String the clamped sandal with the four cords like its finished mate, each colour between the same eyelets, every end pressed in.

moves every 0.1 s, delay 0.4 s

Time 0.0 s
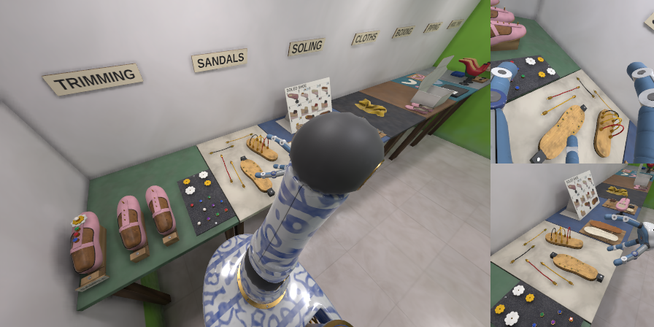C546 R521606357417529549550496587142t500418647i571541647m429541647e526534288

hold
B500498500
B499492500
B499484500
B498477500
B497470500
B496463500
B496457500
B496453500
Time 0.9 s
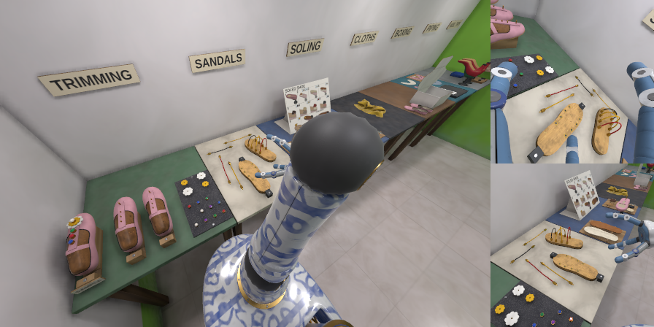C546 R521605357418529549550496587142t500418647i571541647m429541647e525534287

B496451500
B496449500
B496448500
B495448500
B495451500
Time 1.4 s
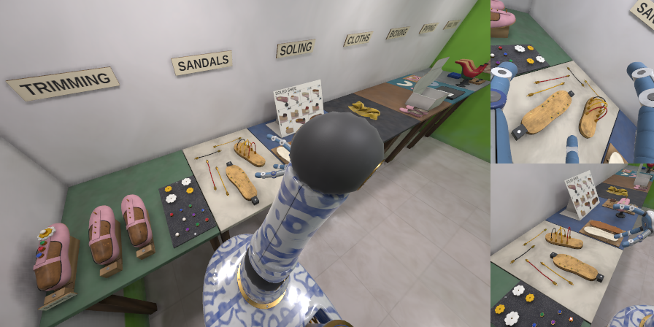C546 R521606357417529549550496587142t500418647i571541647m429541647e523534287

B496454500
B497458500
B497464500
B497470500
B498477500
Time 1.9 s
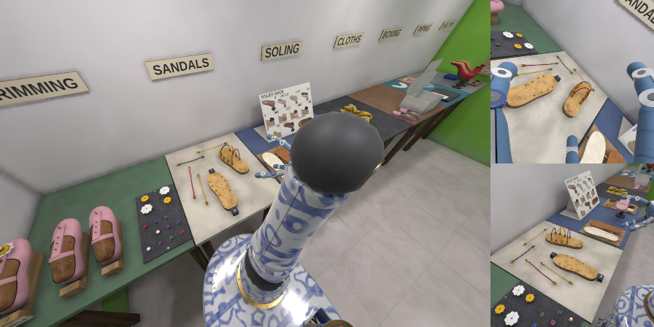C546 R521606357417529549550496587142t500418647i571541647m429541647e523534287

B499485501
B499493500
hold
hold
hold
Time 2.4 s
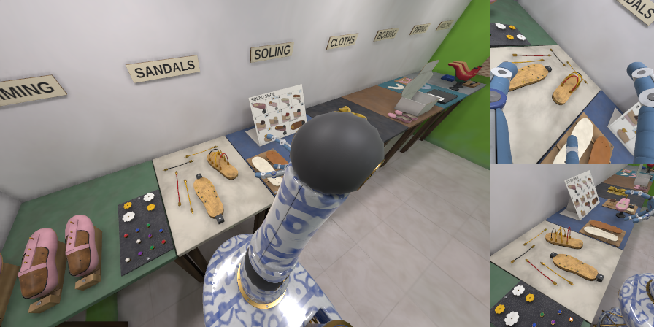C546 R521606357417529549550497587142t500418647i571541647m429541647e525534287

hold
hold
R494501502t500504500i496498500m504498500
R486503506500500499500t500510500i492495500m508495500
R474506510500500497500t500512500i490494500m510494500
R465508513500501495500t500510500i491495500m509495500
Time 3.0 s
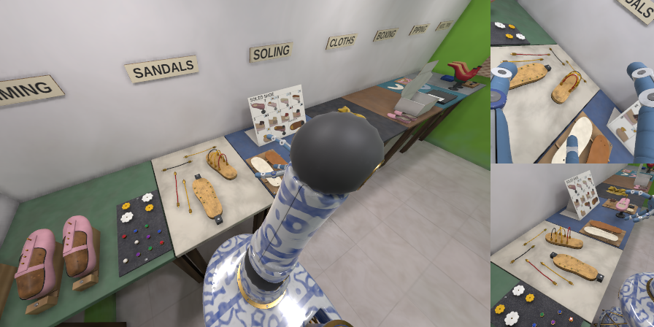C546 R521606357417529549550496587142t500418647i571541647m429541647e526534288

R459508515500501492500t500507500i491495500m509495500
R459508516500501490500t500505500i491495500m509495500
R460508515500501487500t500505500i491495500m509495500
R462508514500501485500t500506500i491495500m509495500
R464508513499501484500t500507500i491495500m509495500
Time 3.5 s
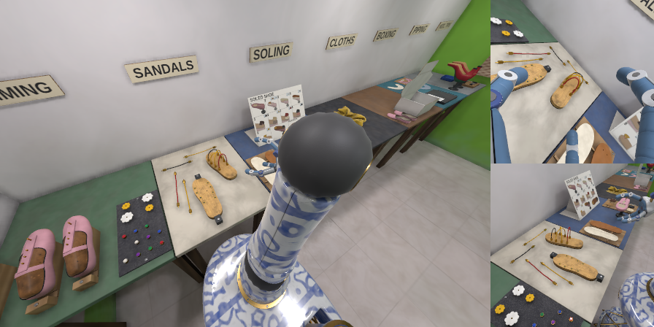C546 R509609362419533549550494586119t500432647i559534647m441534647e521533286

R466508513499500483500t500508500i490494500m510494500
R466507514499498482500t500508500i490494500m510494500
R465507514498497482500t500508500i490494500m510494500
R465508514498495483500t500508500i490494500m510494500
R466508514498494485500t500509500i489494500m511494500
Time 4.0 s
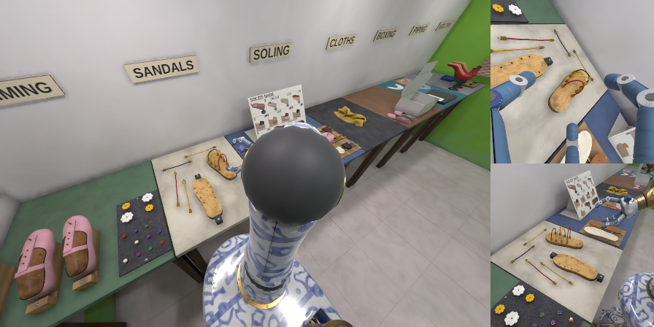C546 R489614369430552549547483586092t500442647i545526647m455526647e511532279

R468508513499494487500t500512499i489494499m511494499
R469508512499493489500t500512499i489493499m511493499
R472507511499493491500t500512500i489493500m511493500
R474507511498493492500t500512500i490494500m510494500
R475507510498492493500t500512500i495498500m505498500
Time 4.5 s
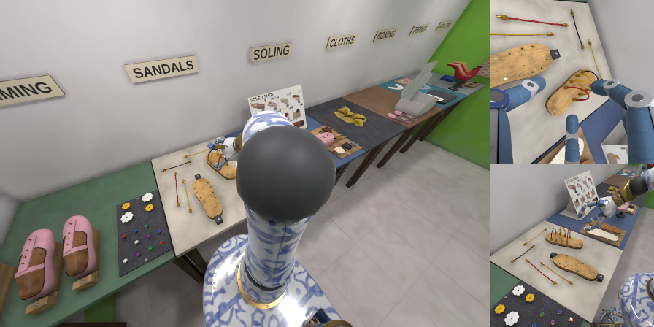C546 R472619376445573541533474591059t500456647i529517647m471517647e509532279

R475508511499491494500t500512500i497498500m503498500
R472509512499489495500t500503499i494497498m506497498
R469511513498488496500t500513493i480488488m520488488e505512542
R466512514498486497500t500504500i501500500m500501500
R465513515498484498500t500507498i494496496m506496496
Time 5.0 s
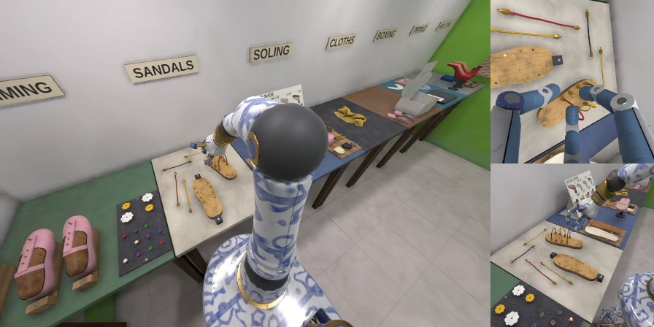C546 R458623382452582532516472595025t500476647i516509647m484509647e513534293

R464514515498482500500t500494503i508506504m492506504
R464515515499482502500t500498501i502502502m497502502
R466514514499482504500t500498503i507505504m493504504
R467514513499481506500
R468515514500482508500t500500501i503502501
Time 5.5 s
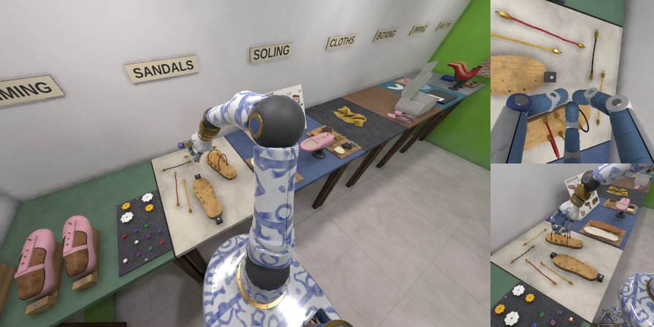C546 R440629388451586516489476596004t500486644i508504643m493504643e513541314

R469516514500483510500
R468516513500484510500
R468517513501485510500
R467519513501487510500
R467520513501490510500
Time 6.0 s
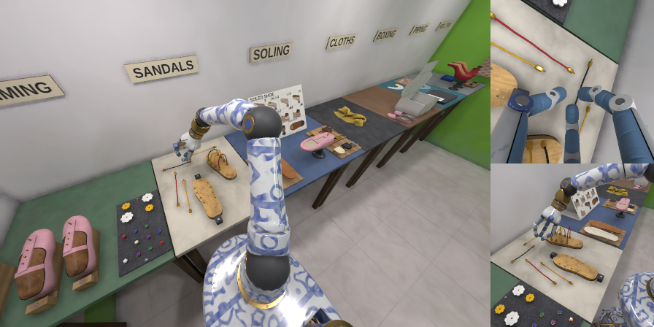C546 R422637395441581497461475588018t500483647i515509647m486508647e510557337

R467521513501492508500
R468522511501494506500
R472522508501497504500
R478520506501499502500
R486514504
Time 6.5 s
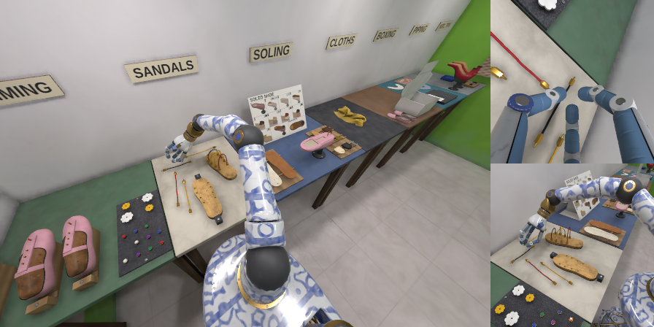C546 R405646401431570482446466577018t500483647i515509647m486508647e503580353

R492510502
R496505501
hold
hold
hold
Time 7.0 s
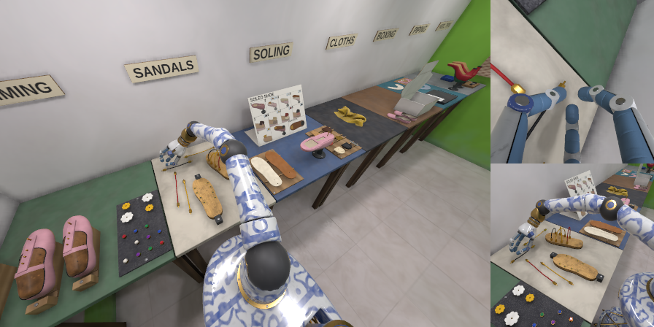C546 R393656405429567479443463574018t500483647i515509647m486508647e490597357

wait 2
R499509500
R498519501
R496524501500501501500
R495521501
R496516499
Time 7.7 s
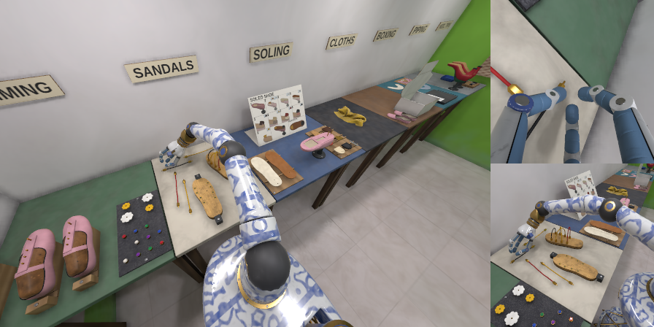C546 R393657405429567479444463574018t500483647i515509647m486508647e489598357

R496512499t500503500i498499500m503499500
R498507500t500506500i496497500m505498500
R499505500t500505500m505497500
R500505500t500504501i496497500m505497500
R500505500t500504501i495498500m504497500
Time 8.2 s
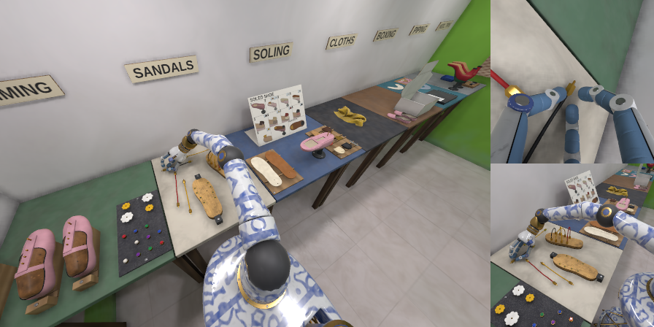C546 R391667405428566480445463574018t500483647i515509647m486508647e487605357

Rt500503501i495498500m505496500
R499505501t500505500i495497500m505495499
Rt500500499i495497500m501497499
R499504500t500503499i496497498m505495497
R499501500t500507497i490494494m511492494
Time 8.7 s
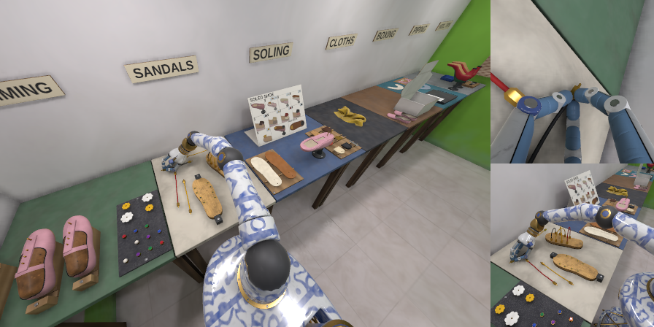C546 R390669405428566480445462574004t500492646i510505647m491507647e486606358

R500495500t500508497
R500489500
R500484500i492495495
R500488500
hold
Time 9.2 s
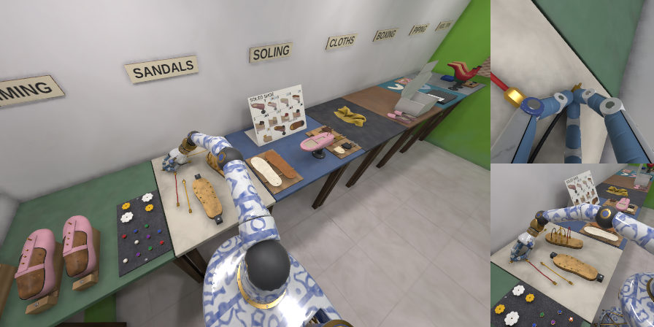C546 R390669405428566480445462575001t500493647i507505648m492506648e486606358

hold
hold
hold
hold
hold
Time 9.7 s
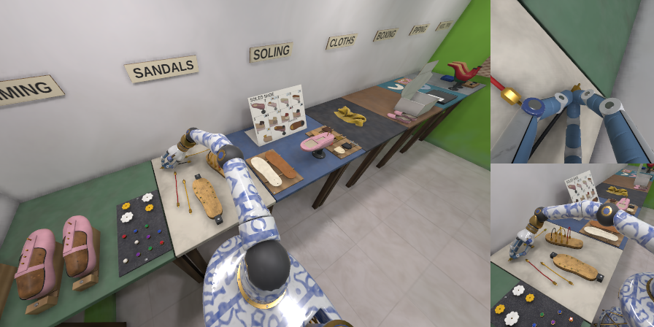C546 R390664405428567480445463574000t500493647i506504647m493506648e487603357

hold
R500504500
R500508500
R500510500
R500508500
R500504500t500503497i496497496m506495495
Rt500495498i503501498m498499497
Rt500491499i508504499m493502498
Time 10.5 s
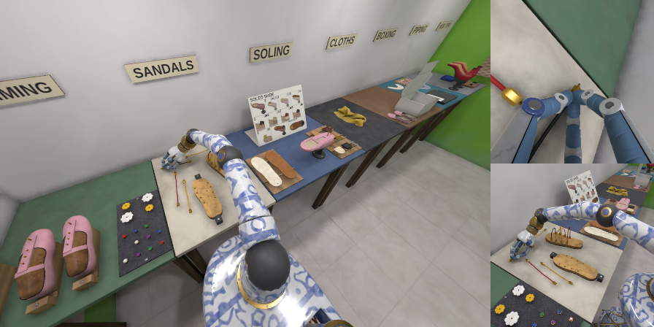C546 R390666405428566480445463574000t500493647i506504647m493506648e487604357

Rt500491500m493503499
Rt500494501i506504501m494503500
Ri503502501
hold
hold
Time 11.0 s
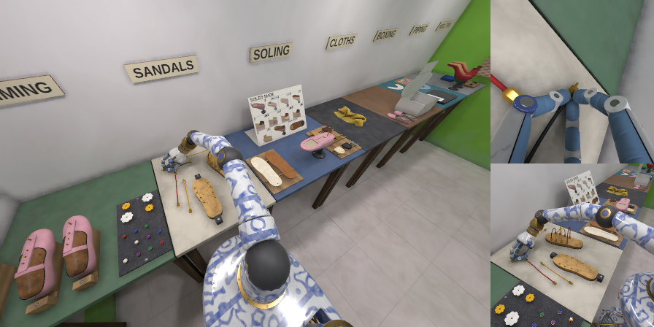C546 R390668405428566480445463574009t500487646i510506645m489507646e486606357

R500499500
R500498500
R500497500
R501497500
R503495501
R505492502
R506491502500500499500
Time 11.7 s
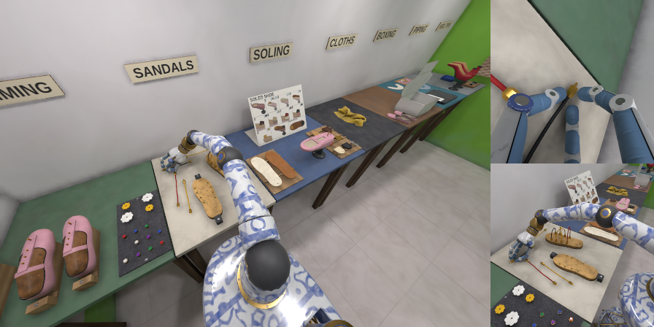C546 R390668405428566480445463574018t500483647i515508646m485509646e486605357

R506491501
hold
hold
R500500500
hold
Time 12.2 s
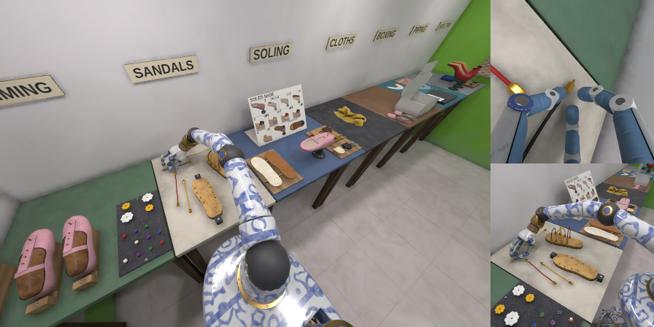C546 R392664406429567480445463574018t500483647i515508646m485509646e488603357

R500500500
R496506499500502500500
R493512498500505500500
R493513498
R496510499t500503500i498499500m502499500
R498507499t500505500i496498500m503498500
R499506500t500505500m504498500
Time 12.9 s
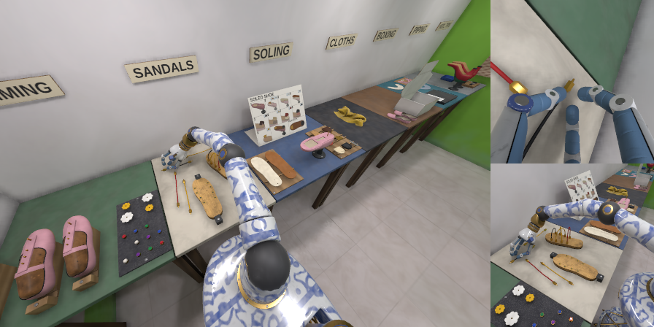C546 R392664406428567481445463575018t500483647i515508646m485509646e488602357

R500506500t500504500i496498500m504498500
R500506500t500503501i496497500m503497501
Rt500502501i496497500m502497501
R499505500t500503501i496497500m503496500
R499506500500500500500t500504501i495497500m504495500
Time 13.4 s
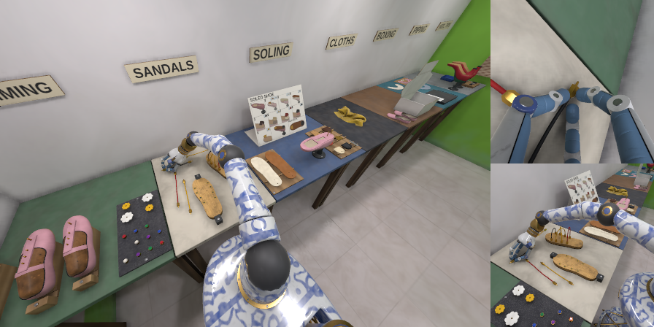C546 R390669405428567483448463577010t500489646i512507647m488508646e487604358

R499505500t500504500i499500499m500498499
R499501500t500504498i493496497m505495497
R498495500t500507496i489493494m510492494
R499488500
R500484500m509492495
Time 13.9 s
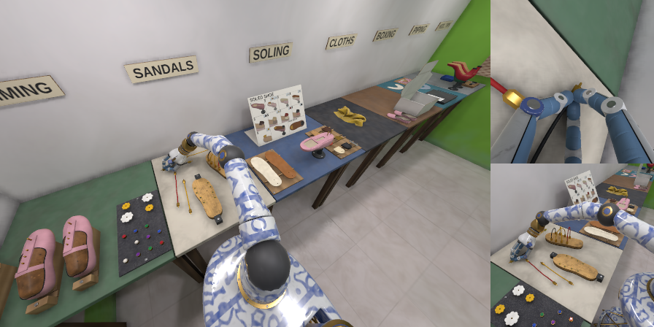C546 R390669406427567483448463577002t500494647i508505648m492507648e487604358

R500488500
hold
hold
hold
hold
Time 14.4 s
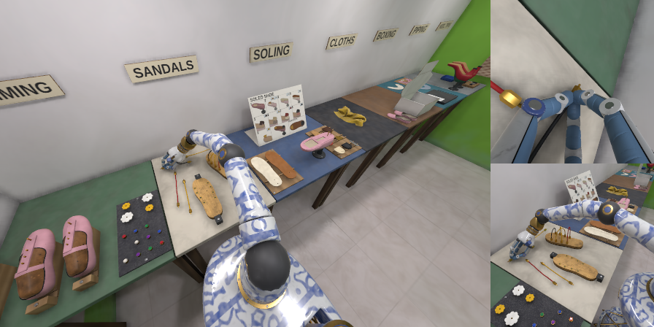C546 R390665405428567483448463577000t500494647i506504647m493507648e488601357

R501492499
R503481498500500499500
R506465496501500496500
R508454493503498491500
R512451488505496485500
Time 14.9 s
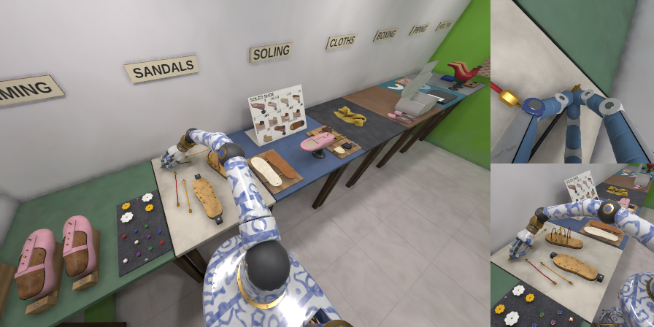C546 R390664405428567483448463577000t500494647i506504647m493506648e488601357

R516457484506495479500
R520466481508495475500
R522475478509495473500i491494494m509492494
R524483476509495473500t500508495i489493493m511492493e486472475
R525489475510494473500t500509495i488493493m512491493
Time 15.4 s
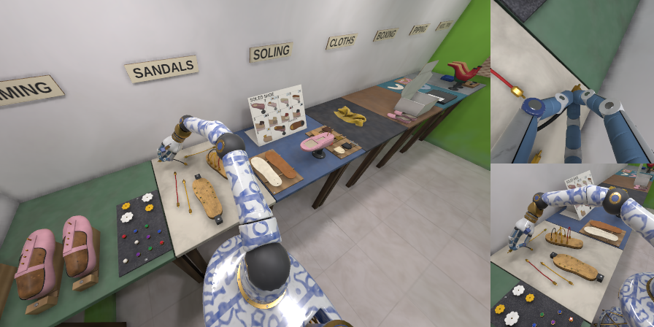C546 R394647402436576485442466574000t500494647i506504647m493506648e487586352

R525494474511494473500t500510495i488492492m513491492
R525498473511494474500t500511494i487492491m514490491
R525502473511495474500t500512493i486491490m515490490
R525505473512495474500t500513493i485490490m516489489
R525508472512495474500t500514493i484490489
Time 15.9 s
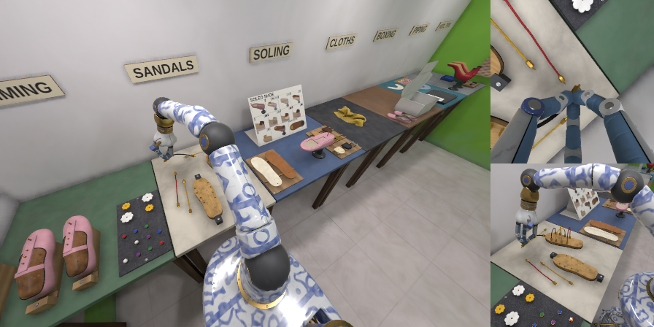C546 R406635391477597495425485564000t500494647i506504647m493506647e480569339

R525512472512495475500t500514492i483489488m518488488
R527520473511497478500t500515491i482489487m519487486
R528527474510498482500t500516491i481488486m520487486
R523533480506499488500t500517490i480488485m520486485
R515534487502499494500i479487485m521486484
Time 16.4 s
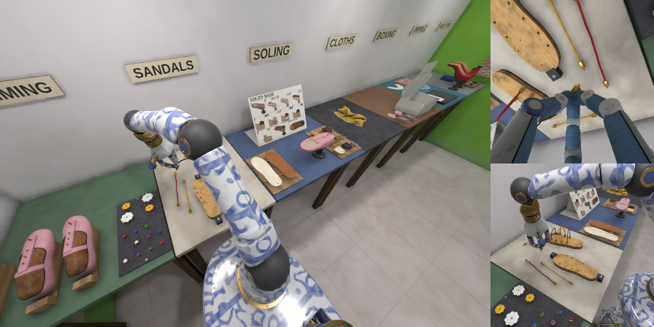C546 R419636380516598513418506556000t500494647i505504647m493506647e474558324

R507528494t500518489i478486483m522485483
R503518498500500499500t500519488i478486482m523484481
R501509499i478485482m524484481
Ri479486483m523485482
Rt500515491i482488487m519487486
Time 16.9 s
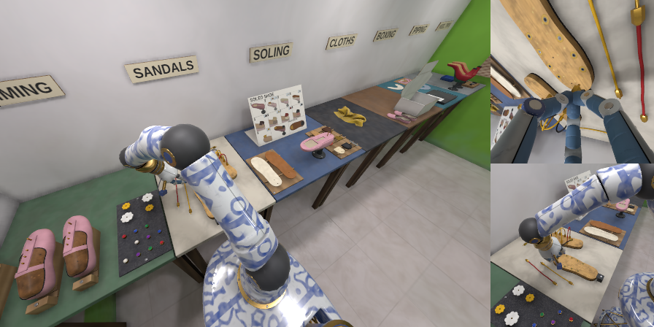C546 R434651368544585530419522555000t500495647i505504647m493506647e469556317

hold
hold
hold
hold
hold
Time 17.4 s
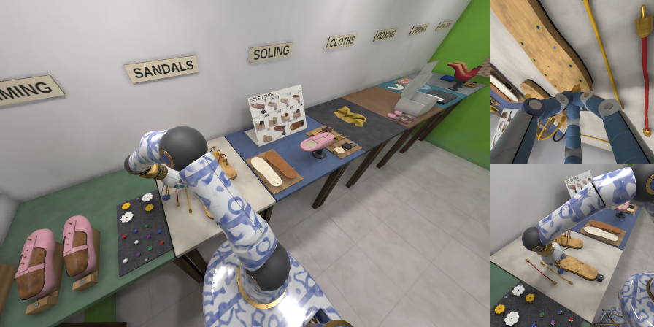C546 R434655367544585530420523555000t500494647i504504646m493506647e467558318

hold
hold
hold
hold
hold
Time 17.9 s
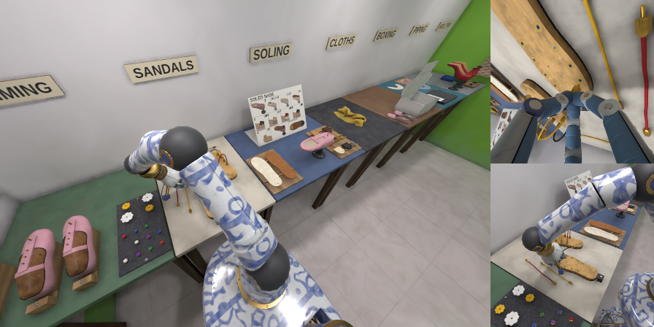C546 R434655367544585530420523555000t500494647i504504647m493506647e468558318

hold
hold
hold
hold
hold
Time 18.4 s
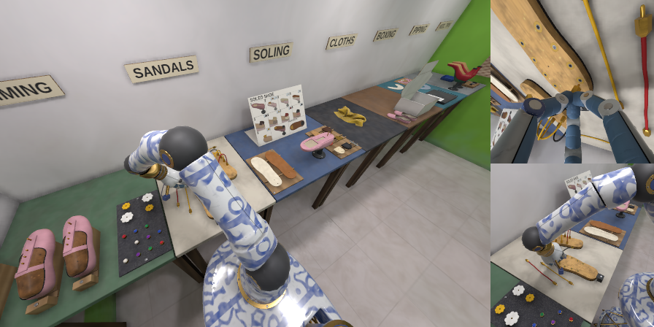C546 R434655367544585530420523555000t500494647i504504647m493506647e468558318

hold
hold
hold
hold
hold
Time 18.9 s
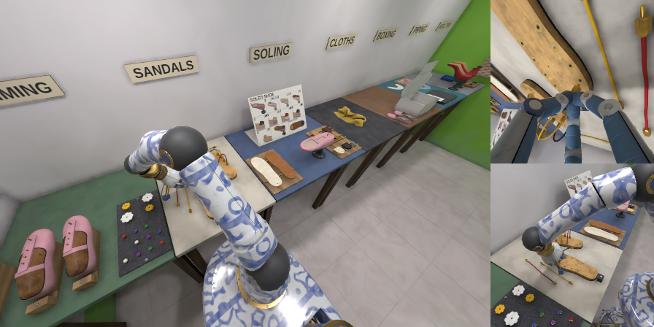C546 R434655367544585530420523555000t500494647i504504647m493506647e468558318

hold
R502501501499500501500
R503503502498500503500
R503504503497500504500
R503503502497500503500
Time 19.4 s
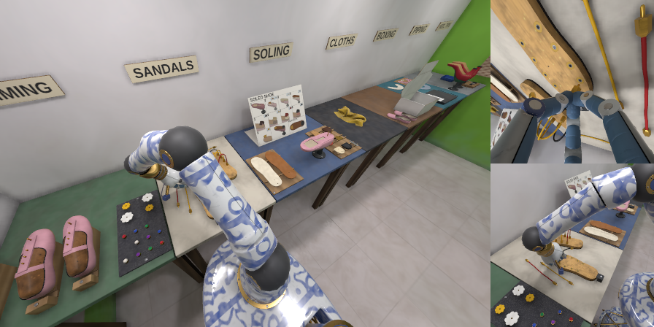C546 R434655367544585530420523555000t500494647i504504647m493506647e468558318

R502504502
R502504501
R501505500
R500504500
hold
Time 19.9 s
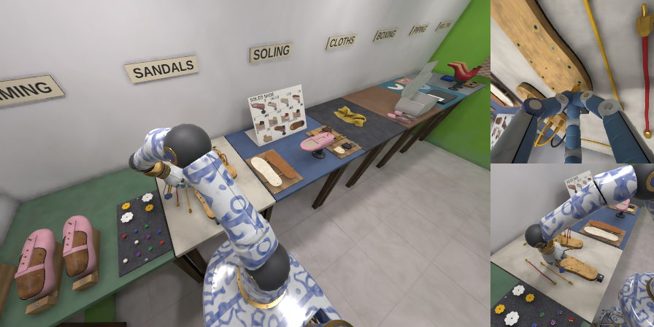C546 R435657368541587527419521554000t500494647i504504647m493506647e470557319

Rt500519489i479486483m523485482
Rt500522486i476484479m526483478
Rt500524483i473482475m529481474
Rt500527481i470481471m532479470
Rt500529478i468479466m535478465
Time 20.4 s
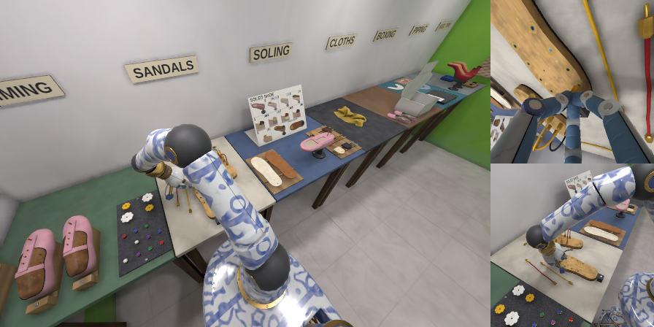C546 R435659368540588526419521554000t500494647i504504646m493506647e469558320

Rt500530477i466479464m536477463
hold
Ri466479465
hold
Rm535478464
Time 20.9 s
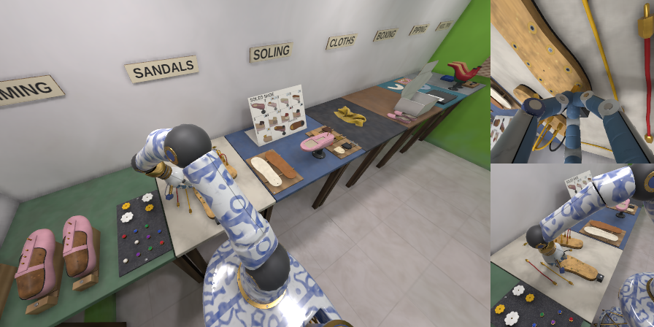C546 R435659368540588526419521554000t500495646i503504646m493505647e469558320

hold
hold
hold
hold
R501503501
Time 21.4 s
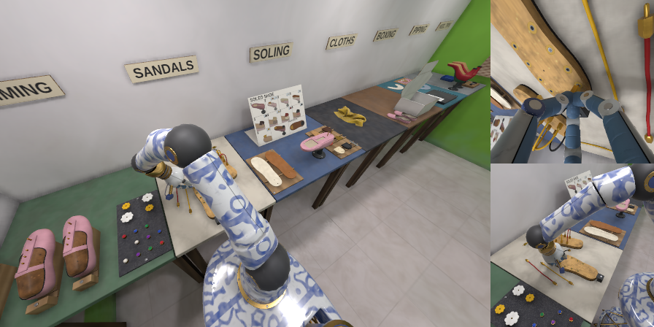C546 R435659368540588526419521554000t500495646i504504646m494505647e469558320

R501504501
R501506501
R501506501i467479466
Rt500521485i475484477m527483476
R501503501499500500500t500504495i494495493m509494492
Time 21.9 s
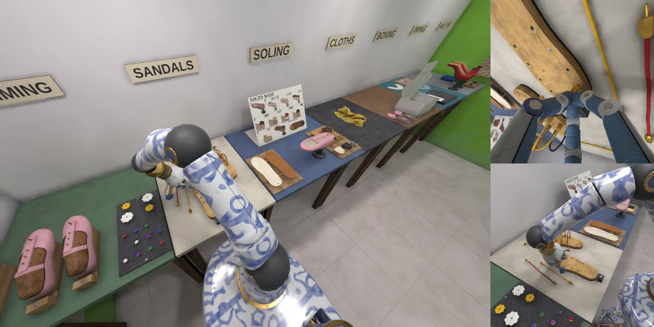C546 R435659368540588526419521554000t500495646i504504646m494505647e469558320

R502500501498500502500t500491500i509503500m495503499
R502497501497500503500t500489501i510504502m493505500
R501496501496500504500t500489502i508504502m492505501
R501497501496500504500m495503501
R500498502496500504500t500499500m499501500
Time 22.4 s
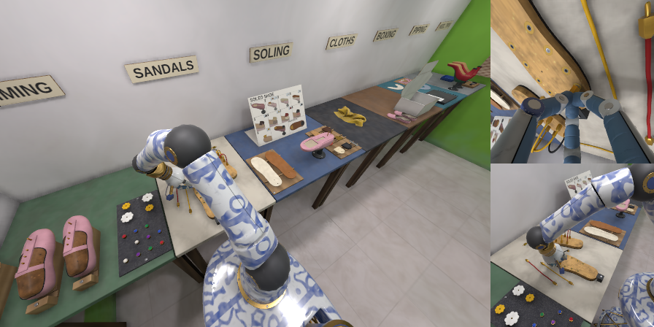C546 R435660369540588526419521554000t500494646i504504645m493504647e469558320

R500499501497500504500t500502500
R501500501498500503500m501499500
R501500500
hold
hold
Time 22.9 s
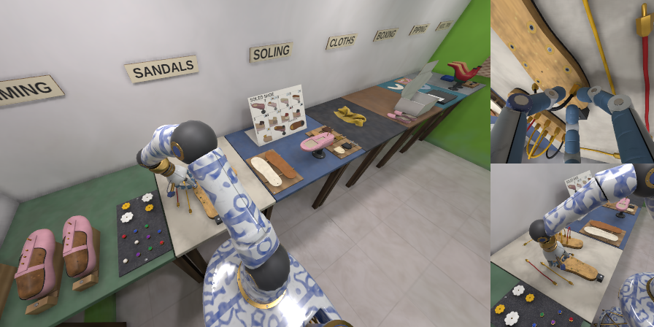C546 R436659369535592520417520553018t500482647i513508647m485509647e473557322

hold
hold
hold
hold
Rt500501500
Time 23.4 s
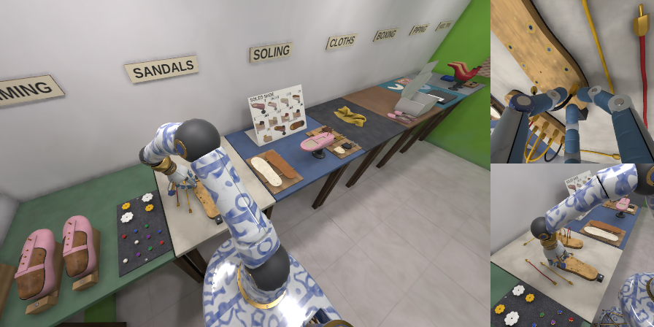C546 R436659369532593519417518552016t500484647i514508647m486508647e474556322

R501501501t500506500i496497500m504498500
R502502501
Rt500506500i496497500m504497500
Rt500506500i495497500m505497500
Rt500506500i495498500m505497500
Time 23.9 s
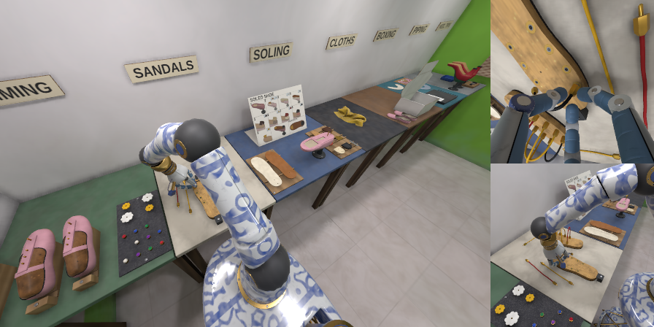C546 R436659369532593519417518552015t500484647i514508647m486508647e474556322

Rt500505499i495497500m505496499
R499502500i497498498m504497498e501502504
R499504500t500510495i490494494m510493494
R499506500
R500507500
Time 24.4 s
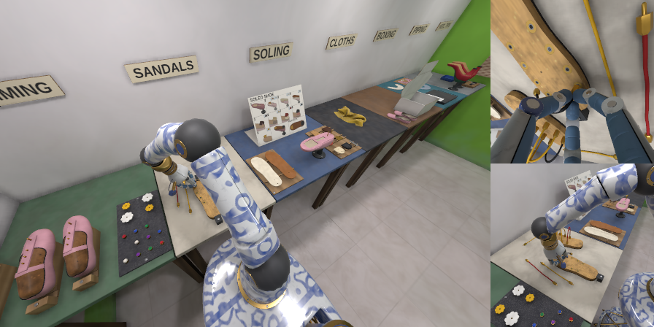C546 R436659369532593519417518552004t500491648i508505648m491506648e474556322

R501509500
R501511501
R501512501
R501511501
R501511501
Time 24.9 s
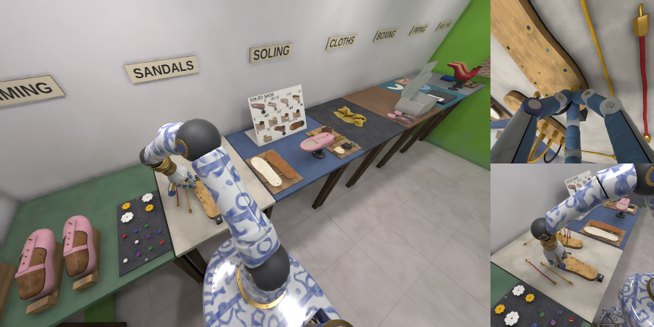C546 R436660369532593519417518552001t500492648i507504647m492506647e474557323

hold
hold
hold
hold
hold
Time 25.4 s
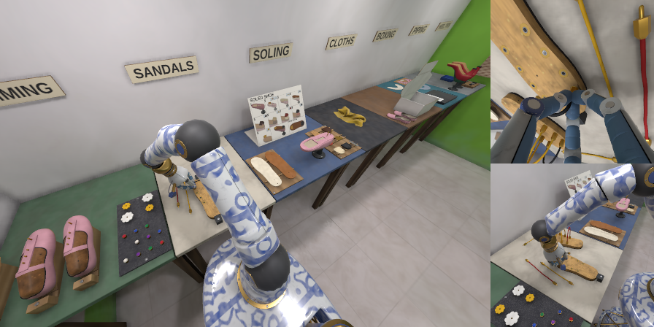C546 R435662369532593519417518552000t500492648i506504647m492505647e473558324

hold
hold
R500504501
R500499500500500500500t500506497i495497497m506495497
R500499500t500499498i501501498m500499498
R499499500t500492499i507504500m494502499
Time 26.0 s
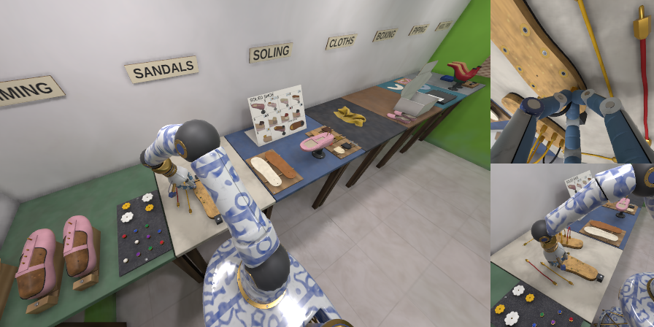C546 R435661369532593519417518552000t500492648i506503647m492505647e473557324

R494495497t500492499i509506501m493503500
R491488495500499500500t500493499m494504500
R496478497500494503500t500497500m497502500
R505472502499488506500
R513476506498482509500t500501500
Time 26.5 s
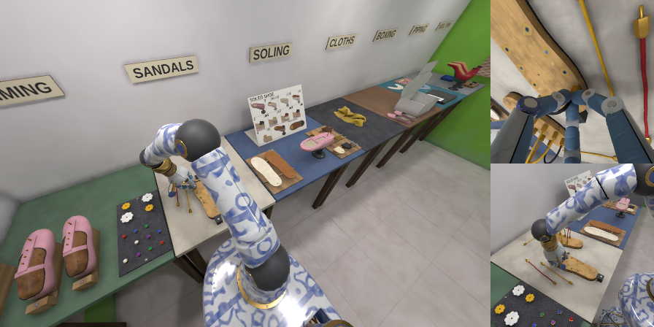C546 R436661369532593519417518552005t500488647i508504645m490506646e474557323

R516487508498479509500t500501500
R517494510497478508500
R518497510497479507500
R518498510497480506500
R517499509497480504500
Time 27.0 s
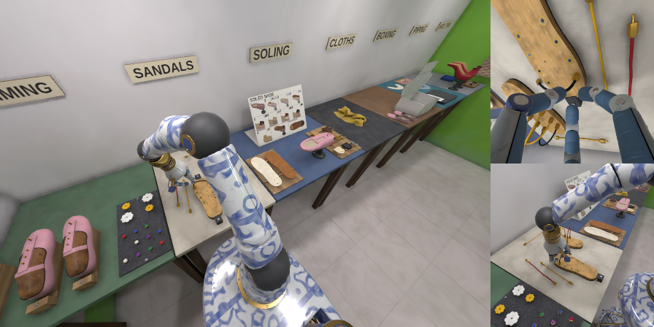C546 R436650369521595522408512538019t500482646i515509647m485509646e482549318

R516499509496480502500
R517500510495481501500
R517501510495481499500
R517501511494480498500
R518502512492480497500
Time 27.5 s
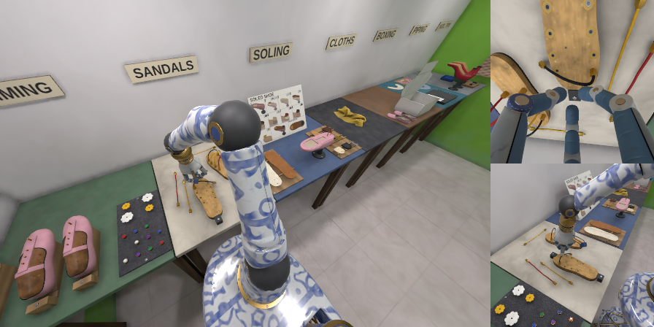C546 R444649374502598522400501501019t500483646i515509647m485509646e496544317

R520503512491481496500
R521507513492485495500
R520511512493489496500
R513513508496494498500
R505512503
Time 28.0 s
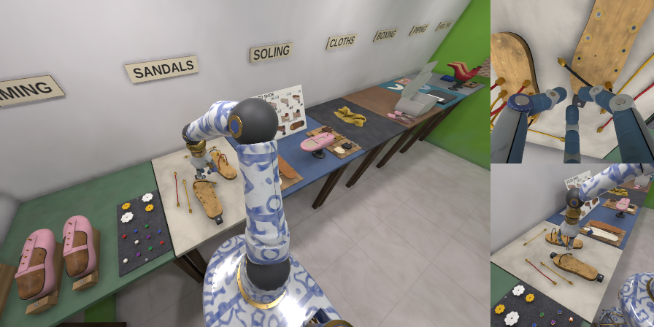C546 R452649378497599513405501470019t500483646i515509647m485509646e505546323

R501507500
R500503500500500499500
hold
hold
R497505496501502500500
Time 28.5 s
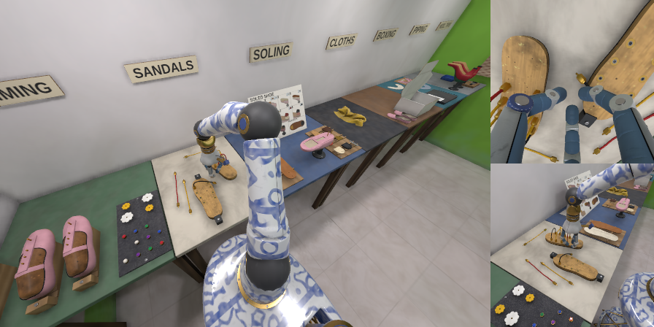C546 R460654383501600501413501450019t500483646i515509647m485509646e508551331

R495511493501503500500e498502502
R494513491500504500500
R495513491500504500500
R494514492500504499500
R494514495501504499500
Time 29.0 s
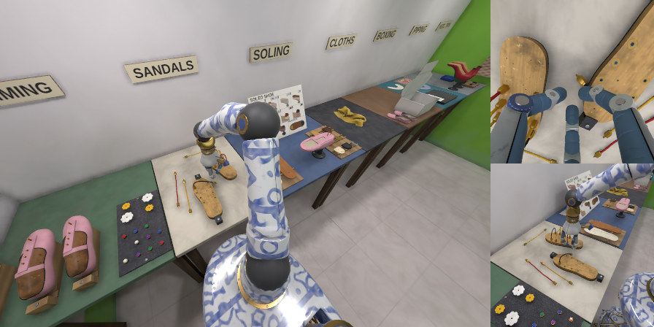C546 R460656383502600501413502451019t500483646i515509647m485509646e507551331

R496511497
R497507498t500502500i497498499m502499500
R498504499t500505500i495497499m504498500
Ri496498500
Rt500505500i497499500m504498500
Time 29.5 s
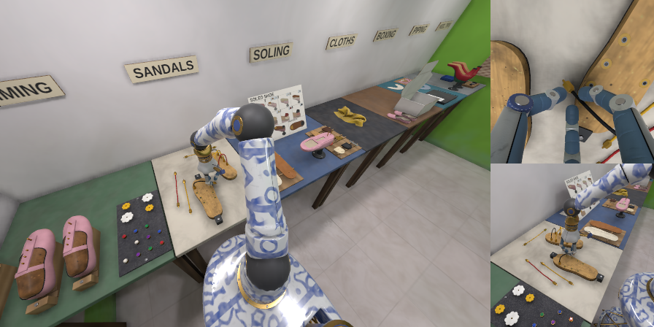C546 R457663379503600502410503458019t500483646i515509647m485509646e504553333

Rt500505500i497499500
Rt500505500i497498501m503498501
Rt500499500i497498501m503498501
R501498500499500502500i496498500m499501500
R502494501498501506500i495498500
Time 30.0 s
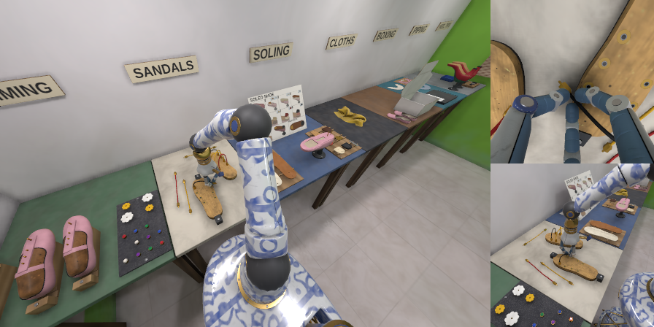C546 R456665378503600502409503458009t500488647i511506646m488507646e503554333

R503487501495502513500i495497500
R504482501493502519500i495497500
R502481502491503524500i494496499
R499483502490503525500t500507497i491495494m510496496
R496488502490503523500t500503500i496498499m503499500
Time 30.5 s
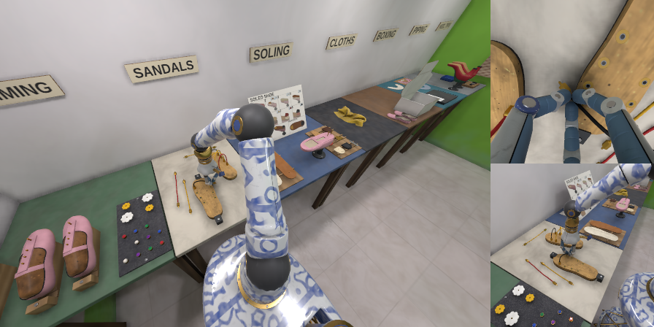C546 R456663378499600501409499458005t500489647i507504647m489506647e505553333

R494494502491503520500t500503500i497499499m503500500
R493500501493502513500t500509495i484491490m513494493
R495504500496501507500t500520488i472484477m526486482
R497504499498500503500t500526482i465480466m533482472
Ri466480467m530484474
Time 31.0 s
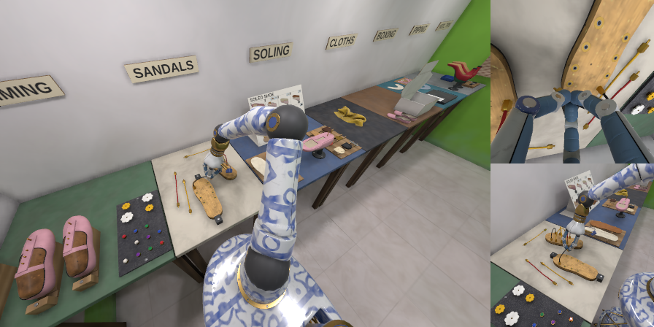C546 R455655378462592487415460466002t500490647i504502648m488505647e526555335

R500500500t500521486i469481471m526487479
Rt500520487i470482473m524488481
Ri469482472m525488480
Rt500521486i468481471m526487479
R500498500498501502500t500522485i468481470m526487478
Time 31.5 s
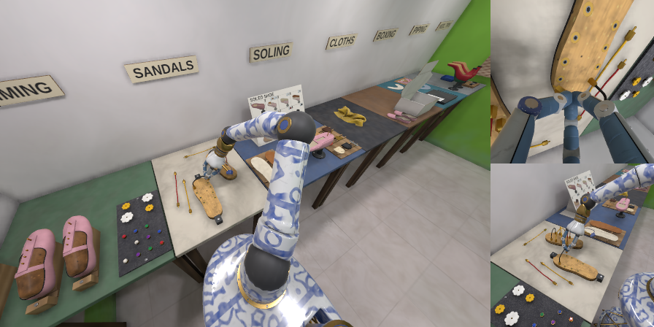C546 R452655379450585482420447471000t500493645i503502648m493502645e532561338

R501495501495503505500i467481469m527487477
R503494501490505509500
R503495500486506513500t500523484i467480468m528486476
R503499500486507514500i466480467
R503503499488507512500
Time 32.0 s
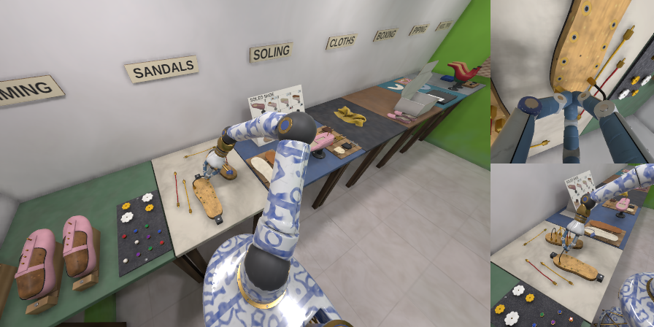C546 R452655379448583481421445473000t500493645i503502648m493502645e532561339

R502505499492505508500
R501504499495503506500
R500502499
R500501500499500501500
hold
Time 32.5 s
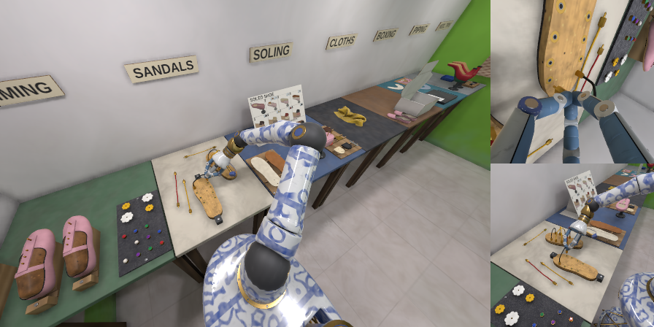C546 R453654378431566472432427495000t500493645i503502648m493502645e543571342

R500500500
hold
hold
hold
R500501500
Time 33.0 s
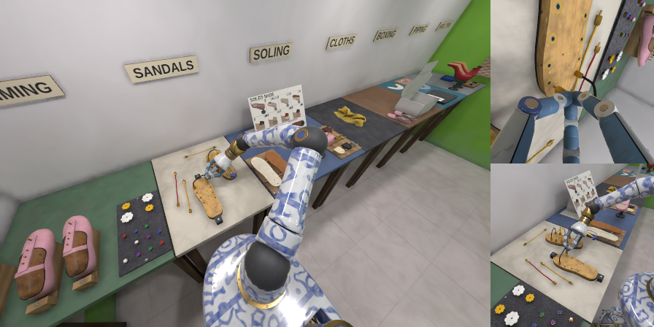C546 R453655378428562470435424499000t500493645i503502648m493502645e546575344

R500503500
R501504500
R501503500
R500503500
R500504500
R500505500
R500504500
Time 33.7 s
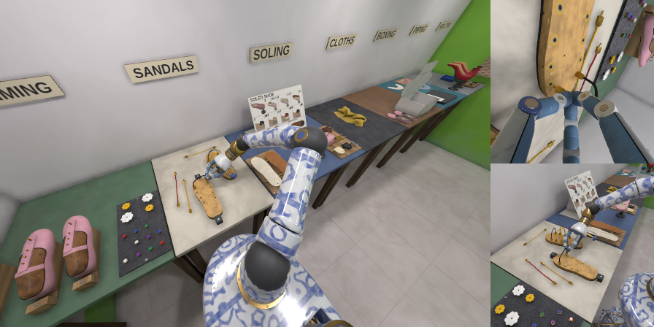C546 R453656378428563470435424499000t500493645i503502648m493502645e546575344

hold
hold
R500501500
hold
hold
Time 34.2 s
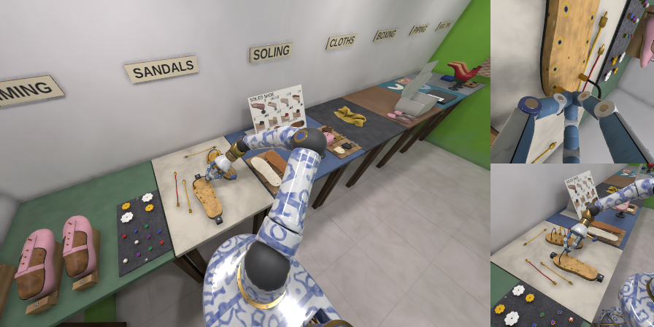C546 R453657378428562470435424499000t500494645i503502648m493502645e546577345

R499503500
R498504500
R499505500
R499506500t500522485i467480468
Rt500515490i476485478m521490484
R499503500500500499500t500501498i495495492m506498495
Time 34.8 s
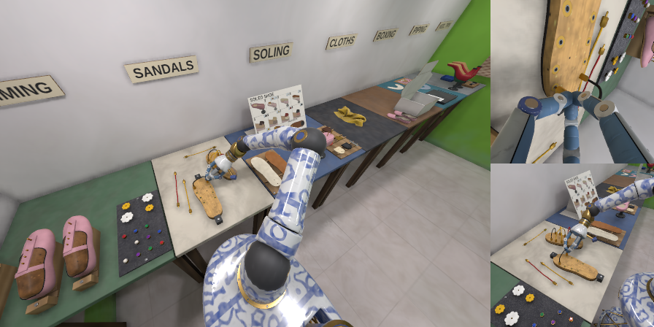C546 R453658378428562470435424499000t500494645i503502648m493502645e546577345

R499500499503500495500t500490502i509503498m495503501
R499497499506500490500t500489503i511504499m493504502
R498496499508501487500i511505500m492503503
R498497499508501487500i506503501m494503502
R499499499507501487500t500499500i501501501m498501500
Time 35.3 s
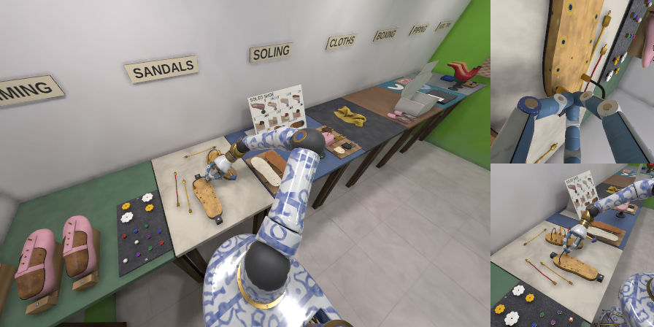C546 R453659378428563471434425498000t500494644i504504647m493505644e546578345

R498499499507500487500m501500500
R498499499508500487500
R497499499508500487500
R497499499508501487500
R497499499507501488500
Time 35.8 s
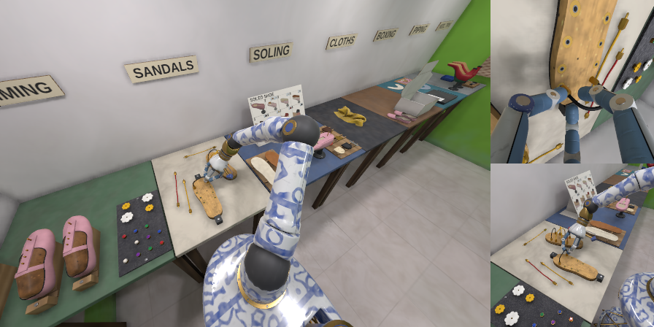C546 R453659378444580481420441491018t500484647i515508647m485508647e536565340

R499499500505500493500
hold
hold
hold
R499502499t500503500i497498500m503498500
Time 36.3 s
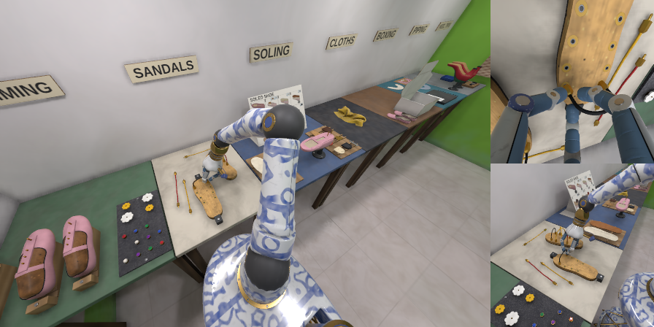C546 R452659378462592493409462484016t500484647i514508647m486508647e522554334

R498503500t500505500i495497500m505497500
Rt500505500
Rt500505500i495497500m505497500
Rt500505500i495497500m505497500
R500500499t500506500i495497500m505497500
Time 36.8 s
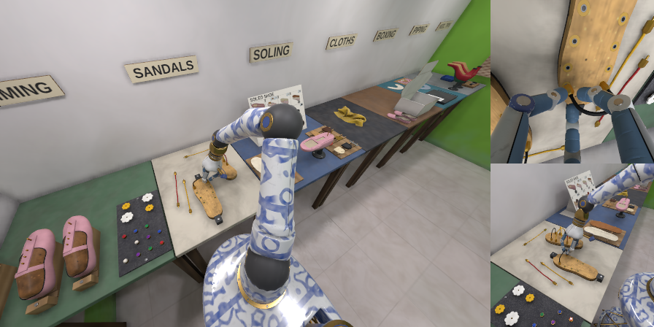C546 R452659378463593494409462484013t500485647i513507647m488507647e521553333

R500502499t500507499i494496499m506496499
Rt500508498i497498498m503498498
R499506500t500509498
R499508500t500509495i488493493m511492493
R499509499t500512493i482487489m518488489
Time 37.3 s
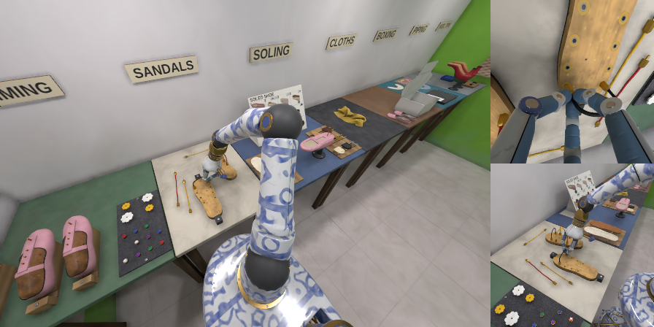C546 R452659378463593494409462484003t500490648i509505649m492505649e520554334

R498510499t500507495i488490493m513490493
R498512499t500507497i488490494m512491494
R498513499
R498512499t500506497
hold
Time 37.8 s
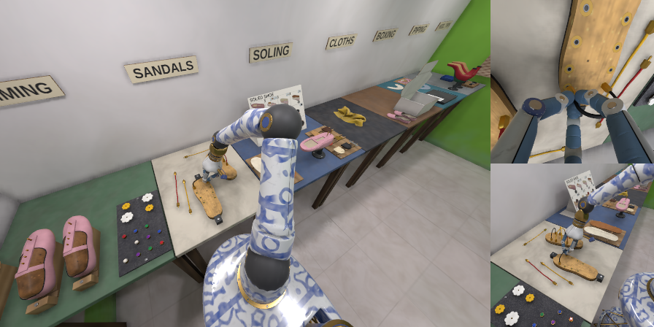C546 R452660379463593494409462484002t500494647i508508648m492507648e520554334

hold
R498504499t500505497i490492494m510492494
R499499499t500499499i496496496m503496496
R500499500t500492500i504500498m496501498
R501500500t500490500i506502499m493503499
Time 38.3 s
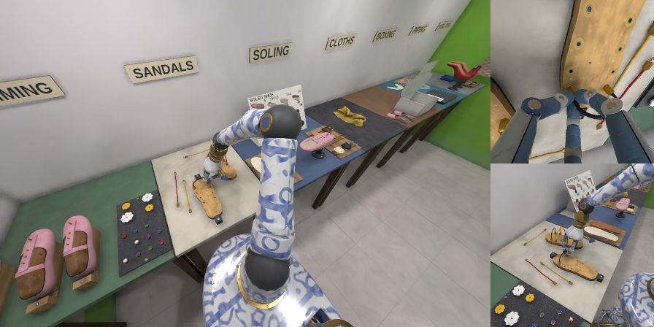C546 R452661379463593494409462484002t500494647i508507649m492506649e520555335

R506495501t500490500i507503499m493504499
R510487500501501500500t500496500i504502500
R508473497501506499500m498501500
R501463491500511497500
R493467487499516496500
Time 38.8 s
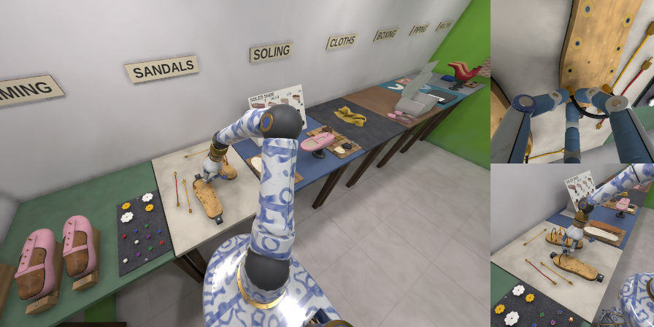C546 R453660378463593494409462484013t500485647i512507647m488507647e521554334

R487478484499519495500
R485488484497520494500
R485493484496520493500
R486496485495518492500
R486497485494517491500
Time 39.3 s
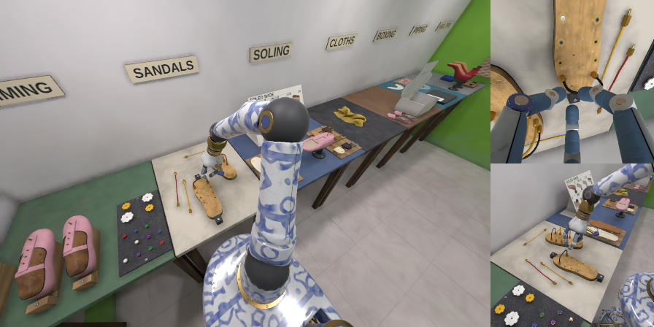C546 R454647375466594500406466501019t500483646i515508646m485509646e519545322

R486499485492517490500
R485501486490516489500
R485503486489515487500
R485504487488515485500
R486506487486514483500
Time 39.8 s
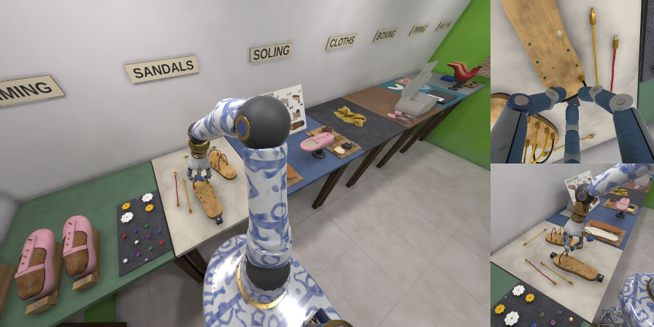C546 R447644367481598502408481534019t500483646i515508646m485509646e507541314

R487508489485513483500
R488509490485511482500
R489509490485510482500
R490511491485509481500
R491513491485508481500
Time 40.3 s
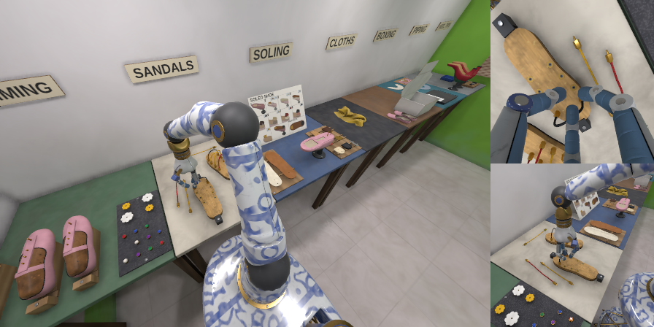C546 R440646359505598482420515558019t500483646i515508646m485509646e495547322

R491517491485508480500
R491520490486507481500
R492525489488506484500
R495527488492504488500
R499523490496502494500
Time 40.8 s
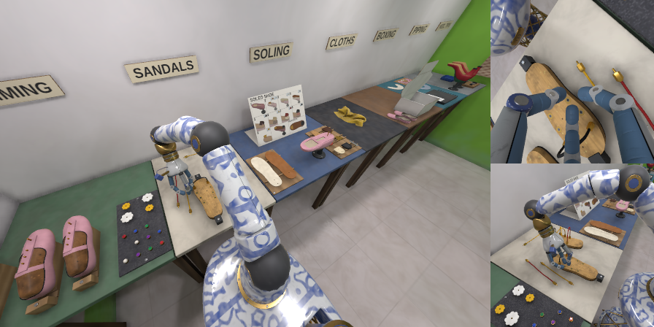C546 R435651353531583454443555561019t500483646i515508646m485509646e478566335

R501515493
R502507497
R501502499500500500500
hold
hold
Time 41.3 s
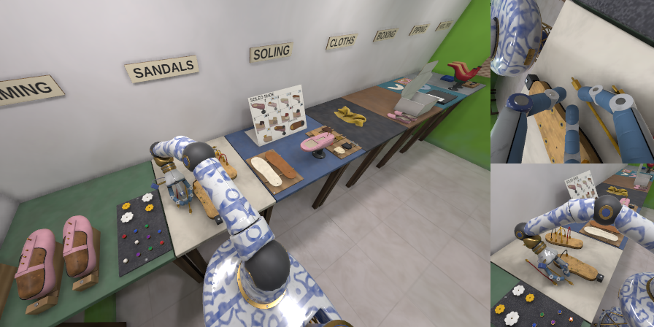C546 R433662348543567440462574555019t500483646i515508646m485509646e466587341

R503506498
R505513495500500501500e506500504
R505513495
R503510497t500503500i498499500m502499500
R501507498t500505500i496498500m504498500
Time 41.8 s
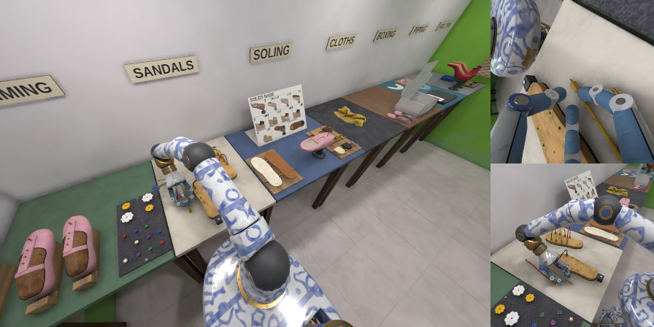C546 R433663347543567440462574555019t500483646i515508646m485509646e465587341

R501505499t500505500i496498500m504498500
R501504500t500505500i496498500m504498500
R500504500t500505500i496499500m504499500
Rt500505500i496500501m504500501
R500503499t500505500i496500501m504501501
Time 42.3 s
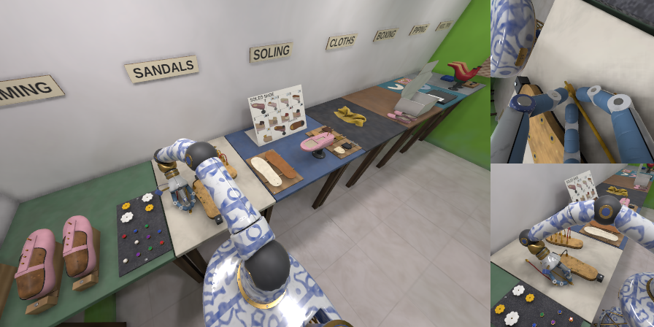C546 R435669345543567439461574555012t500486647i513506646m487506646e467587342

Rt500506499i495500500m505500500
R501502499t500502499i494499500m506500500
R501498499i493499499m507499499
R501493498i492499499m503501499
R501487499t500505498i494499497m506499497
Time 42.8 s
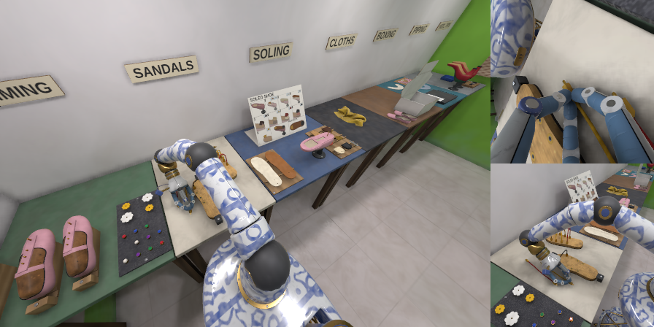C546 R435669345543567439461574555003t500491648i509502647m491502647e466588342

R500484500t500509496i489496493m512496494
R500489500t500513493i484492489m518492489
Rt500515492i480490486m521490487
Rt500514492m520490487
hold
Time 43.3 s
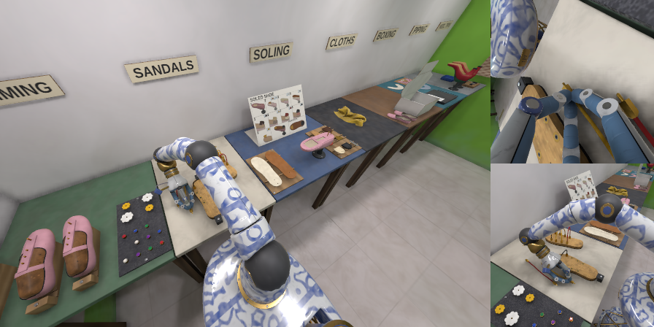C546 R435666345543567440461574555001t500492647i507503648m491503648e467586342

hold
R500491501t500515491i477488483m523488484
R501481501501499501500t500524483i467482470m533482471
R502470500505494504500t500528478i462480462m537480463
R502463499509489508500t500528478i462479462
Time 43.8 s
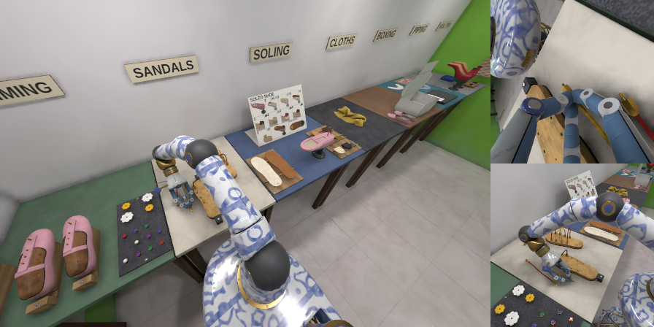C546 R435664345543567439461574555000t500495646i507503648m493503647e468585341

R502462497512485511500
R504467498514483514500m536479463
R506472499514482515500
R507474500513481517500
R510477502511482517500
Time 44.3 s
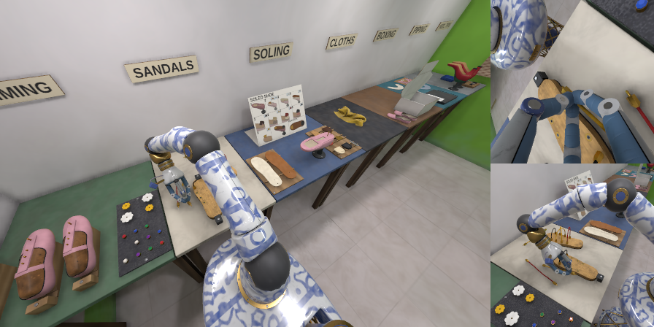C546 R436653345543573448453568556000t500496645i506503647m494504647e471574337

R513480504510482518500
R515485507509482518500
R516489509507483518500
R516493510506485517500
R516496510505486516500
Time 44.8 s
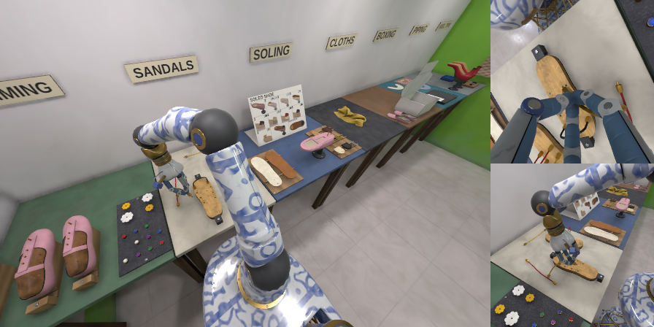C546 R439638346528594482418533546000t500496645i506503647m494504647e484550321

R515499509503487515500
R514500509502487514500
R513501509501488513500
R513502509501489512500
R512504509501490512500
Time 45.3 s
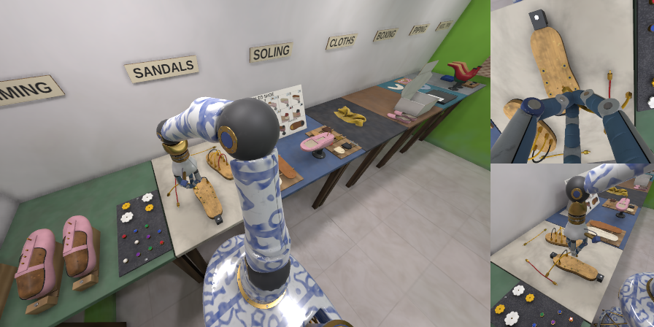C546 R446635352500600498402501522000t500496645i506503647m494503647e501538306

R512504508501490512500
R511505508500490512500
R512506509499490512500
R512508510499490512500
R513511510498491513500
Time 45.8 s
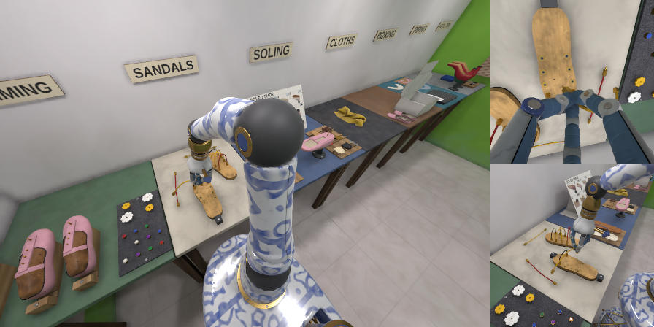C546 R452636356478597498403478502000t500496645i506503647m494503647e508535300

R513517510498491515500e524511529
R514523512498492516500
R512529510498495512500
R508532506498498508500
R504527503
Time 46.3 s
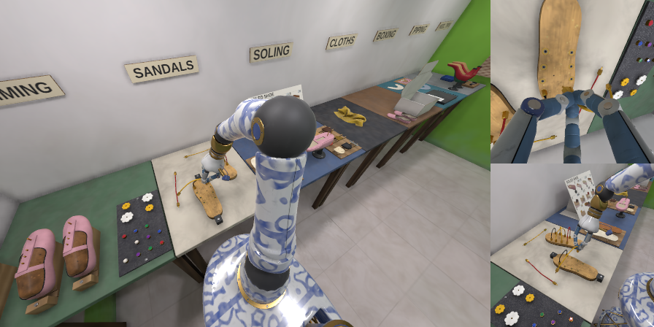C546 R458640361457590490411456487000t500496645i506503647m494503647e514537306

R502517501
R500508500
hold
hold
hold
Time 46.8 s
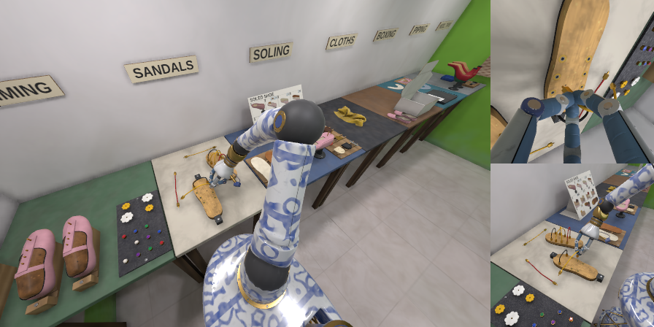C546 R462654364444581485421442483000t500496645i506503647m494503647e526546322

hold
hold
hold
hold
hold
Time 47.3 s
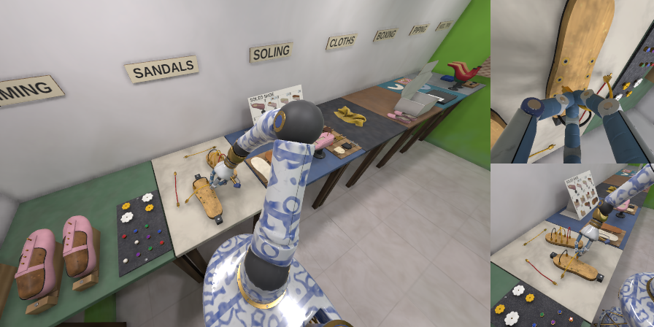C546 R462655364444582485420442483000t500496645i506503647m494503647e527547324

R500501500498500499500
R501503500496500498500
R500505501494500498500
R501505500494500498500
R500504500
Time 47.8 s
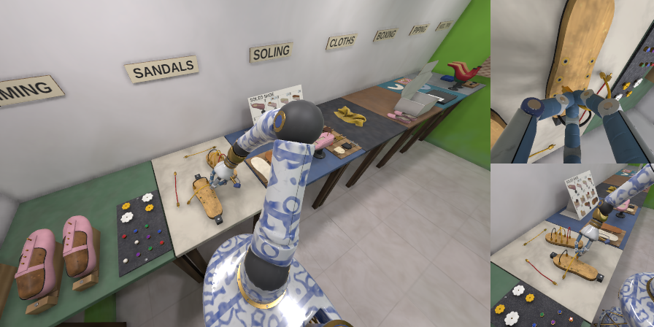C546 R462655364444582485420442483000t500496645i506503647m494503647e527547324

R500504500499500499500
R500504500
R500504500
R500503500
Rt500523484i467481470m532481470
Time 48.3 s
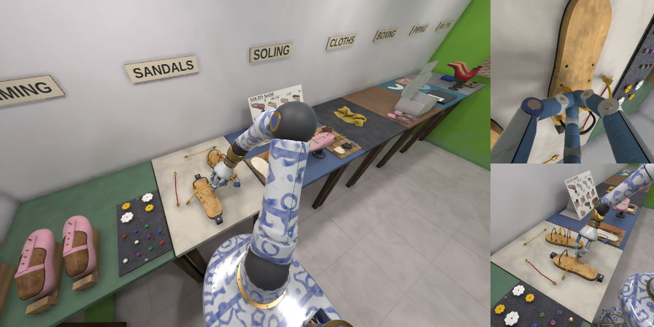C546 R462658364447582478418444488000t500496645i506503647m494503647e525549327

Rt500519488i471483476m528483476
Rt500515491i476485481m524486481
Rt500512493i480488486m519488486
R499503499i479488485m520488485
R499504499t500514492i478487484m521487484
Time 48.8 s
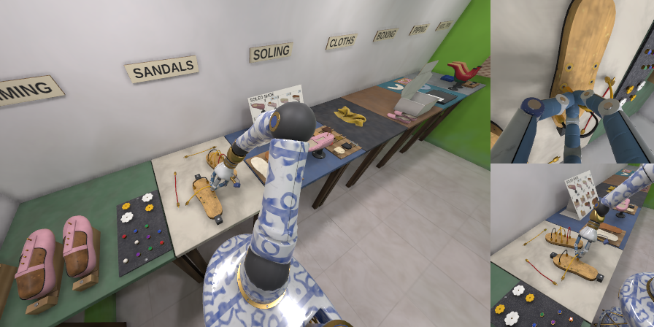C546 R462659364447582478418444488000t500496645i506504647m494504647e525550328

R499506500
R499506500t500511494i481488487m519489487
Rt500506496i487492491m513492491
Rt500496499i499498496m501498496
Rt500490501i507503499m493503499
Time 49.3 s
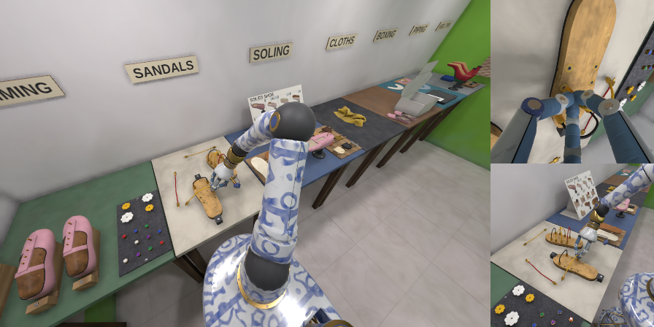C546 R462659364447582478418444488000t500496645i506504648m494504647e525550329

Rt500490502i508503500m492503500
Ri507503500m493503500
Ri504502500m496502500
Rt500499500i501501500m499501500
R500499500
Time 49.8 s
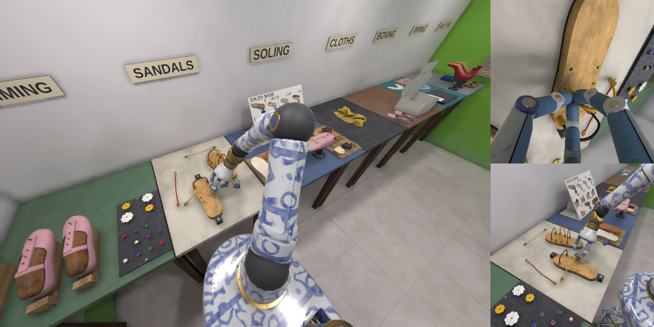C546 R462660364447582478418444488007t500489646i510506646m490506646e525551329

R499496500503500497500i499500500m501500500
R498494499506500493500
R498495499507500491500
R498497499507500491500
R498498500507500492500
R497498499507500492500
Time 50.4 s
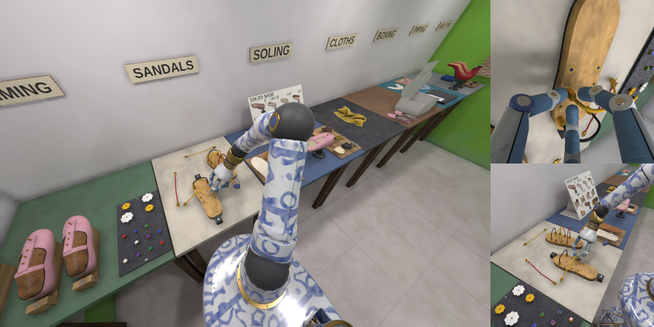C546 R462660364448583480417445487017t500484647i514508646m485509646e524550328

R498498500505500495500
R499499500
hold
hold
R499502499t500503500i498499500m501499500
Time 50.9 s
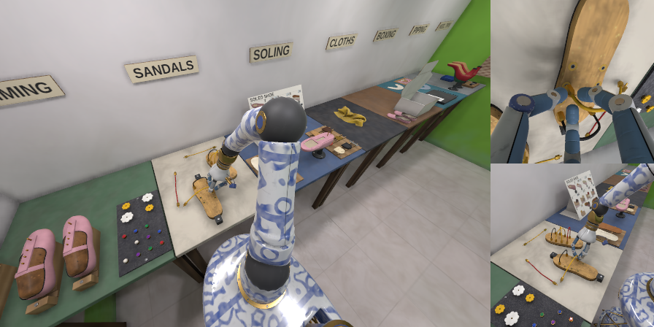C546 R461659364461592491410460481016t500484647i514508646m486508646e516544321

R498503498t500505500i496498500m503498500
R498503499500500499500t500505500i496498500
Rt500505500i496497500m504498500
R500500500t500505500i496497500m504498500
R501500500t500506500i496497500m504498500
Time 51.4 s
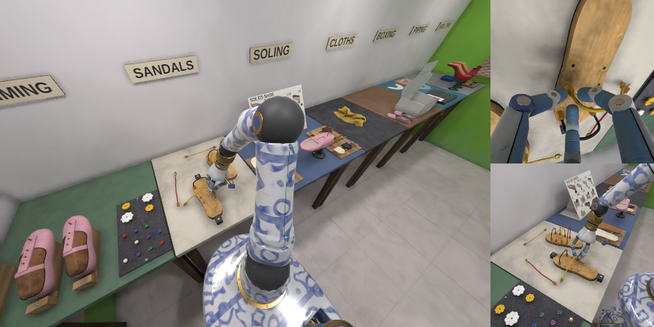C546 R461659364463593492410462480015t500485647i513508646m486508646e515544320

R501501500t500506499i495497500m504497500
R501502500t500507499i494497499m505497500
R500504500t500507499i494496499m505496499
R500507500t500514492i484490489m515490490
R500509500t500525483i470481475m529482476
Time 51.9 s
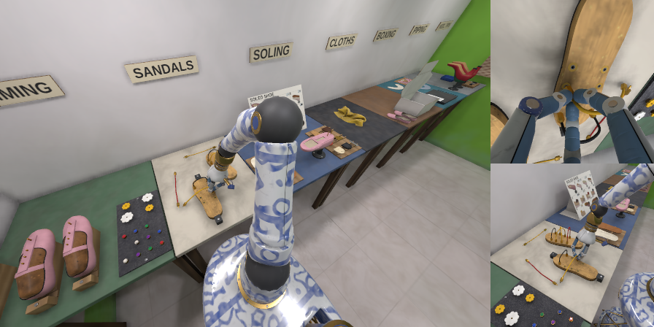C546 R460660364464593493409463480004t500492648i509505647m490506647e515544320

R499511500t500520487i475484481m524483482
R499512500t500515492i481487487m518486488
R498514500t500510495i486490492m513489493
R498514499t500507497i490492494m509490495
hold
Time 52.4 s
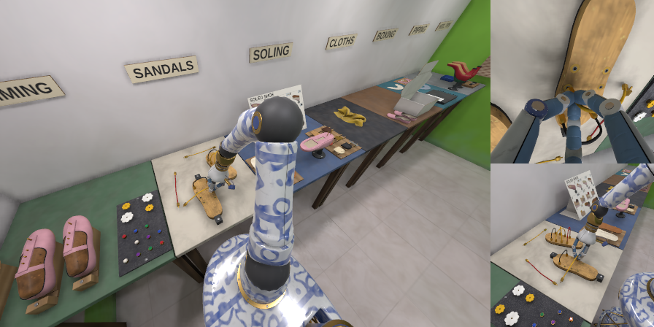C546 R461660364463593493409463480000t500496647i506506648m492508647e515544321

hold
hold
hold
R498511501
R498510502
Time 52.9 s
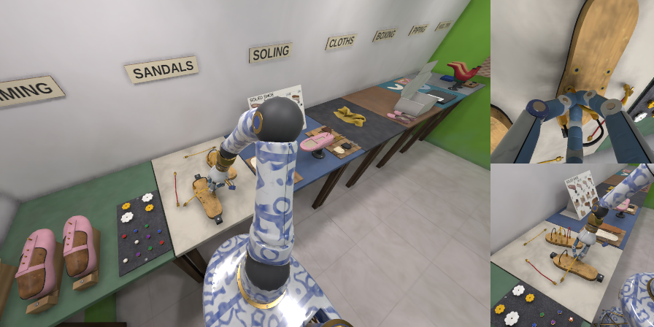C546 R461661365463593493410462480000t500499646i507508648m492510647e515544322

R497510502
R495510501
R494510499
R495511497
R496511496
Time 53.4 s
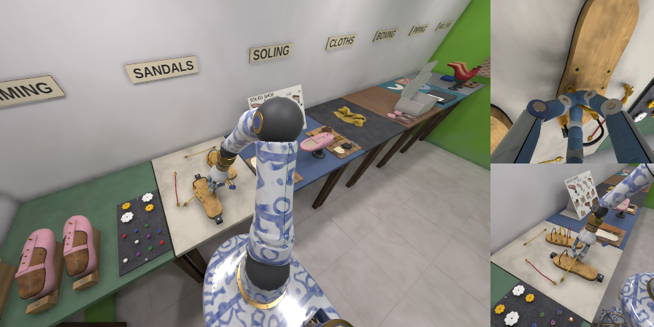C546 R461661365463593493410462480001t500499646i507508648m492511647e515545322

R497511496
R499512496
R500512497
R498514499m509488495
R497516500
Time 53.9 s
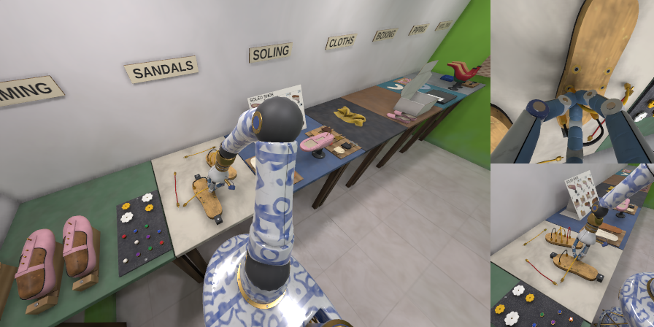C546 R461661364463593493409463480001t500499646i507507648m492511647e515544322

R496516500
R496515500
hold
hold
R498508499t500502499i490490494m509491496
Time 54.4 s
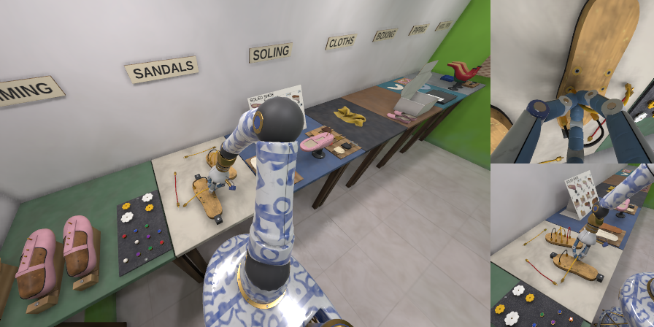C546 R461661365463593493410462480001t500500645i508509648m493512647e515545322

R500502499t500495500i496494496m504494497
R500500499t500487501i503498498m497498499
R500500500t500486501i505501498m495499500
R499499500t500487501i505502499m492497501
R498498500t500495500
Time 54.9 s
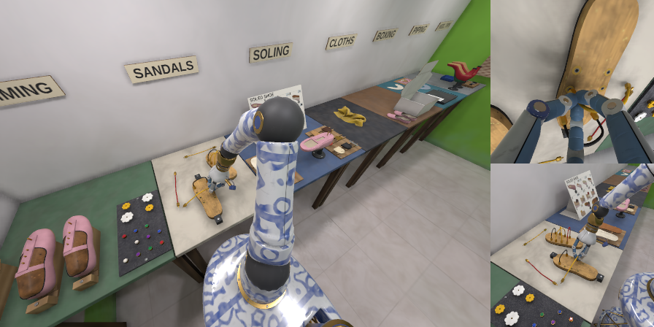C546 R461661364463593493410462480001t500499646i508508649m493512647e516544322

R498497500499500500500i502501500m497499500
R498497501t500501500m500501500
Ri499500500m501501500
hold
hold
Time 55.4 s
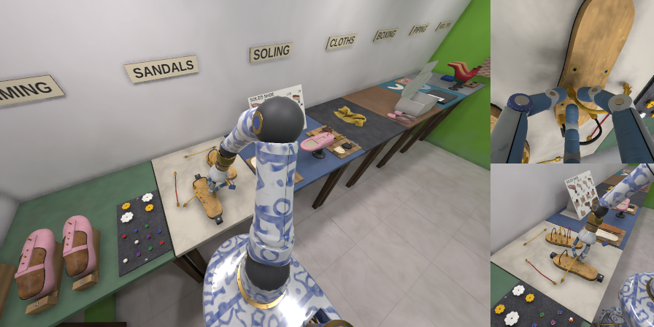C546 R461660364464593492409463480017t500483646i514508647m486507647e515544320

R499501499t500503500i498499500m503498500
R498502498t500505500i496498500m505497500
Rt500505500i496497500m505497500
Rt500505500i496497500m505497500
R500500500t500505500i495497500m505497500
R500500501t500505500i495497500m505497500
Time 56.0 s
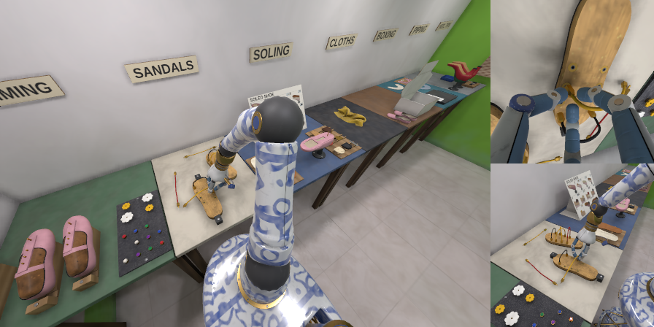C546 R461659364464593492409463480013t500486647i513508647m487508647e515544320

R500501502t500506500i494497500m506496499
R501503501500500499500t500507499i495497499m504498498
R501506501t500508499i497498498
R500509500t500510494i486491491m515491491
R499511500t500522484i469481475m531480475
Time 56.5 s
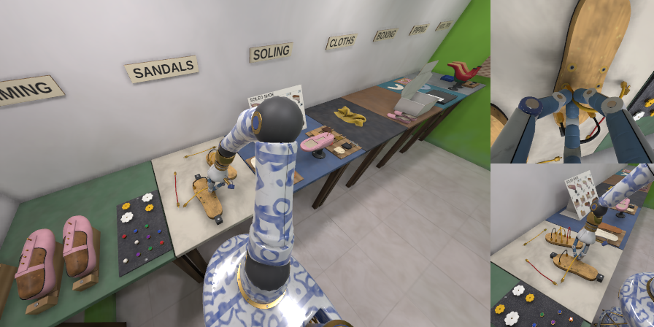C546 R460659364464593492409463480003t500491648i509505648m492505649e515544321

R499513500t500519487i472482479m528480479
R499515500t500514492i478486485m522483485
R499517499t500508496i483489490m516486490
R498517499t500504498i488491494m511488494
hold
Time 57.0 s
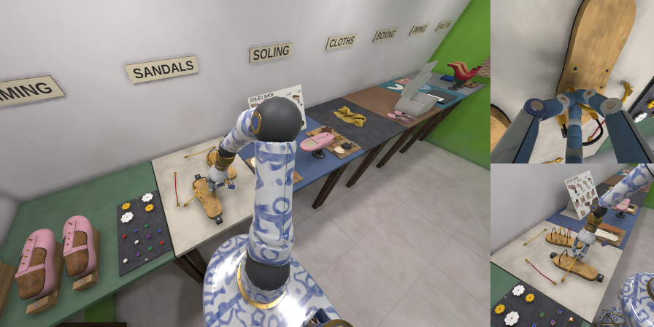C546 R461661365464593492409463480000t500497646i508506648m494508648e514544322

hold
hold
R497514501
R496513502
R496513501
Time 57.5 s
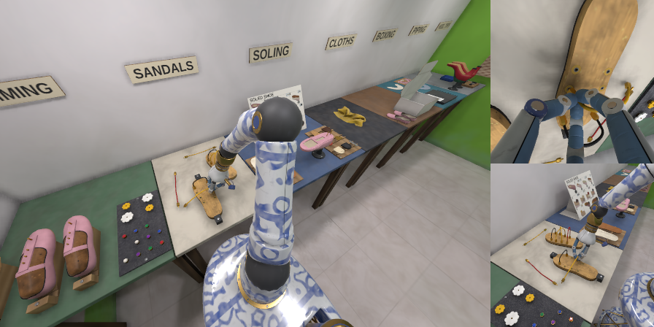C546 R461661365463593492409462480001t500499645i509508649m494511648e515545323

R495513499
R496514498
R497514497
R499514497
R500515497
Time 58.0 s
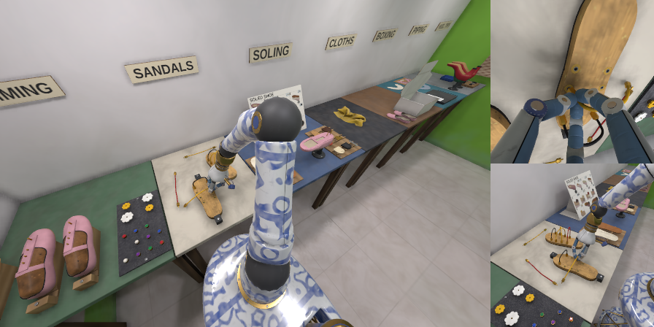C546 R460661365463593492409463480001t500498645i509507649m494510648e515545323

R501515499
R501515500
R499516501
R497518501
hold
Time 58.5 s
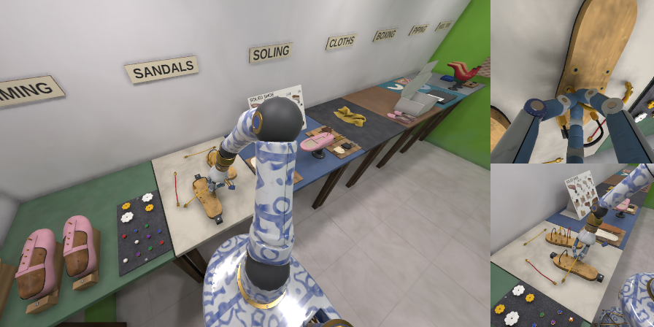C546 R461661365463593492409463480001t500499645i510508649m494511648e515545322

hold
hold
hold
R499509500500500499500t500502499i487490493m510487494
R500502500t500497501i492492495m505490496
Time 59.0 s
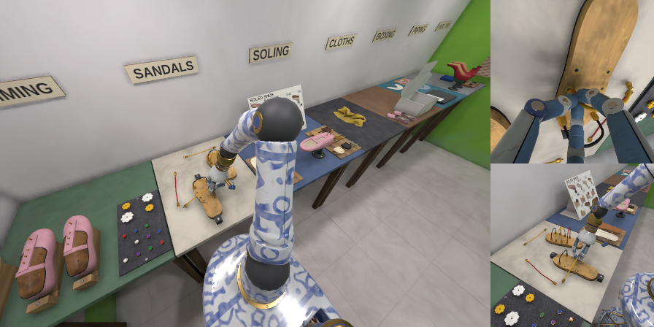C546 R461661365463593492410462480002t500499644i510509649m495512648e515545323

R500500500t500489502i499498497m497495498
R500500500t500486502i503501498m493500499
R499500500t500488501i503503498m491500499
R499498500i504504499m492500500
R499497500t500498500i502502500m496500500
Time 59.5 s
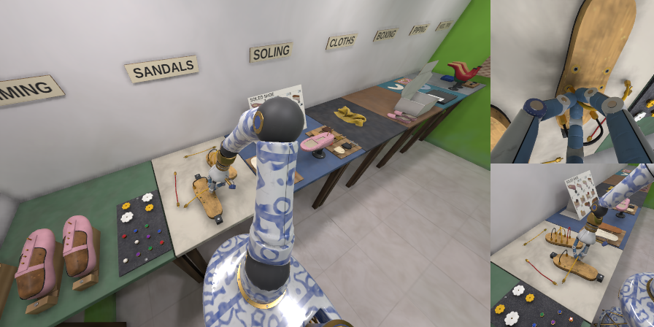C546 R461660364463593492410462480001t500497645i511506649m494509648e516544322

R499498500i501500500m499500500
Rt500501500m501500500
hold
R500500500
hold
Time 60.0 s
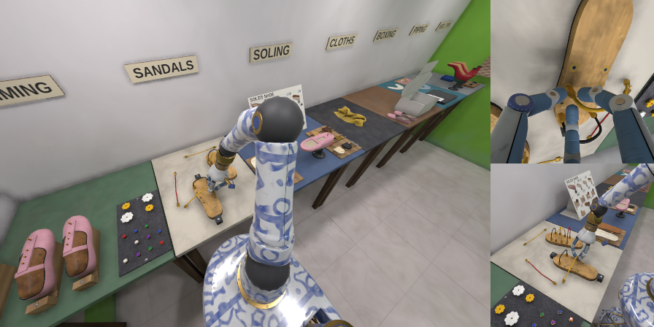C546 R461659364464593492409463480017t500483647i514508646m485508646e515544321

Rt500503500i498499500m502499500
R499500500t500505500i496498500m504498500
R498501499t500505500m504498500
R498501499t500505500i496498500m504497500
Rt500505500i496498500m504497500
R500500500t500505500i496498500m504497500
R501500501t500506500i495497500m505497500
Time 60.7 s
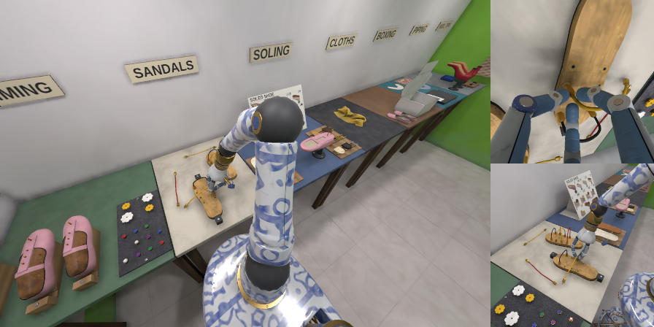C546 R461659364464593492409463480010t500488647i512507646m488507647e515544321

R501502501t500507499m505497499
R501504501t500508498m506496499
R501507500t500517490i481488487m519488487
R500510500t500529479i465479469m534479469
R499512500t500537469i457475452m542473452
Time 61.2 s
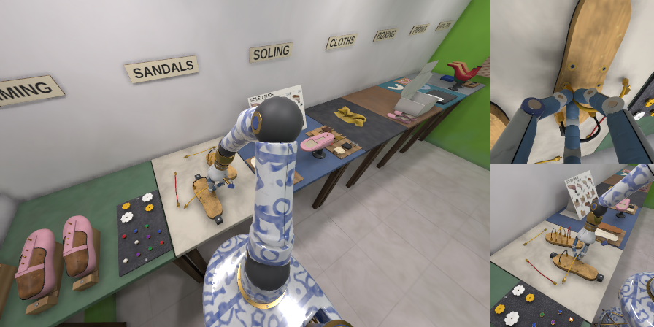C546 R460659364464593492409463480003t500492648i509506648m492505648e515544321

R499515500t500532475i461477460m538475460
R498518500t500528479i463478466m535476466
R498520500t500528478i463477464m535475464
R498520500500500499500t500524482i465478469m533475469
Rt500520486i469480475m529477475
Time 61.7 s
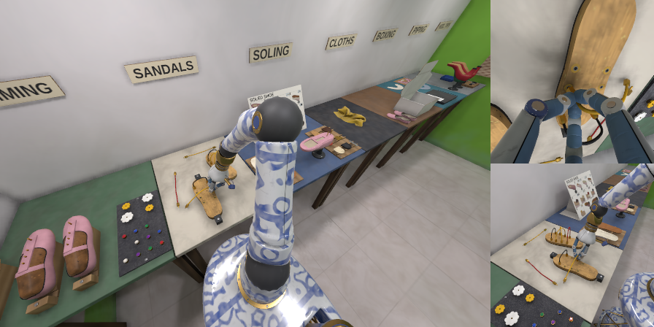C546 R461661365463593492409463480000t500498646i508506647m495507647e515545322

Rt500516489i473482480m525479480
Rt500512493i478484485m520482485
Rt500508496i483487490m515485490
Rt500504499i488490494m509487495
Rt500503499i490490495m508488495
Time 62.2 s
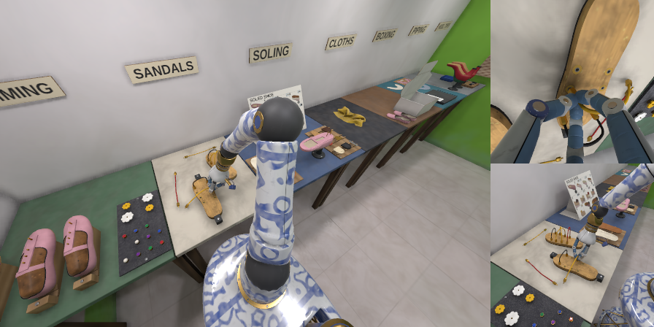C546 R461661365463592492410462480000t500500645i508508648m495510647e515545324

R496517501
R496515502t500502499
R494515501
R494516500
R494516499
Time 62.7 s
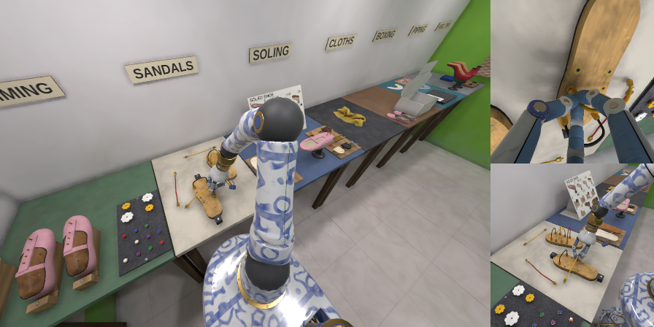C546 R461661365463592492410462480001t500501645i509509648m495511647e515545324

R495516497
R496517497
R497517496
R499517497
R499517498
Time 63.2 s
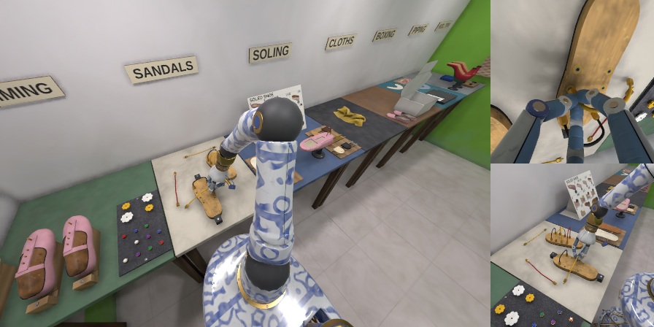C546 R461661365463593492410462480000t500500645i509508648m495510647e515545323

R497517499
R496516500
hold
hold
R498509500500500499500m510490495
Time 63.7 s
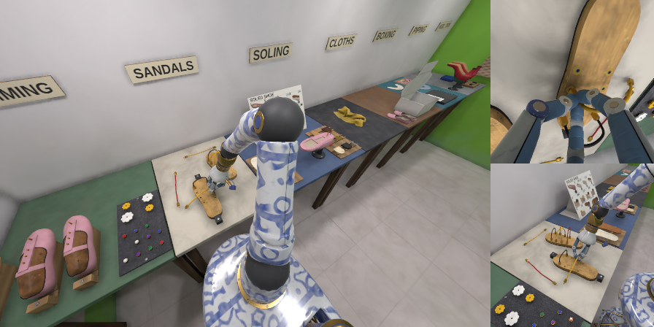C546 R461661365463592493410462480001t500501645i509509648m495511647e516545323

R500502500500500500500t500497500i493493496m505493497
R500500500t500489501i500497498m498497499
R500499500t500485501i503500498m493500499
R499499500t500487502i503502499m491499500
R499498500500500499500t500493501i503503500m492499501
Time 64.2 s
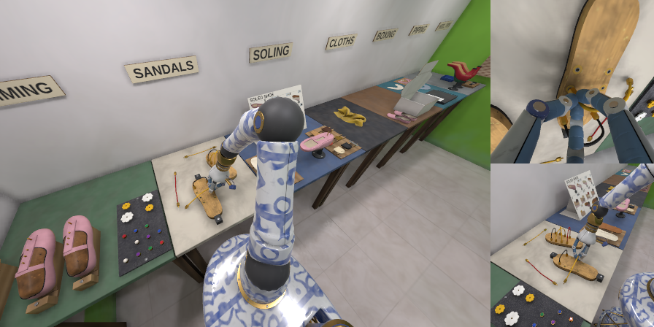C546 R461661365463592492410462480000t500500645i510508648m495510647e516545323

R498498499t500498500i502501500m496499500
R498498499m499500500
hold
R500499500
Rm501500500
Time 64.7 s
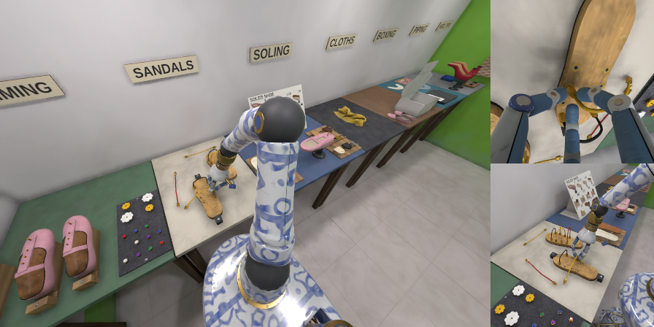C546 R461659365463593492410462480016t500484647i514508647m486508647e516544321

hold
R500501500t500502500i498499500m502499500
R498502499t500504500i496498500m504498500
R497502499t500504500i496498500m504498500
R498502499t500505500i496498500m504498500
Rt500504500i496498500m504498500
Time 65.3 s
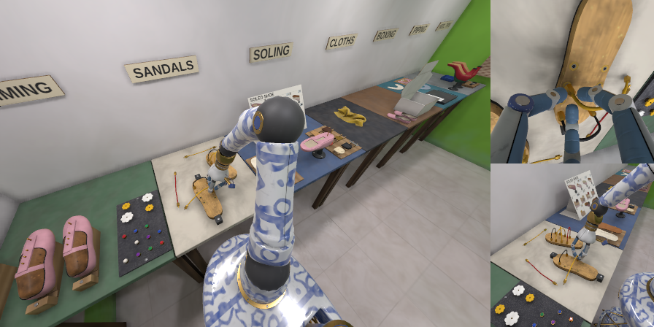C546 R461659364463593492410462480016t500484646i514508646m486508646e516544320

Rt500505500i495497500m504498500
R501500500t500505500i495497500m504498500
R501501501t500506500i494496500m505497500
R501503501t500507499i498498499m506497499
R500507500t500508499m503498498
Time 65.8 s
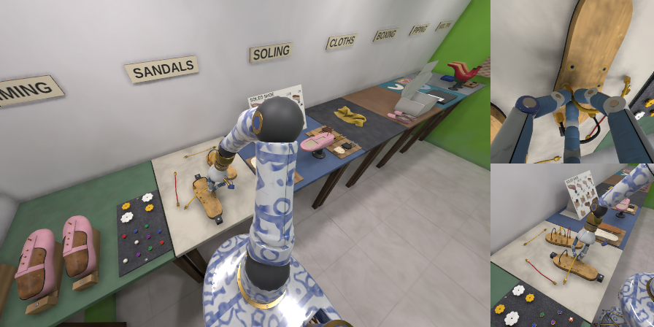C546 R460660364463593492410462480005t500490647i509506647m491505647e515544321

R500511500t500510495i486491492m513492493
R499513500t500522485i469481476m529481477
R499515500t500518487i472482479m526481480
R498518500t500512492i477485485m520483486
R498520499t500507496i483488490m514486491
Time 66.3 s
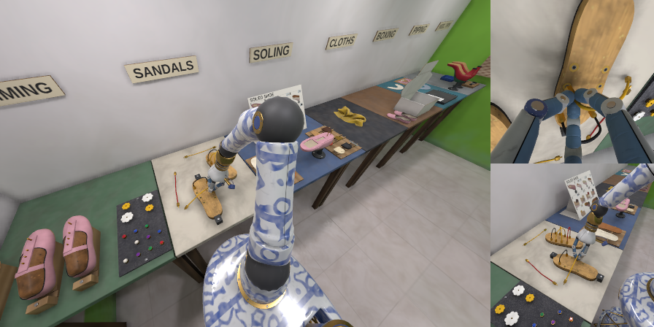C546 R461660364463593492410462480002t500496648i509507649m492508648e515544321

R497520499t500503499i488491494m509488495
R497520499
hold
hold
hold
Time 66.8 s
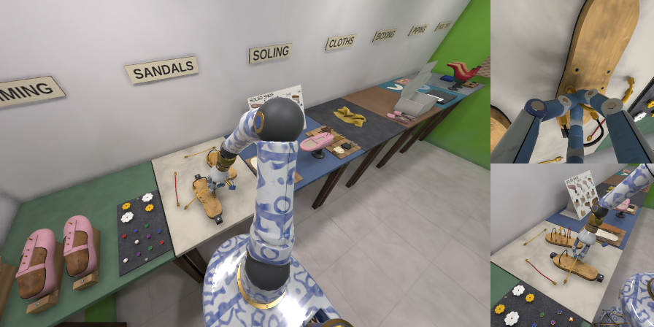C546 R461661365462592493410461480001t500500644i509508649m494511648e516545324

R496518501
R496516502
R495516502
R494517501
R494517499
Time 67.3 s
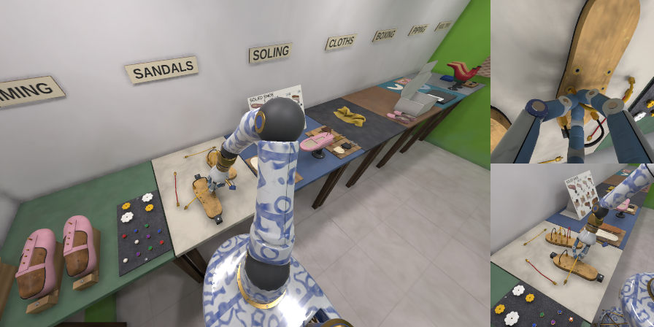C546 R461661365462592492410461480002t500500644i509509649m494512648e516545324

R494517498
R495517497
R497518496500500498500
R498518497
R499518498
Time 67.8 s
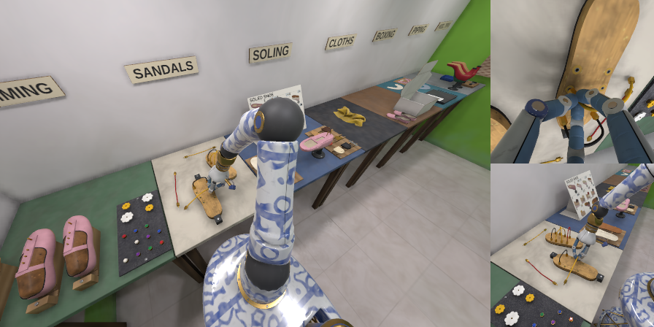C546 R461661365462592492410461480001t500500645i509509649m494512648e516545324

R498518500
R496517500
hold
R496517500
hold
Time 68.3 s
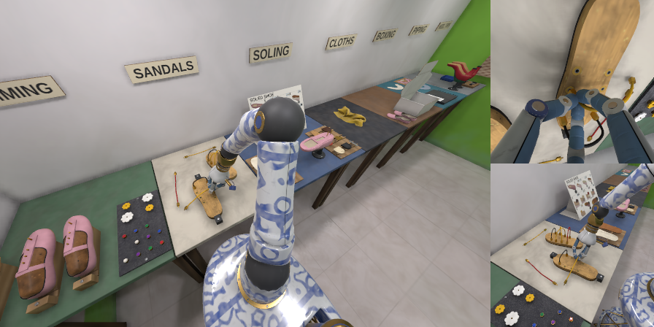C546 R461661365462592493410462480002t500500644i509509649m494512648e516545323

hold
R498510500500500499500t500500499i488490494m510490495
R500503500t500494501i495493496m503494497
R500500500t500487502i502498498m496498499
R500500500t500486502i504501498m493500499
R499499500t500489501i504503498m491498500
R499498500t500495500
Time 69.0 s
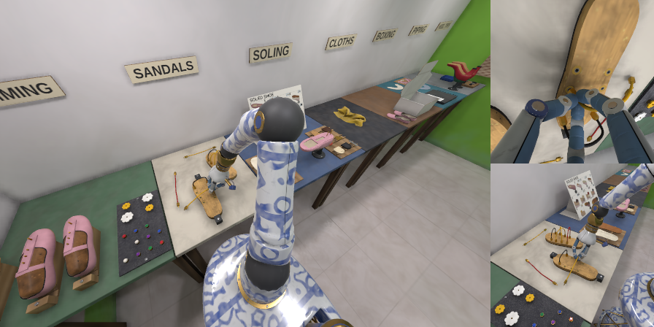C546 R461661365462592492410461480001t500499645i510508649m494512648e516545323

R498497500500500499500t500499500i501501500m497499500
R498498501
R499499500m501500500
hold
hold
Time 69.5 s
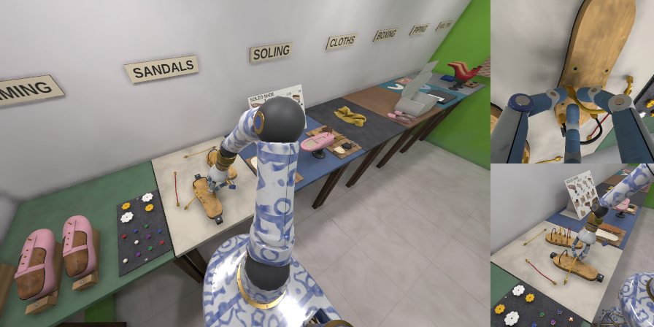C546 R461660364463593492410462480016t500483646i514508646m486508646e516544321

hold
R499501499t500505500i496498500m504498500
R498502498
Rt500505500i496498500m504498500
Rt500505500i496498500m504498500
R500500501t500505500i496498500m504498500
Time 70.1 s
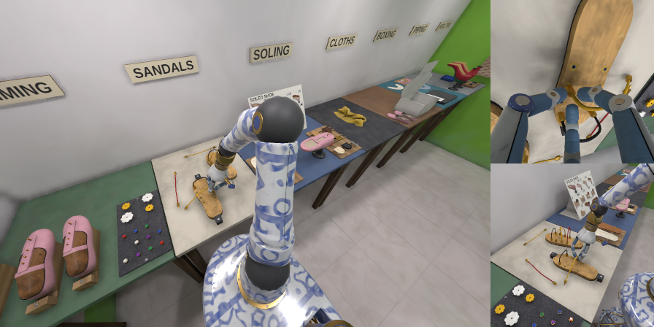C546 R461659364464593492409463480016t500484646i514508646m486508646e515544320

Rt500505500i496497500m504498500
R501501501t500506500i495497500m505497500
R501503501t500507499i494496499m506497499
R500507501t500508499i498498499m503498499
R500511500t500517490i479487486m520487486
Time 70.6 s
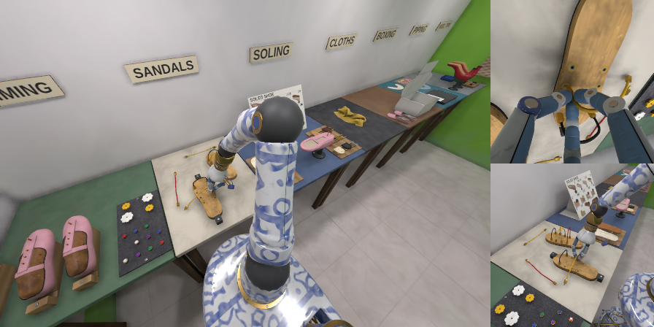C546 R460659364464593492409463480004t500491647i509506647m491505647e515544321

R499513500t500528479i464478468m535477468
R498515500t500526481i465478469m534476470
R498518500t500521486i470481476m528478477
R498520499t500515491i475484482m523481483
R497521499t500511494i480486487m518483488
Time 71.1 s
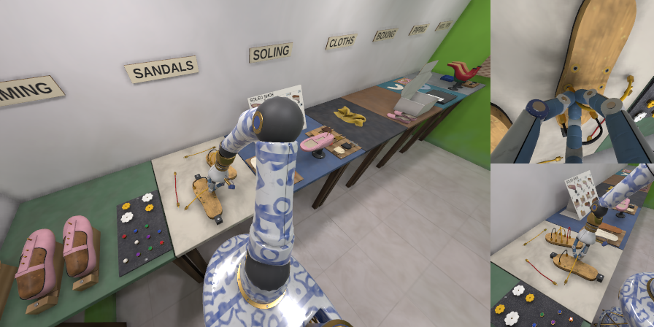C546 R461661365464593493409463480000t500497647i508507648m493509648e515544322

Rt500506497i485488491m513486492
Rt500503499i488490494m509487495
R498501502500500500500
R498501502
hold
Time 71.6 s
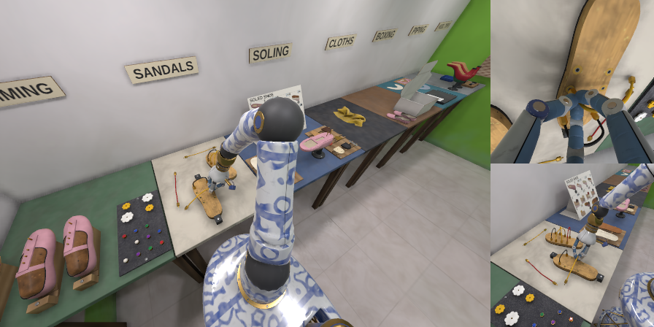C546 R461661365463592493410462480000t500501645i508508648m495511647e515545323

R499505500500500499500
hold
R499505500
R499504500
R499503500
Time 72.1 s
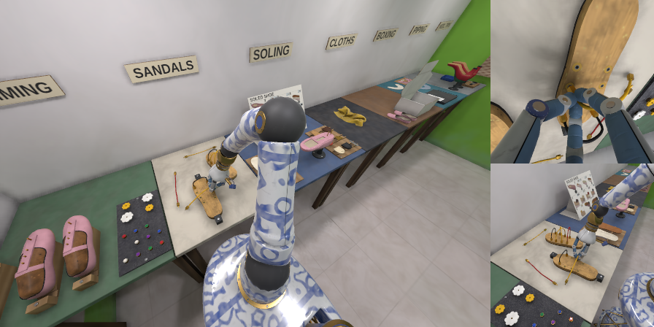C546 R461660365462592493410461480000t500498646i510506649m494509648e516545322

R499502500
R500501500
R500501500
R500501500
hold
hold
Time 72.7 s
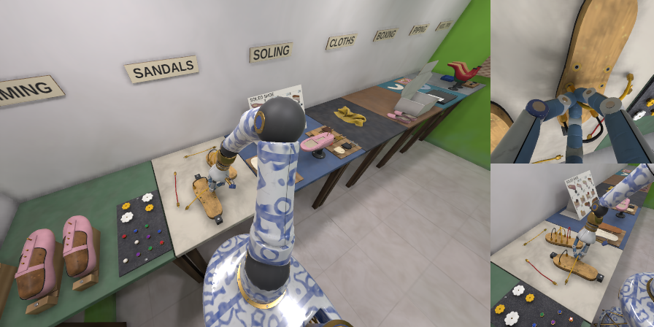C546 R461660365463592493410462480000t500498646i510505649m494508648e516544321

R500504500
R500505500
R499506500
R499506500
hold
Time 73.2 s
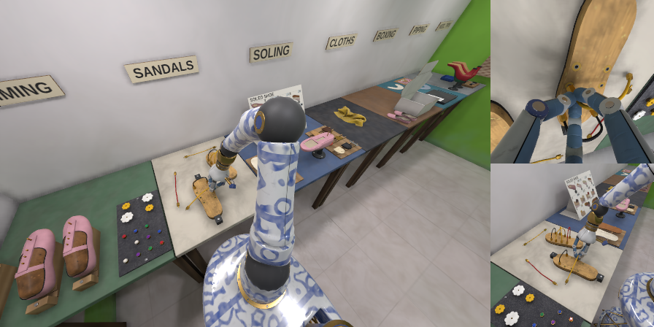C546 R461660365463593493410462480000t500498647i510505649m494508648e516544321

hold
hold
hold
hold
hold
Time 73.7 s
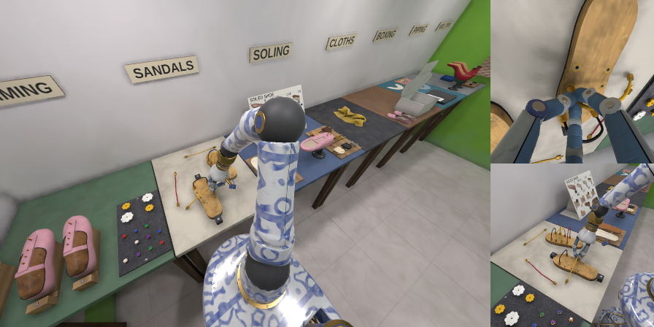C546 R461660365463592493410462480000t500498647i509505649m494508648e516544322

R499507500
R499509500
R499510500
R499511500
R499511500
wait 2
R499503500t500505497i487493493m509491494
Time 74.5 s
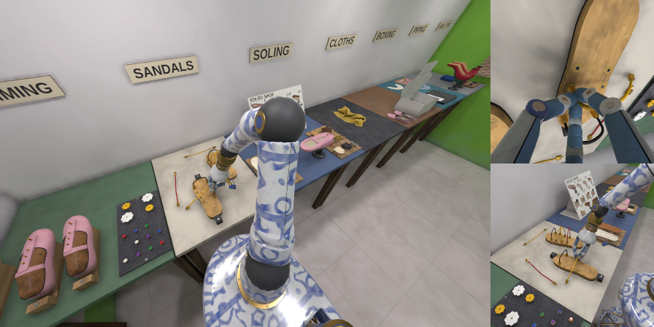C546 R461660365462592493410462480000t500498646i510505649m495509648e516545322

R500500500t500500498i491495494m505493495
R500500500t500492500i499500497m497497498
R501500500t500487501i504504498m492500499
R506496501t500486501i505505498m491501499
R510489501i505504499m493502500
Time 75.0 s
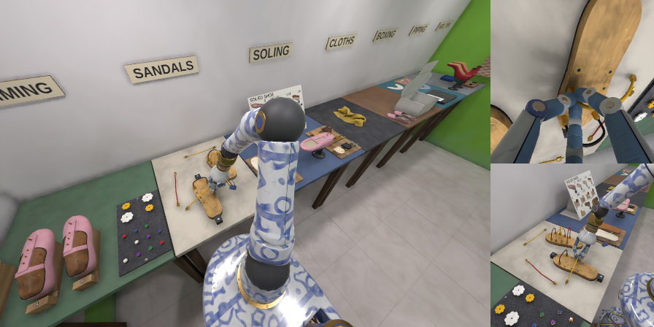C546 R462661365462592493410462480000t500498646i510505649m495508648e517545322

R505477497502503499500t500497500i503502500
R495469490504507498500i501500500m499501500
R485474485505511497500t500501500
R479486482505514497500
R476495481504515497500
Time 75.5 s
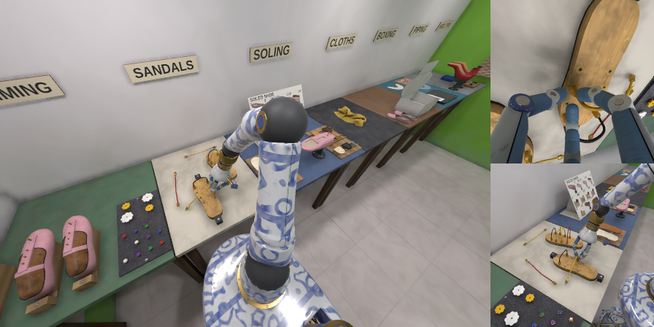C546 R464659365463593493410462480017t500483646i514508646m486508646e517544320

R475498480502515498500
R475501480498514500500
R474503480494513501500
R471508479489513503500
R469512478485512504500
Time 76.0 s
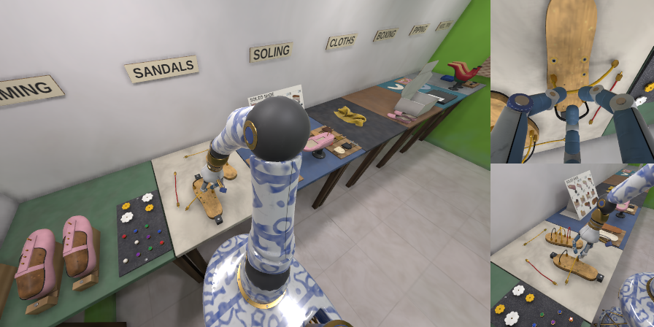C546 R457649358468594508405468496019t500483647i515509647m485509646e510536302

R473519482487509504500
R479522487491505503500
R487520493
R495514498498500501500
R499507500
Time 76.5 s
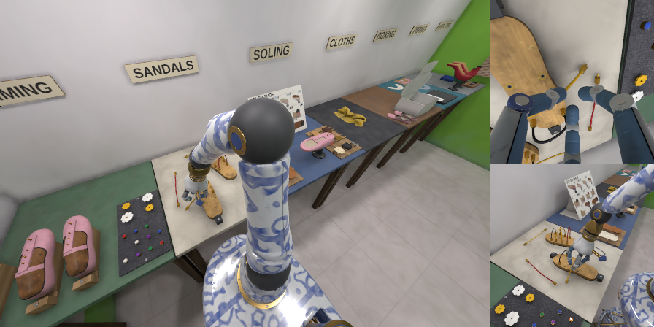C546 R442652347467594503408468523018t500483647i515509647m485509646e505537304

R500502500500500500500
hold
hold
R500503503501496499500
R500507505501492499500
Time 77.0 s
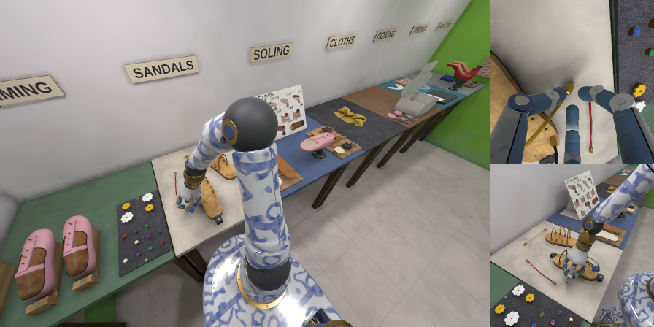C546 R436660343465593496410467530018t500483647i515509647m485509646e502541313

R500509506501490498500
R501509505501491498500
R500508503501495499500
R500507503t500503500i498499500m501499500
R500505502t500505500i496498500m503498500
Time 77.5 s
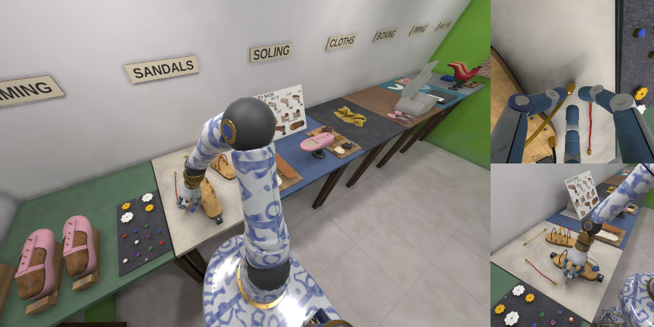C546 R436662344466594495408468524018t500483647i515509647m485509646e501542315

R500502501500500500500t500505500i496498500
Rt500505500i496498500m503498500
Rt500505500i496498500m504498500
Rt500505500i495497500
Rt500505500i500500499m504498500
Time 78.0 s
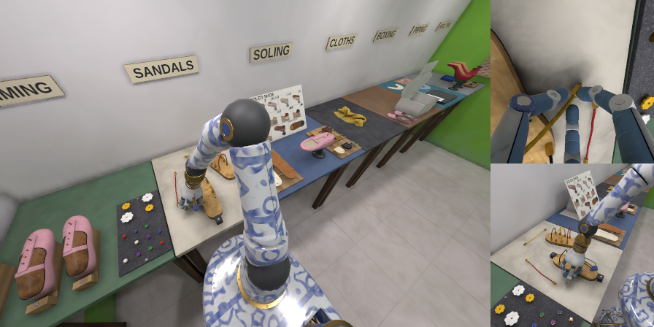C546 R436666346468594493406469516015t500486647i514508647m486508646e500544319

Rt500506499i501500499m504497500
Rt500507499m505496500
Rt500508499m503497499
Rt500513492i487493493m514491491
Rt500523485i475486483m526483480
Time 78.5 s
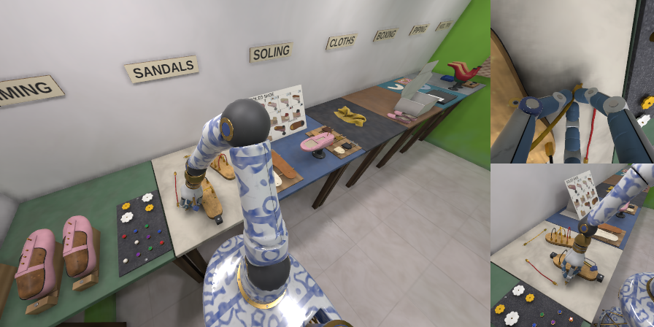C546 R436666346468594493406469516006t500492648i510506647m490507647e500544320

Rt500530478i469482475m534477469
Ri473485477m534478470
Rt500529479
Rt500525483i478486482m527482477
R500499500t500519488i484490489m520486485
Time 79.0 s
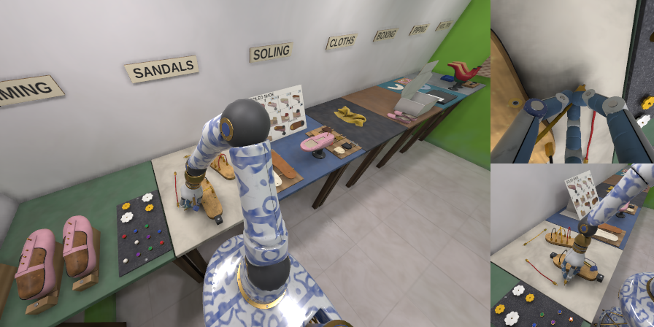C546 R436666346468594493406469516000t500494648i505503644m491508648e500544320

R500495500501500499500t500514493i491493495m514490491
R501490501503501497500t500510495i496496498m508493495
R501486502507503494500t500510495
R500484503510505491500t500511494i495496497m510492493
R500484505511505489500t500512494i494495497m511492493
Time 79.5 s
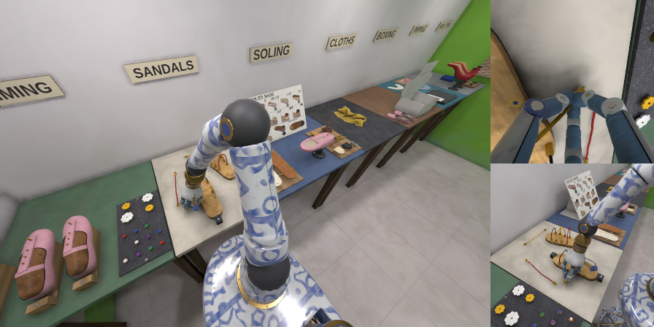C546 R436666346468594493406469516000t500495648i504504644m494506647e500544319

R500485508511505488500t500513493i493495496m512491492
R501488511510506486500i492494495m513490491
R501489513510506483500t500514492i491494494m514490490
R501492517510507480500t500515491i490493493m515489489
R501495521509507478500t500516491i489492493m516488489
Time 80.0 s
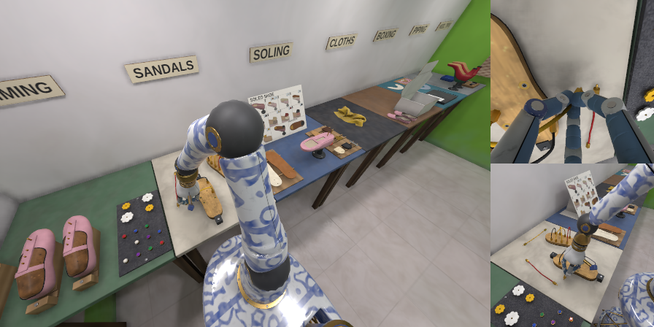C546 R437659348479598507404478518000t500494648i504504644m494506647e495540308

R502499521507506479500t500517490i488492492m517488488
R502502518505504483500i487491492m518487487
R502503514502503489500t500518489i486491491m519487486
R502503509t500519488i485490490m520486485
R502503505t500520488i484490489m521486484
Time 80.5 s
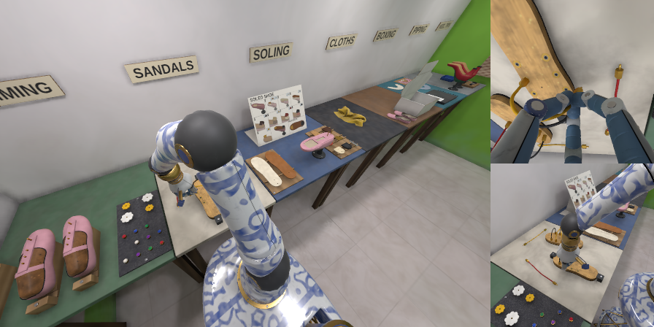C546 R438654356511597524404504527000t500495648i504504644m494506647e483542304

R501501501501500500500t500521487i483489488m522485483
Rt500521486i482489487m523485482
Rt500522486i482488486m524484481
Rt500523485i481488485m524484480
R501500500500500499500t500524484i480487484m525483479
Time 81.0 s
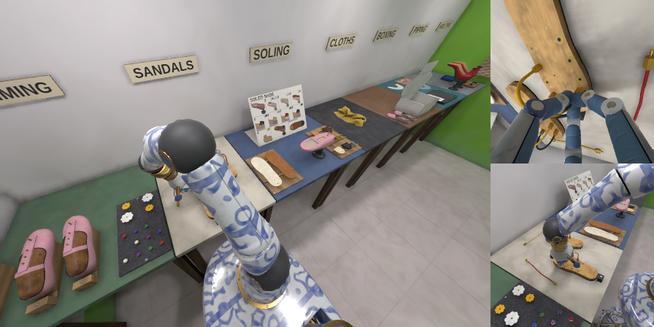C546 R440655362528592526407519532000t500495648i504504644m494506647e474548308

R501502499499500497500i479487483m526483478
R501503499498500496500t500525483i478486482m527482477
R502504498498500495500t500526482i477486481m528482476
R502504498498500495500i477485480m528481474
R501504499498500496500t500527480i476485479m529481473
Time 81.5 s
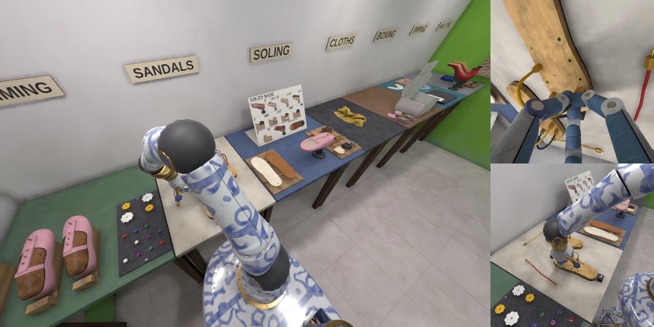C546 R440655362529592527407520532000t500495648i504504644m494506647e474548308

R500505500t500528480i475484478m530480472
R501504500i474484477
R501504500
hold
R500502500t500524484i479487484m525483479
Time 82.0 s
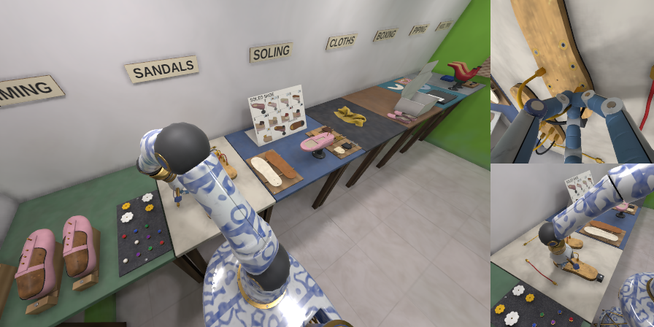C546 R441657362536590524409528531000t500495648i504504644m494506647e471551310

Rt500520487i484489488m521486483
Rt500516491i488492493m516488489
Rt500512494i494495497m511491493
Rt500509495i498497499m507494495
Rt500510495i496497499m508493495
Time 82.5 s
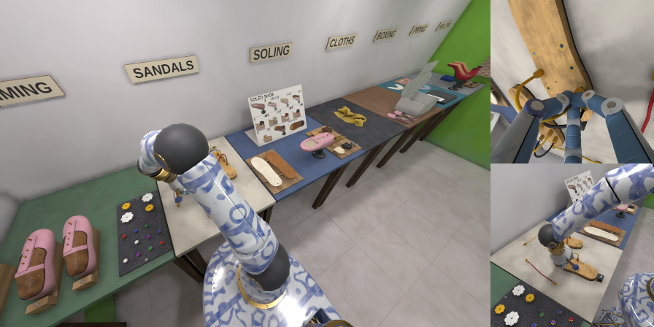C546 R441658362536590524409528531000t500495648i504504644m494506647e470551310

R500503501t500511494i495496497m510493493
R500505502t500512494i494496497m511492493
R500506502t500513493i493495496m512491492
R500507500t500514492i492495495m513491491
R500508500
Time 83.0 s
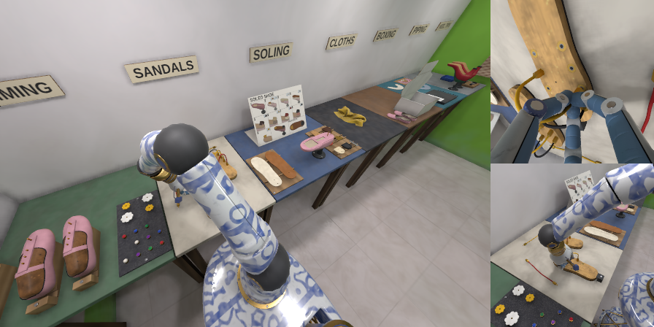C546 R441659362536590524409528531000t500494648i504503644m493506647e470551310

R500509500t500509495i498498499m508494495
R501509501
R501509500
Rm508495496
hold
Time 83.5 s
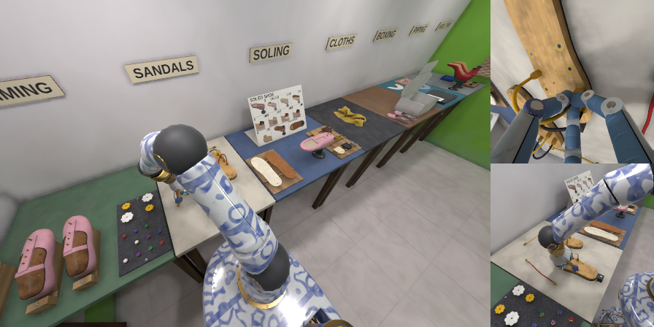C546 R441660362536590524409528531000t500494648i504503644m493505647e469552311

hold
R501503501t500508496i499500500m507496496
R501499500t500501497i504502502m501499498
R501498500500500500500t500493499i509505503m495503500
R500498500t500490499i510506503m493504500
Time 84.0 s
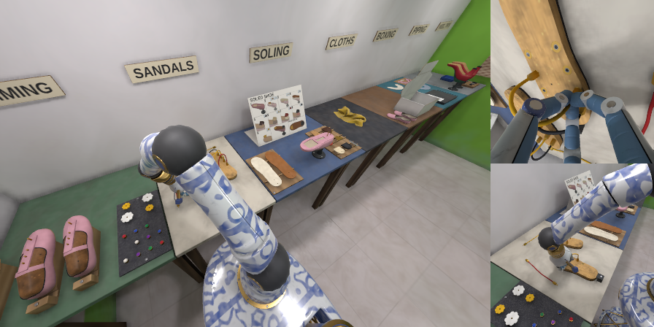C546 R440661362536590524409528531000t500493648i504502643m493504646e469553311

R496494497t500491499m493503500
R492487496t500495500m493502501
R488474503501501503500t500499500
R488465515503502506500m499501500
R489468529505504512500m501500500
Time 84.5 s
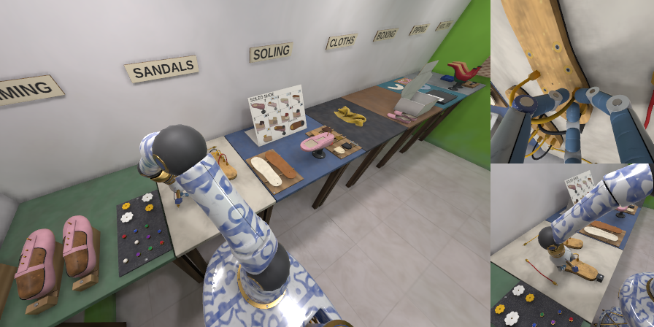C546 R440660361536590524409528531012t500485647i512507646m489508646e469552310

R491479537506506518500
R492488538506508522500
R493493535506509523500
R494496534504509524500
R494498533502509525500
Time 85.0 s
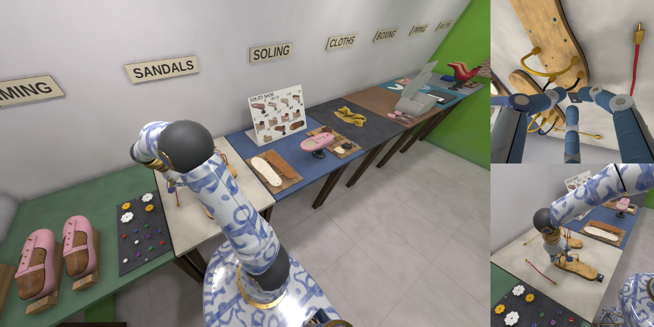C546 R434647369526593527408515536019t500483647i515509647m484509647e473549309

R494499534500509525500
R494501534498509525500
R494502534496509524500
R494503533495509524500
R494505533493509523500
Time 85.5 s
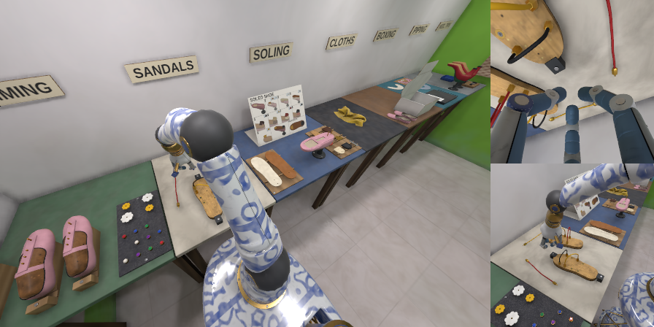C546 R430644387492594532418476551019t500483646i515509647m485509647e482547313

R494507534491509523500
R494509534488508523500
R494510533487508522500
R493512533485507521500
R492515532485506519500
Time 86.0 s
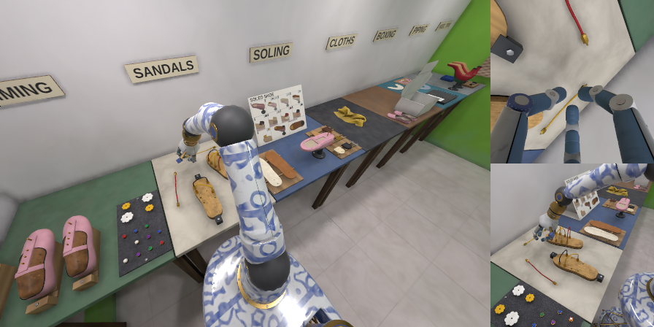C546 R426645403462588528440454565019t500483646i515509647m485509647e493551328

R492520533486505517500
R492524530488504513500
R491526524492503509500
R491525518495502505500
R493520510
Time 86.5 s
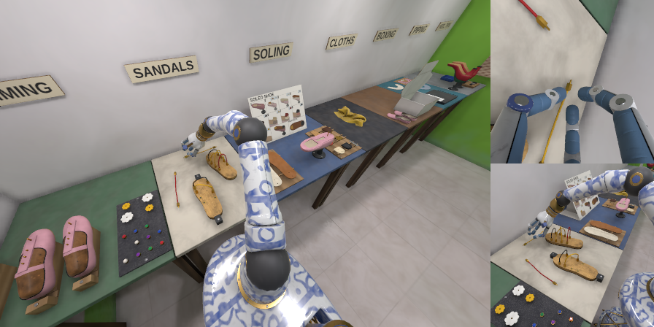C546 R421651421434574514469456585019t500483646i515509647m485509647e503570348

R495514505
R497507501
hold
hold
hold
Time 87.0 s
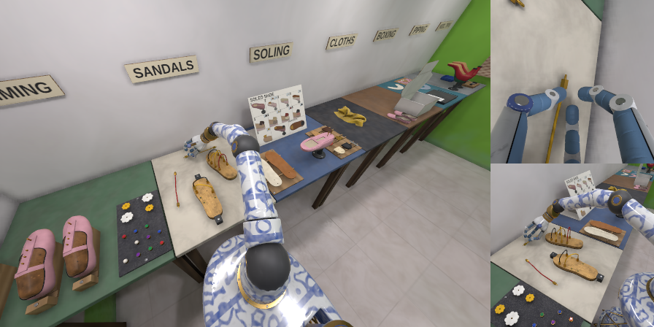C546 R417662431426567508477464590019t500483646i515509647m485509647e500593358

hold
R497506501500498500500
R494512501500497500500
R493514501
R495510500t500503500i498499500m502499500
R497507500t500505500i496497500m504497500
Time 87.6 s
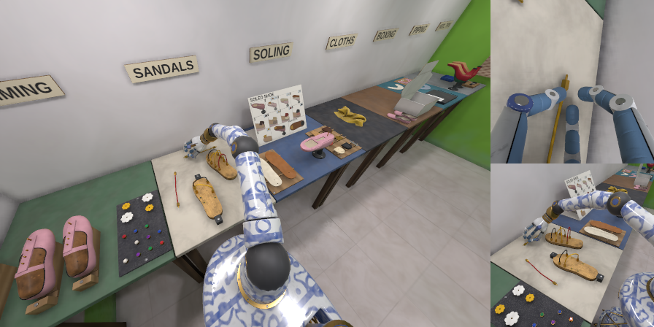C546 R416663431426567509477463590019t500483646i515509647m485509647e500594358

R499505501t500505500m504497500
R500505501t500504500i496497500m504497500
R500505500t500504501i495498500m504497500
Rt500503501i495498500m504497500
R500504500t500503501i495497500m504496500
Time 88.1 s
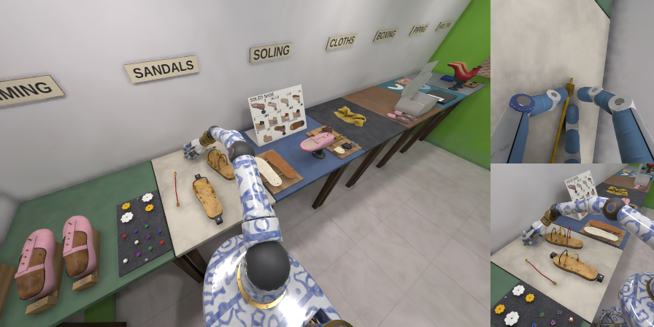C546 R413668432426567507475463590014t500486646i513508647m486508647e497601359

Rt500504500i495497499m505495499
Rt500505500i499499499m501498499
R499500501t500506499
R499495501t500506497i491494495m508493495
R499487500t500506496i489492494m511490494
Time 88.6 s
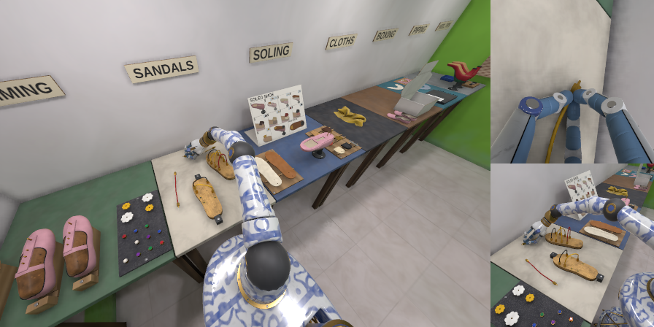C546 R413669432426567507475463589002t500493647i508505648m491507648e497601360

R500483499t500507495i488492493m512490493
R501489500t500507496i490494495m510492494
R500496501i491494495
R500499500
hold
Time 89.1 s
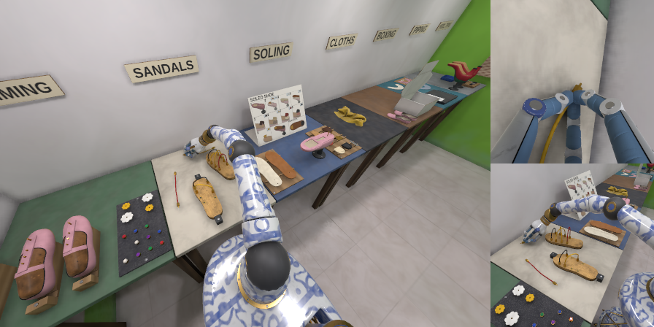C546 R413666432426567507475463589000t500494647i506504647m493507648e497600359

hold
hold
hold
R501491499t500509495i489493493m512491493
R501481498t500514492i483490488m517488488
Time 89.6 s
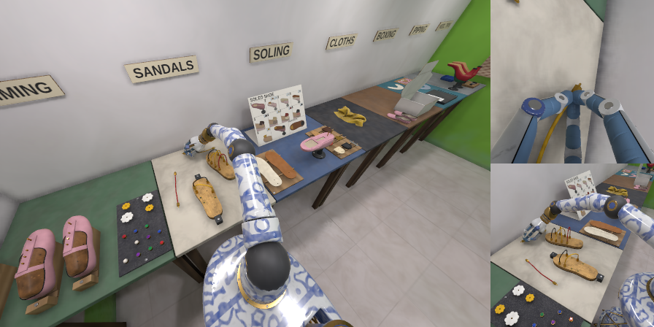C546 R413664432426567507475463589000t500494647i506504647m493506648e497598359

R503466495500503498500t500516491i480488486m520487486
R504456492500506495500m520487485
R505453488499511492500t500517489i479487484m522486483
R504459485498516490500
R504466485497518489500t500520488i478486482m525484481
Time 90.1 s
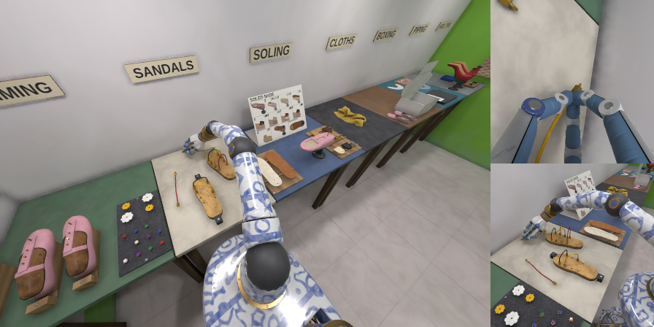C546 R414659431426567507475463590000t500494647i505504647m493506648e497595358

R504472485497518489500t500521487i477485481m526484480
R505478486496518489500i476485480m526483479
R505482485496518490500t500522486i475484479m527483478
R506485484495518490500t500523485i474484477m528482476
R506486484494518490500m529482475
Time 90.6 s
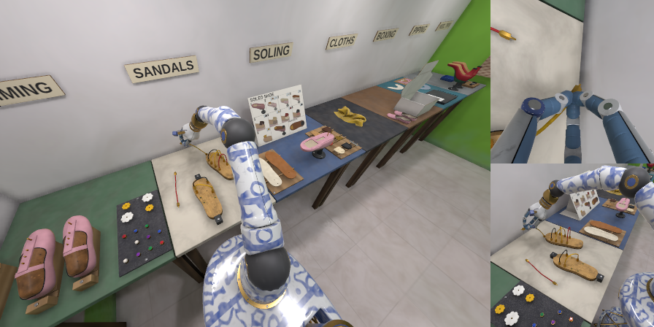C546 R417639425441578522493468595000t500494647i504503646m493505647e495570346

R507488484493519489500t500524483i473483475m530481474
R507490483492520489500t500525483i472483474m530481473
R508492481491521490500t500526482i471482473m531481472
R509494481489521490500i471482472m532480471
R511496482488522491500t500527481i470481471m533480470
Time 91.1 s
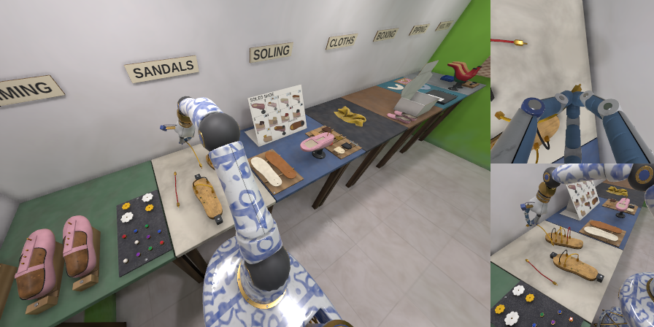C546 R421630417464589530519476595000t500494647i504503646m493505647e485558331

R511497482487523491500t500528480i469481470m533479468
R512498482487523492500i469480469m534479468
R512500482486523494500t500529479i468480468m534478466
R513501483485523495500t500529478i467480466m535478465
R515502483484523496500t500530477i467479465m536478464
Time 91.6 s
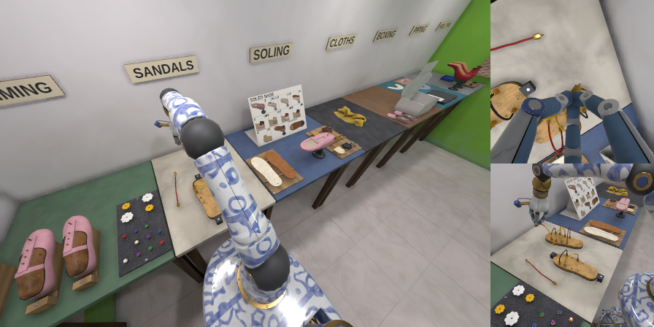C546 R427627408490597521551486585000t500494647i503503646m493505647e476558325

R516503484484524498500i466479464m536478463
R517504484484524499500
R518505484483524500500
R519506484483524502500
R521508483483523503500
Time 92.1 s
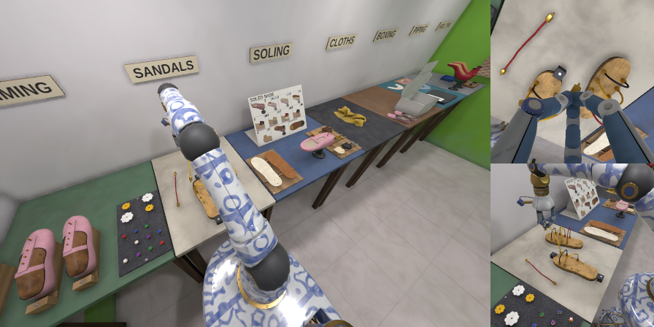C546 R434627398504600497581499559000t500494646i504503646m494505647e473563329

R522511482483522505500
R524516480484520506500t500528479i468480468m534479467
R526522478485517507500t500529479i467480467m535478466
R526531477487512506500t500530477i466479464m536478463
R524539478489507505500
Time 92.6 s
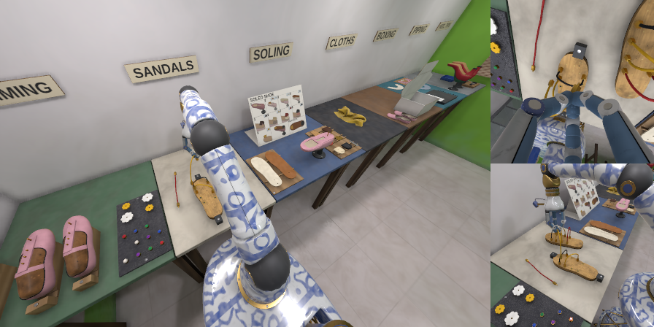C546 R443630388494594468598513518000t500494646i504503646m494505647e478564334

R517541483494503503500
R511538489
R505528494
R502517498500500500500
R500508500t500528479i468480468m534479467
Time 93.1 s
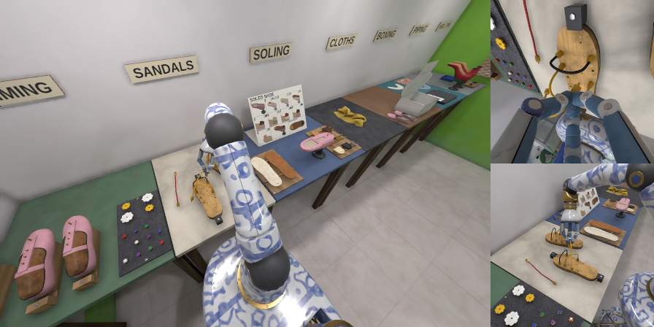C546 R455645377475583450597524490000t500494646i504503646m494505647e487560335

Rt500523485i473484477m528482476
R500500500t500517490i480487485m522486484
Rt500515491i482489487m519487486
hold
Rt500516491
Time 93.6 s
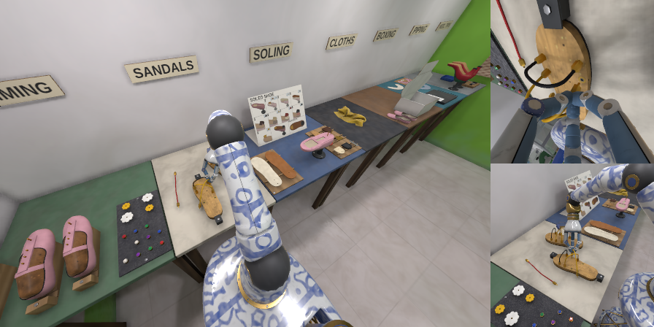C546 R457656374474583450596524490000t500494646i504503646m494505647e487562337

hold
hold
hold
R499501499500500498500
R499502499500500497500
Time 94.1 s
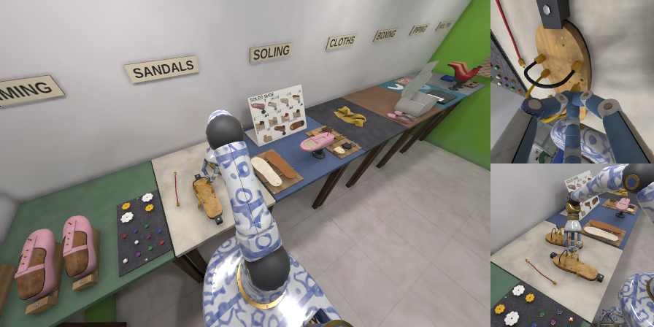C546 R457656374474583450597524490000t500494647i504504646m493505647e487562337

R499503498500500496500
R499503499501500496500
R499503499
R500504500500499499500
R500504500
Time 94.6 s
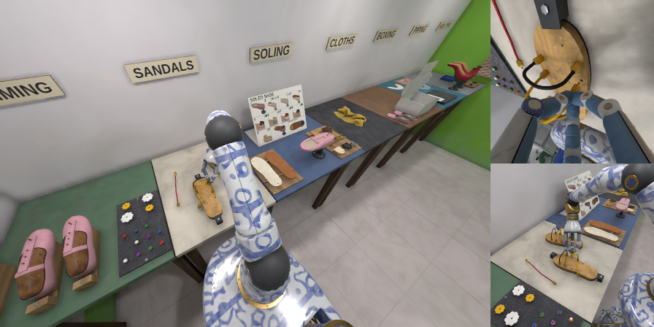C546 R457656374476583450597522490000t500494647i504504646m493505647e486563337

R500504500
hold
Rt500519489i479486483m523485482
Rt500522486i475484479m527483478
Rt500524484i472483475m530482474
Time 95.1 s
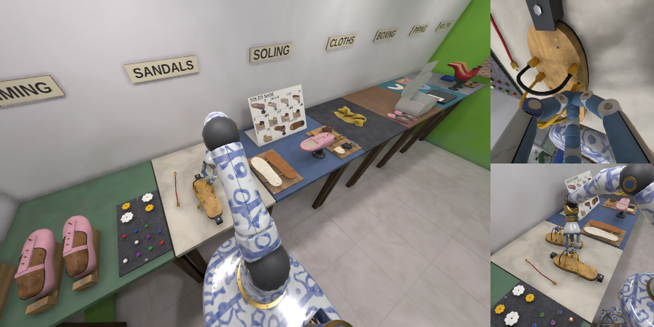C546 R457658374480584450598518491000t500494647i504504646m493505647e485563337

Rt500527481i470481471m532480470
Rt500529478i467480466m535479465
Rt500531477i466479464m536478463
hold
Rt500530477
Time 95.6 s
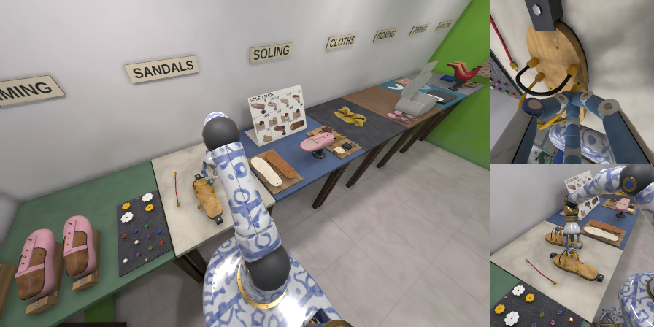C546 R457658374480584450598518491000t500494647i504503646m494505647e485564337

hold
R500503499
R500505498
R499506498
R499506499i466479465
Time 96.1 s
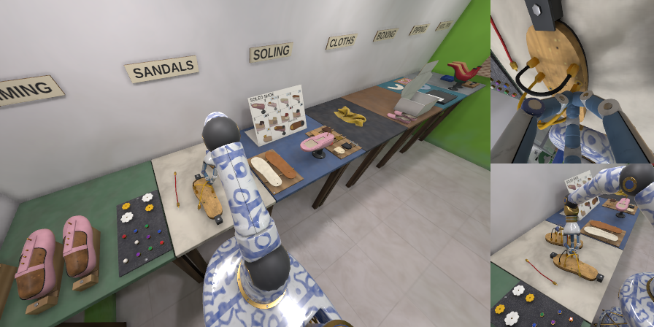C546 R457658374480584450598518491000t500495646i504503646m494505647e485564337

Rt500524483i472483474m530482472
Rt500508493i490493490m513492488
Rt500493499i507503500m496502498
Rt500490501i510505502m493504500
Rt500490502i509504502m493504501
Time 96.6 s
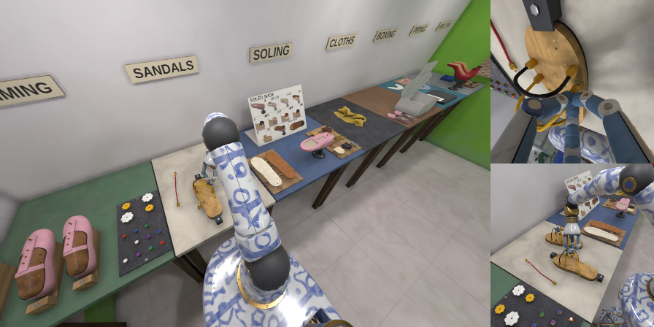C546 R457660374479584450598519491000t500494646i503503646m493504647e485564338

Rt500491501m494503501
Rt500494501m498501500
hold
R500497499503500500500m501500500
R500495499507500500500
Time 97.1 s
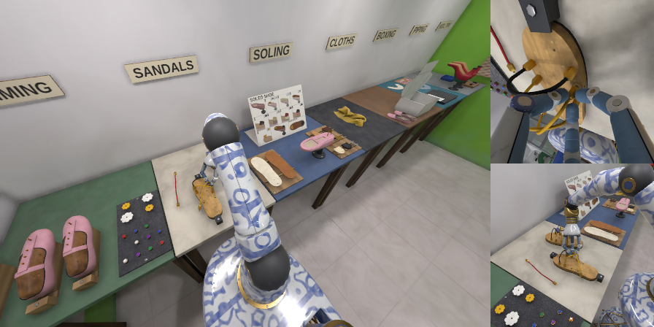C546 R457660373479584450598518491014t500485646i512507646m487508646e485564338

R500494498509500499500
R500497498509500499500t500500501
R499498498509500499500t500501500
R499498498509500499500t500502500
R500499499506500500500
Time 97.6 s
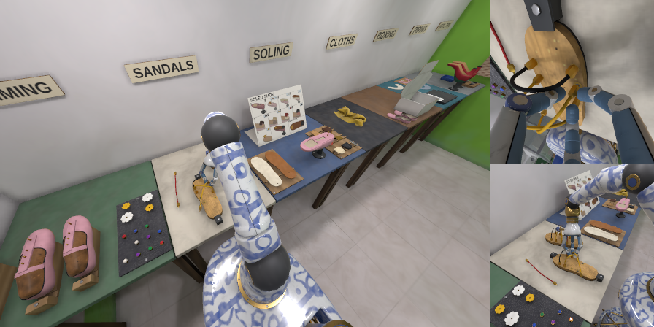C546 R457659373479587456598519492018t500481647i514508647m486508646e485562335

R500500499t500502499
R500500500
Rt500501500
Rt500501500i499499500m501499500
R499501499t500505500i496498500m504498500
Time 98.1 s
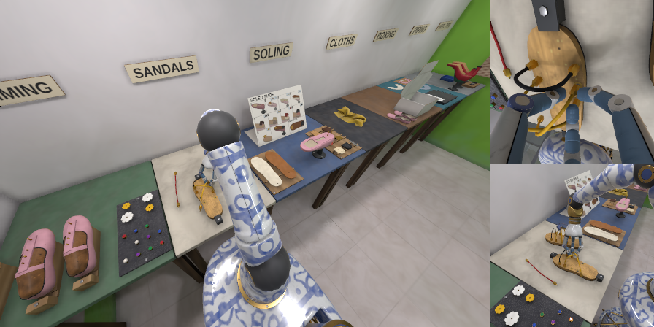C546 R457659373480593468598519494017t500483647i514508647m486508646e485555328

R498501498
Rt500505500i496498500m504497500
Rt500505500i496497500m504497500
Rt500505500i496497500m504497500
R501500501t500505500i499500500m505497500
R501502501t500506499i500500499m506496499
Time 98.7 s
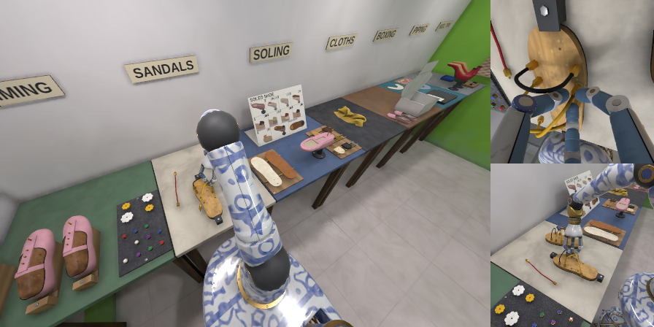C546 R456659372480593468598519495010t500488646i511506647m489507647e485555328

R502503502t500505498i494497497m506496497
R501505502t500510495i489494495m511493493
R501508501t500511494i489493494m513492492
R500510500t500508496i493495496m510493494
R499512499
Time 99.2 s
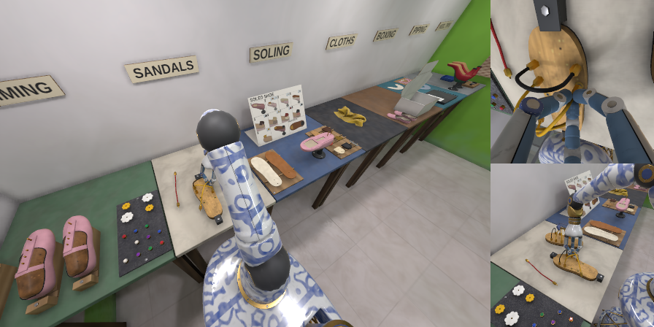C546 R456659373480592468598519494003t500491648i508505647m491506648e485555328

R498513499
R498514498
R499511498
R499511498
hold
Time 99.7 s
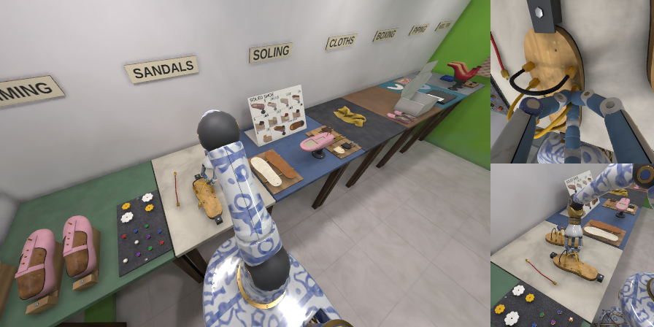C546 R457660374480593468598519494001t500492647i505503645m491506647e485556329

hold
hold
hold
hold
hold
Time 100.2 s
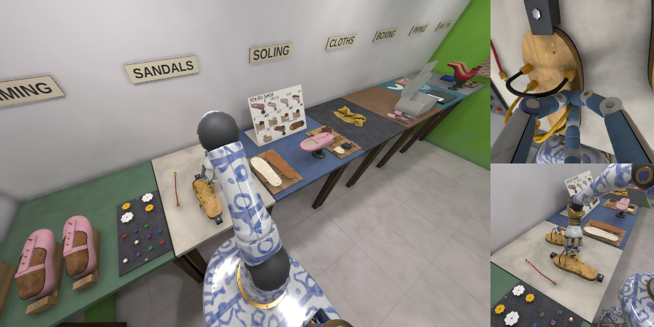C546 R457661374480593468598520495000t500492647i505502645m491506647e484556330

R499504499t500507497i494498498
R500499500t500503498i499500500m505496497
R500499500t500495499i506504501m498500499
R501500501t500492499i509506501m494503499
R503495505t500492500i510507502
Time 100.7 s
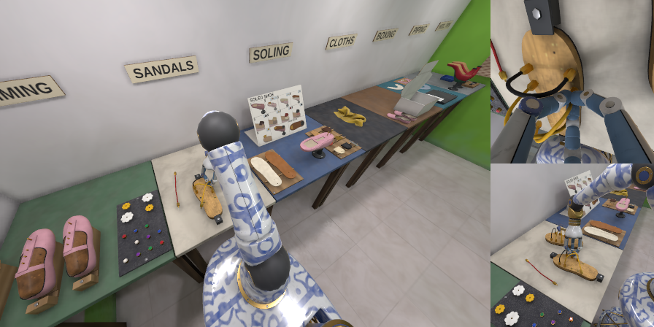C546 R457661374480593468598520495000t500492647i505502645m491506647e484556330

R505487509502499500500t500494500i506504501m496503500
R505475506506494502500t500496500
R504467499510488504500t500499500i500501500
R501469492514483505500t500501500
R498478489516479505500t500502500
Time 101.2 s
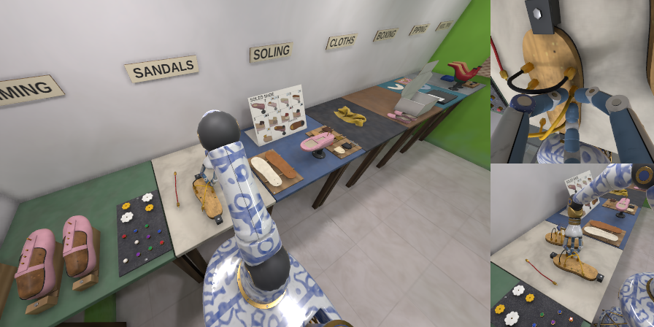C546 R458660374480592467598519494014t500484646i513507646m487507646e485556329

R497485485516476505500
R497488483515475504500
R496492481513475504500
R496495481511474503500
R496497481509473502500
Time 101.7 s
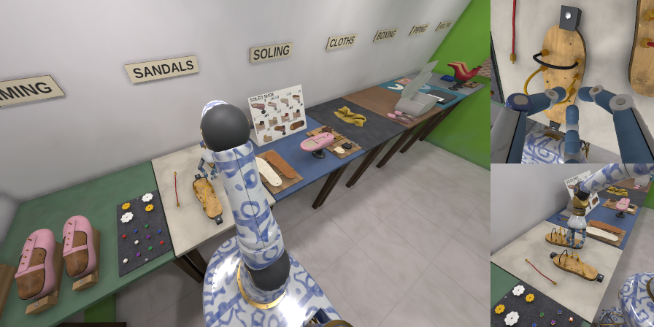C546 R459647373479596481595524521019t500482646i515509647m485509647e491545318

R496499481507473502500
R496501480505473502500
R496503481503473502500
R496505482501473502500
R496507484499473502500
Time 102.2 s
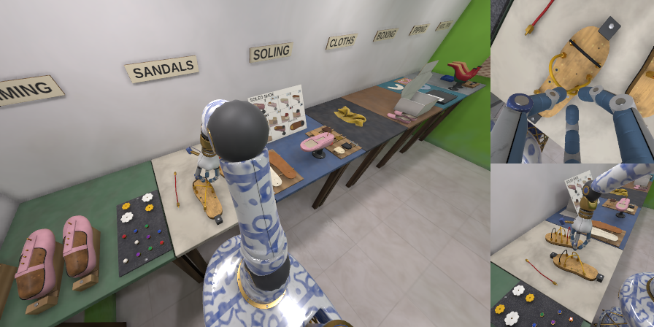C546 R457643364478597494572520567019t500483646i515509647m485509647e497538305

R497509484497474503500
R496512484496475503500
R496517484495479503500
R495521486496484503500
R496520492498491502500
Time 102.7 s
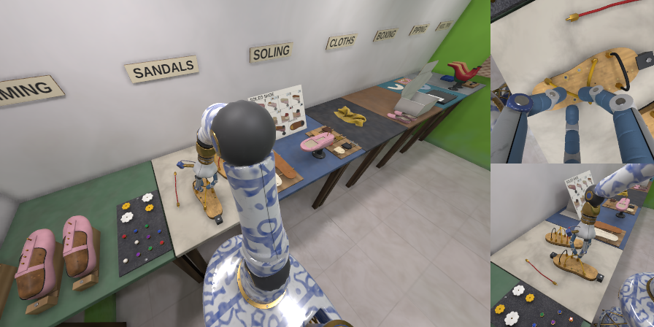C546 R455644355478597490535518592019t500483646i515509647m485509647e499537302

R497515497
R499508499
R500503500
hold
hold
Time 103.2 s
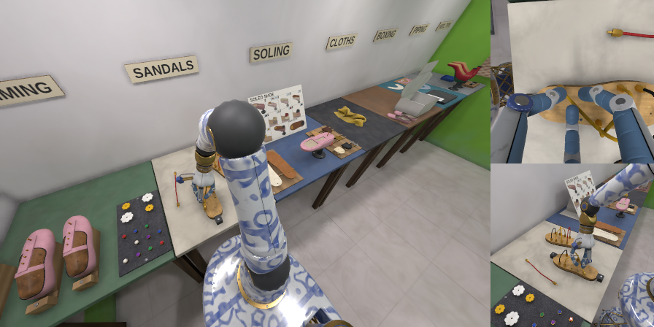C546 R453653347480595476498525597018t500483646i515509647m485509647e496540309

hold
hold
R499502498501505497500
R499505496503510494500
R499507495504512493500
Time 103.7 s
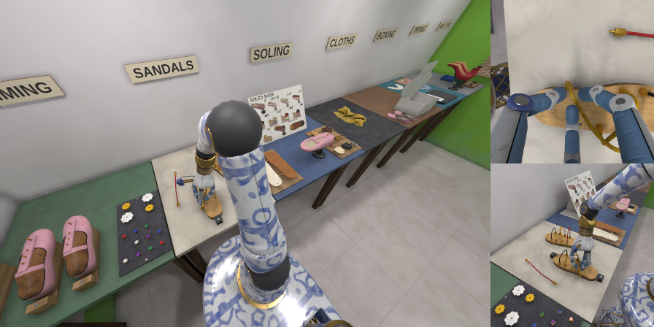C546 R452655347480595475497525597018t500483646i515509647m485509646e495541310

R499507496505511493500
R499507495504511493500
R498506496504512492500
R499505497504512492500
R500505500504511493500
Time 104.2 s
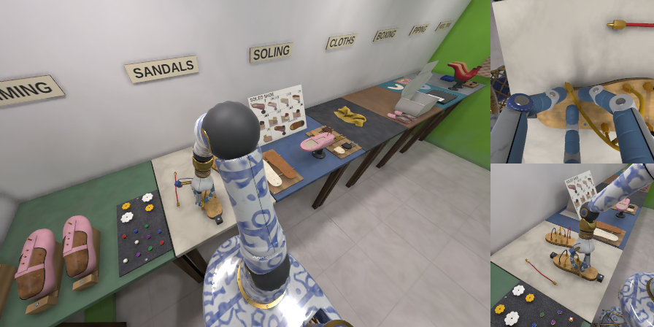C546 R452657346484597481510521597018t500483646i515509647m485509646e494540308

R500505501503507496500
R500505502t500502500i498498500m502499500
R501504502t500505500i496497500m504498500
Ri496497500
R500501500t500505500i495497500m504497500
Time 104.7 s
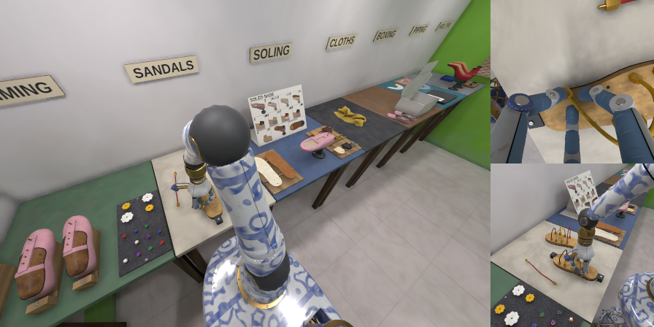C546 R452661344494599490532511594018t500483646i515509647m485509646e490540305

Rt500499500i495497500m505497500
Ri495497500m505497500
R500499500i495497499m506496499
R500495500501500499500i495497500m506496499
R500490501502500499500i495497500m506496499
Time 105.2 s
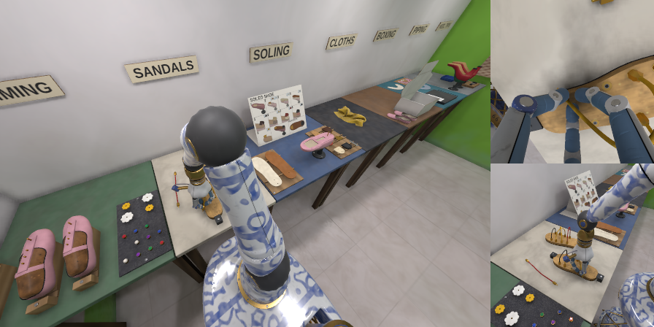C546 R452662345495599491534510593011t500487647i511506647m487508647e488541305

R498484501506500498500i494497500m507496499
R497479501509500496500i494498499m509496498
R496476502512501495500t500508497i488495493m514494492
R495476505513501494500t500517492i476489483m525488482
R493480509514501494500t500525486i467484470m534483470
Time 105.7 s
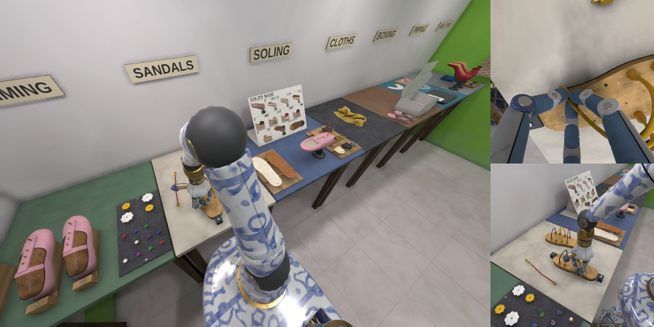C546 R452660345496600493534508594004t500485647i506502648m491504649e489540304

R491486513515501494500t500526484i465482467m536482467
R491498515515501494500
R491508514514501494500
R493515510511501495500
R495516506508500496500
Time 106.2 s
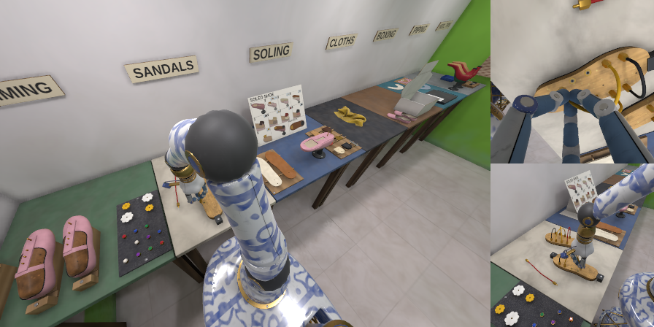C546 R450649348504599513535486593000t500489646i505501648m493501648e492537294

R498513503505500498500
R499508502
R501504501501500500500
hold
hold
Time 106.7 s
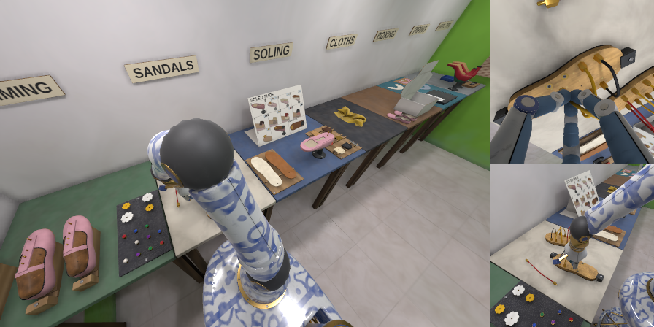C546 R446653355514593534534464587000t500489646i505501648m494501648e483539293

hold
R501501501502500506500
R501502502504500511500
R503503502505500514500
R502503501505500513500
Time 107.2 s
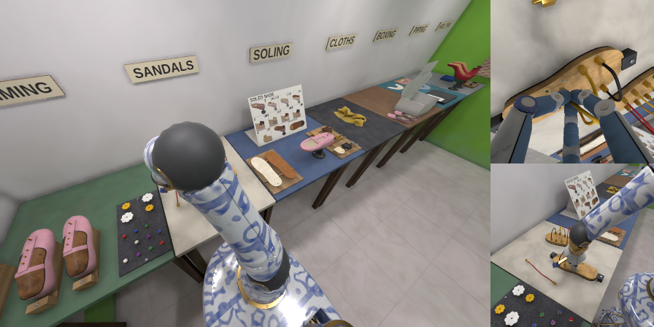C546 R446655355514592536534461586000t500489646i505501648m494501648e481540294

R501503500503500508500
R500503500
R500504501500500501500
R501504500
R501503500t500524484m534482468
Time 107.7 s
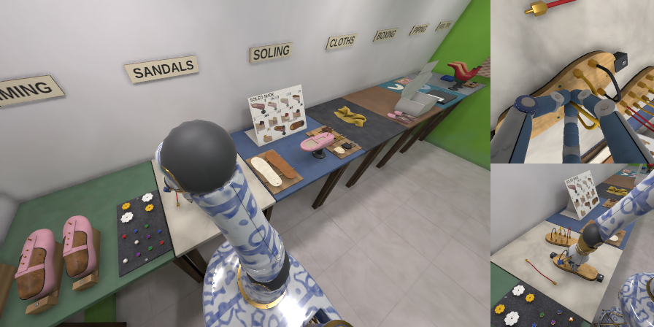C546 R446656356497591542541463583000t500489646i505501648m494501648e485538291

R500502500t500519488i470484475m530485475
Rt500515491i475487480m525488481
Rt500511494i479490486m520491486
Rt500507497i485493491m515494491
Rt500504499i488495494m511496494
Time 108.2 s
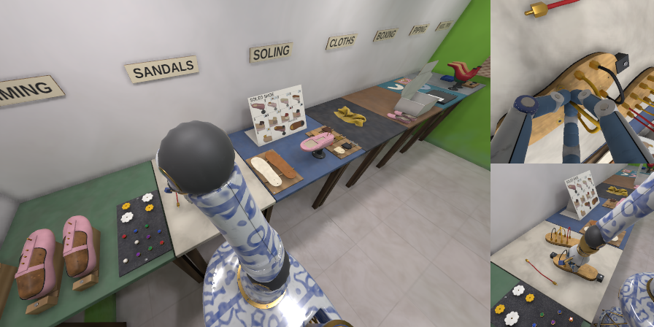C546 R447658356495590543542463583000t500489646i505501648m494501648e484538291

R500502500t500504498
R500504501t500505498i488494493m512495493
R500506501
R500506501t500504498i489495493
Rt500502499i493497495m507498495
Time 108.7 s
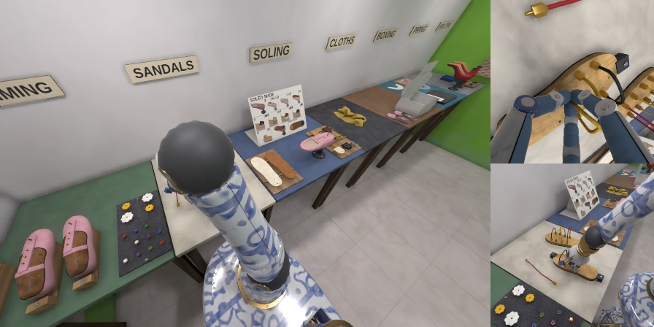C546 R446658356495590543542463583000t500489646i505502648m493502648e484539291

R500503500t500498500i502502497m499502497
Rt500495501i508505499m493505499
Rt500493502i509505499m493504499
Rt500494502m493503500
Rt500496501i505503500m497501500
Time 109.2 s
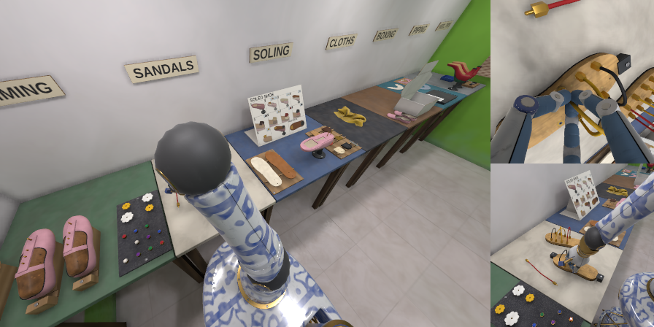C546 R446659356495590543542463583000t500490645i505503648m493503648e483539291

hold
R500500500500500499500i503502501m501500500
R499498500498499496500t500501500
R499495500497499493500t500502499
R499496499496499492500
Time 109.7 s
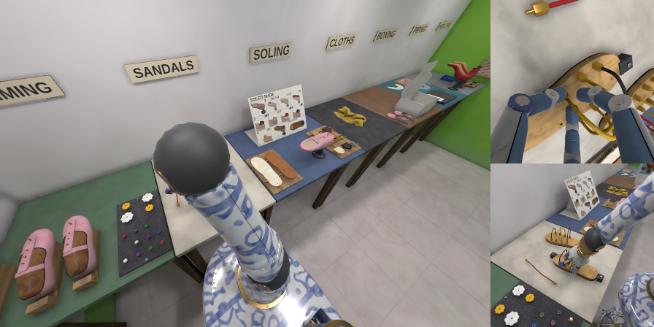C546 R447660356496590542542463583017t500482647i513508646m485508647e482539291

R499499498496498491500t500501500
R499500498497498491500i501500501
R499500498497499491500
R499500498498499494500
R500500499i500499500
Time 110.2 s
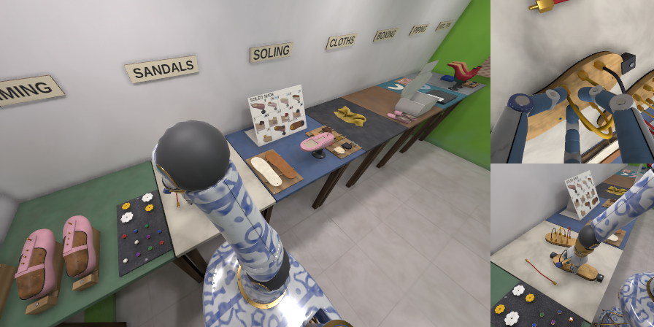C546 R446659356504592539537463585017t500484646i515509646m486508646e482540293

Ri499499500
hold
hold
R500502500t500503500i496498500m502498500
R500503500t500505500i494497500m504497500
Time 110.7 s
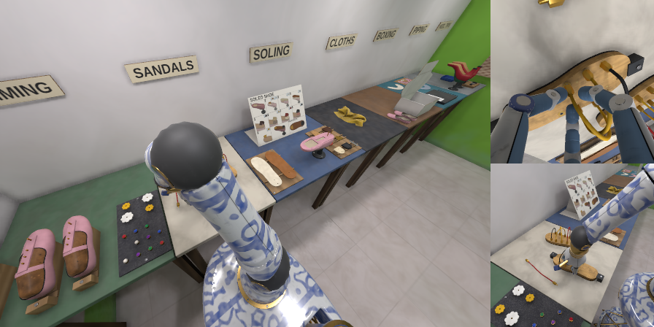C546 R446659355513593536531462587017t500484647i515508647m486508646e479541295

Rt500506500
Rt500506500i494497499m504497500
R501500501t500506500i494497499m504498500
R501500502t500506500m505498500
R501501502t500501499i494497499m505497499
R501503502t500503498i497498498m502499499
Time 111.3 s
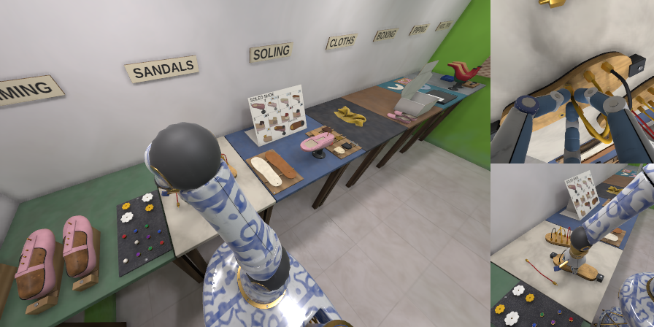C546 R446659355513593536531462587006t500489647i509505647m490506647e479541295

R501505502t500509496i489494494m509494495
R500507501
R500509501t500509496i489494494m510494495
R501510501i490494494m509493495
R502511501
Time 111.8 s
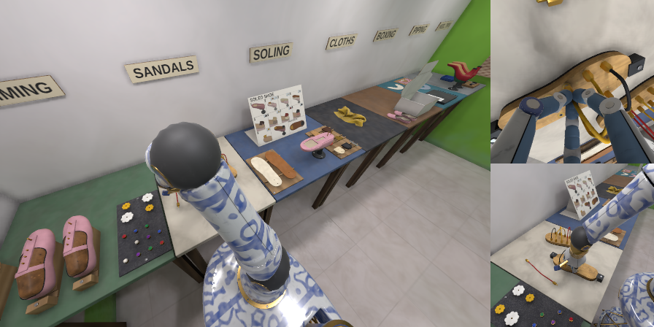C546 R447660355512593536531462587002t500492647i508504648m491505647e479542295

R502513501t500506497
hold
hold
hold
R501504502t500504497i492494495m507493496
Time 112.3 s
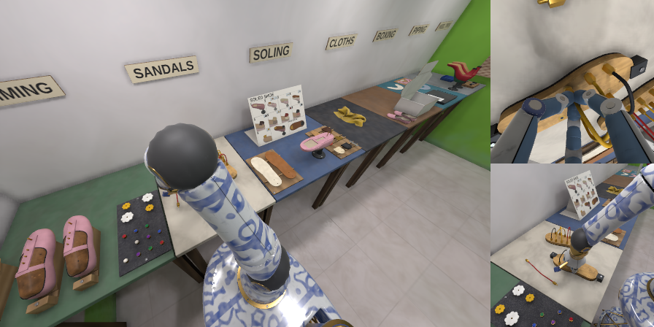C546 R446662355512593536531462587001t500495647i507505647m492507647e477542296

R500500501t500498499i498498497m502496498
R500500500t500491500i505502499m496500500
R500500499t500489500i507504499m494502500
R498496495500500501500t500490501i507504500m493502501
R496488492t500496500i504503500m496502500
R491474495500501503500t500499500
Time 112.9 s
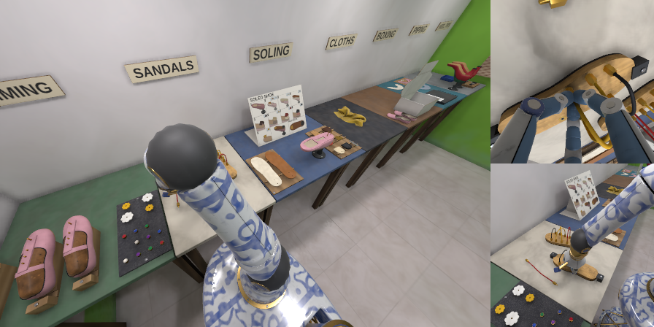C546 R446661355512593536531462587001t500494646i507505647m492507646e477542295

R485463502500502506500
R479465514500504512500
R474475523500506518500
R470486530501508520500i500499500
R469492531504510520500
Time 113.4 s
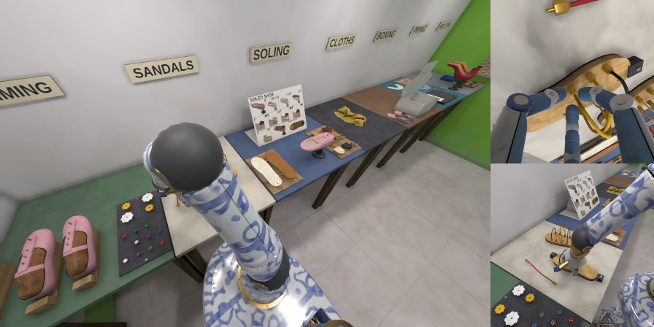C546 R444656353511593536532463587018t500483646i515509646m485509646e481540293

R468498531506511517500
R469503530508511514500
R472507527510511511500
R474509523512511509500
R476513520513511506500
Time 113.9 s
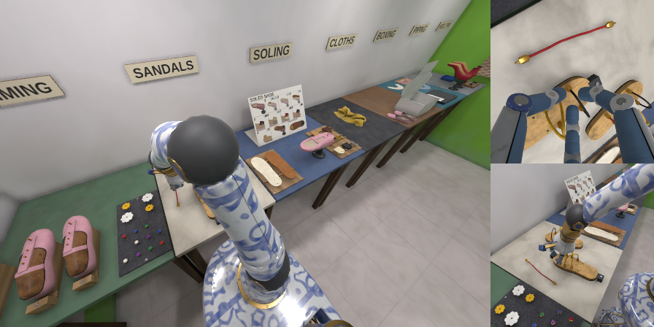C546 R430644364488592538552473581019t500483646i515508646m485509646e485539295

R477516518514511504500
R478520518515511503500
R479523518514510502500
R482526517511507501500
R487527515508504501500
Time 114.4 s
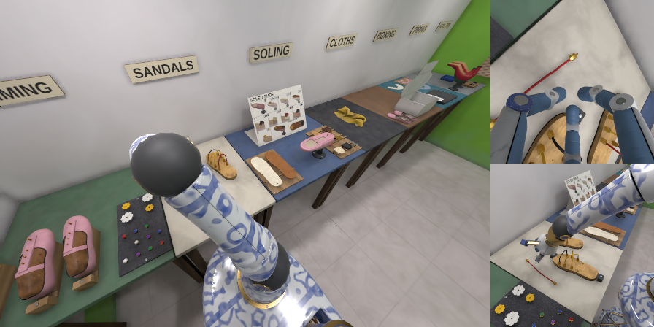C546 R415648378482581556571472564019t500483646i515508646m485509646e468547294

R493522511
R497515506502501500500
R499507503
R500503501
hold
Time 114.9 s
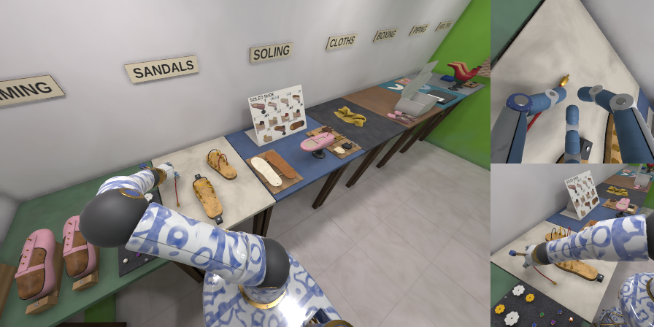C546 R407658387489569572581464547019t500483646i515508646m485509646e444569284

hold
R499507502500502500500
R499514505500503500500
R499514506
R500510505500501500500t500502500i498499500m502499500
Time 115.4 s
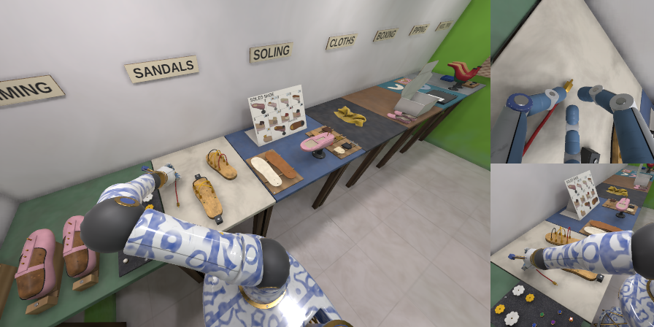C546 R405663390490567574581463545019t500483646i515508646m485509646e441574284

R500506502t500504500i497498500m504498500
R500505500t500504500i496498500
R501504500t500504500i496498500m504498500
R501504500t500503501i496498500m504497500
R501504501t500502501i496498500
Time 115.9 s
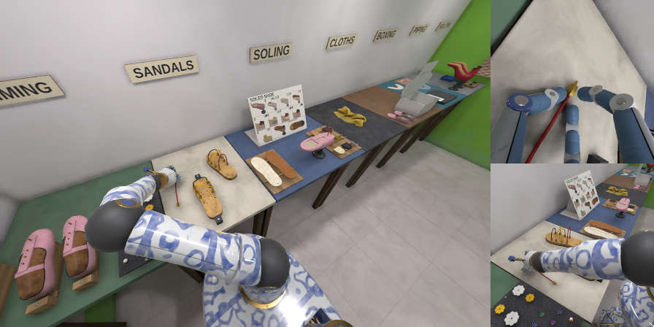C546 R405668392492567574583463542018t500483646i514508646m485509646e438579286

Rt500502501i496498500m503497500
R501504501t500503501i496498500m504496500
R501503501t500503501i499500500
R501499501t500504500i500500499m500498499
R501494502t500505500
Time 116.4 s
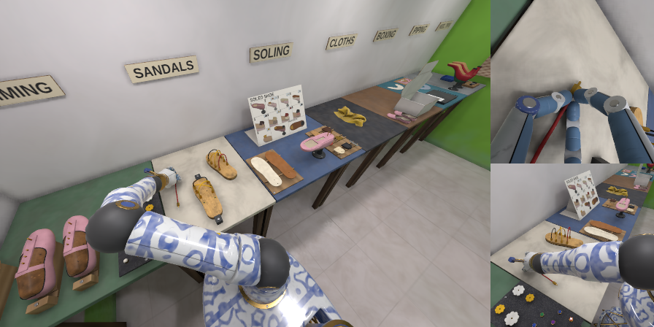C546 R405670392492567574583463542004t500491646i509505646m491507647e437580286

R501487501t500505497i493495496m508493495
R500483500t500507495i489493494m512490493
R500489500t500506496i491494495m511491494
R500496500i492495496
hold
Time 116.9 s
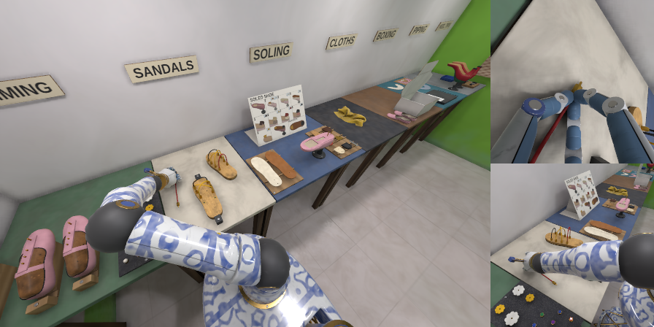C546 R405669392492567574583463542003t500494648i508506647m491508648e438579286

hold
hold
R501492500t500509495i491494494m512492493e505491503
R502482499499501500500t500513492i485491490m517489488e510483503
R505469497497503500500t500515491i483490488m520488486e519471506
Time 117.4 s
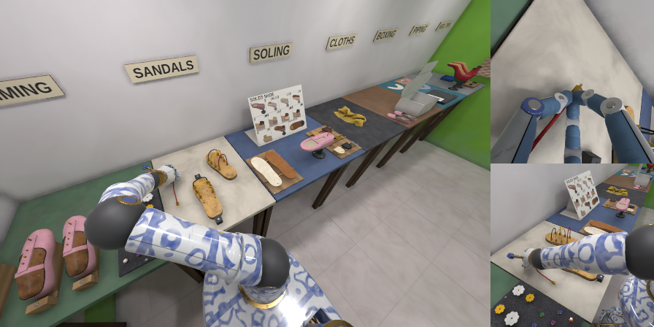C546 R405664392492567574583463542000t500493647i506504646m492505647e440576286

R508461495494505500500t500516491i483490488
R511460494490509500500t500517490i482489487m521487485
R512466493487513500500i481488486m522486484
R513472492485515500500t500518489i480488485m523486483
R515477492484516501500t500519488i480488484m524485482
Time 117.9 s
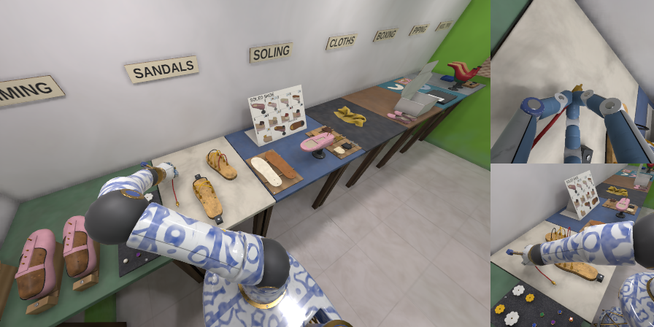C546 R406658391493568573583464542000t500493647i505503646m493505647e444569287

R516482491482517503500i479487483m525485481
R518486491481518504500t500520487i478486482m526484480
R521489490481519505500t500521486i477486481m526484479
R522492490481519506500t500522486i477486480m527483478
R523494490481519508500t500523485i476485479m528483477
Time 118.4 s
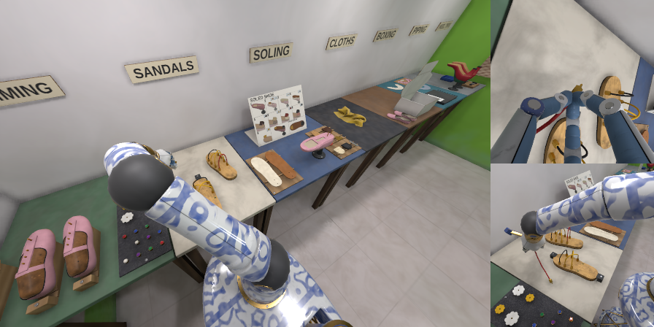C546 R413641387507582556591472529000t500494647i504503646m493505647e457556296

R525496490482519509500m529482476
R527497489482519511500t500524484i475484478m530482475
R527498489483520512500t500525483i474484476m530482473
R528500489484520513500i473483475m531481472
R528501489485519513500t500526481i473483474m532481471
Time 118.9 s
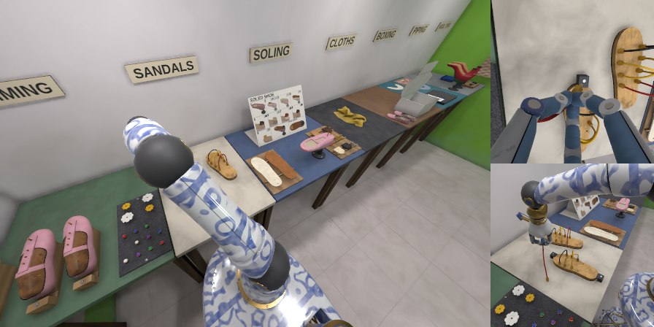C546 R422636381512596527599486508000t500494647i503503645m493505647e465553305

R529502488486518514500t500527481i472483473m532480470
R530504487487518515500t500527480i471482472m533480469
R530505487488518516500t500528480i471482471m534479468
R531507486490517517500t500529479i470481470m534479467
R533510484491515517500t500529478i469481469m535479466
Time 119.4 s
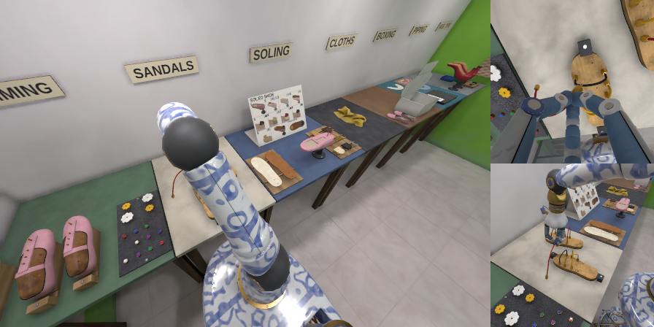C546 R437636374492600494596506471000t500494647i503503645m493505647e477547309

R535513482491513517500t500528480i471482472m533480469
R535519481493509515500t500525483i474484476m531481473
R532525481495505512500t500524483i474484477m530482474
R524530484497501507500t500519489i481488485m524485482
R515531490t500515491i485490489m519488486
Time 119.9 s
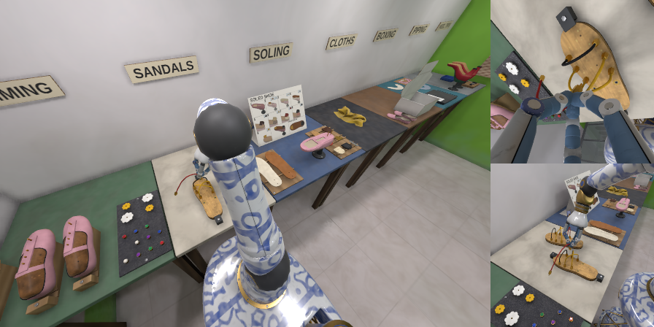C546 R450638367463591483580521443000t500494647i503503645m493505647e492541309

R508525495
R504517497m520488486
R501508499
hold
hold
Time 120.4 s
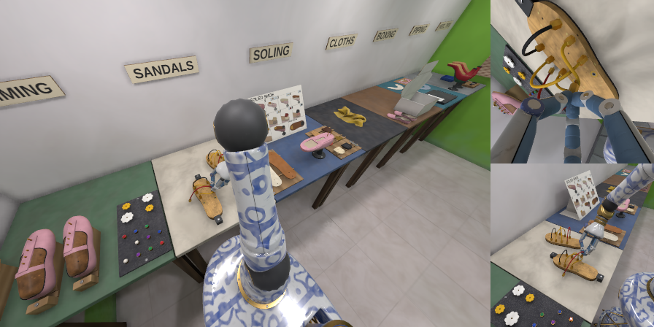C546 R465650358443580480567531432000t500494647i504503645m493505647e498542315

hold
hold
R500499499500502498500
R499497499499505496500
R498496498498509493500
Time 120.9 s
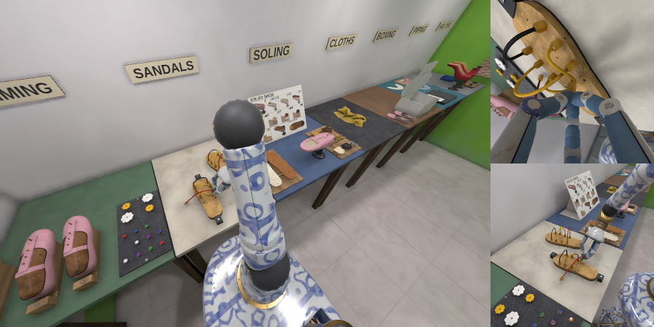C546 R466656358443580480567531433000t500493647i504503645m493505647e497544318

R497496498497511490500
R497496498496513489500
R497497498495514489500
R498498499493514490500
R498499499491514491500
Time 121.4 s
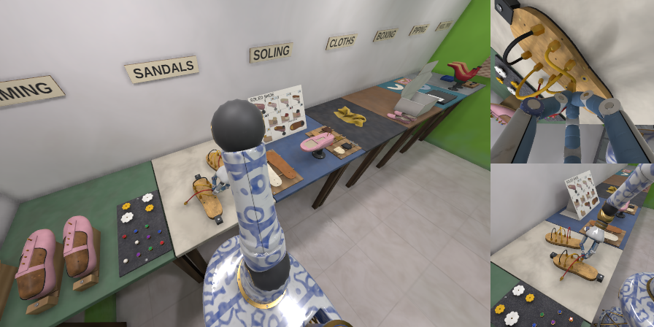C546 R466655357447583483563525426000t500493647i504503645m493505647e497542314

R499500500488516493500
R500501500486517495500
R502502501485518499500
R502503501485519502500
R503503501488518505500t500517490i482489487m521487485
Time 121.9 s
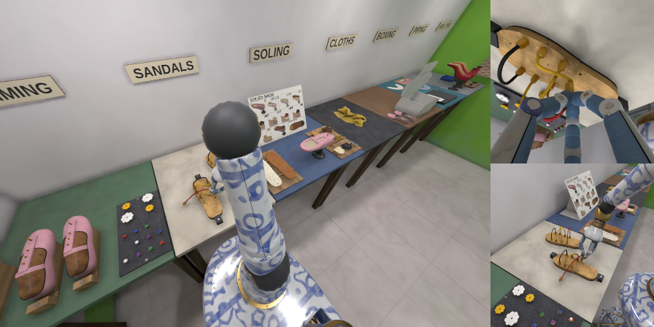C546 R465654357459590484545505411000t500493647i504503645m493505647e494540309

R503504500491514506500t500520488i479487483m525485481
R503504499494510505500t500523485i475485479m528483477
R502503500497506503500t500518490i481489486m521487484
R501501499499503502500t500516491i484490488m519489486
hold
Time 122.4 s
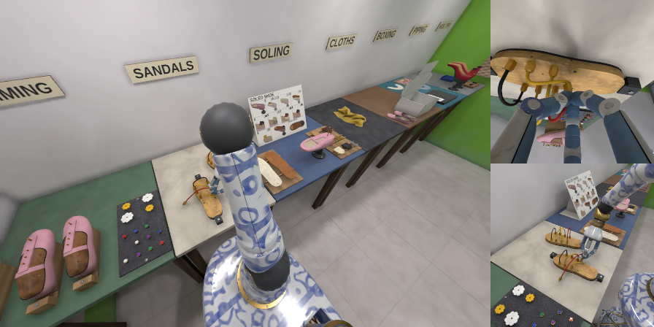C546 R465655357451584477515482403000t500493647i504503646m494504647e492544314

hold
hold
hold
R500497500t500513492i486492490m517490488
R500493500t500504496i495497495m507495494
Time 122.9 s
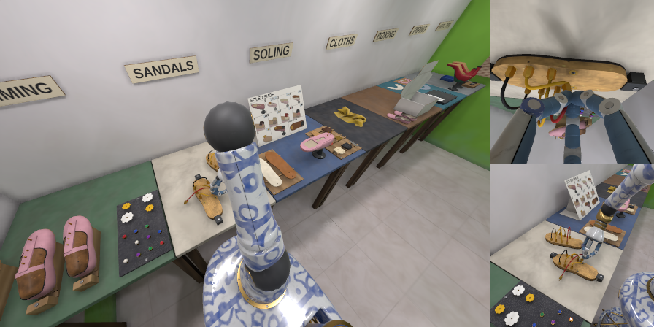C546 R466656357445581478508479403000t500493647i505503646m494504647e493545317

R500487499t500494499i506503500m496502499
R500483500t500491500i510506501m492504500
R500482500t500491501m492504500
R500484500
R500489500t500498500m498501500
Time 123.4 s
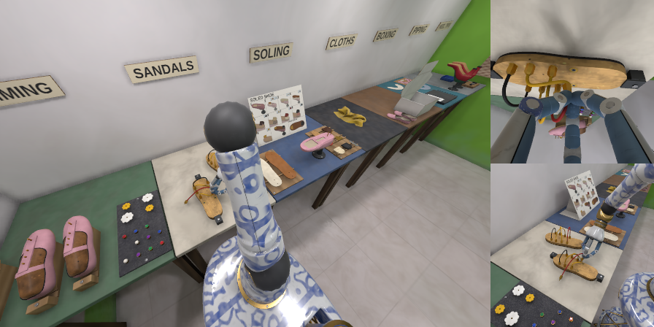C546 R466654357446581478508479403000t500492646i505503645m493505647e493544316

R500493500
Rt500501500
hold
hold
R498495501502497500500
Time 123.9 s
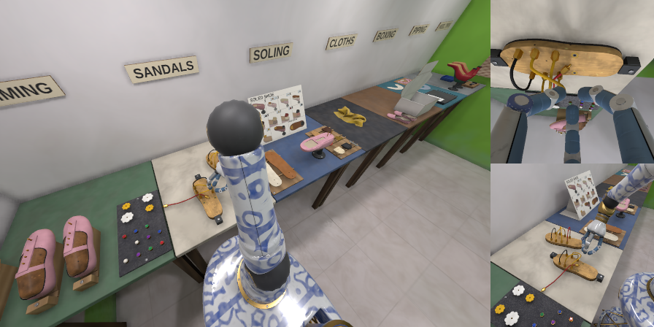C546 R466646357446581478508479403019t500482647i515509646m485509647e496541311

R496490501505493500500
R495488500510486500500
R494489500515481501500
R493490500517477501500
R494491500517476500500
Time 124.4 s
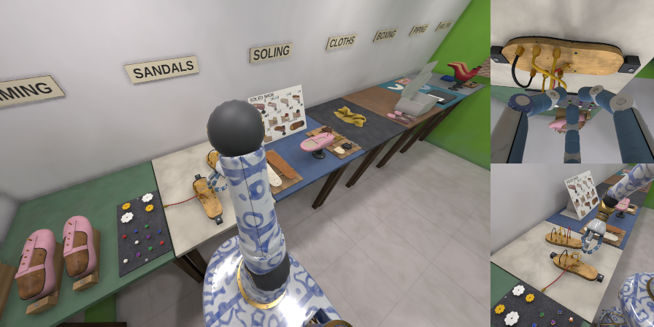C546 R465645357446581478511480403018t500483647i515509646m485509647e496540310

R494493500517475499500
R494495500517474499500
R494496501517474498500
R494496501516474497500
R494497500514473497500
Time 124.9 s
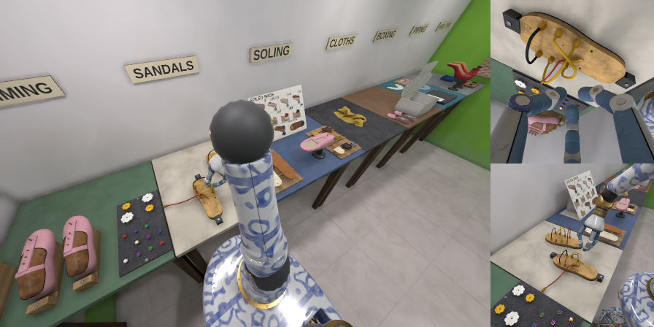C546 R462640357453587482546506411018t500483647i515509646m485509647e498538304

R494498500513473497500
R493498500513472496500
R493498500512472496500
R493499500511472495500
R494500501510472495500
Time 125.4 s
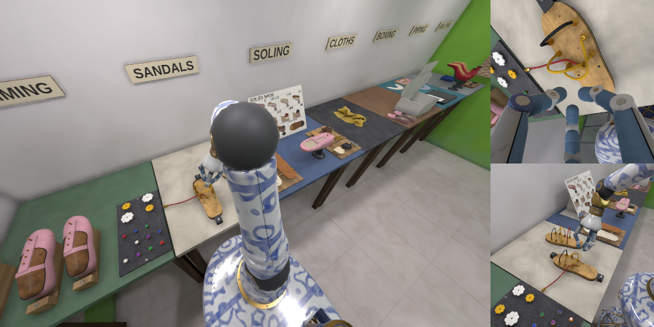C546 R460638357464593487582524448018t500483647i515509646m485509647e499536299

R493500500509471494500
R494501500509471494500
R493502500508471493500
R494502501506471493500
R493502501505471493500
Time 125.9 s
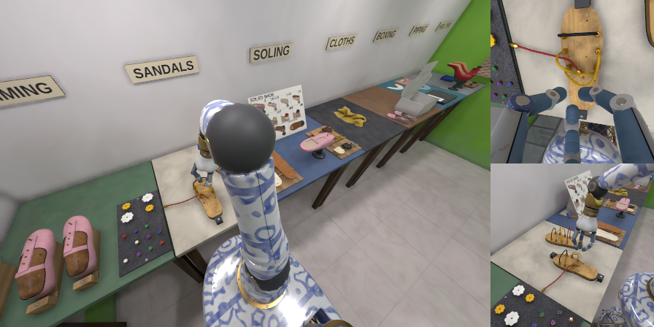C546 R457638358478597492597523501018t500483647i515509646m485509647e498536298

R494502500504471492500
R495503500503471492500
R494504500502470492500
R494503500501470492500
R495504500499471491500
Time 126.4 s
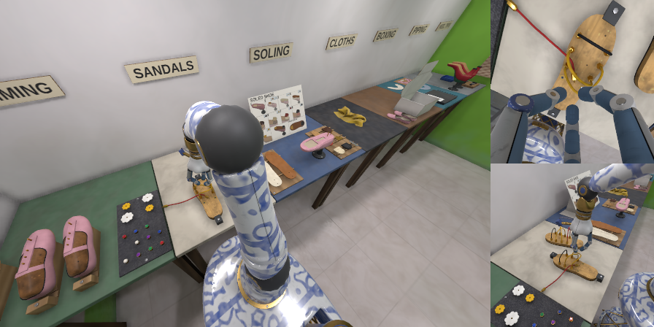C546 R454639358491600496587510548018t500483647i515509646m485509647e494537298

R495504501498472491500
R495504501497472491500
R496504500497471491500
R496505500496471491500
R496505500494472491500
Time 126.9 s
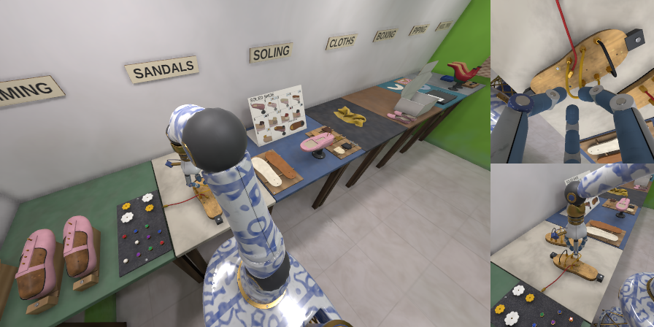C546 R451641358510599498546497589018t500483647i515509646m485509647e488539301

R495505500493473491500
R496505500492473491500
R496505500491473491500
R497505500490473491500
R497505501489474491500
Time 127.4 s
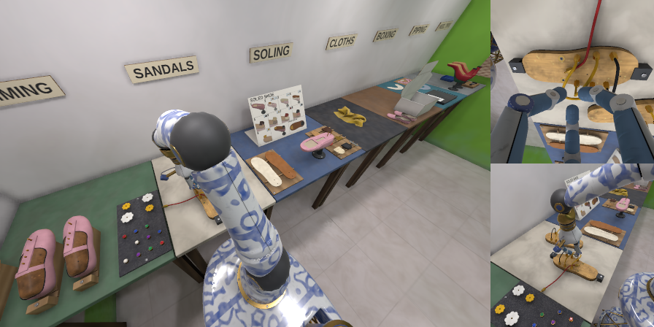C546 R450643358525597500500500600018t500483647i515509646m485509647e482543305

R497506500488474491500
R498506500487475491500
R498506500486475492500
R498506501486476492500
R498507500485476492500
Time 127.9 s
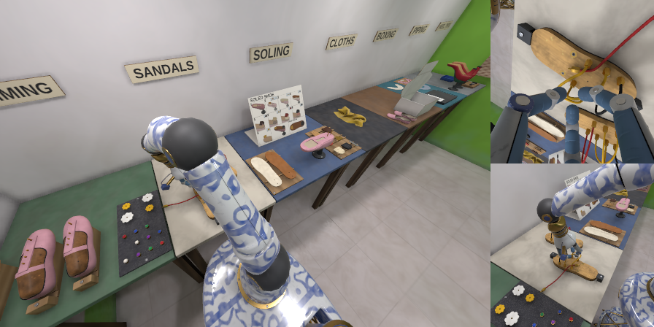C546 R448645359542591500451523584018t500483647i515509646m485509647e475549310

R498508500484476493500
R498509501483477493500
R498510500483479493500
R499512500485481494500
R500514500487485496500
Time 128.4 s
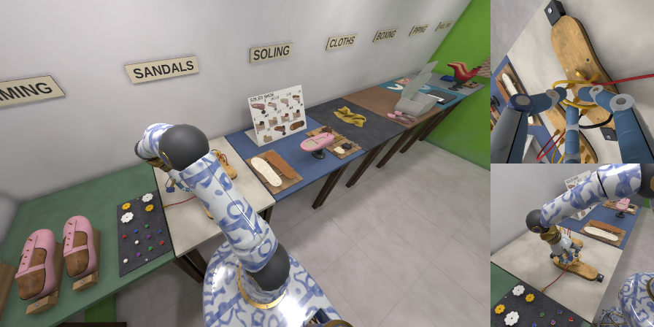C546 R447649359555583499426550545018t500483647i515509646m485509647e469555315

R502515500492491497500
R503514500
hold
R501504500i502506503
Ri503508504
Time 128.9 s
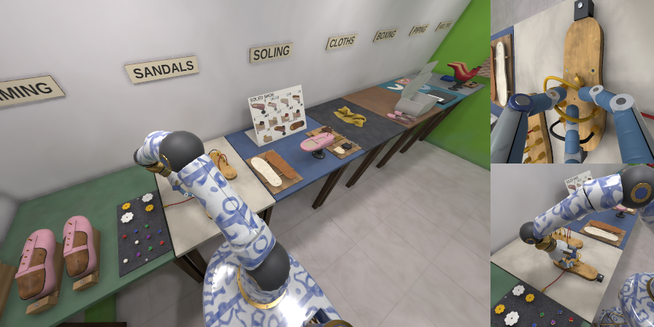C546 R447655359564577497423564504018t500483647i515508646m485509647e464563321

Ri503509504
Ri504511504
Ri504512504
R500503500i505513505
R501507500i505514505
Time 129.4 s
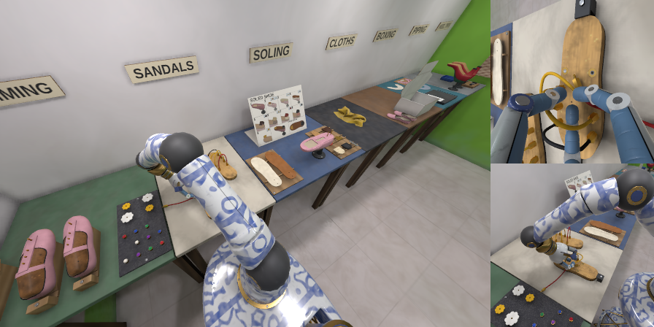C546 R448657359565576497424565502015t500483647i513502644m485509647e463565322

R503512499501501501500i505515505
R503515499i506517505
R503515499501501501500i507519506
R503515499i509520506
R503515499t500505500i501510505m505501501
R502514499t500506500i500506504m506501500
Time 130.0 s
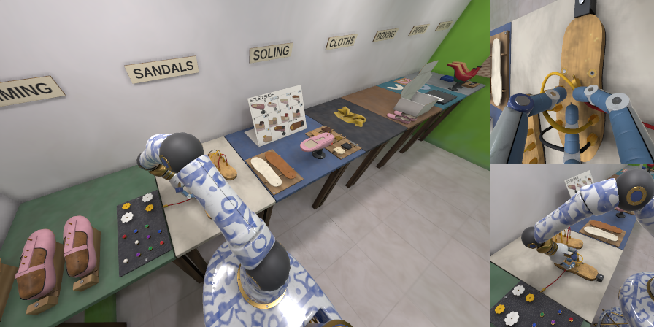C546 R448659359565576497424565503015t500483647i512502644m485508646e463565323

R502514500t500506500i501506505m507502500
R502512501t500506499i502508505m507502500
R502511501t500508499i501508506m505503501
R503511501t500509498m505503501
Rt500506498i505512506m505503501
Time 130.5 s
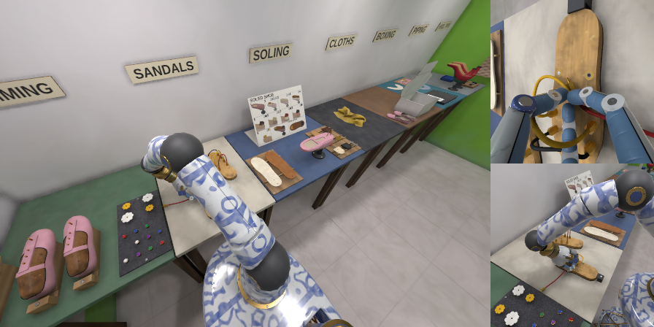C546 R449663359563577498423563504007t500486647i506497641m487502646e463565323

Rt500505497m506502501
R504509501m506502500
R504504501t500510496i501510505m505502498
R504499501t500515493i495507501m510499494
R504493501t500518491i489504498m515495490
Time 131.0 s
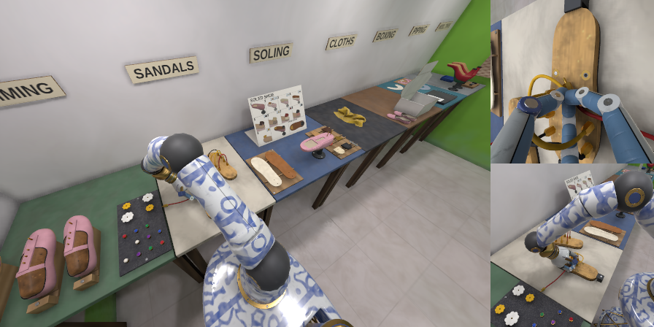C546 R449663359563577498423563504002t500487649i505494641m493498646e463566324

R503491500t500517490i488502496m517493488
R503494500t500516491
hold
hold
R500500500500500500500m514490489
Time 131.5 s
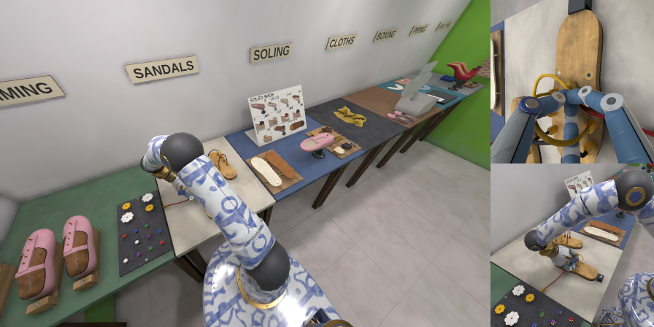C546 R449661358564577497423564504000t500491648i507497641m496501647e464565323

hold
hold
hold
R501500500
R500500500
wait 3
Rt500513493i490498496m513490490
Rt500506495i496501499m505495494
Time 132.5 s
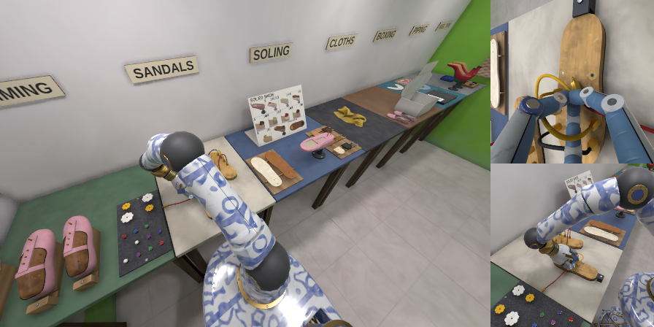C546 R449660358564577497423564503000t500492647i507499642m498503646e464564322

Rt500496498i504506503m493502499
Rt500492499i509508504m488505500
Rt500493500i510510505m488506501
Ri509512506m493504502
Ri509513505m495502501
Ri509514505m497501501
R500501500i509514505
R500500500i509515506
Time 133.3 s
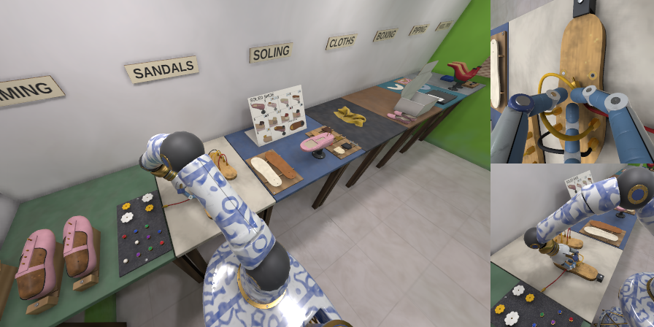C546 R450659358564577497423564503012t500484646i511501643m487508646e464564322

R501500500500501500500i509515506
R500500499i509515505
R498499499i509515505
R494498500i509515504
R492499500i509515504
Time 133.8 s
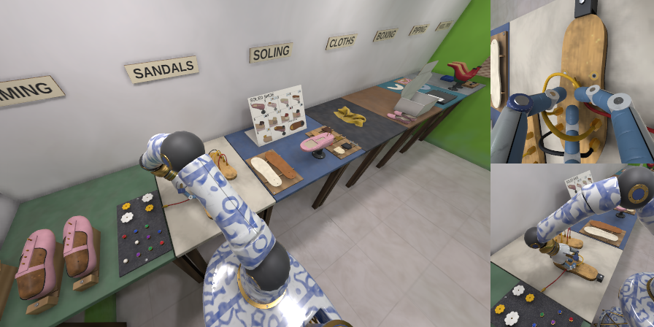C546 R450659359564577497423564503017t500483647i513505645m485509647e464564322

R493500500500501500500m500500501
Ri507516504
Rm501500500
Ri505517503
Ri504518502
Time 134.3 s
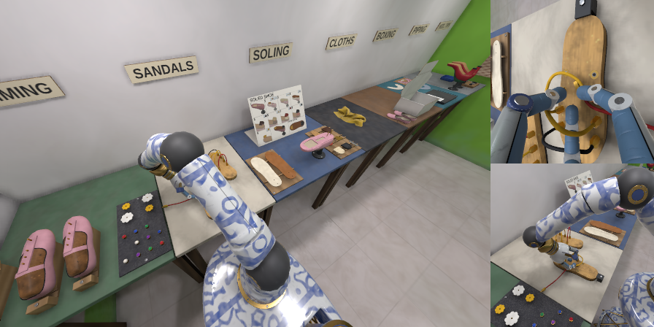C546 R449658359565576497424565504019t500483647i516506647m484509647e464564322

R497500500
R497496500i502518502
R497490500501500501500
R495482501i500517501
R493475502i499505500
R493471503i497490498
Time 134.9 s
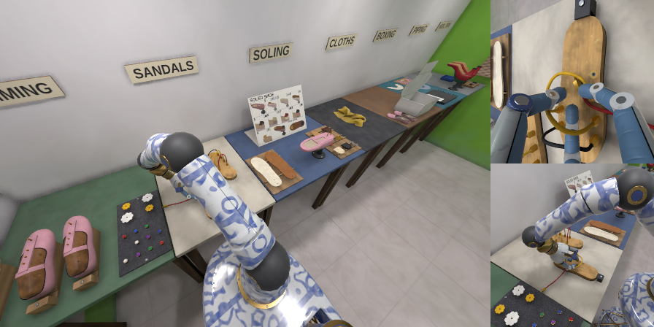C546 R449657359565576496424565504020t500483647i519508648m485508647e463565322

R492472502499502503500i496487498
R492473501497506510500i497490498
R494476501495508516500i498494499
R496480500495508516500
R496485499496507513500
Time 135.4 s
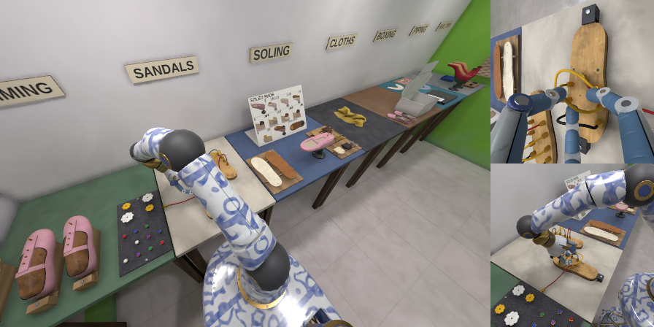C546 R446646359564577497423564505023t500483647i517516648m485509647e465561320

R496490498498504508500
R498494499499502503500
R499497500
hold
hold
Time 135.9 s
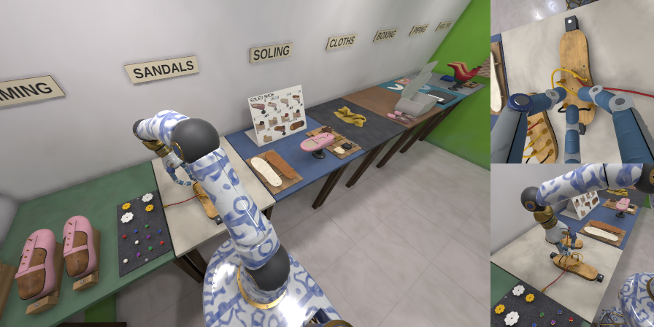C546 R442636359543589484411545511018t500483647i514508647m485509647e474555320

hold
R495504498501500502500
R490509496502501505500
R486512495504502510500
R485513495505504515500
R486513495506505520500
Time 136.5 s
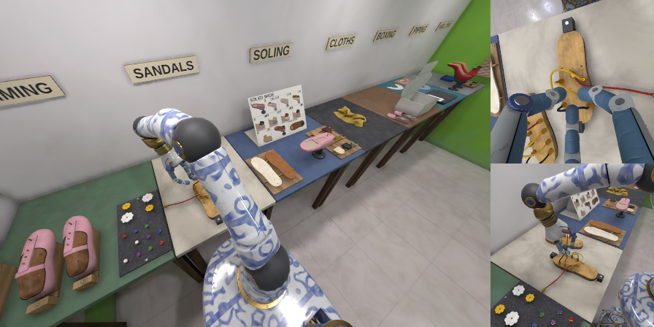C546 R442635359542589483411544512018t500483647i514508647m485509647e475554320

R488511496505505522500
R490510496503506523500
R490511496501507524500
R489512496499507524500
R489512496497507524500
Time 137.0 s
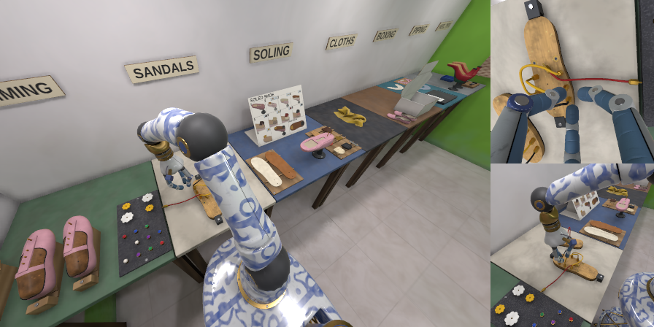C546 R434642356518598489404520520018t500483647i514508647m485509647e479550317

R490512497494508523500
R490512497492508522500
R490513497489508520500
R489514497486507519500
R488515498483507519500
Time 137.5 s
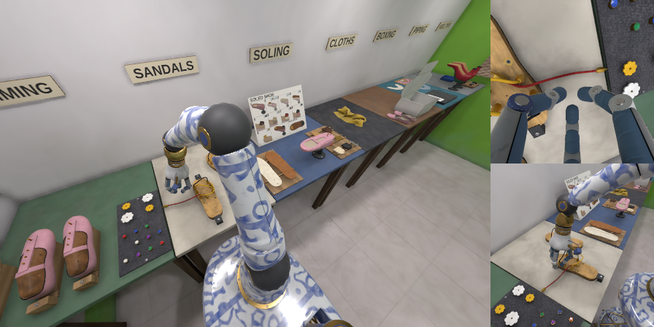C546 R427648354476596489407481532018t500483647i514508647m485509647e491544314

R487516497482506518500
R484519496484505514500
R483520495487503509500
R486517495492501505500
R492512497
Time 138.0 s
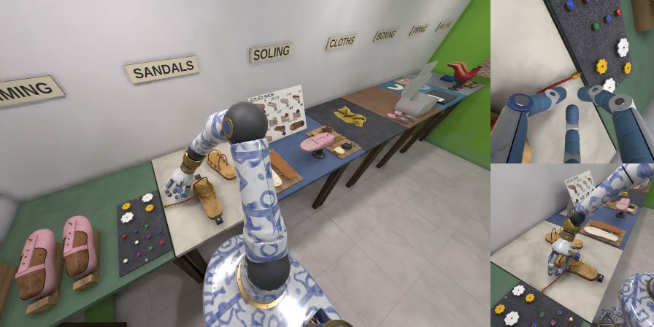C546 R420655352444579474423462552018t500483647i514508647m485509647e500549327

R496506498
hold
hold
R500500500
R500501500
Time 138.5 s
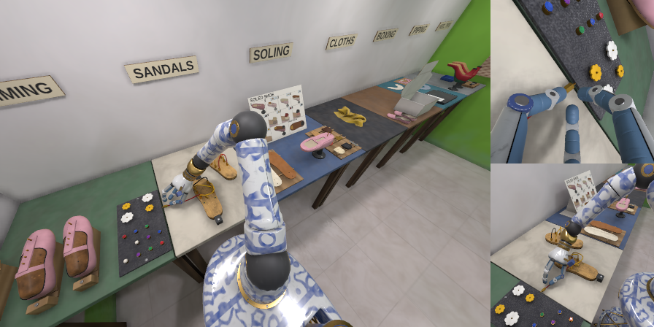C546 R413663350435567465429463560018t500483647i514508647m485509647e502562341

R498507498500498500500
R495513497500497500500
R495514497
R497510498t500503500i497499500m503498500
R498506498t500505500i495497500m505497500
R499505499t500505500m505497500
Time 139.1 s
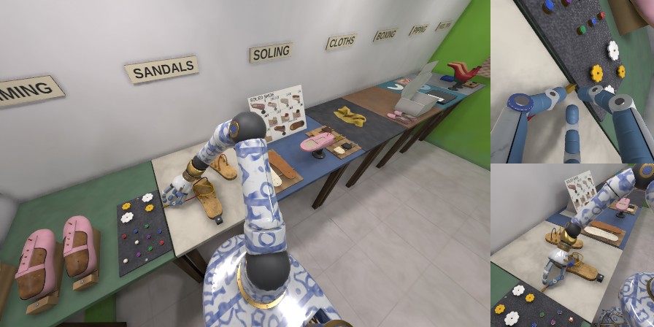C546 R413664350435567464429462559018t500483647i514508647m485509647e501563342

R500505500t500504501i495497500m505497500
R500505501t500503501i495497500m505497500
Rt500503501i495497500m505496500
Rt500504501i499499499m501497499
Rt500503499i494496497m506494497
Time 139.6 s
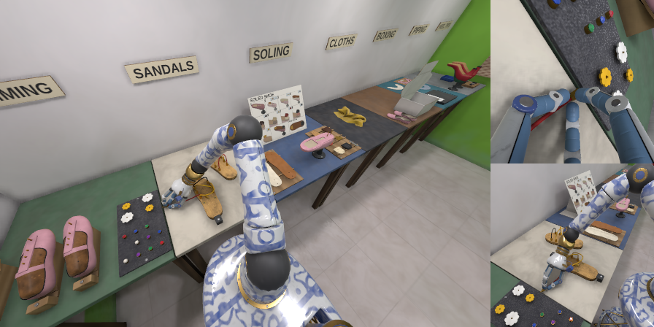C546 R411669348435567463428463558010t500488646i511507647m488507647e499567345

Rt500506497i489494494m510492494
R498500501m510491494
R498494500500500499500
R498488500
R499484499
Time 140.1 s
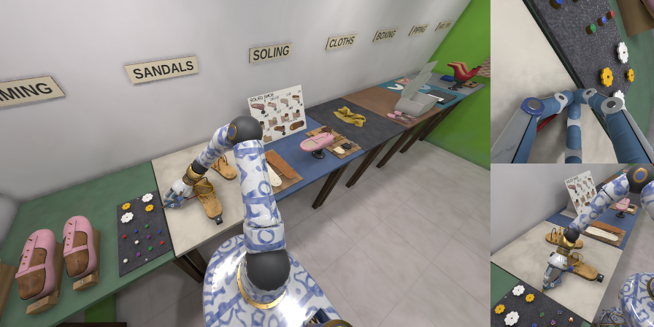C546 R412669349435566463428463558002t500494647i508505648m492508648e499567345

R500489499m510492494
R500495500t500507496i490494494m511492493
Rt500506497i491495495m510492494
hold
hold
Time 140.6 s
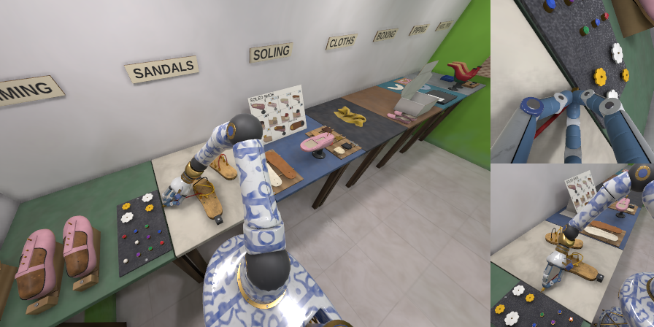C546 R411665348436567463428463558000t500493647i506504647m493506648e500564343

hold
hold
R498496500t500508496i490494494m512492493
R495492500t500512493i484490489m517488488
R490485500t500514492i482489487m520487486
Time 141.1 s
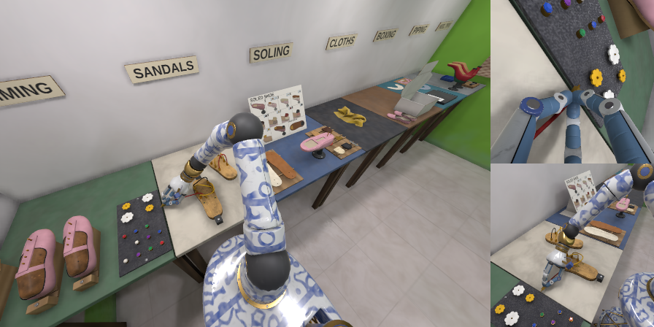C546 R411664348436567463428463558000t500493647i506504647m493506648e500563342

R486479500t500511494i485491490m517489489
R483476501t500512493i484491489m517488488
R480476501t500513493i483490488m518488487
R479477501t500514492i482489487m519487486
R479478501m520487485
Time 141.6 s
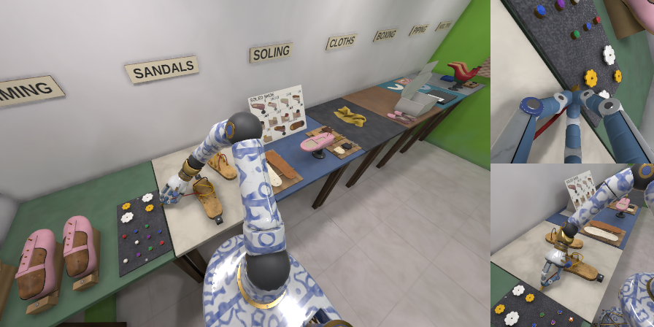C546 R409661348436567463428463558000t500493646i505503647m493505648e499562340

R481480501
R484484500
R489489500
R494493500
hold
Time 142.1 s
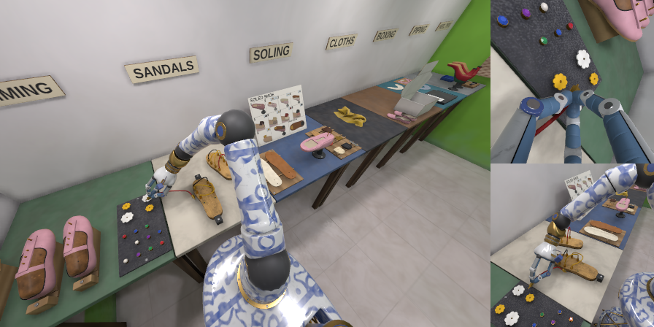C546 R399649349436567463427463558000t500493646i505503647m493505648e493558336

R499499500
hold
hold
hold
hold
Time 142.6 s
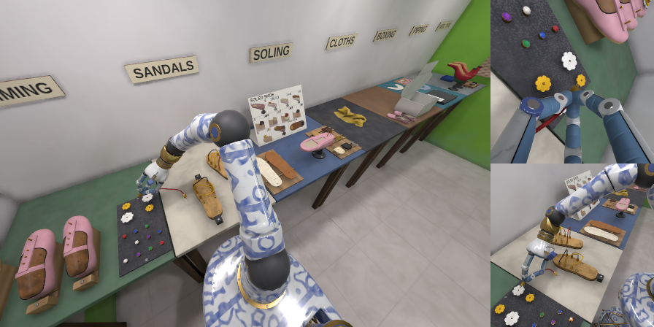C546 R394644349436567463427463558000t500493646i505503647m494505648e491557334

hold
R504494500
R509488500
R520481500502501497500
R529478500504503494500
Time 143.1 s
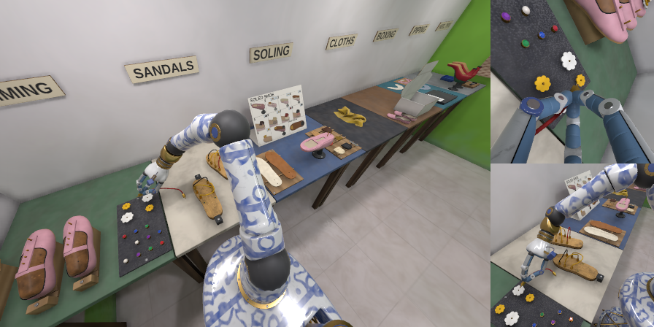C546 R394644349436567463428463558000t500493646i505503647m494505648e491558334

R535478499507506489500t500516491i480488485m522486484
R535483497509508484500t500519488i476486481m525484479
R531488496510509481500t500522486i473484477m528482476
R527491496509510480500t500524483i471483473m531480471
R525493497508510480500t500526481i468481469m534479467
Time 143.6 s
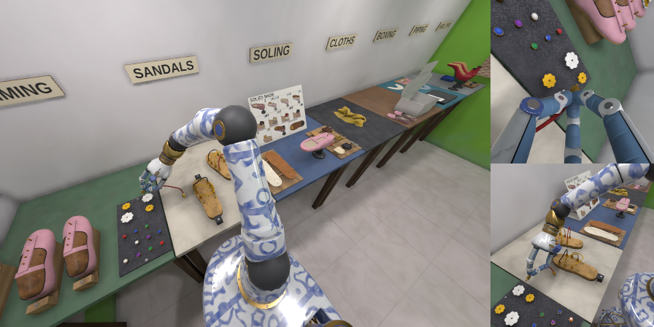C546 R401637349438570466428464559000t500493646i505503647m494505648e495551327

R524495498508509480500t500529478i466480464m536478462
R523497498508509479500t500525482i469482470m533480468
R523499499507509479500t500522485i472484475m529482474
R523502499506510478500t500518489i476486481m524484480
R524504499506510477500t500514492i481489486m520487485
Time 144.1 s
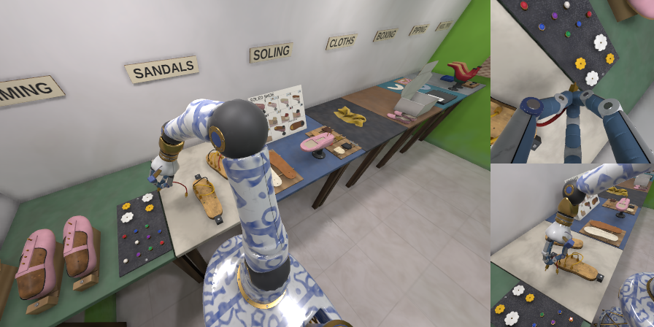C546 R418632348459590487429477566000t500494646i504503646m494505647e497539307

R523507500506510476500t500510494i486492490m515490489
R523510501505511475500t500508496i489493493m512491492
R524516501504511474500t500509495i487492492m514491491
R524521501503509474500t500511495i486492491m515490490
R523530501502506477500t500512494i485491490m516489489
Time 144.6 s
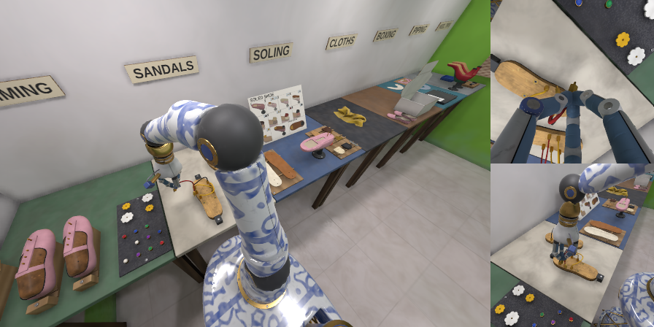C546 R431632348494600503435494576000t500494646i505503646m494505647e494538300

R520536502501504482500t500512493i483490489m517489488
R515537501501502489500t500513493i482490488m518488487
R509532500501501495500t500514492i481489487m519487486
R505523500i481489486m520487485
R502514500500500500500t500516491i480488485m521486484
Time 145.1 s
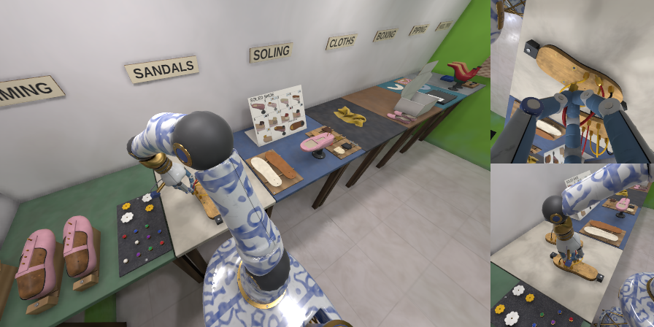C546 R445641349537593506450514585000t500494646i505503647m494505648e481544306

R501507500t500514491i481489486m520487485
R500502500
hold
Rt500514492
hold
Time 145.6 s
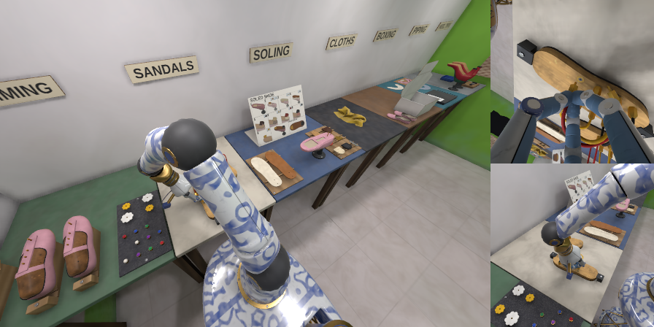C546 R450656349547588506453519587000t500494646i505503647m494505648e474549311

R501501500503500502500
R501502500505500503500
R501503500506500504500
R501503500506500504500
R501504500504500502500
R501504500
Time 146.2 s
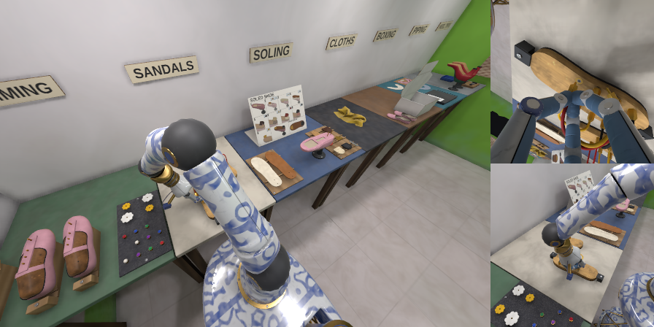C546 R450656349546589508453517587000t500493646i505503647m494505647e474549310

R500505501501500500500
R500504500
hold
Rt500518490i478487483m523485482
Rt500520487i474485479m526484478
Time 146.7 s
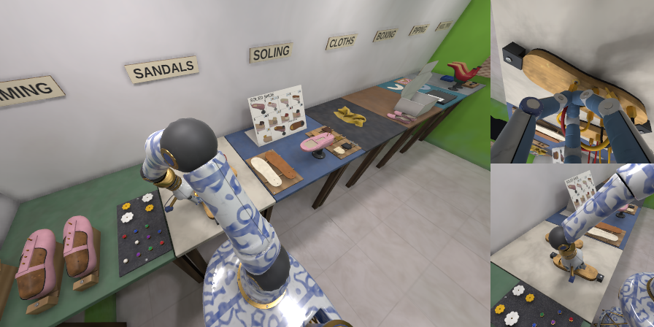C546 R450658349542590515452508588000t500493646i505503647m494505647e475548308

Rt500523485i471483475m529482474
R501501501t500527481i467481469m533479467
R502503501t500529478i465480464m536478463
R502505501
R502506501
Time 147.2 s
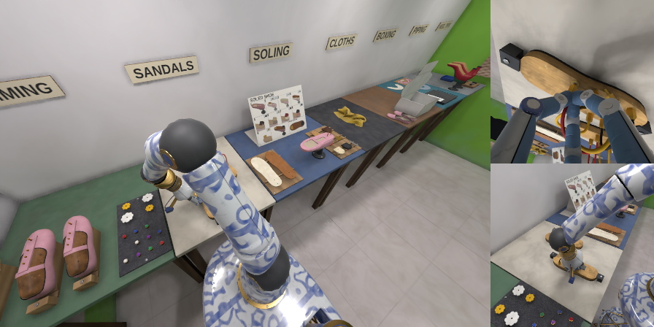C546 R450659349542590515452507588000t500494646i505503646m495505647e475548308

R501506501t500528479i466480465m535479464
Rt500520486i474485477m527483475
R502504500499500500500t500504496i493496493m508494492
R502501500497499501500t500491500i507504500m493503499
R502498501494499502500t500490501i509505501m491504500
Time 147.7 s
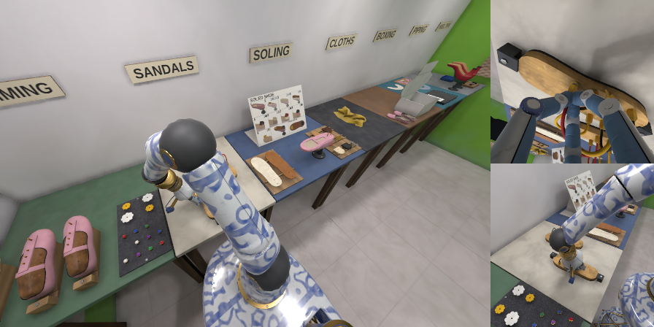C546 R450660350541590515452507588000t500494646i504503646m495504647e475548309

R501496501493499502500t500490502m491503500
R501497501492499502500t500495502m493503501
R501498501492499502500t500499501m495502501
R501498501493500502500t500501500
R501499501496500501500m497501501
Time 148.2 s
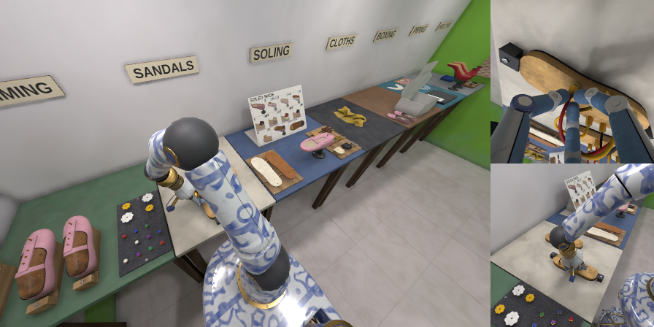C546 R451660350540591511451511587011t500486646i511506646m489507646e476548310

hold
R500500500
hold
Rm498500501
Rt500503500i498499500m500499501
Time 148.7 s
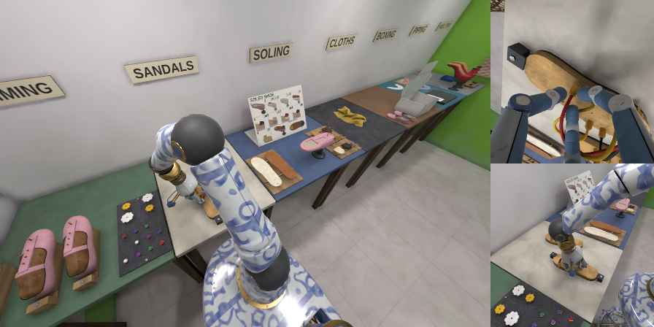C546 R451659350537593502450518585017t500483647i514508647m485509646e478548313

R502501500t500505500i496498500m503498501
R503502500t500505500i496498500m504498500
R503501500t500505500i495497500m505497500
Rt500505500i495497500m505497500
R500500500t500505500i495497500m505497500
R498500500t500506499i499499499m505497499
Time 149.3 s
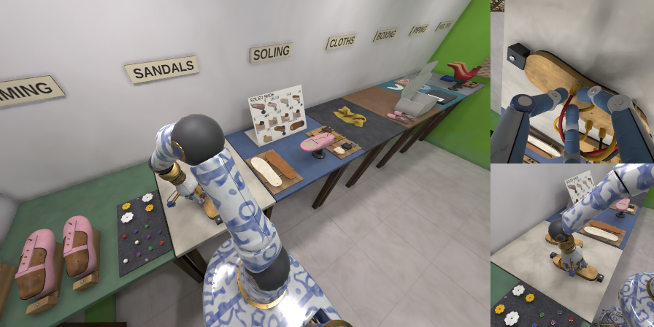C546 R451659350537593502450519585013t500486647i513507647m486508647e478548313

R498502499t500504499m506496499
R498503499t500508496i491495495m509494495
R498505499t500509495i490494495m511493493
R499508500t500510495i490494495m512493493
R500509500t500511494i491494494m513492492
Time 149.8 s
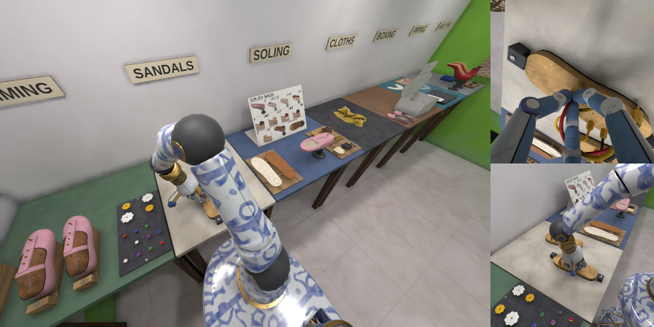C546 R451659350537593502450519585004t500491648i508505648m491506648e478548313

R501511500t500508496i494496497m509494495
R502512500
R502511500
R502510500
hold
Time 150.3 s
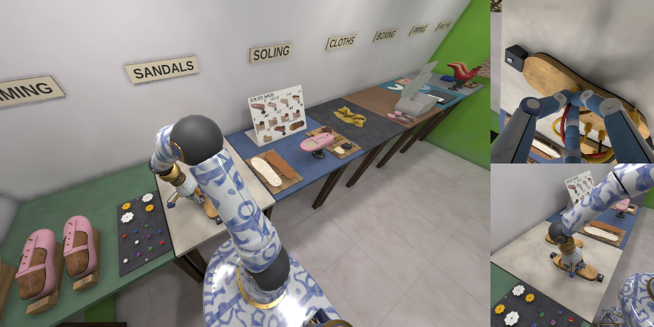C546 R450660349537593502450518585000t500492647i504503645m491505647e477549313

hold
R502503500t500507496i497498499m509498496
R501499500500500500500t500501498i503502501m503501498
R500499500t500494499i510505502m497504499
R499499499t500492500i512507503m495505500
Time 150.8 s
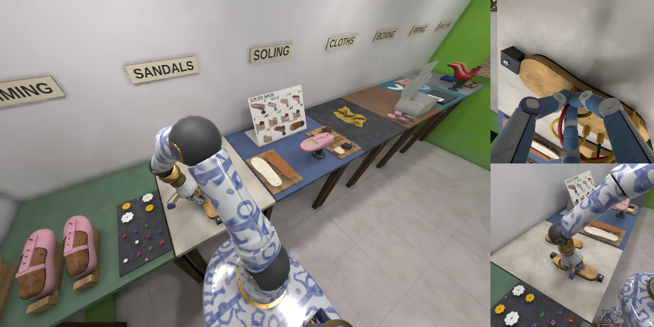C546 R450662350537593502450518585000t500491647i503502644m491503647e476549314

R497496498t500493500m496505500
R494491496m496504500
R492482495501501502500t500499500i502501500
R492474494502503505500m499500500
R496472494505507510500
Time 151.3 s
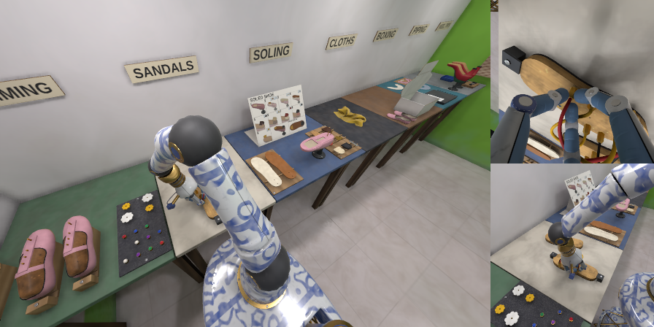C546 R450661349537593503450518585013t500485647i512507646m487507646e477549313

R501473497507511516500m501499500
R504476499507513520500
R507479501505514521500
R508482502504514521500
R510483503502515521500
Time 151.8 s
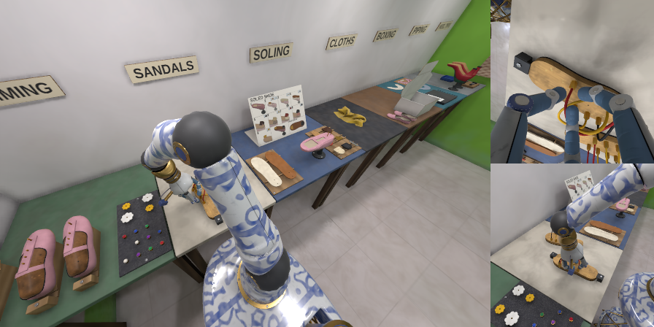C546 R446650346528596505454508589019t500483647i515508647m484509646e482544307

R512486505500514520500
R514490507498513518500
R515493507496513517500
R516496507495513516500
R516498508494512515500
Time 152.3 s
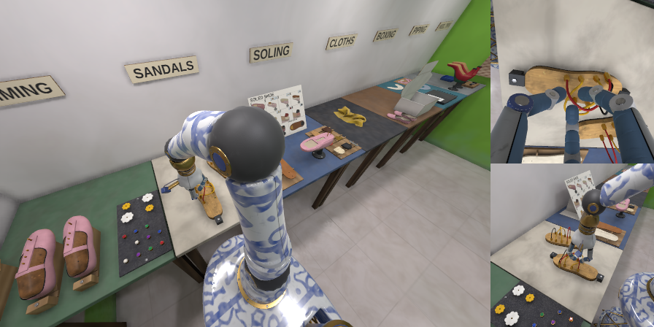C546 R449640347492599510480488597018t500483647i515509647m485509646e500535293

R517500508492512515500
R519501509491512515500
R521502510490512514500
R520505511492509510500
R518509510495505505500
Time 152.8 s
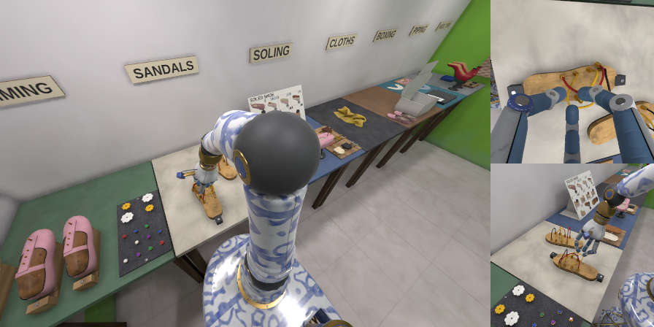C546 R456637351466594507506494600018t500483647i515508647m485509646e508533287

R511510506
R504508503499501500500
R500505501
R499502500500500500500
hold
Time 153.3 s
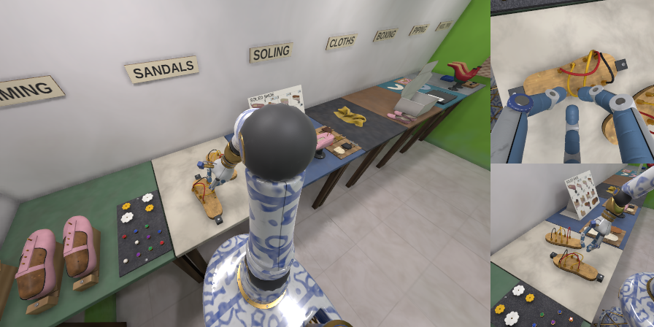C546 R466640356450587502521510597018t500483647i515508647m485509646e509534293

hold
R498507500
R495515500
R493523500
R492527499
R493527500
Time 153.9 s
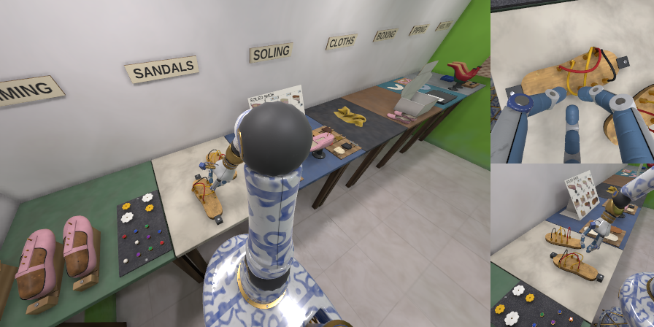C546 R466642356450587502522510597018t500483647i515508647m485509646e509534295

R493524500
R495518499
R496513499
Rm501500500
hold
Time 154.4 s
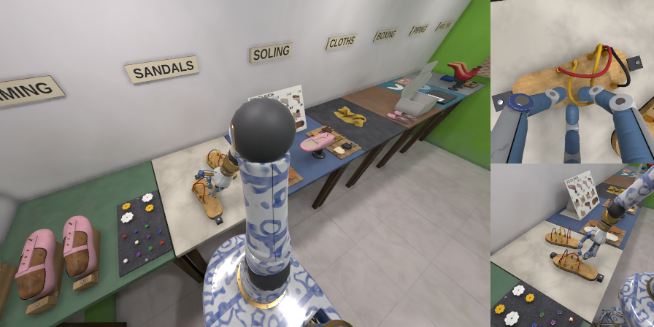C546 R463653356450587501521511597018t500483647i515508647m485509646e506537304

Ri499501500m502500500
R499501500t500503500i497499500m503499500
Rt500505500i495498500m505497500
Rt500505500i495498500m505497500
Rt500506500i494498500m506497500
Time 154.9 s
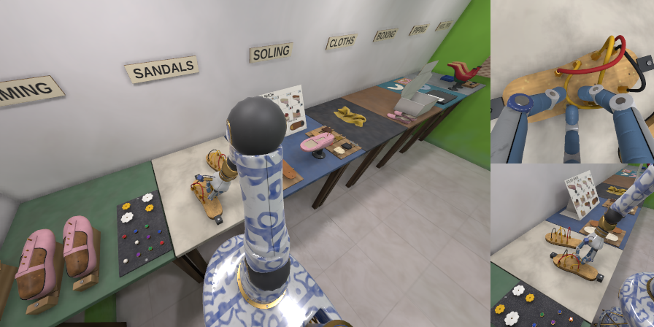C546 R461659356450587502522510597019t500483647i516508647m484509647e504539309

Rt500505500i494498500m507497499
Rt500506500i494498500m507496499
Rt500506499i493498499m508496498
Rt500506500i493497499m508496499
R500499500t500506499i493497498m508496498
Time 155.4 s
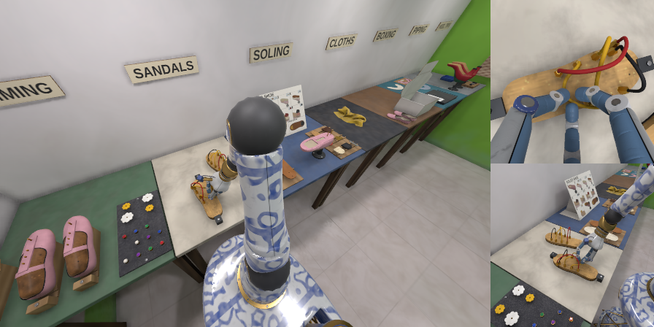C546 R461659356450587502522510597010t500489647i512506647m487507648e504539309

R500496501t500506499i493496498m508495498
R501492502t500506497i492495496m508495495
R500488503t500509495i488492493m513493492
R499487504t500510495
R497487507i488492493
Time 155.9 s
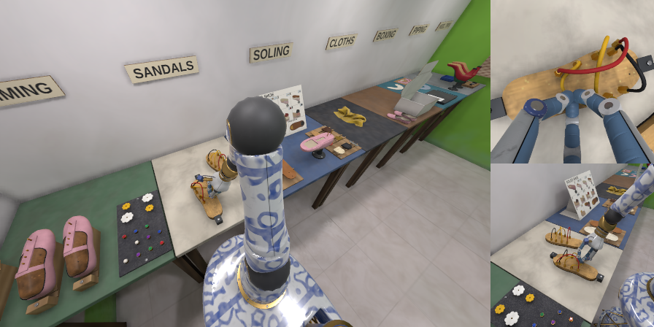C546 R461659356450587502522510597000t500495648i507505649m492505649e504539309

R495487509
R493489510
R491491511
R490494511
R490496510
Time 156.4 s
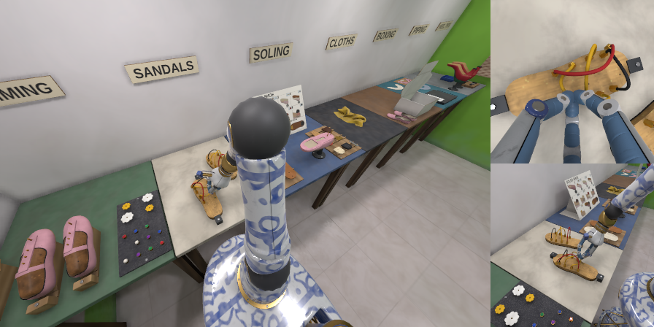C546 R461653358450587502522510597000t500495648i506505649m493504649e505537305

R492498508
R494500506
R496500504
hold
hold
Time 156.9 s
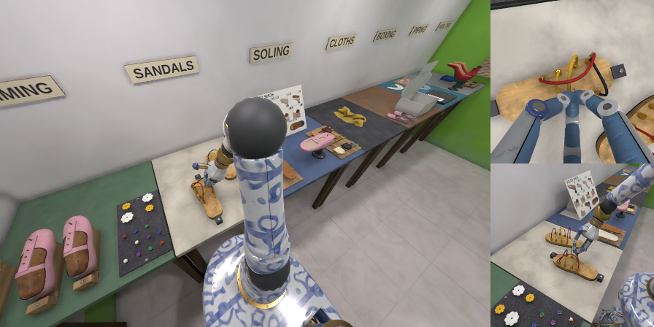C546 R457649363450587501521511597000t500495648i506505649m493504649e503538306

hold
hold
hold
hold
hold
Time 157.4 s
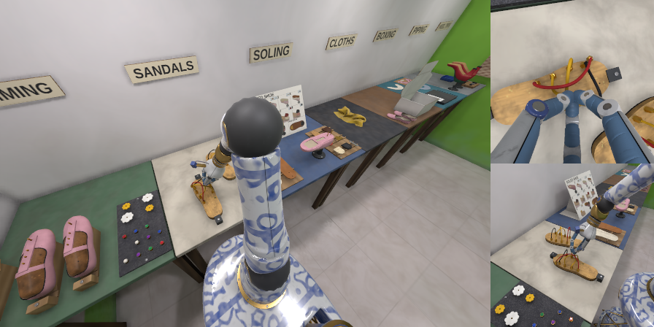C546 R455649365450587502521510597000t500495648i506505649m493504649e503538307

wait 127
Rt500509495i489492493m512493493
Rt500502497i495496495m506497495
Rt500493498i504501497m497502497
Rt500489499i509504498m493505498
Rm492505499
Rt500494500m492505500
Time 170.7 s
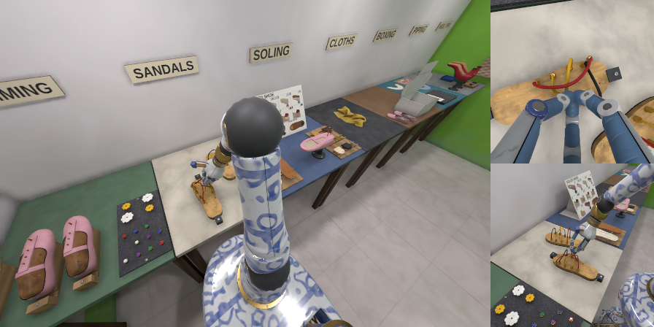C546 R455649365450587502522510597000t500495648i506505649m493504649e503538307

Rm494504501
Rm496504501
hold
Rm501500500
R500498500m503498500
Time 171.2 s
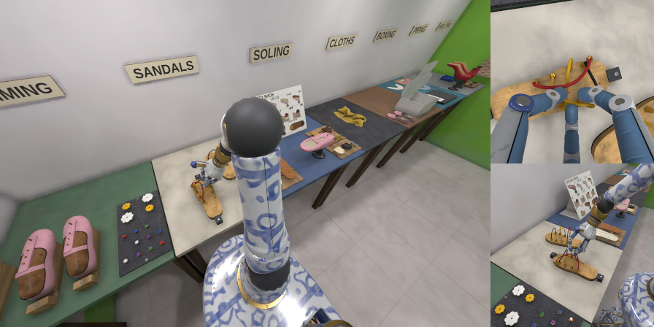C546 R455649365450587502522510597017t500484647i514508646m485508646e503538307

R501493500
R501485500
R495476502501501498500m503499500
R488475505502501495500m502499500
R481484507503502491500m501500500
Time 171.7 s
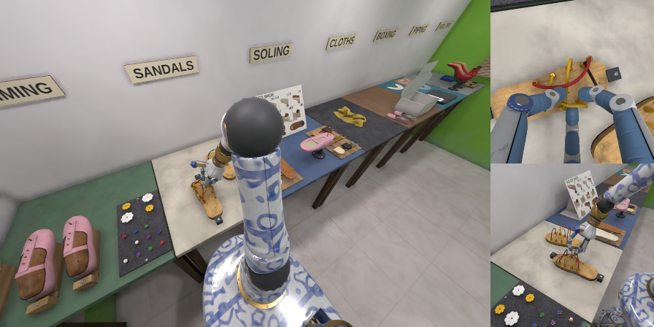C546 R455648365450587502522510597020t500483646i515509647m483510647e503538307

R477494510504502489500
R475499511503502487500
R475501510501501485500
R475503510498500483500
R475505511495499481500
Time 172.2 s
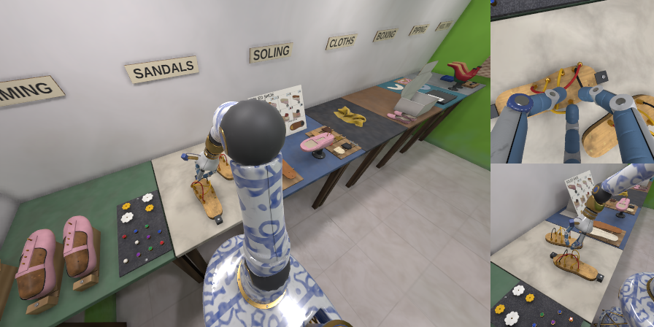C546 R450639367458591506524505597018t500483646i515509647m486508647e502536302

R477507511493498480500
R479509510491497481500
R482511509489496482500
R484513508488496484500
R486516507488496486500
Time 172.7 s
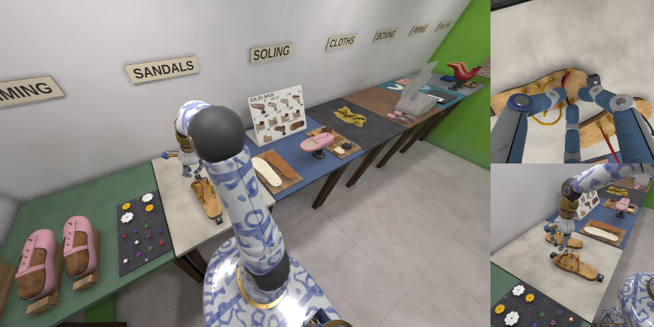C546 R438641373487599502524501597018t500483646i515509647m486509647e488542308

R488519505489497488500
R491522502491498491500
R495523500494498495500
R500517498497499498500
R503509497
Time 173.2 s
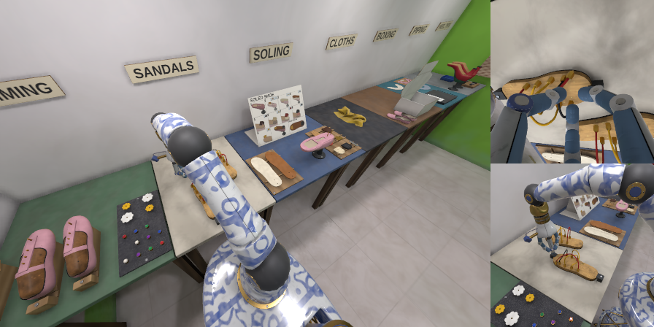C546 R430647376518597483520514597018t500483646i515509647m486509647e468562324

R502503498
hold
hold
hold
R504503497501500502500
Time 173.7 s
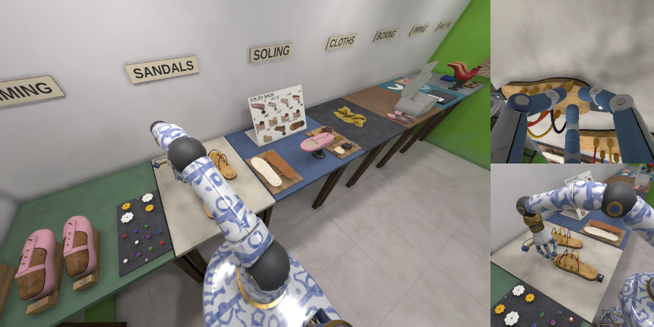C546 R429656376525594476519520596018t500483646i515509647m486509647e462574330

R508507494501500503500
R510508493500500504500
R509509493500500504500
R507507494
R505505495t500503500i498499500m503498500
Rt500505500i496497500m505497500
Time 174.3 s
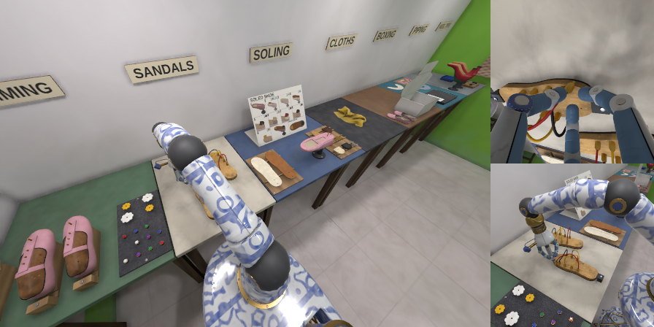C546 R431657375523595476519519596018t500483646i515509647m486509647e464571329

R501501499t500505500
Rt500505500i496497500m505497500
Rt500505500i495498500m505497500
Rt500505500i495498500m505497500
Rt500506500i495497500m506496499
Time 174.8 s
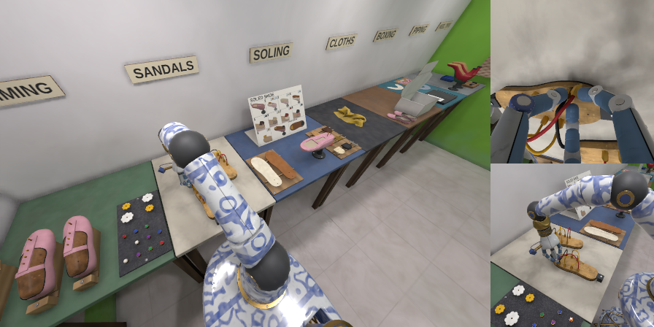C546 R434661372519595477518520596013t500486647i513508647m488507647e466567328

R500495500t500507499i500499499m507495498
R499490500t500505498i498499499m504497497
R498482501t500510495i491494495m512492493
R498477501t500510494i489494495m513491492
R501473500t500509495i491495495m512491493
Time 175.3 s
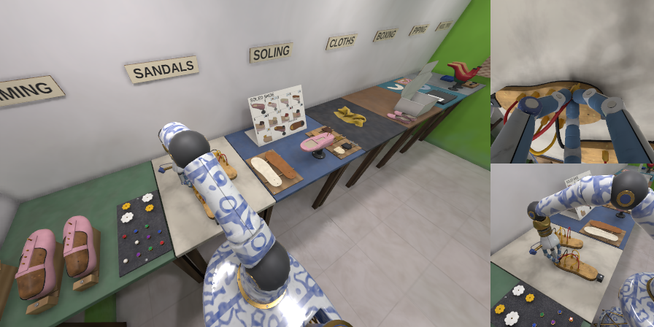C546 R434661372519595477518520596003t500490648i508505647m492506649e466567327

R503473499i492495496
R504478499
R503485499
R502492499
hold
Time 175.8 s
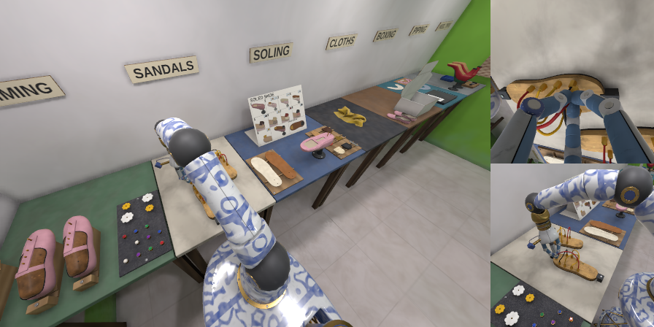C546 R433651372519595477518520596000t500492648i505503646m493505648e468564326

hold
hold
hold
hold
hold
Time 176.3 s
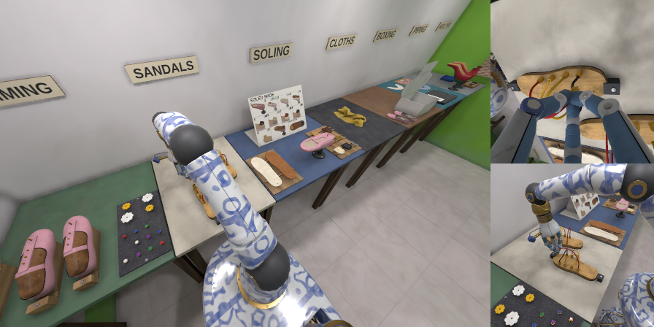C546 R434644372519595477518520596000t500492648i504502646m493505649e469561324

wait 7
R500499500
R502495501500501500500
R506490502500504500500
R511486502500512500500
R514485502499520499500
R516486502499525499500
R517489501499527499500
R518491499499528499500
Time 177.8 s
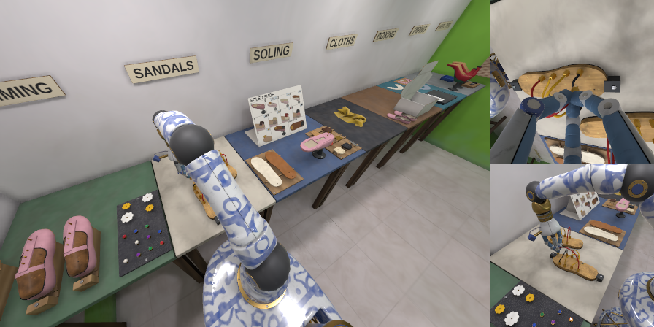C546 R435642372519595476520520596000t500492648i504502646m493505649e470561324

R518493498498528499500
R518495498498528499500
R519496497499528499500
R519496495499528499500
R519497494499528500500
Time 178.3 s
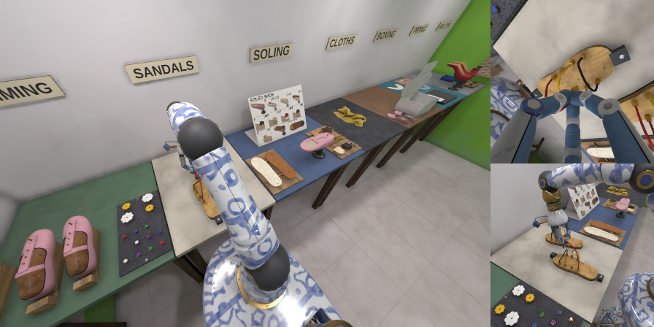C546 R443636372508595469559520578000t500492648i504502646m493505649e476556323

R519498493499528500500
R519499492499528500500
R518500491499527500500
R517501490499527500500
R516502488499528500500
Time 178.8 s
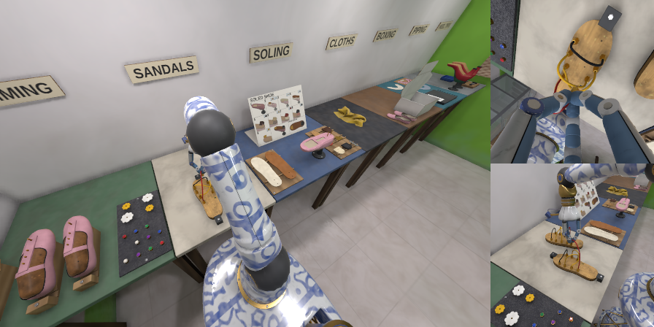C546 R452634370492594467590521538000t500492648i504502646m493505649e484549319

R515504487499528500500
R514505487499528500500
R513507487499528500500
R510509486499527500500
R508510487499527500500
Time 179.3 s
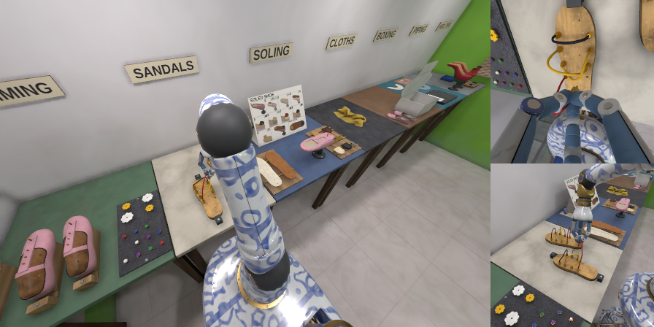C546 R461635366476593473597521489000t500492648i504502646m493505649e492542310

R506512488500527500500
R504516488500527501500
R501523490500522501500
R497528494500516500500
R494529499500509500500
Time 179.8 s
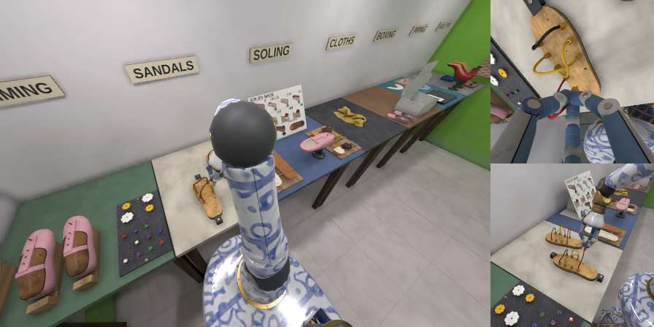C546 R467639359466593487579521443000t500492648i504502646m493505648e500536300

R493525502
R495518503
R496511502
hold
hold
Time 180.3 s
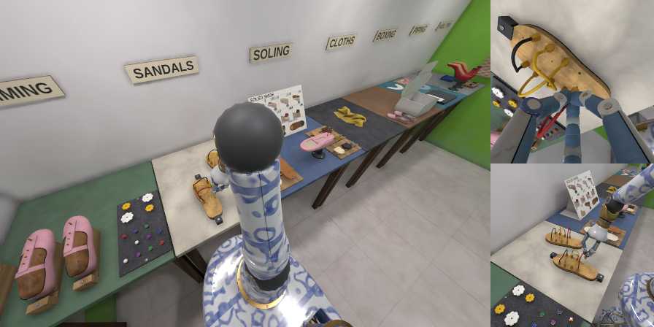C546 R466651355462593499555522419000t500492648i504502646m493505649e500536299

hold
R500501500502500499500
R501502500504500498500
R501503500504500498500
R501503499504500499500
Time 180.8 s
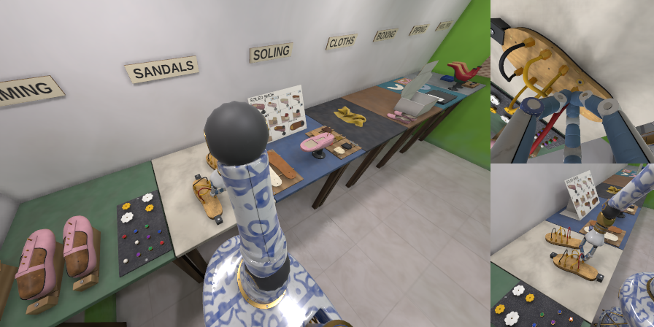C546 R465656356462593500554522419000t500492648i504502646m493505649e496538303

R500503500503500499500
R500504500
R500505500
R500504500
R500502500
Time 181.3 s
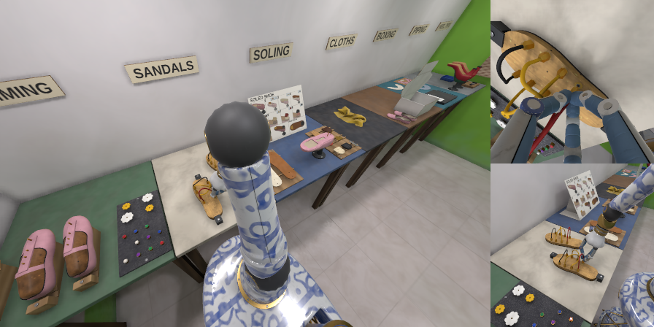C546 R465658356464593505555525420000t500492648i504502646m493505649e497537302

hold
hold
hold
R500503499
R500505499
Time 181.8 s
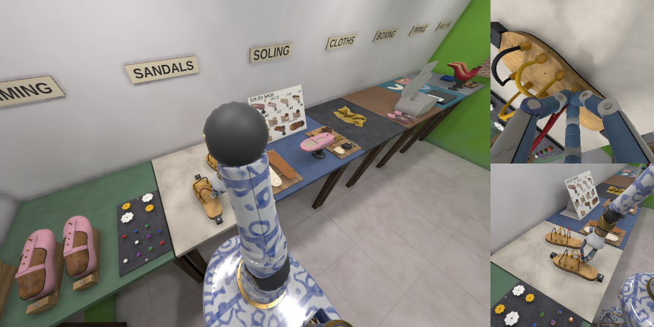C546 R465659357465593506555526421000t500492648i504502646m493505649e496538302

R500506499
R499507500
R499508500
R499508500
R499508499
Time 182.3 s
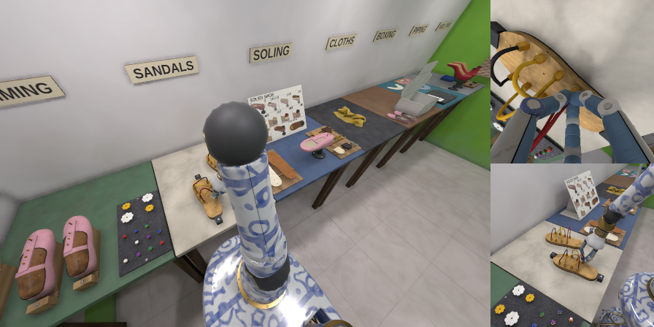C546 R465660356465593506555526421000t500492648i504502646m493505649e496538303

R499509499
R498509500
hold
hold
R499503500t500509496i497499498m510495494
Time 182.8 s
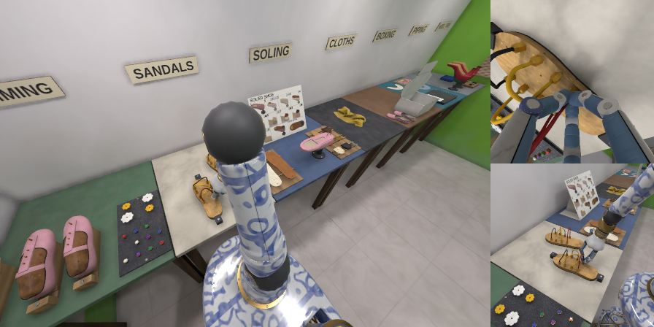C546 R466662357464593506555526421000t500491648i503501645m492504648e495538305

R500499500500500500500t500502497i503503500m504499496
R500499500t500495498i509506501m496504498
R501498500t500493499i512507502m493505499
R505494500t500493499i509505502m494504499
R511488501501500500500t500498500i503502501m497502500
R514478501502501498500t500495500i505503500m495503500
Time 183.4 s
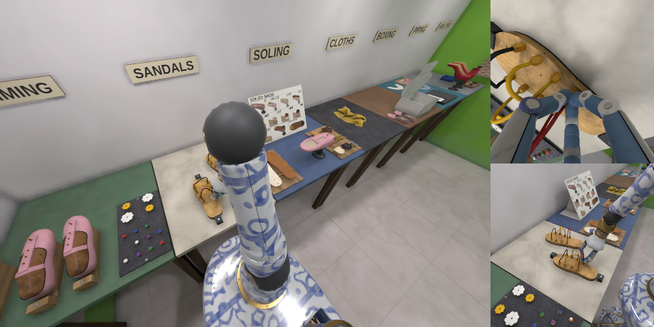C546 R466661356464593506555526421000t500490648i503502644m492504648e496538304

R513469501503501497500t500497500i504502500m497502500
R512468500505502495500t500492500i508504500m493504500
R511472500506503493500t500489500i511506500m489506500
R511477499507504492500t500486500i513508500m487507500
R514479500507504492500
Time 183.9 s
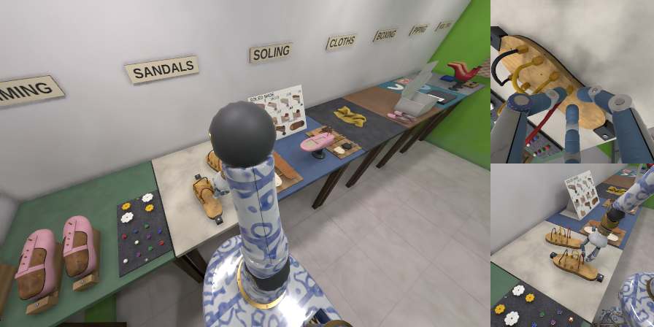C546 R470656356465593507555527421018t500482646i514508646m485509646e500536299

R519480501508503492500
R524480502508503492500
R531478502508504491500
R536476502507504490500
R534474501505503492500e511503473
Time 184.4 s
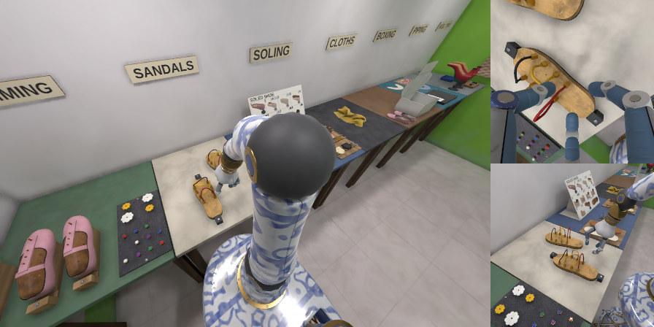C546 R476642357476595519554530421051t500466646i529517646m471516646e513533284

R528474501502502495500e504503476
R517478501e500502483
R508485501500500499500e499501491
R502492501
hold
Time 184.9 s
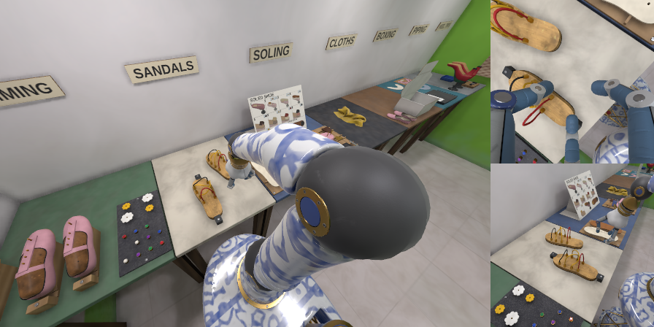C546 R492630358491594533554533422055t500465646i531518646m469517646e524533270

hold
hold
hold
hold
hold
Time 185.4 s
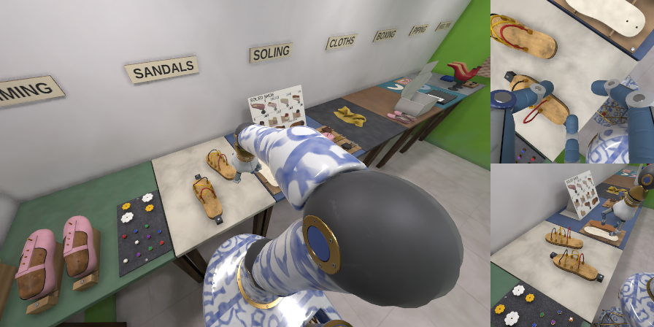C546 R497623358493594534554532422055t500465646i531518646m469517646e524534265

hold
hold
hold
hold
hold
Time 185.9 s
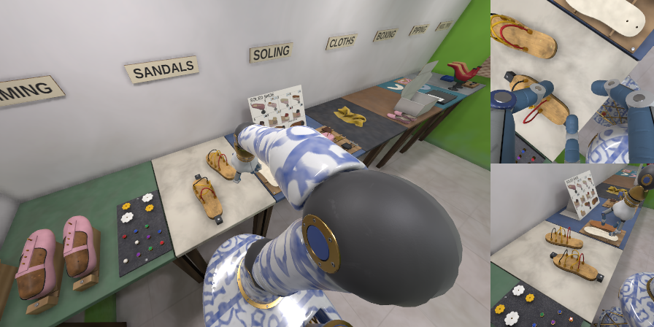C546 R497623358493594534554532422055t500465646i531518646m469517646e524534265

hold
hold
hold
hold
hold
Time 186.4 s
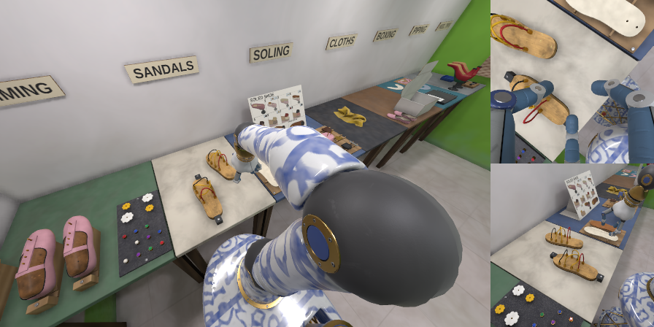C546 R497623358493594534554532422055t500465646i531518646m469517646e524534265

done
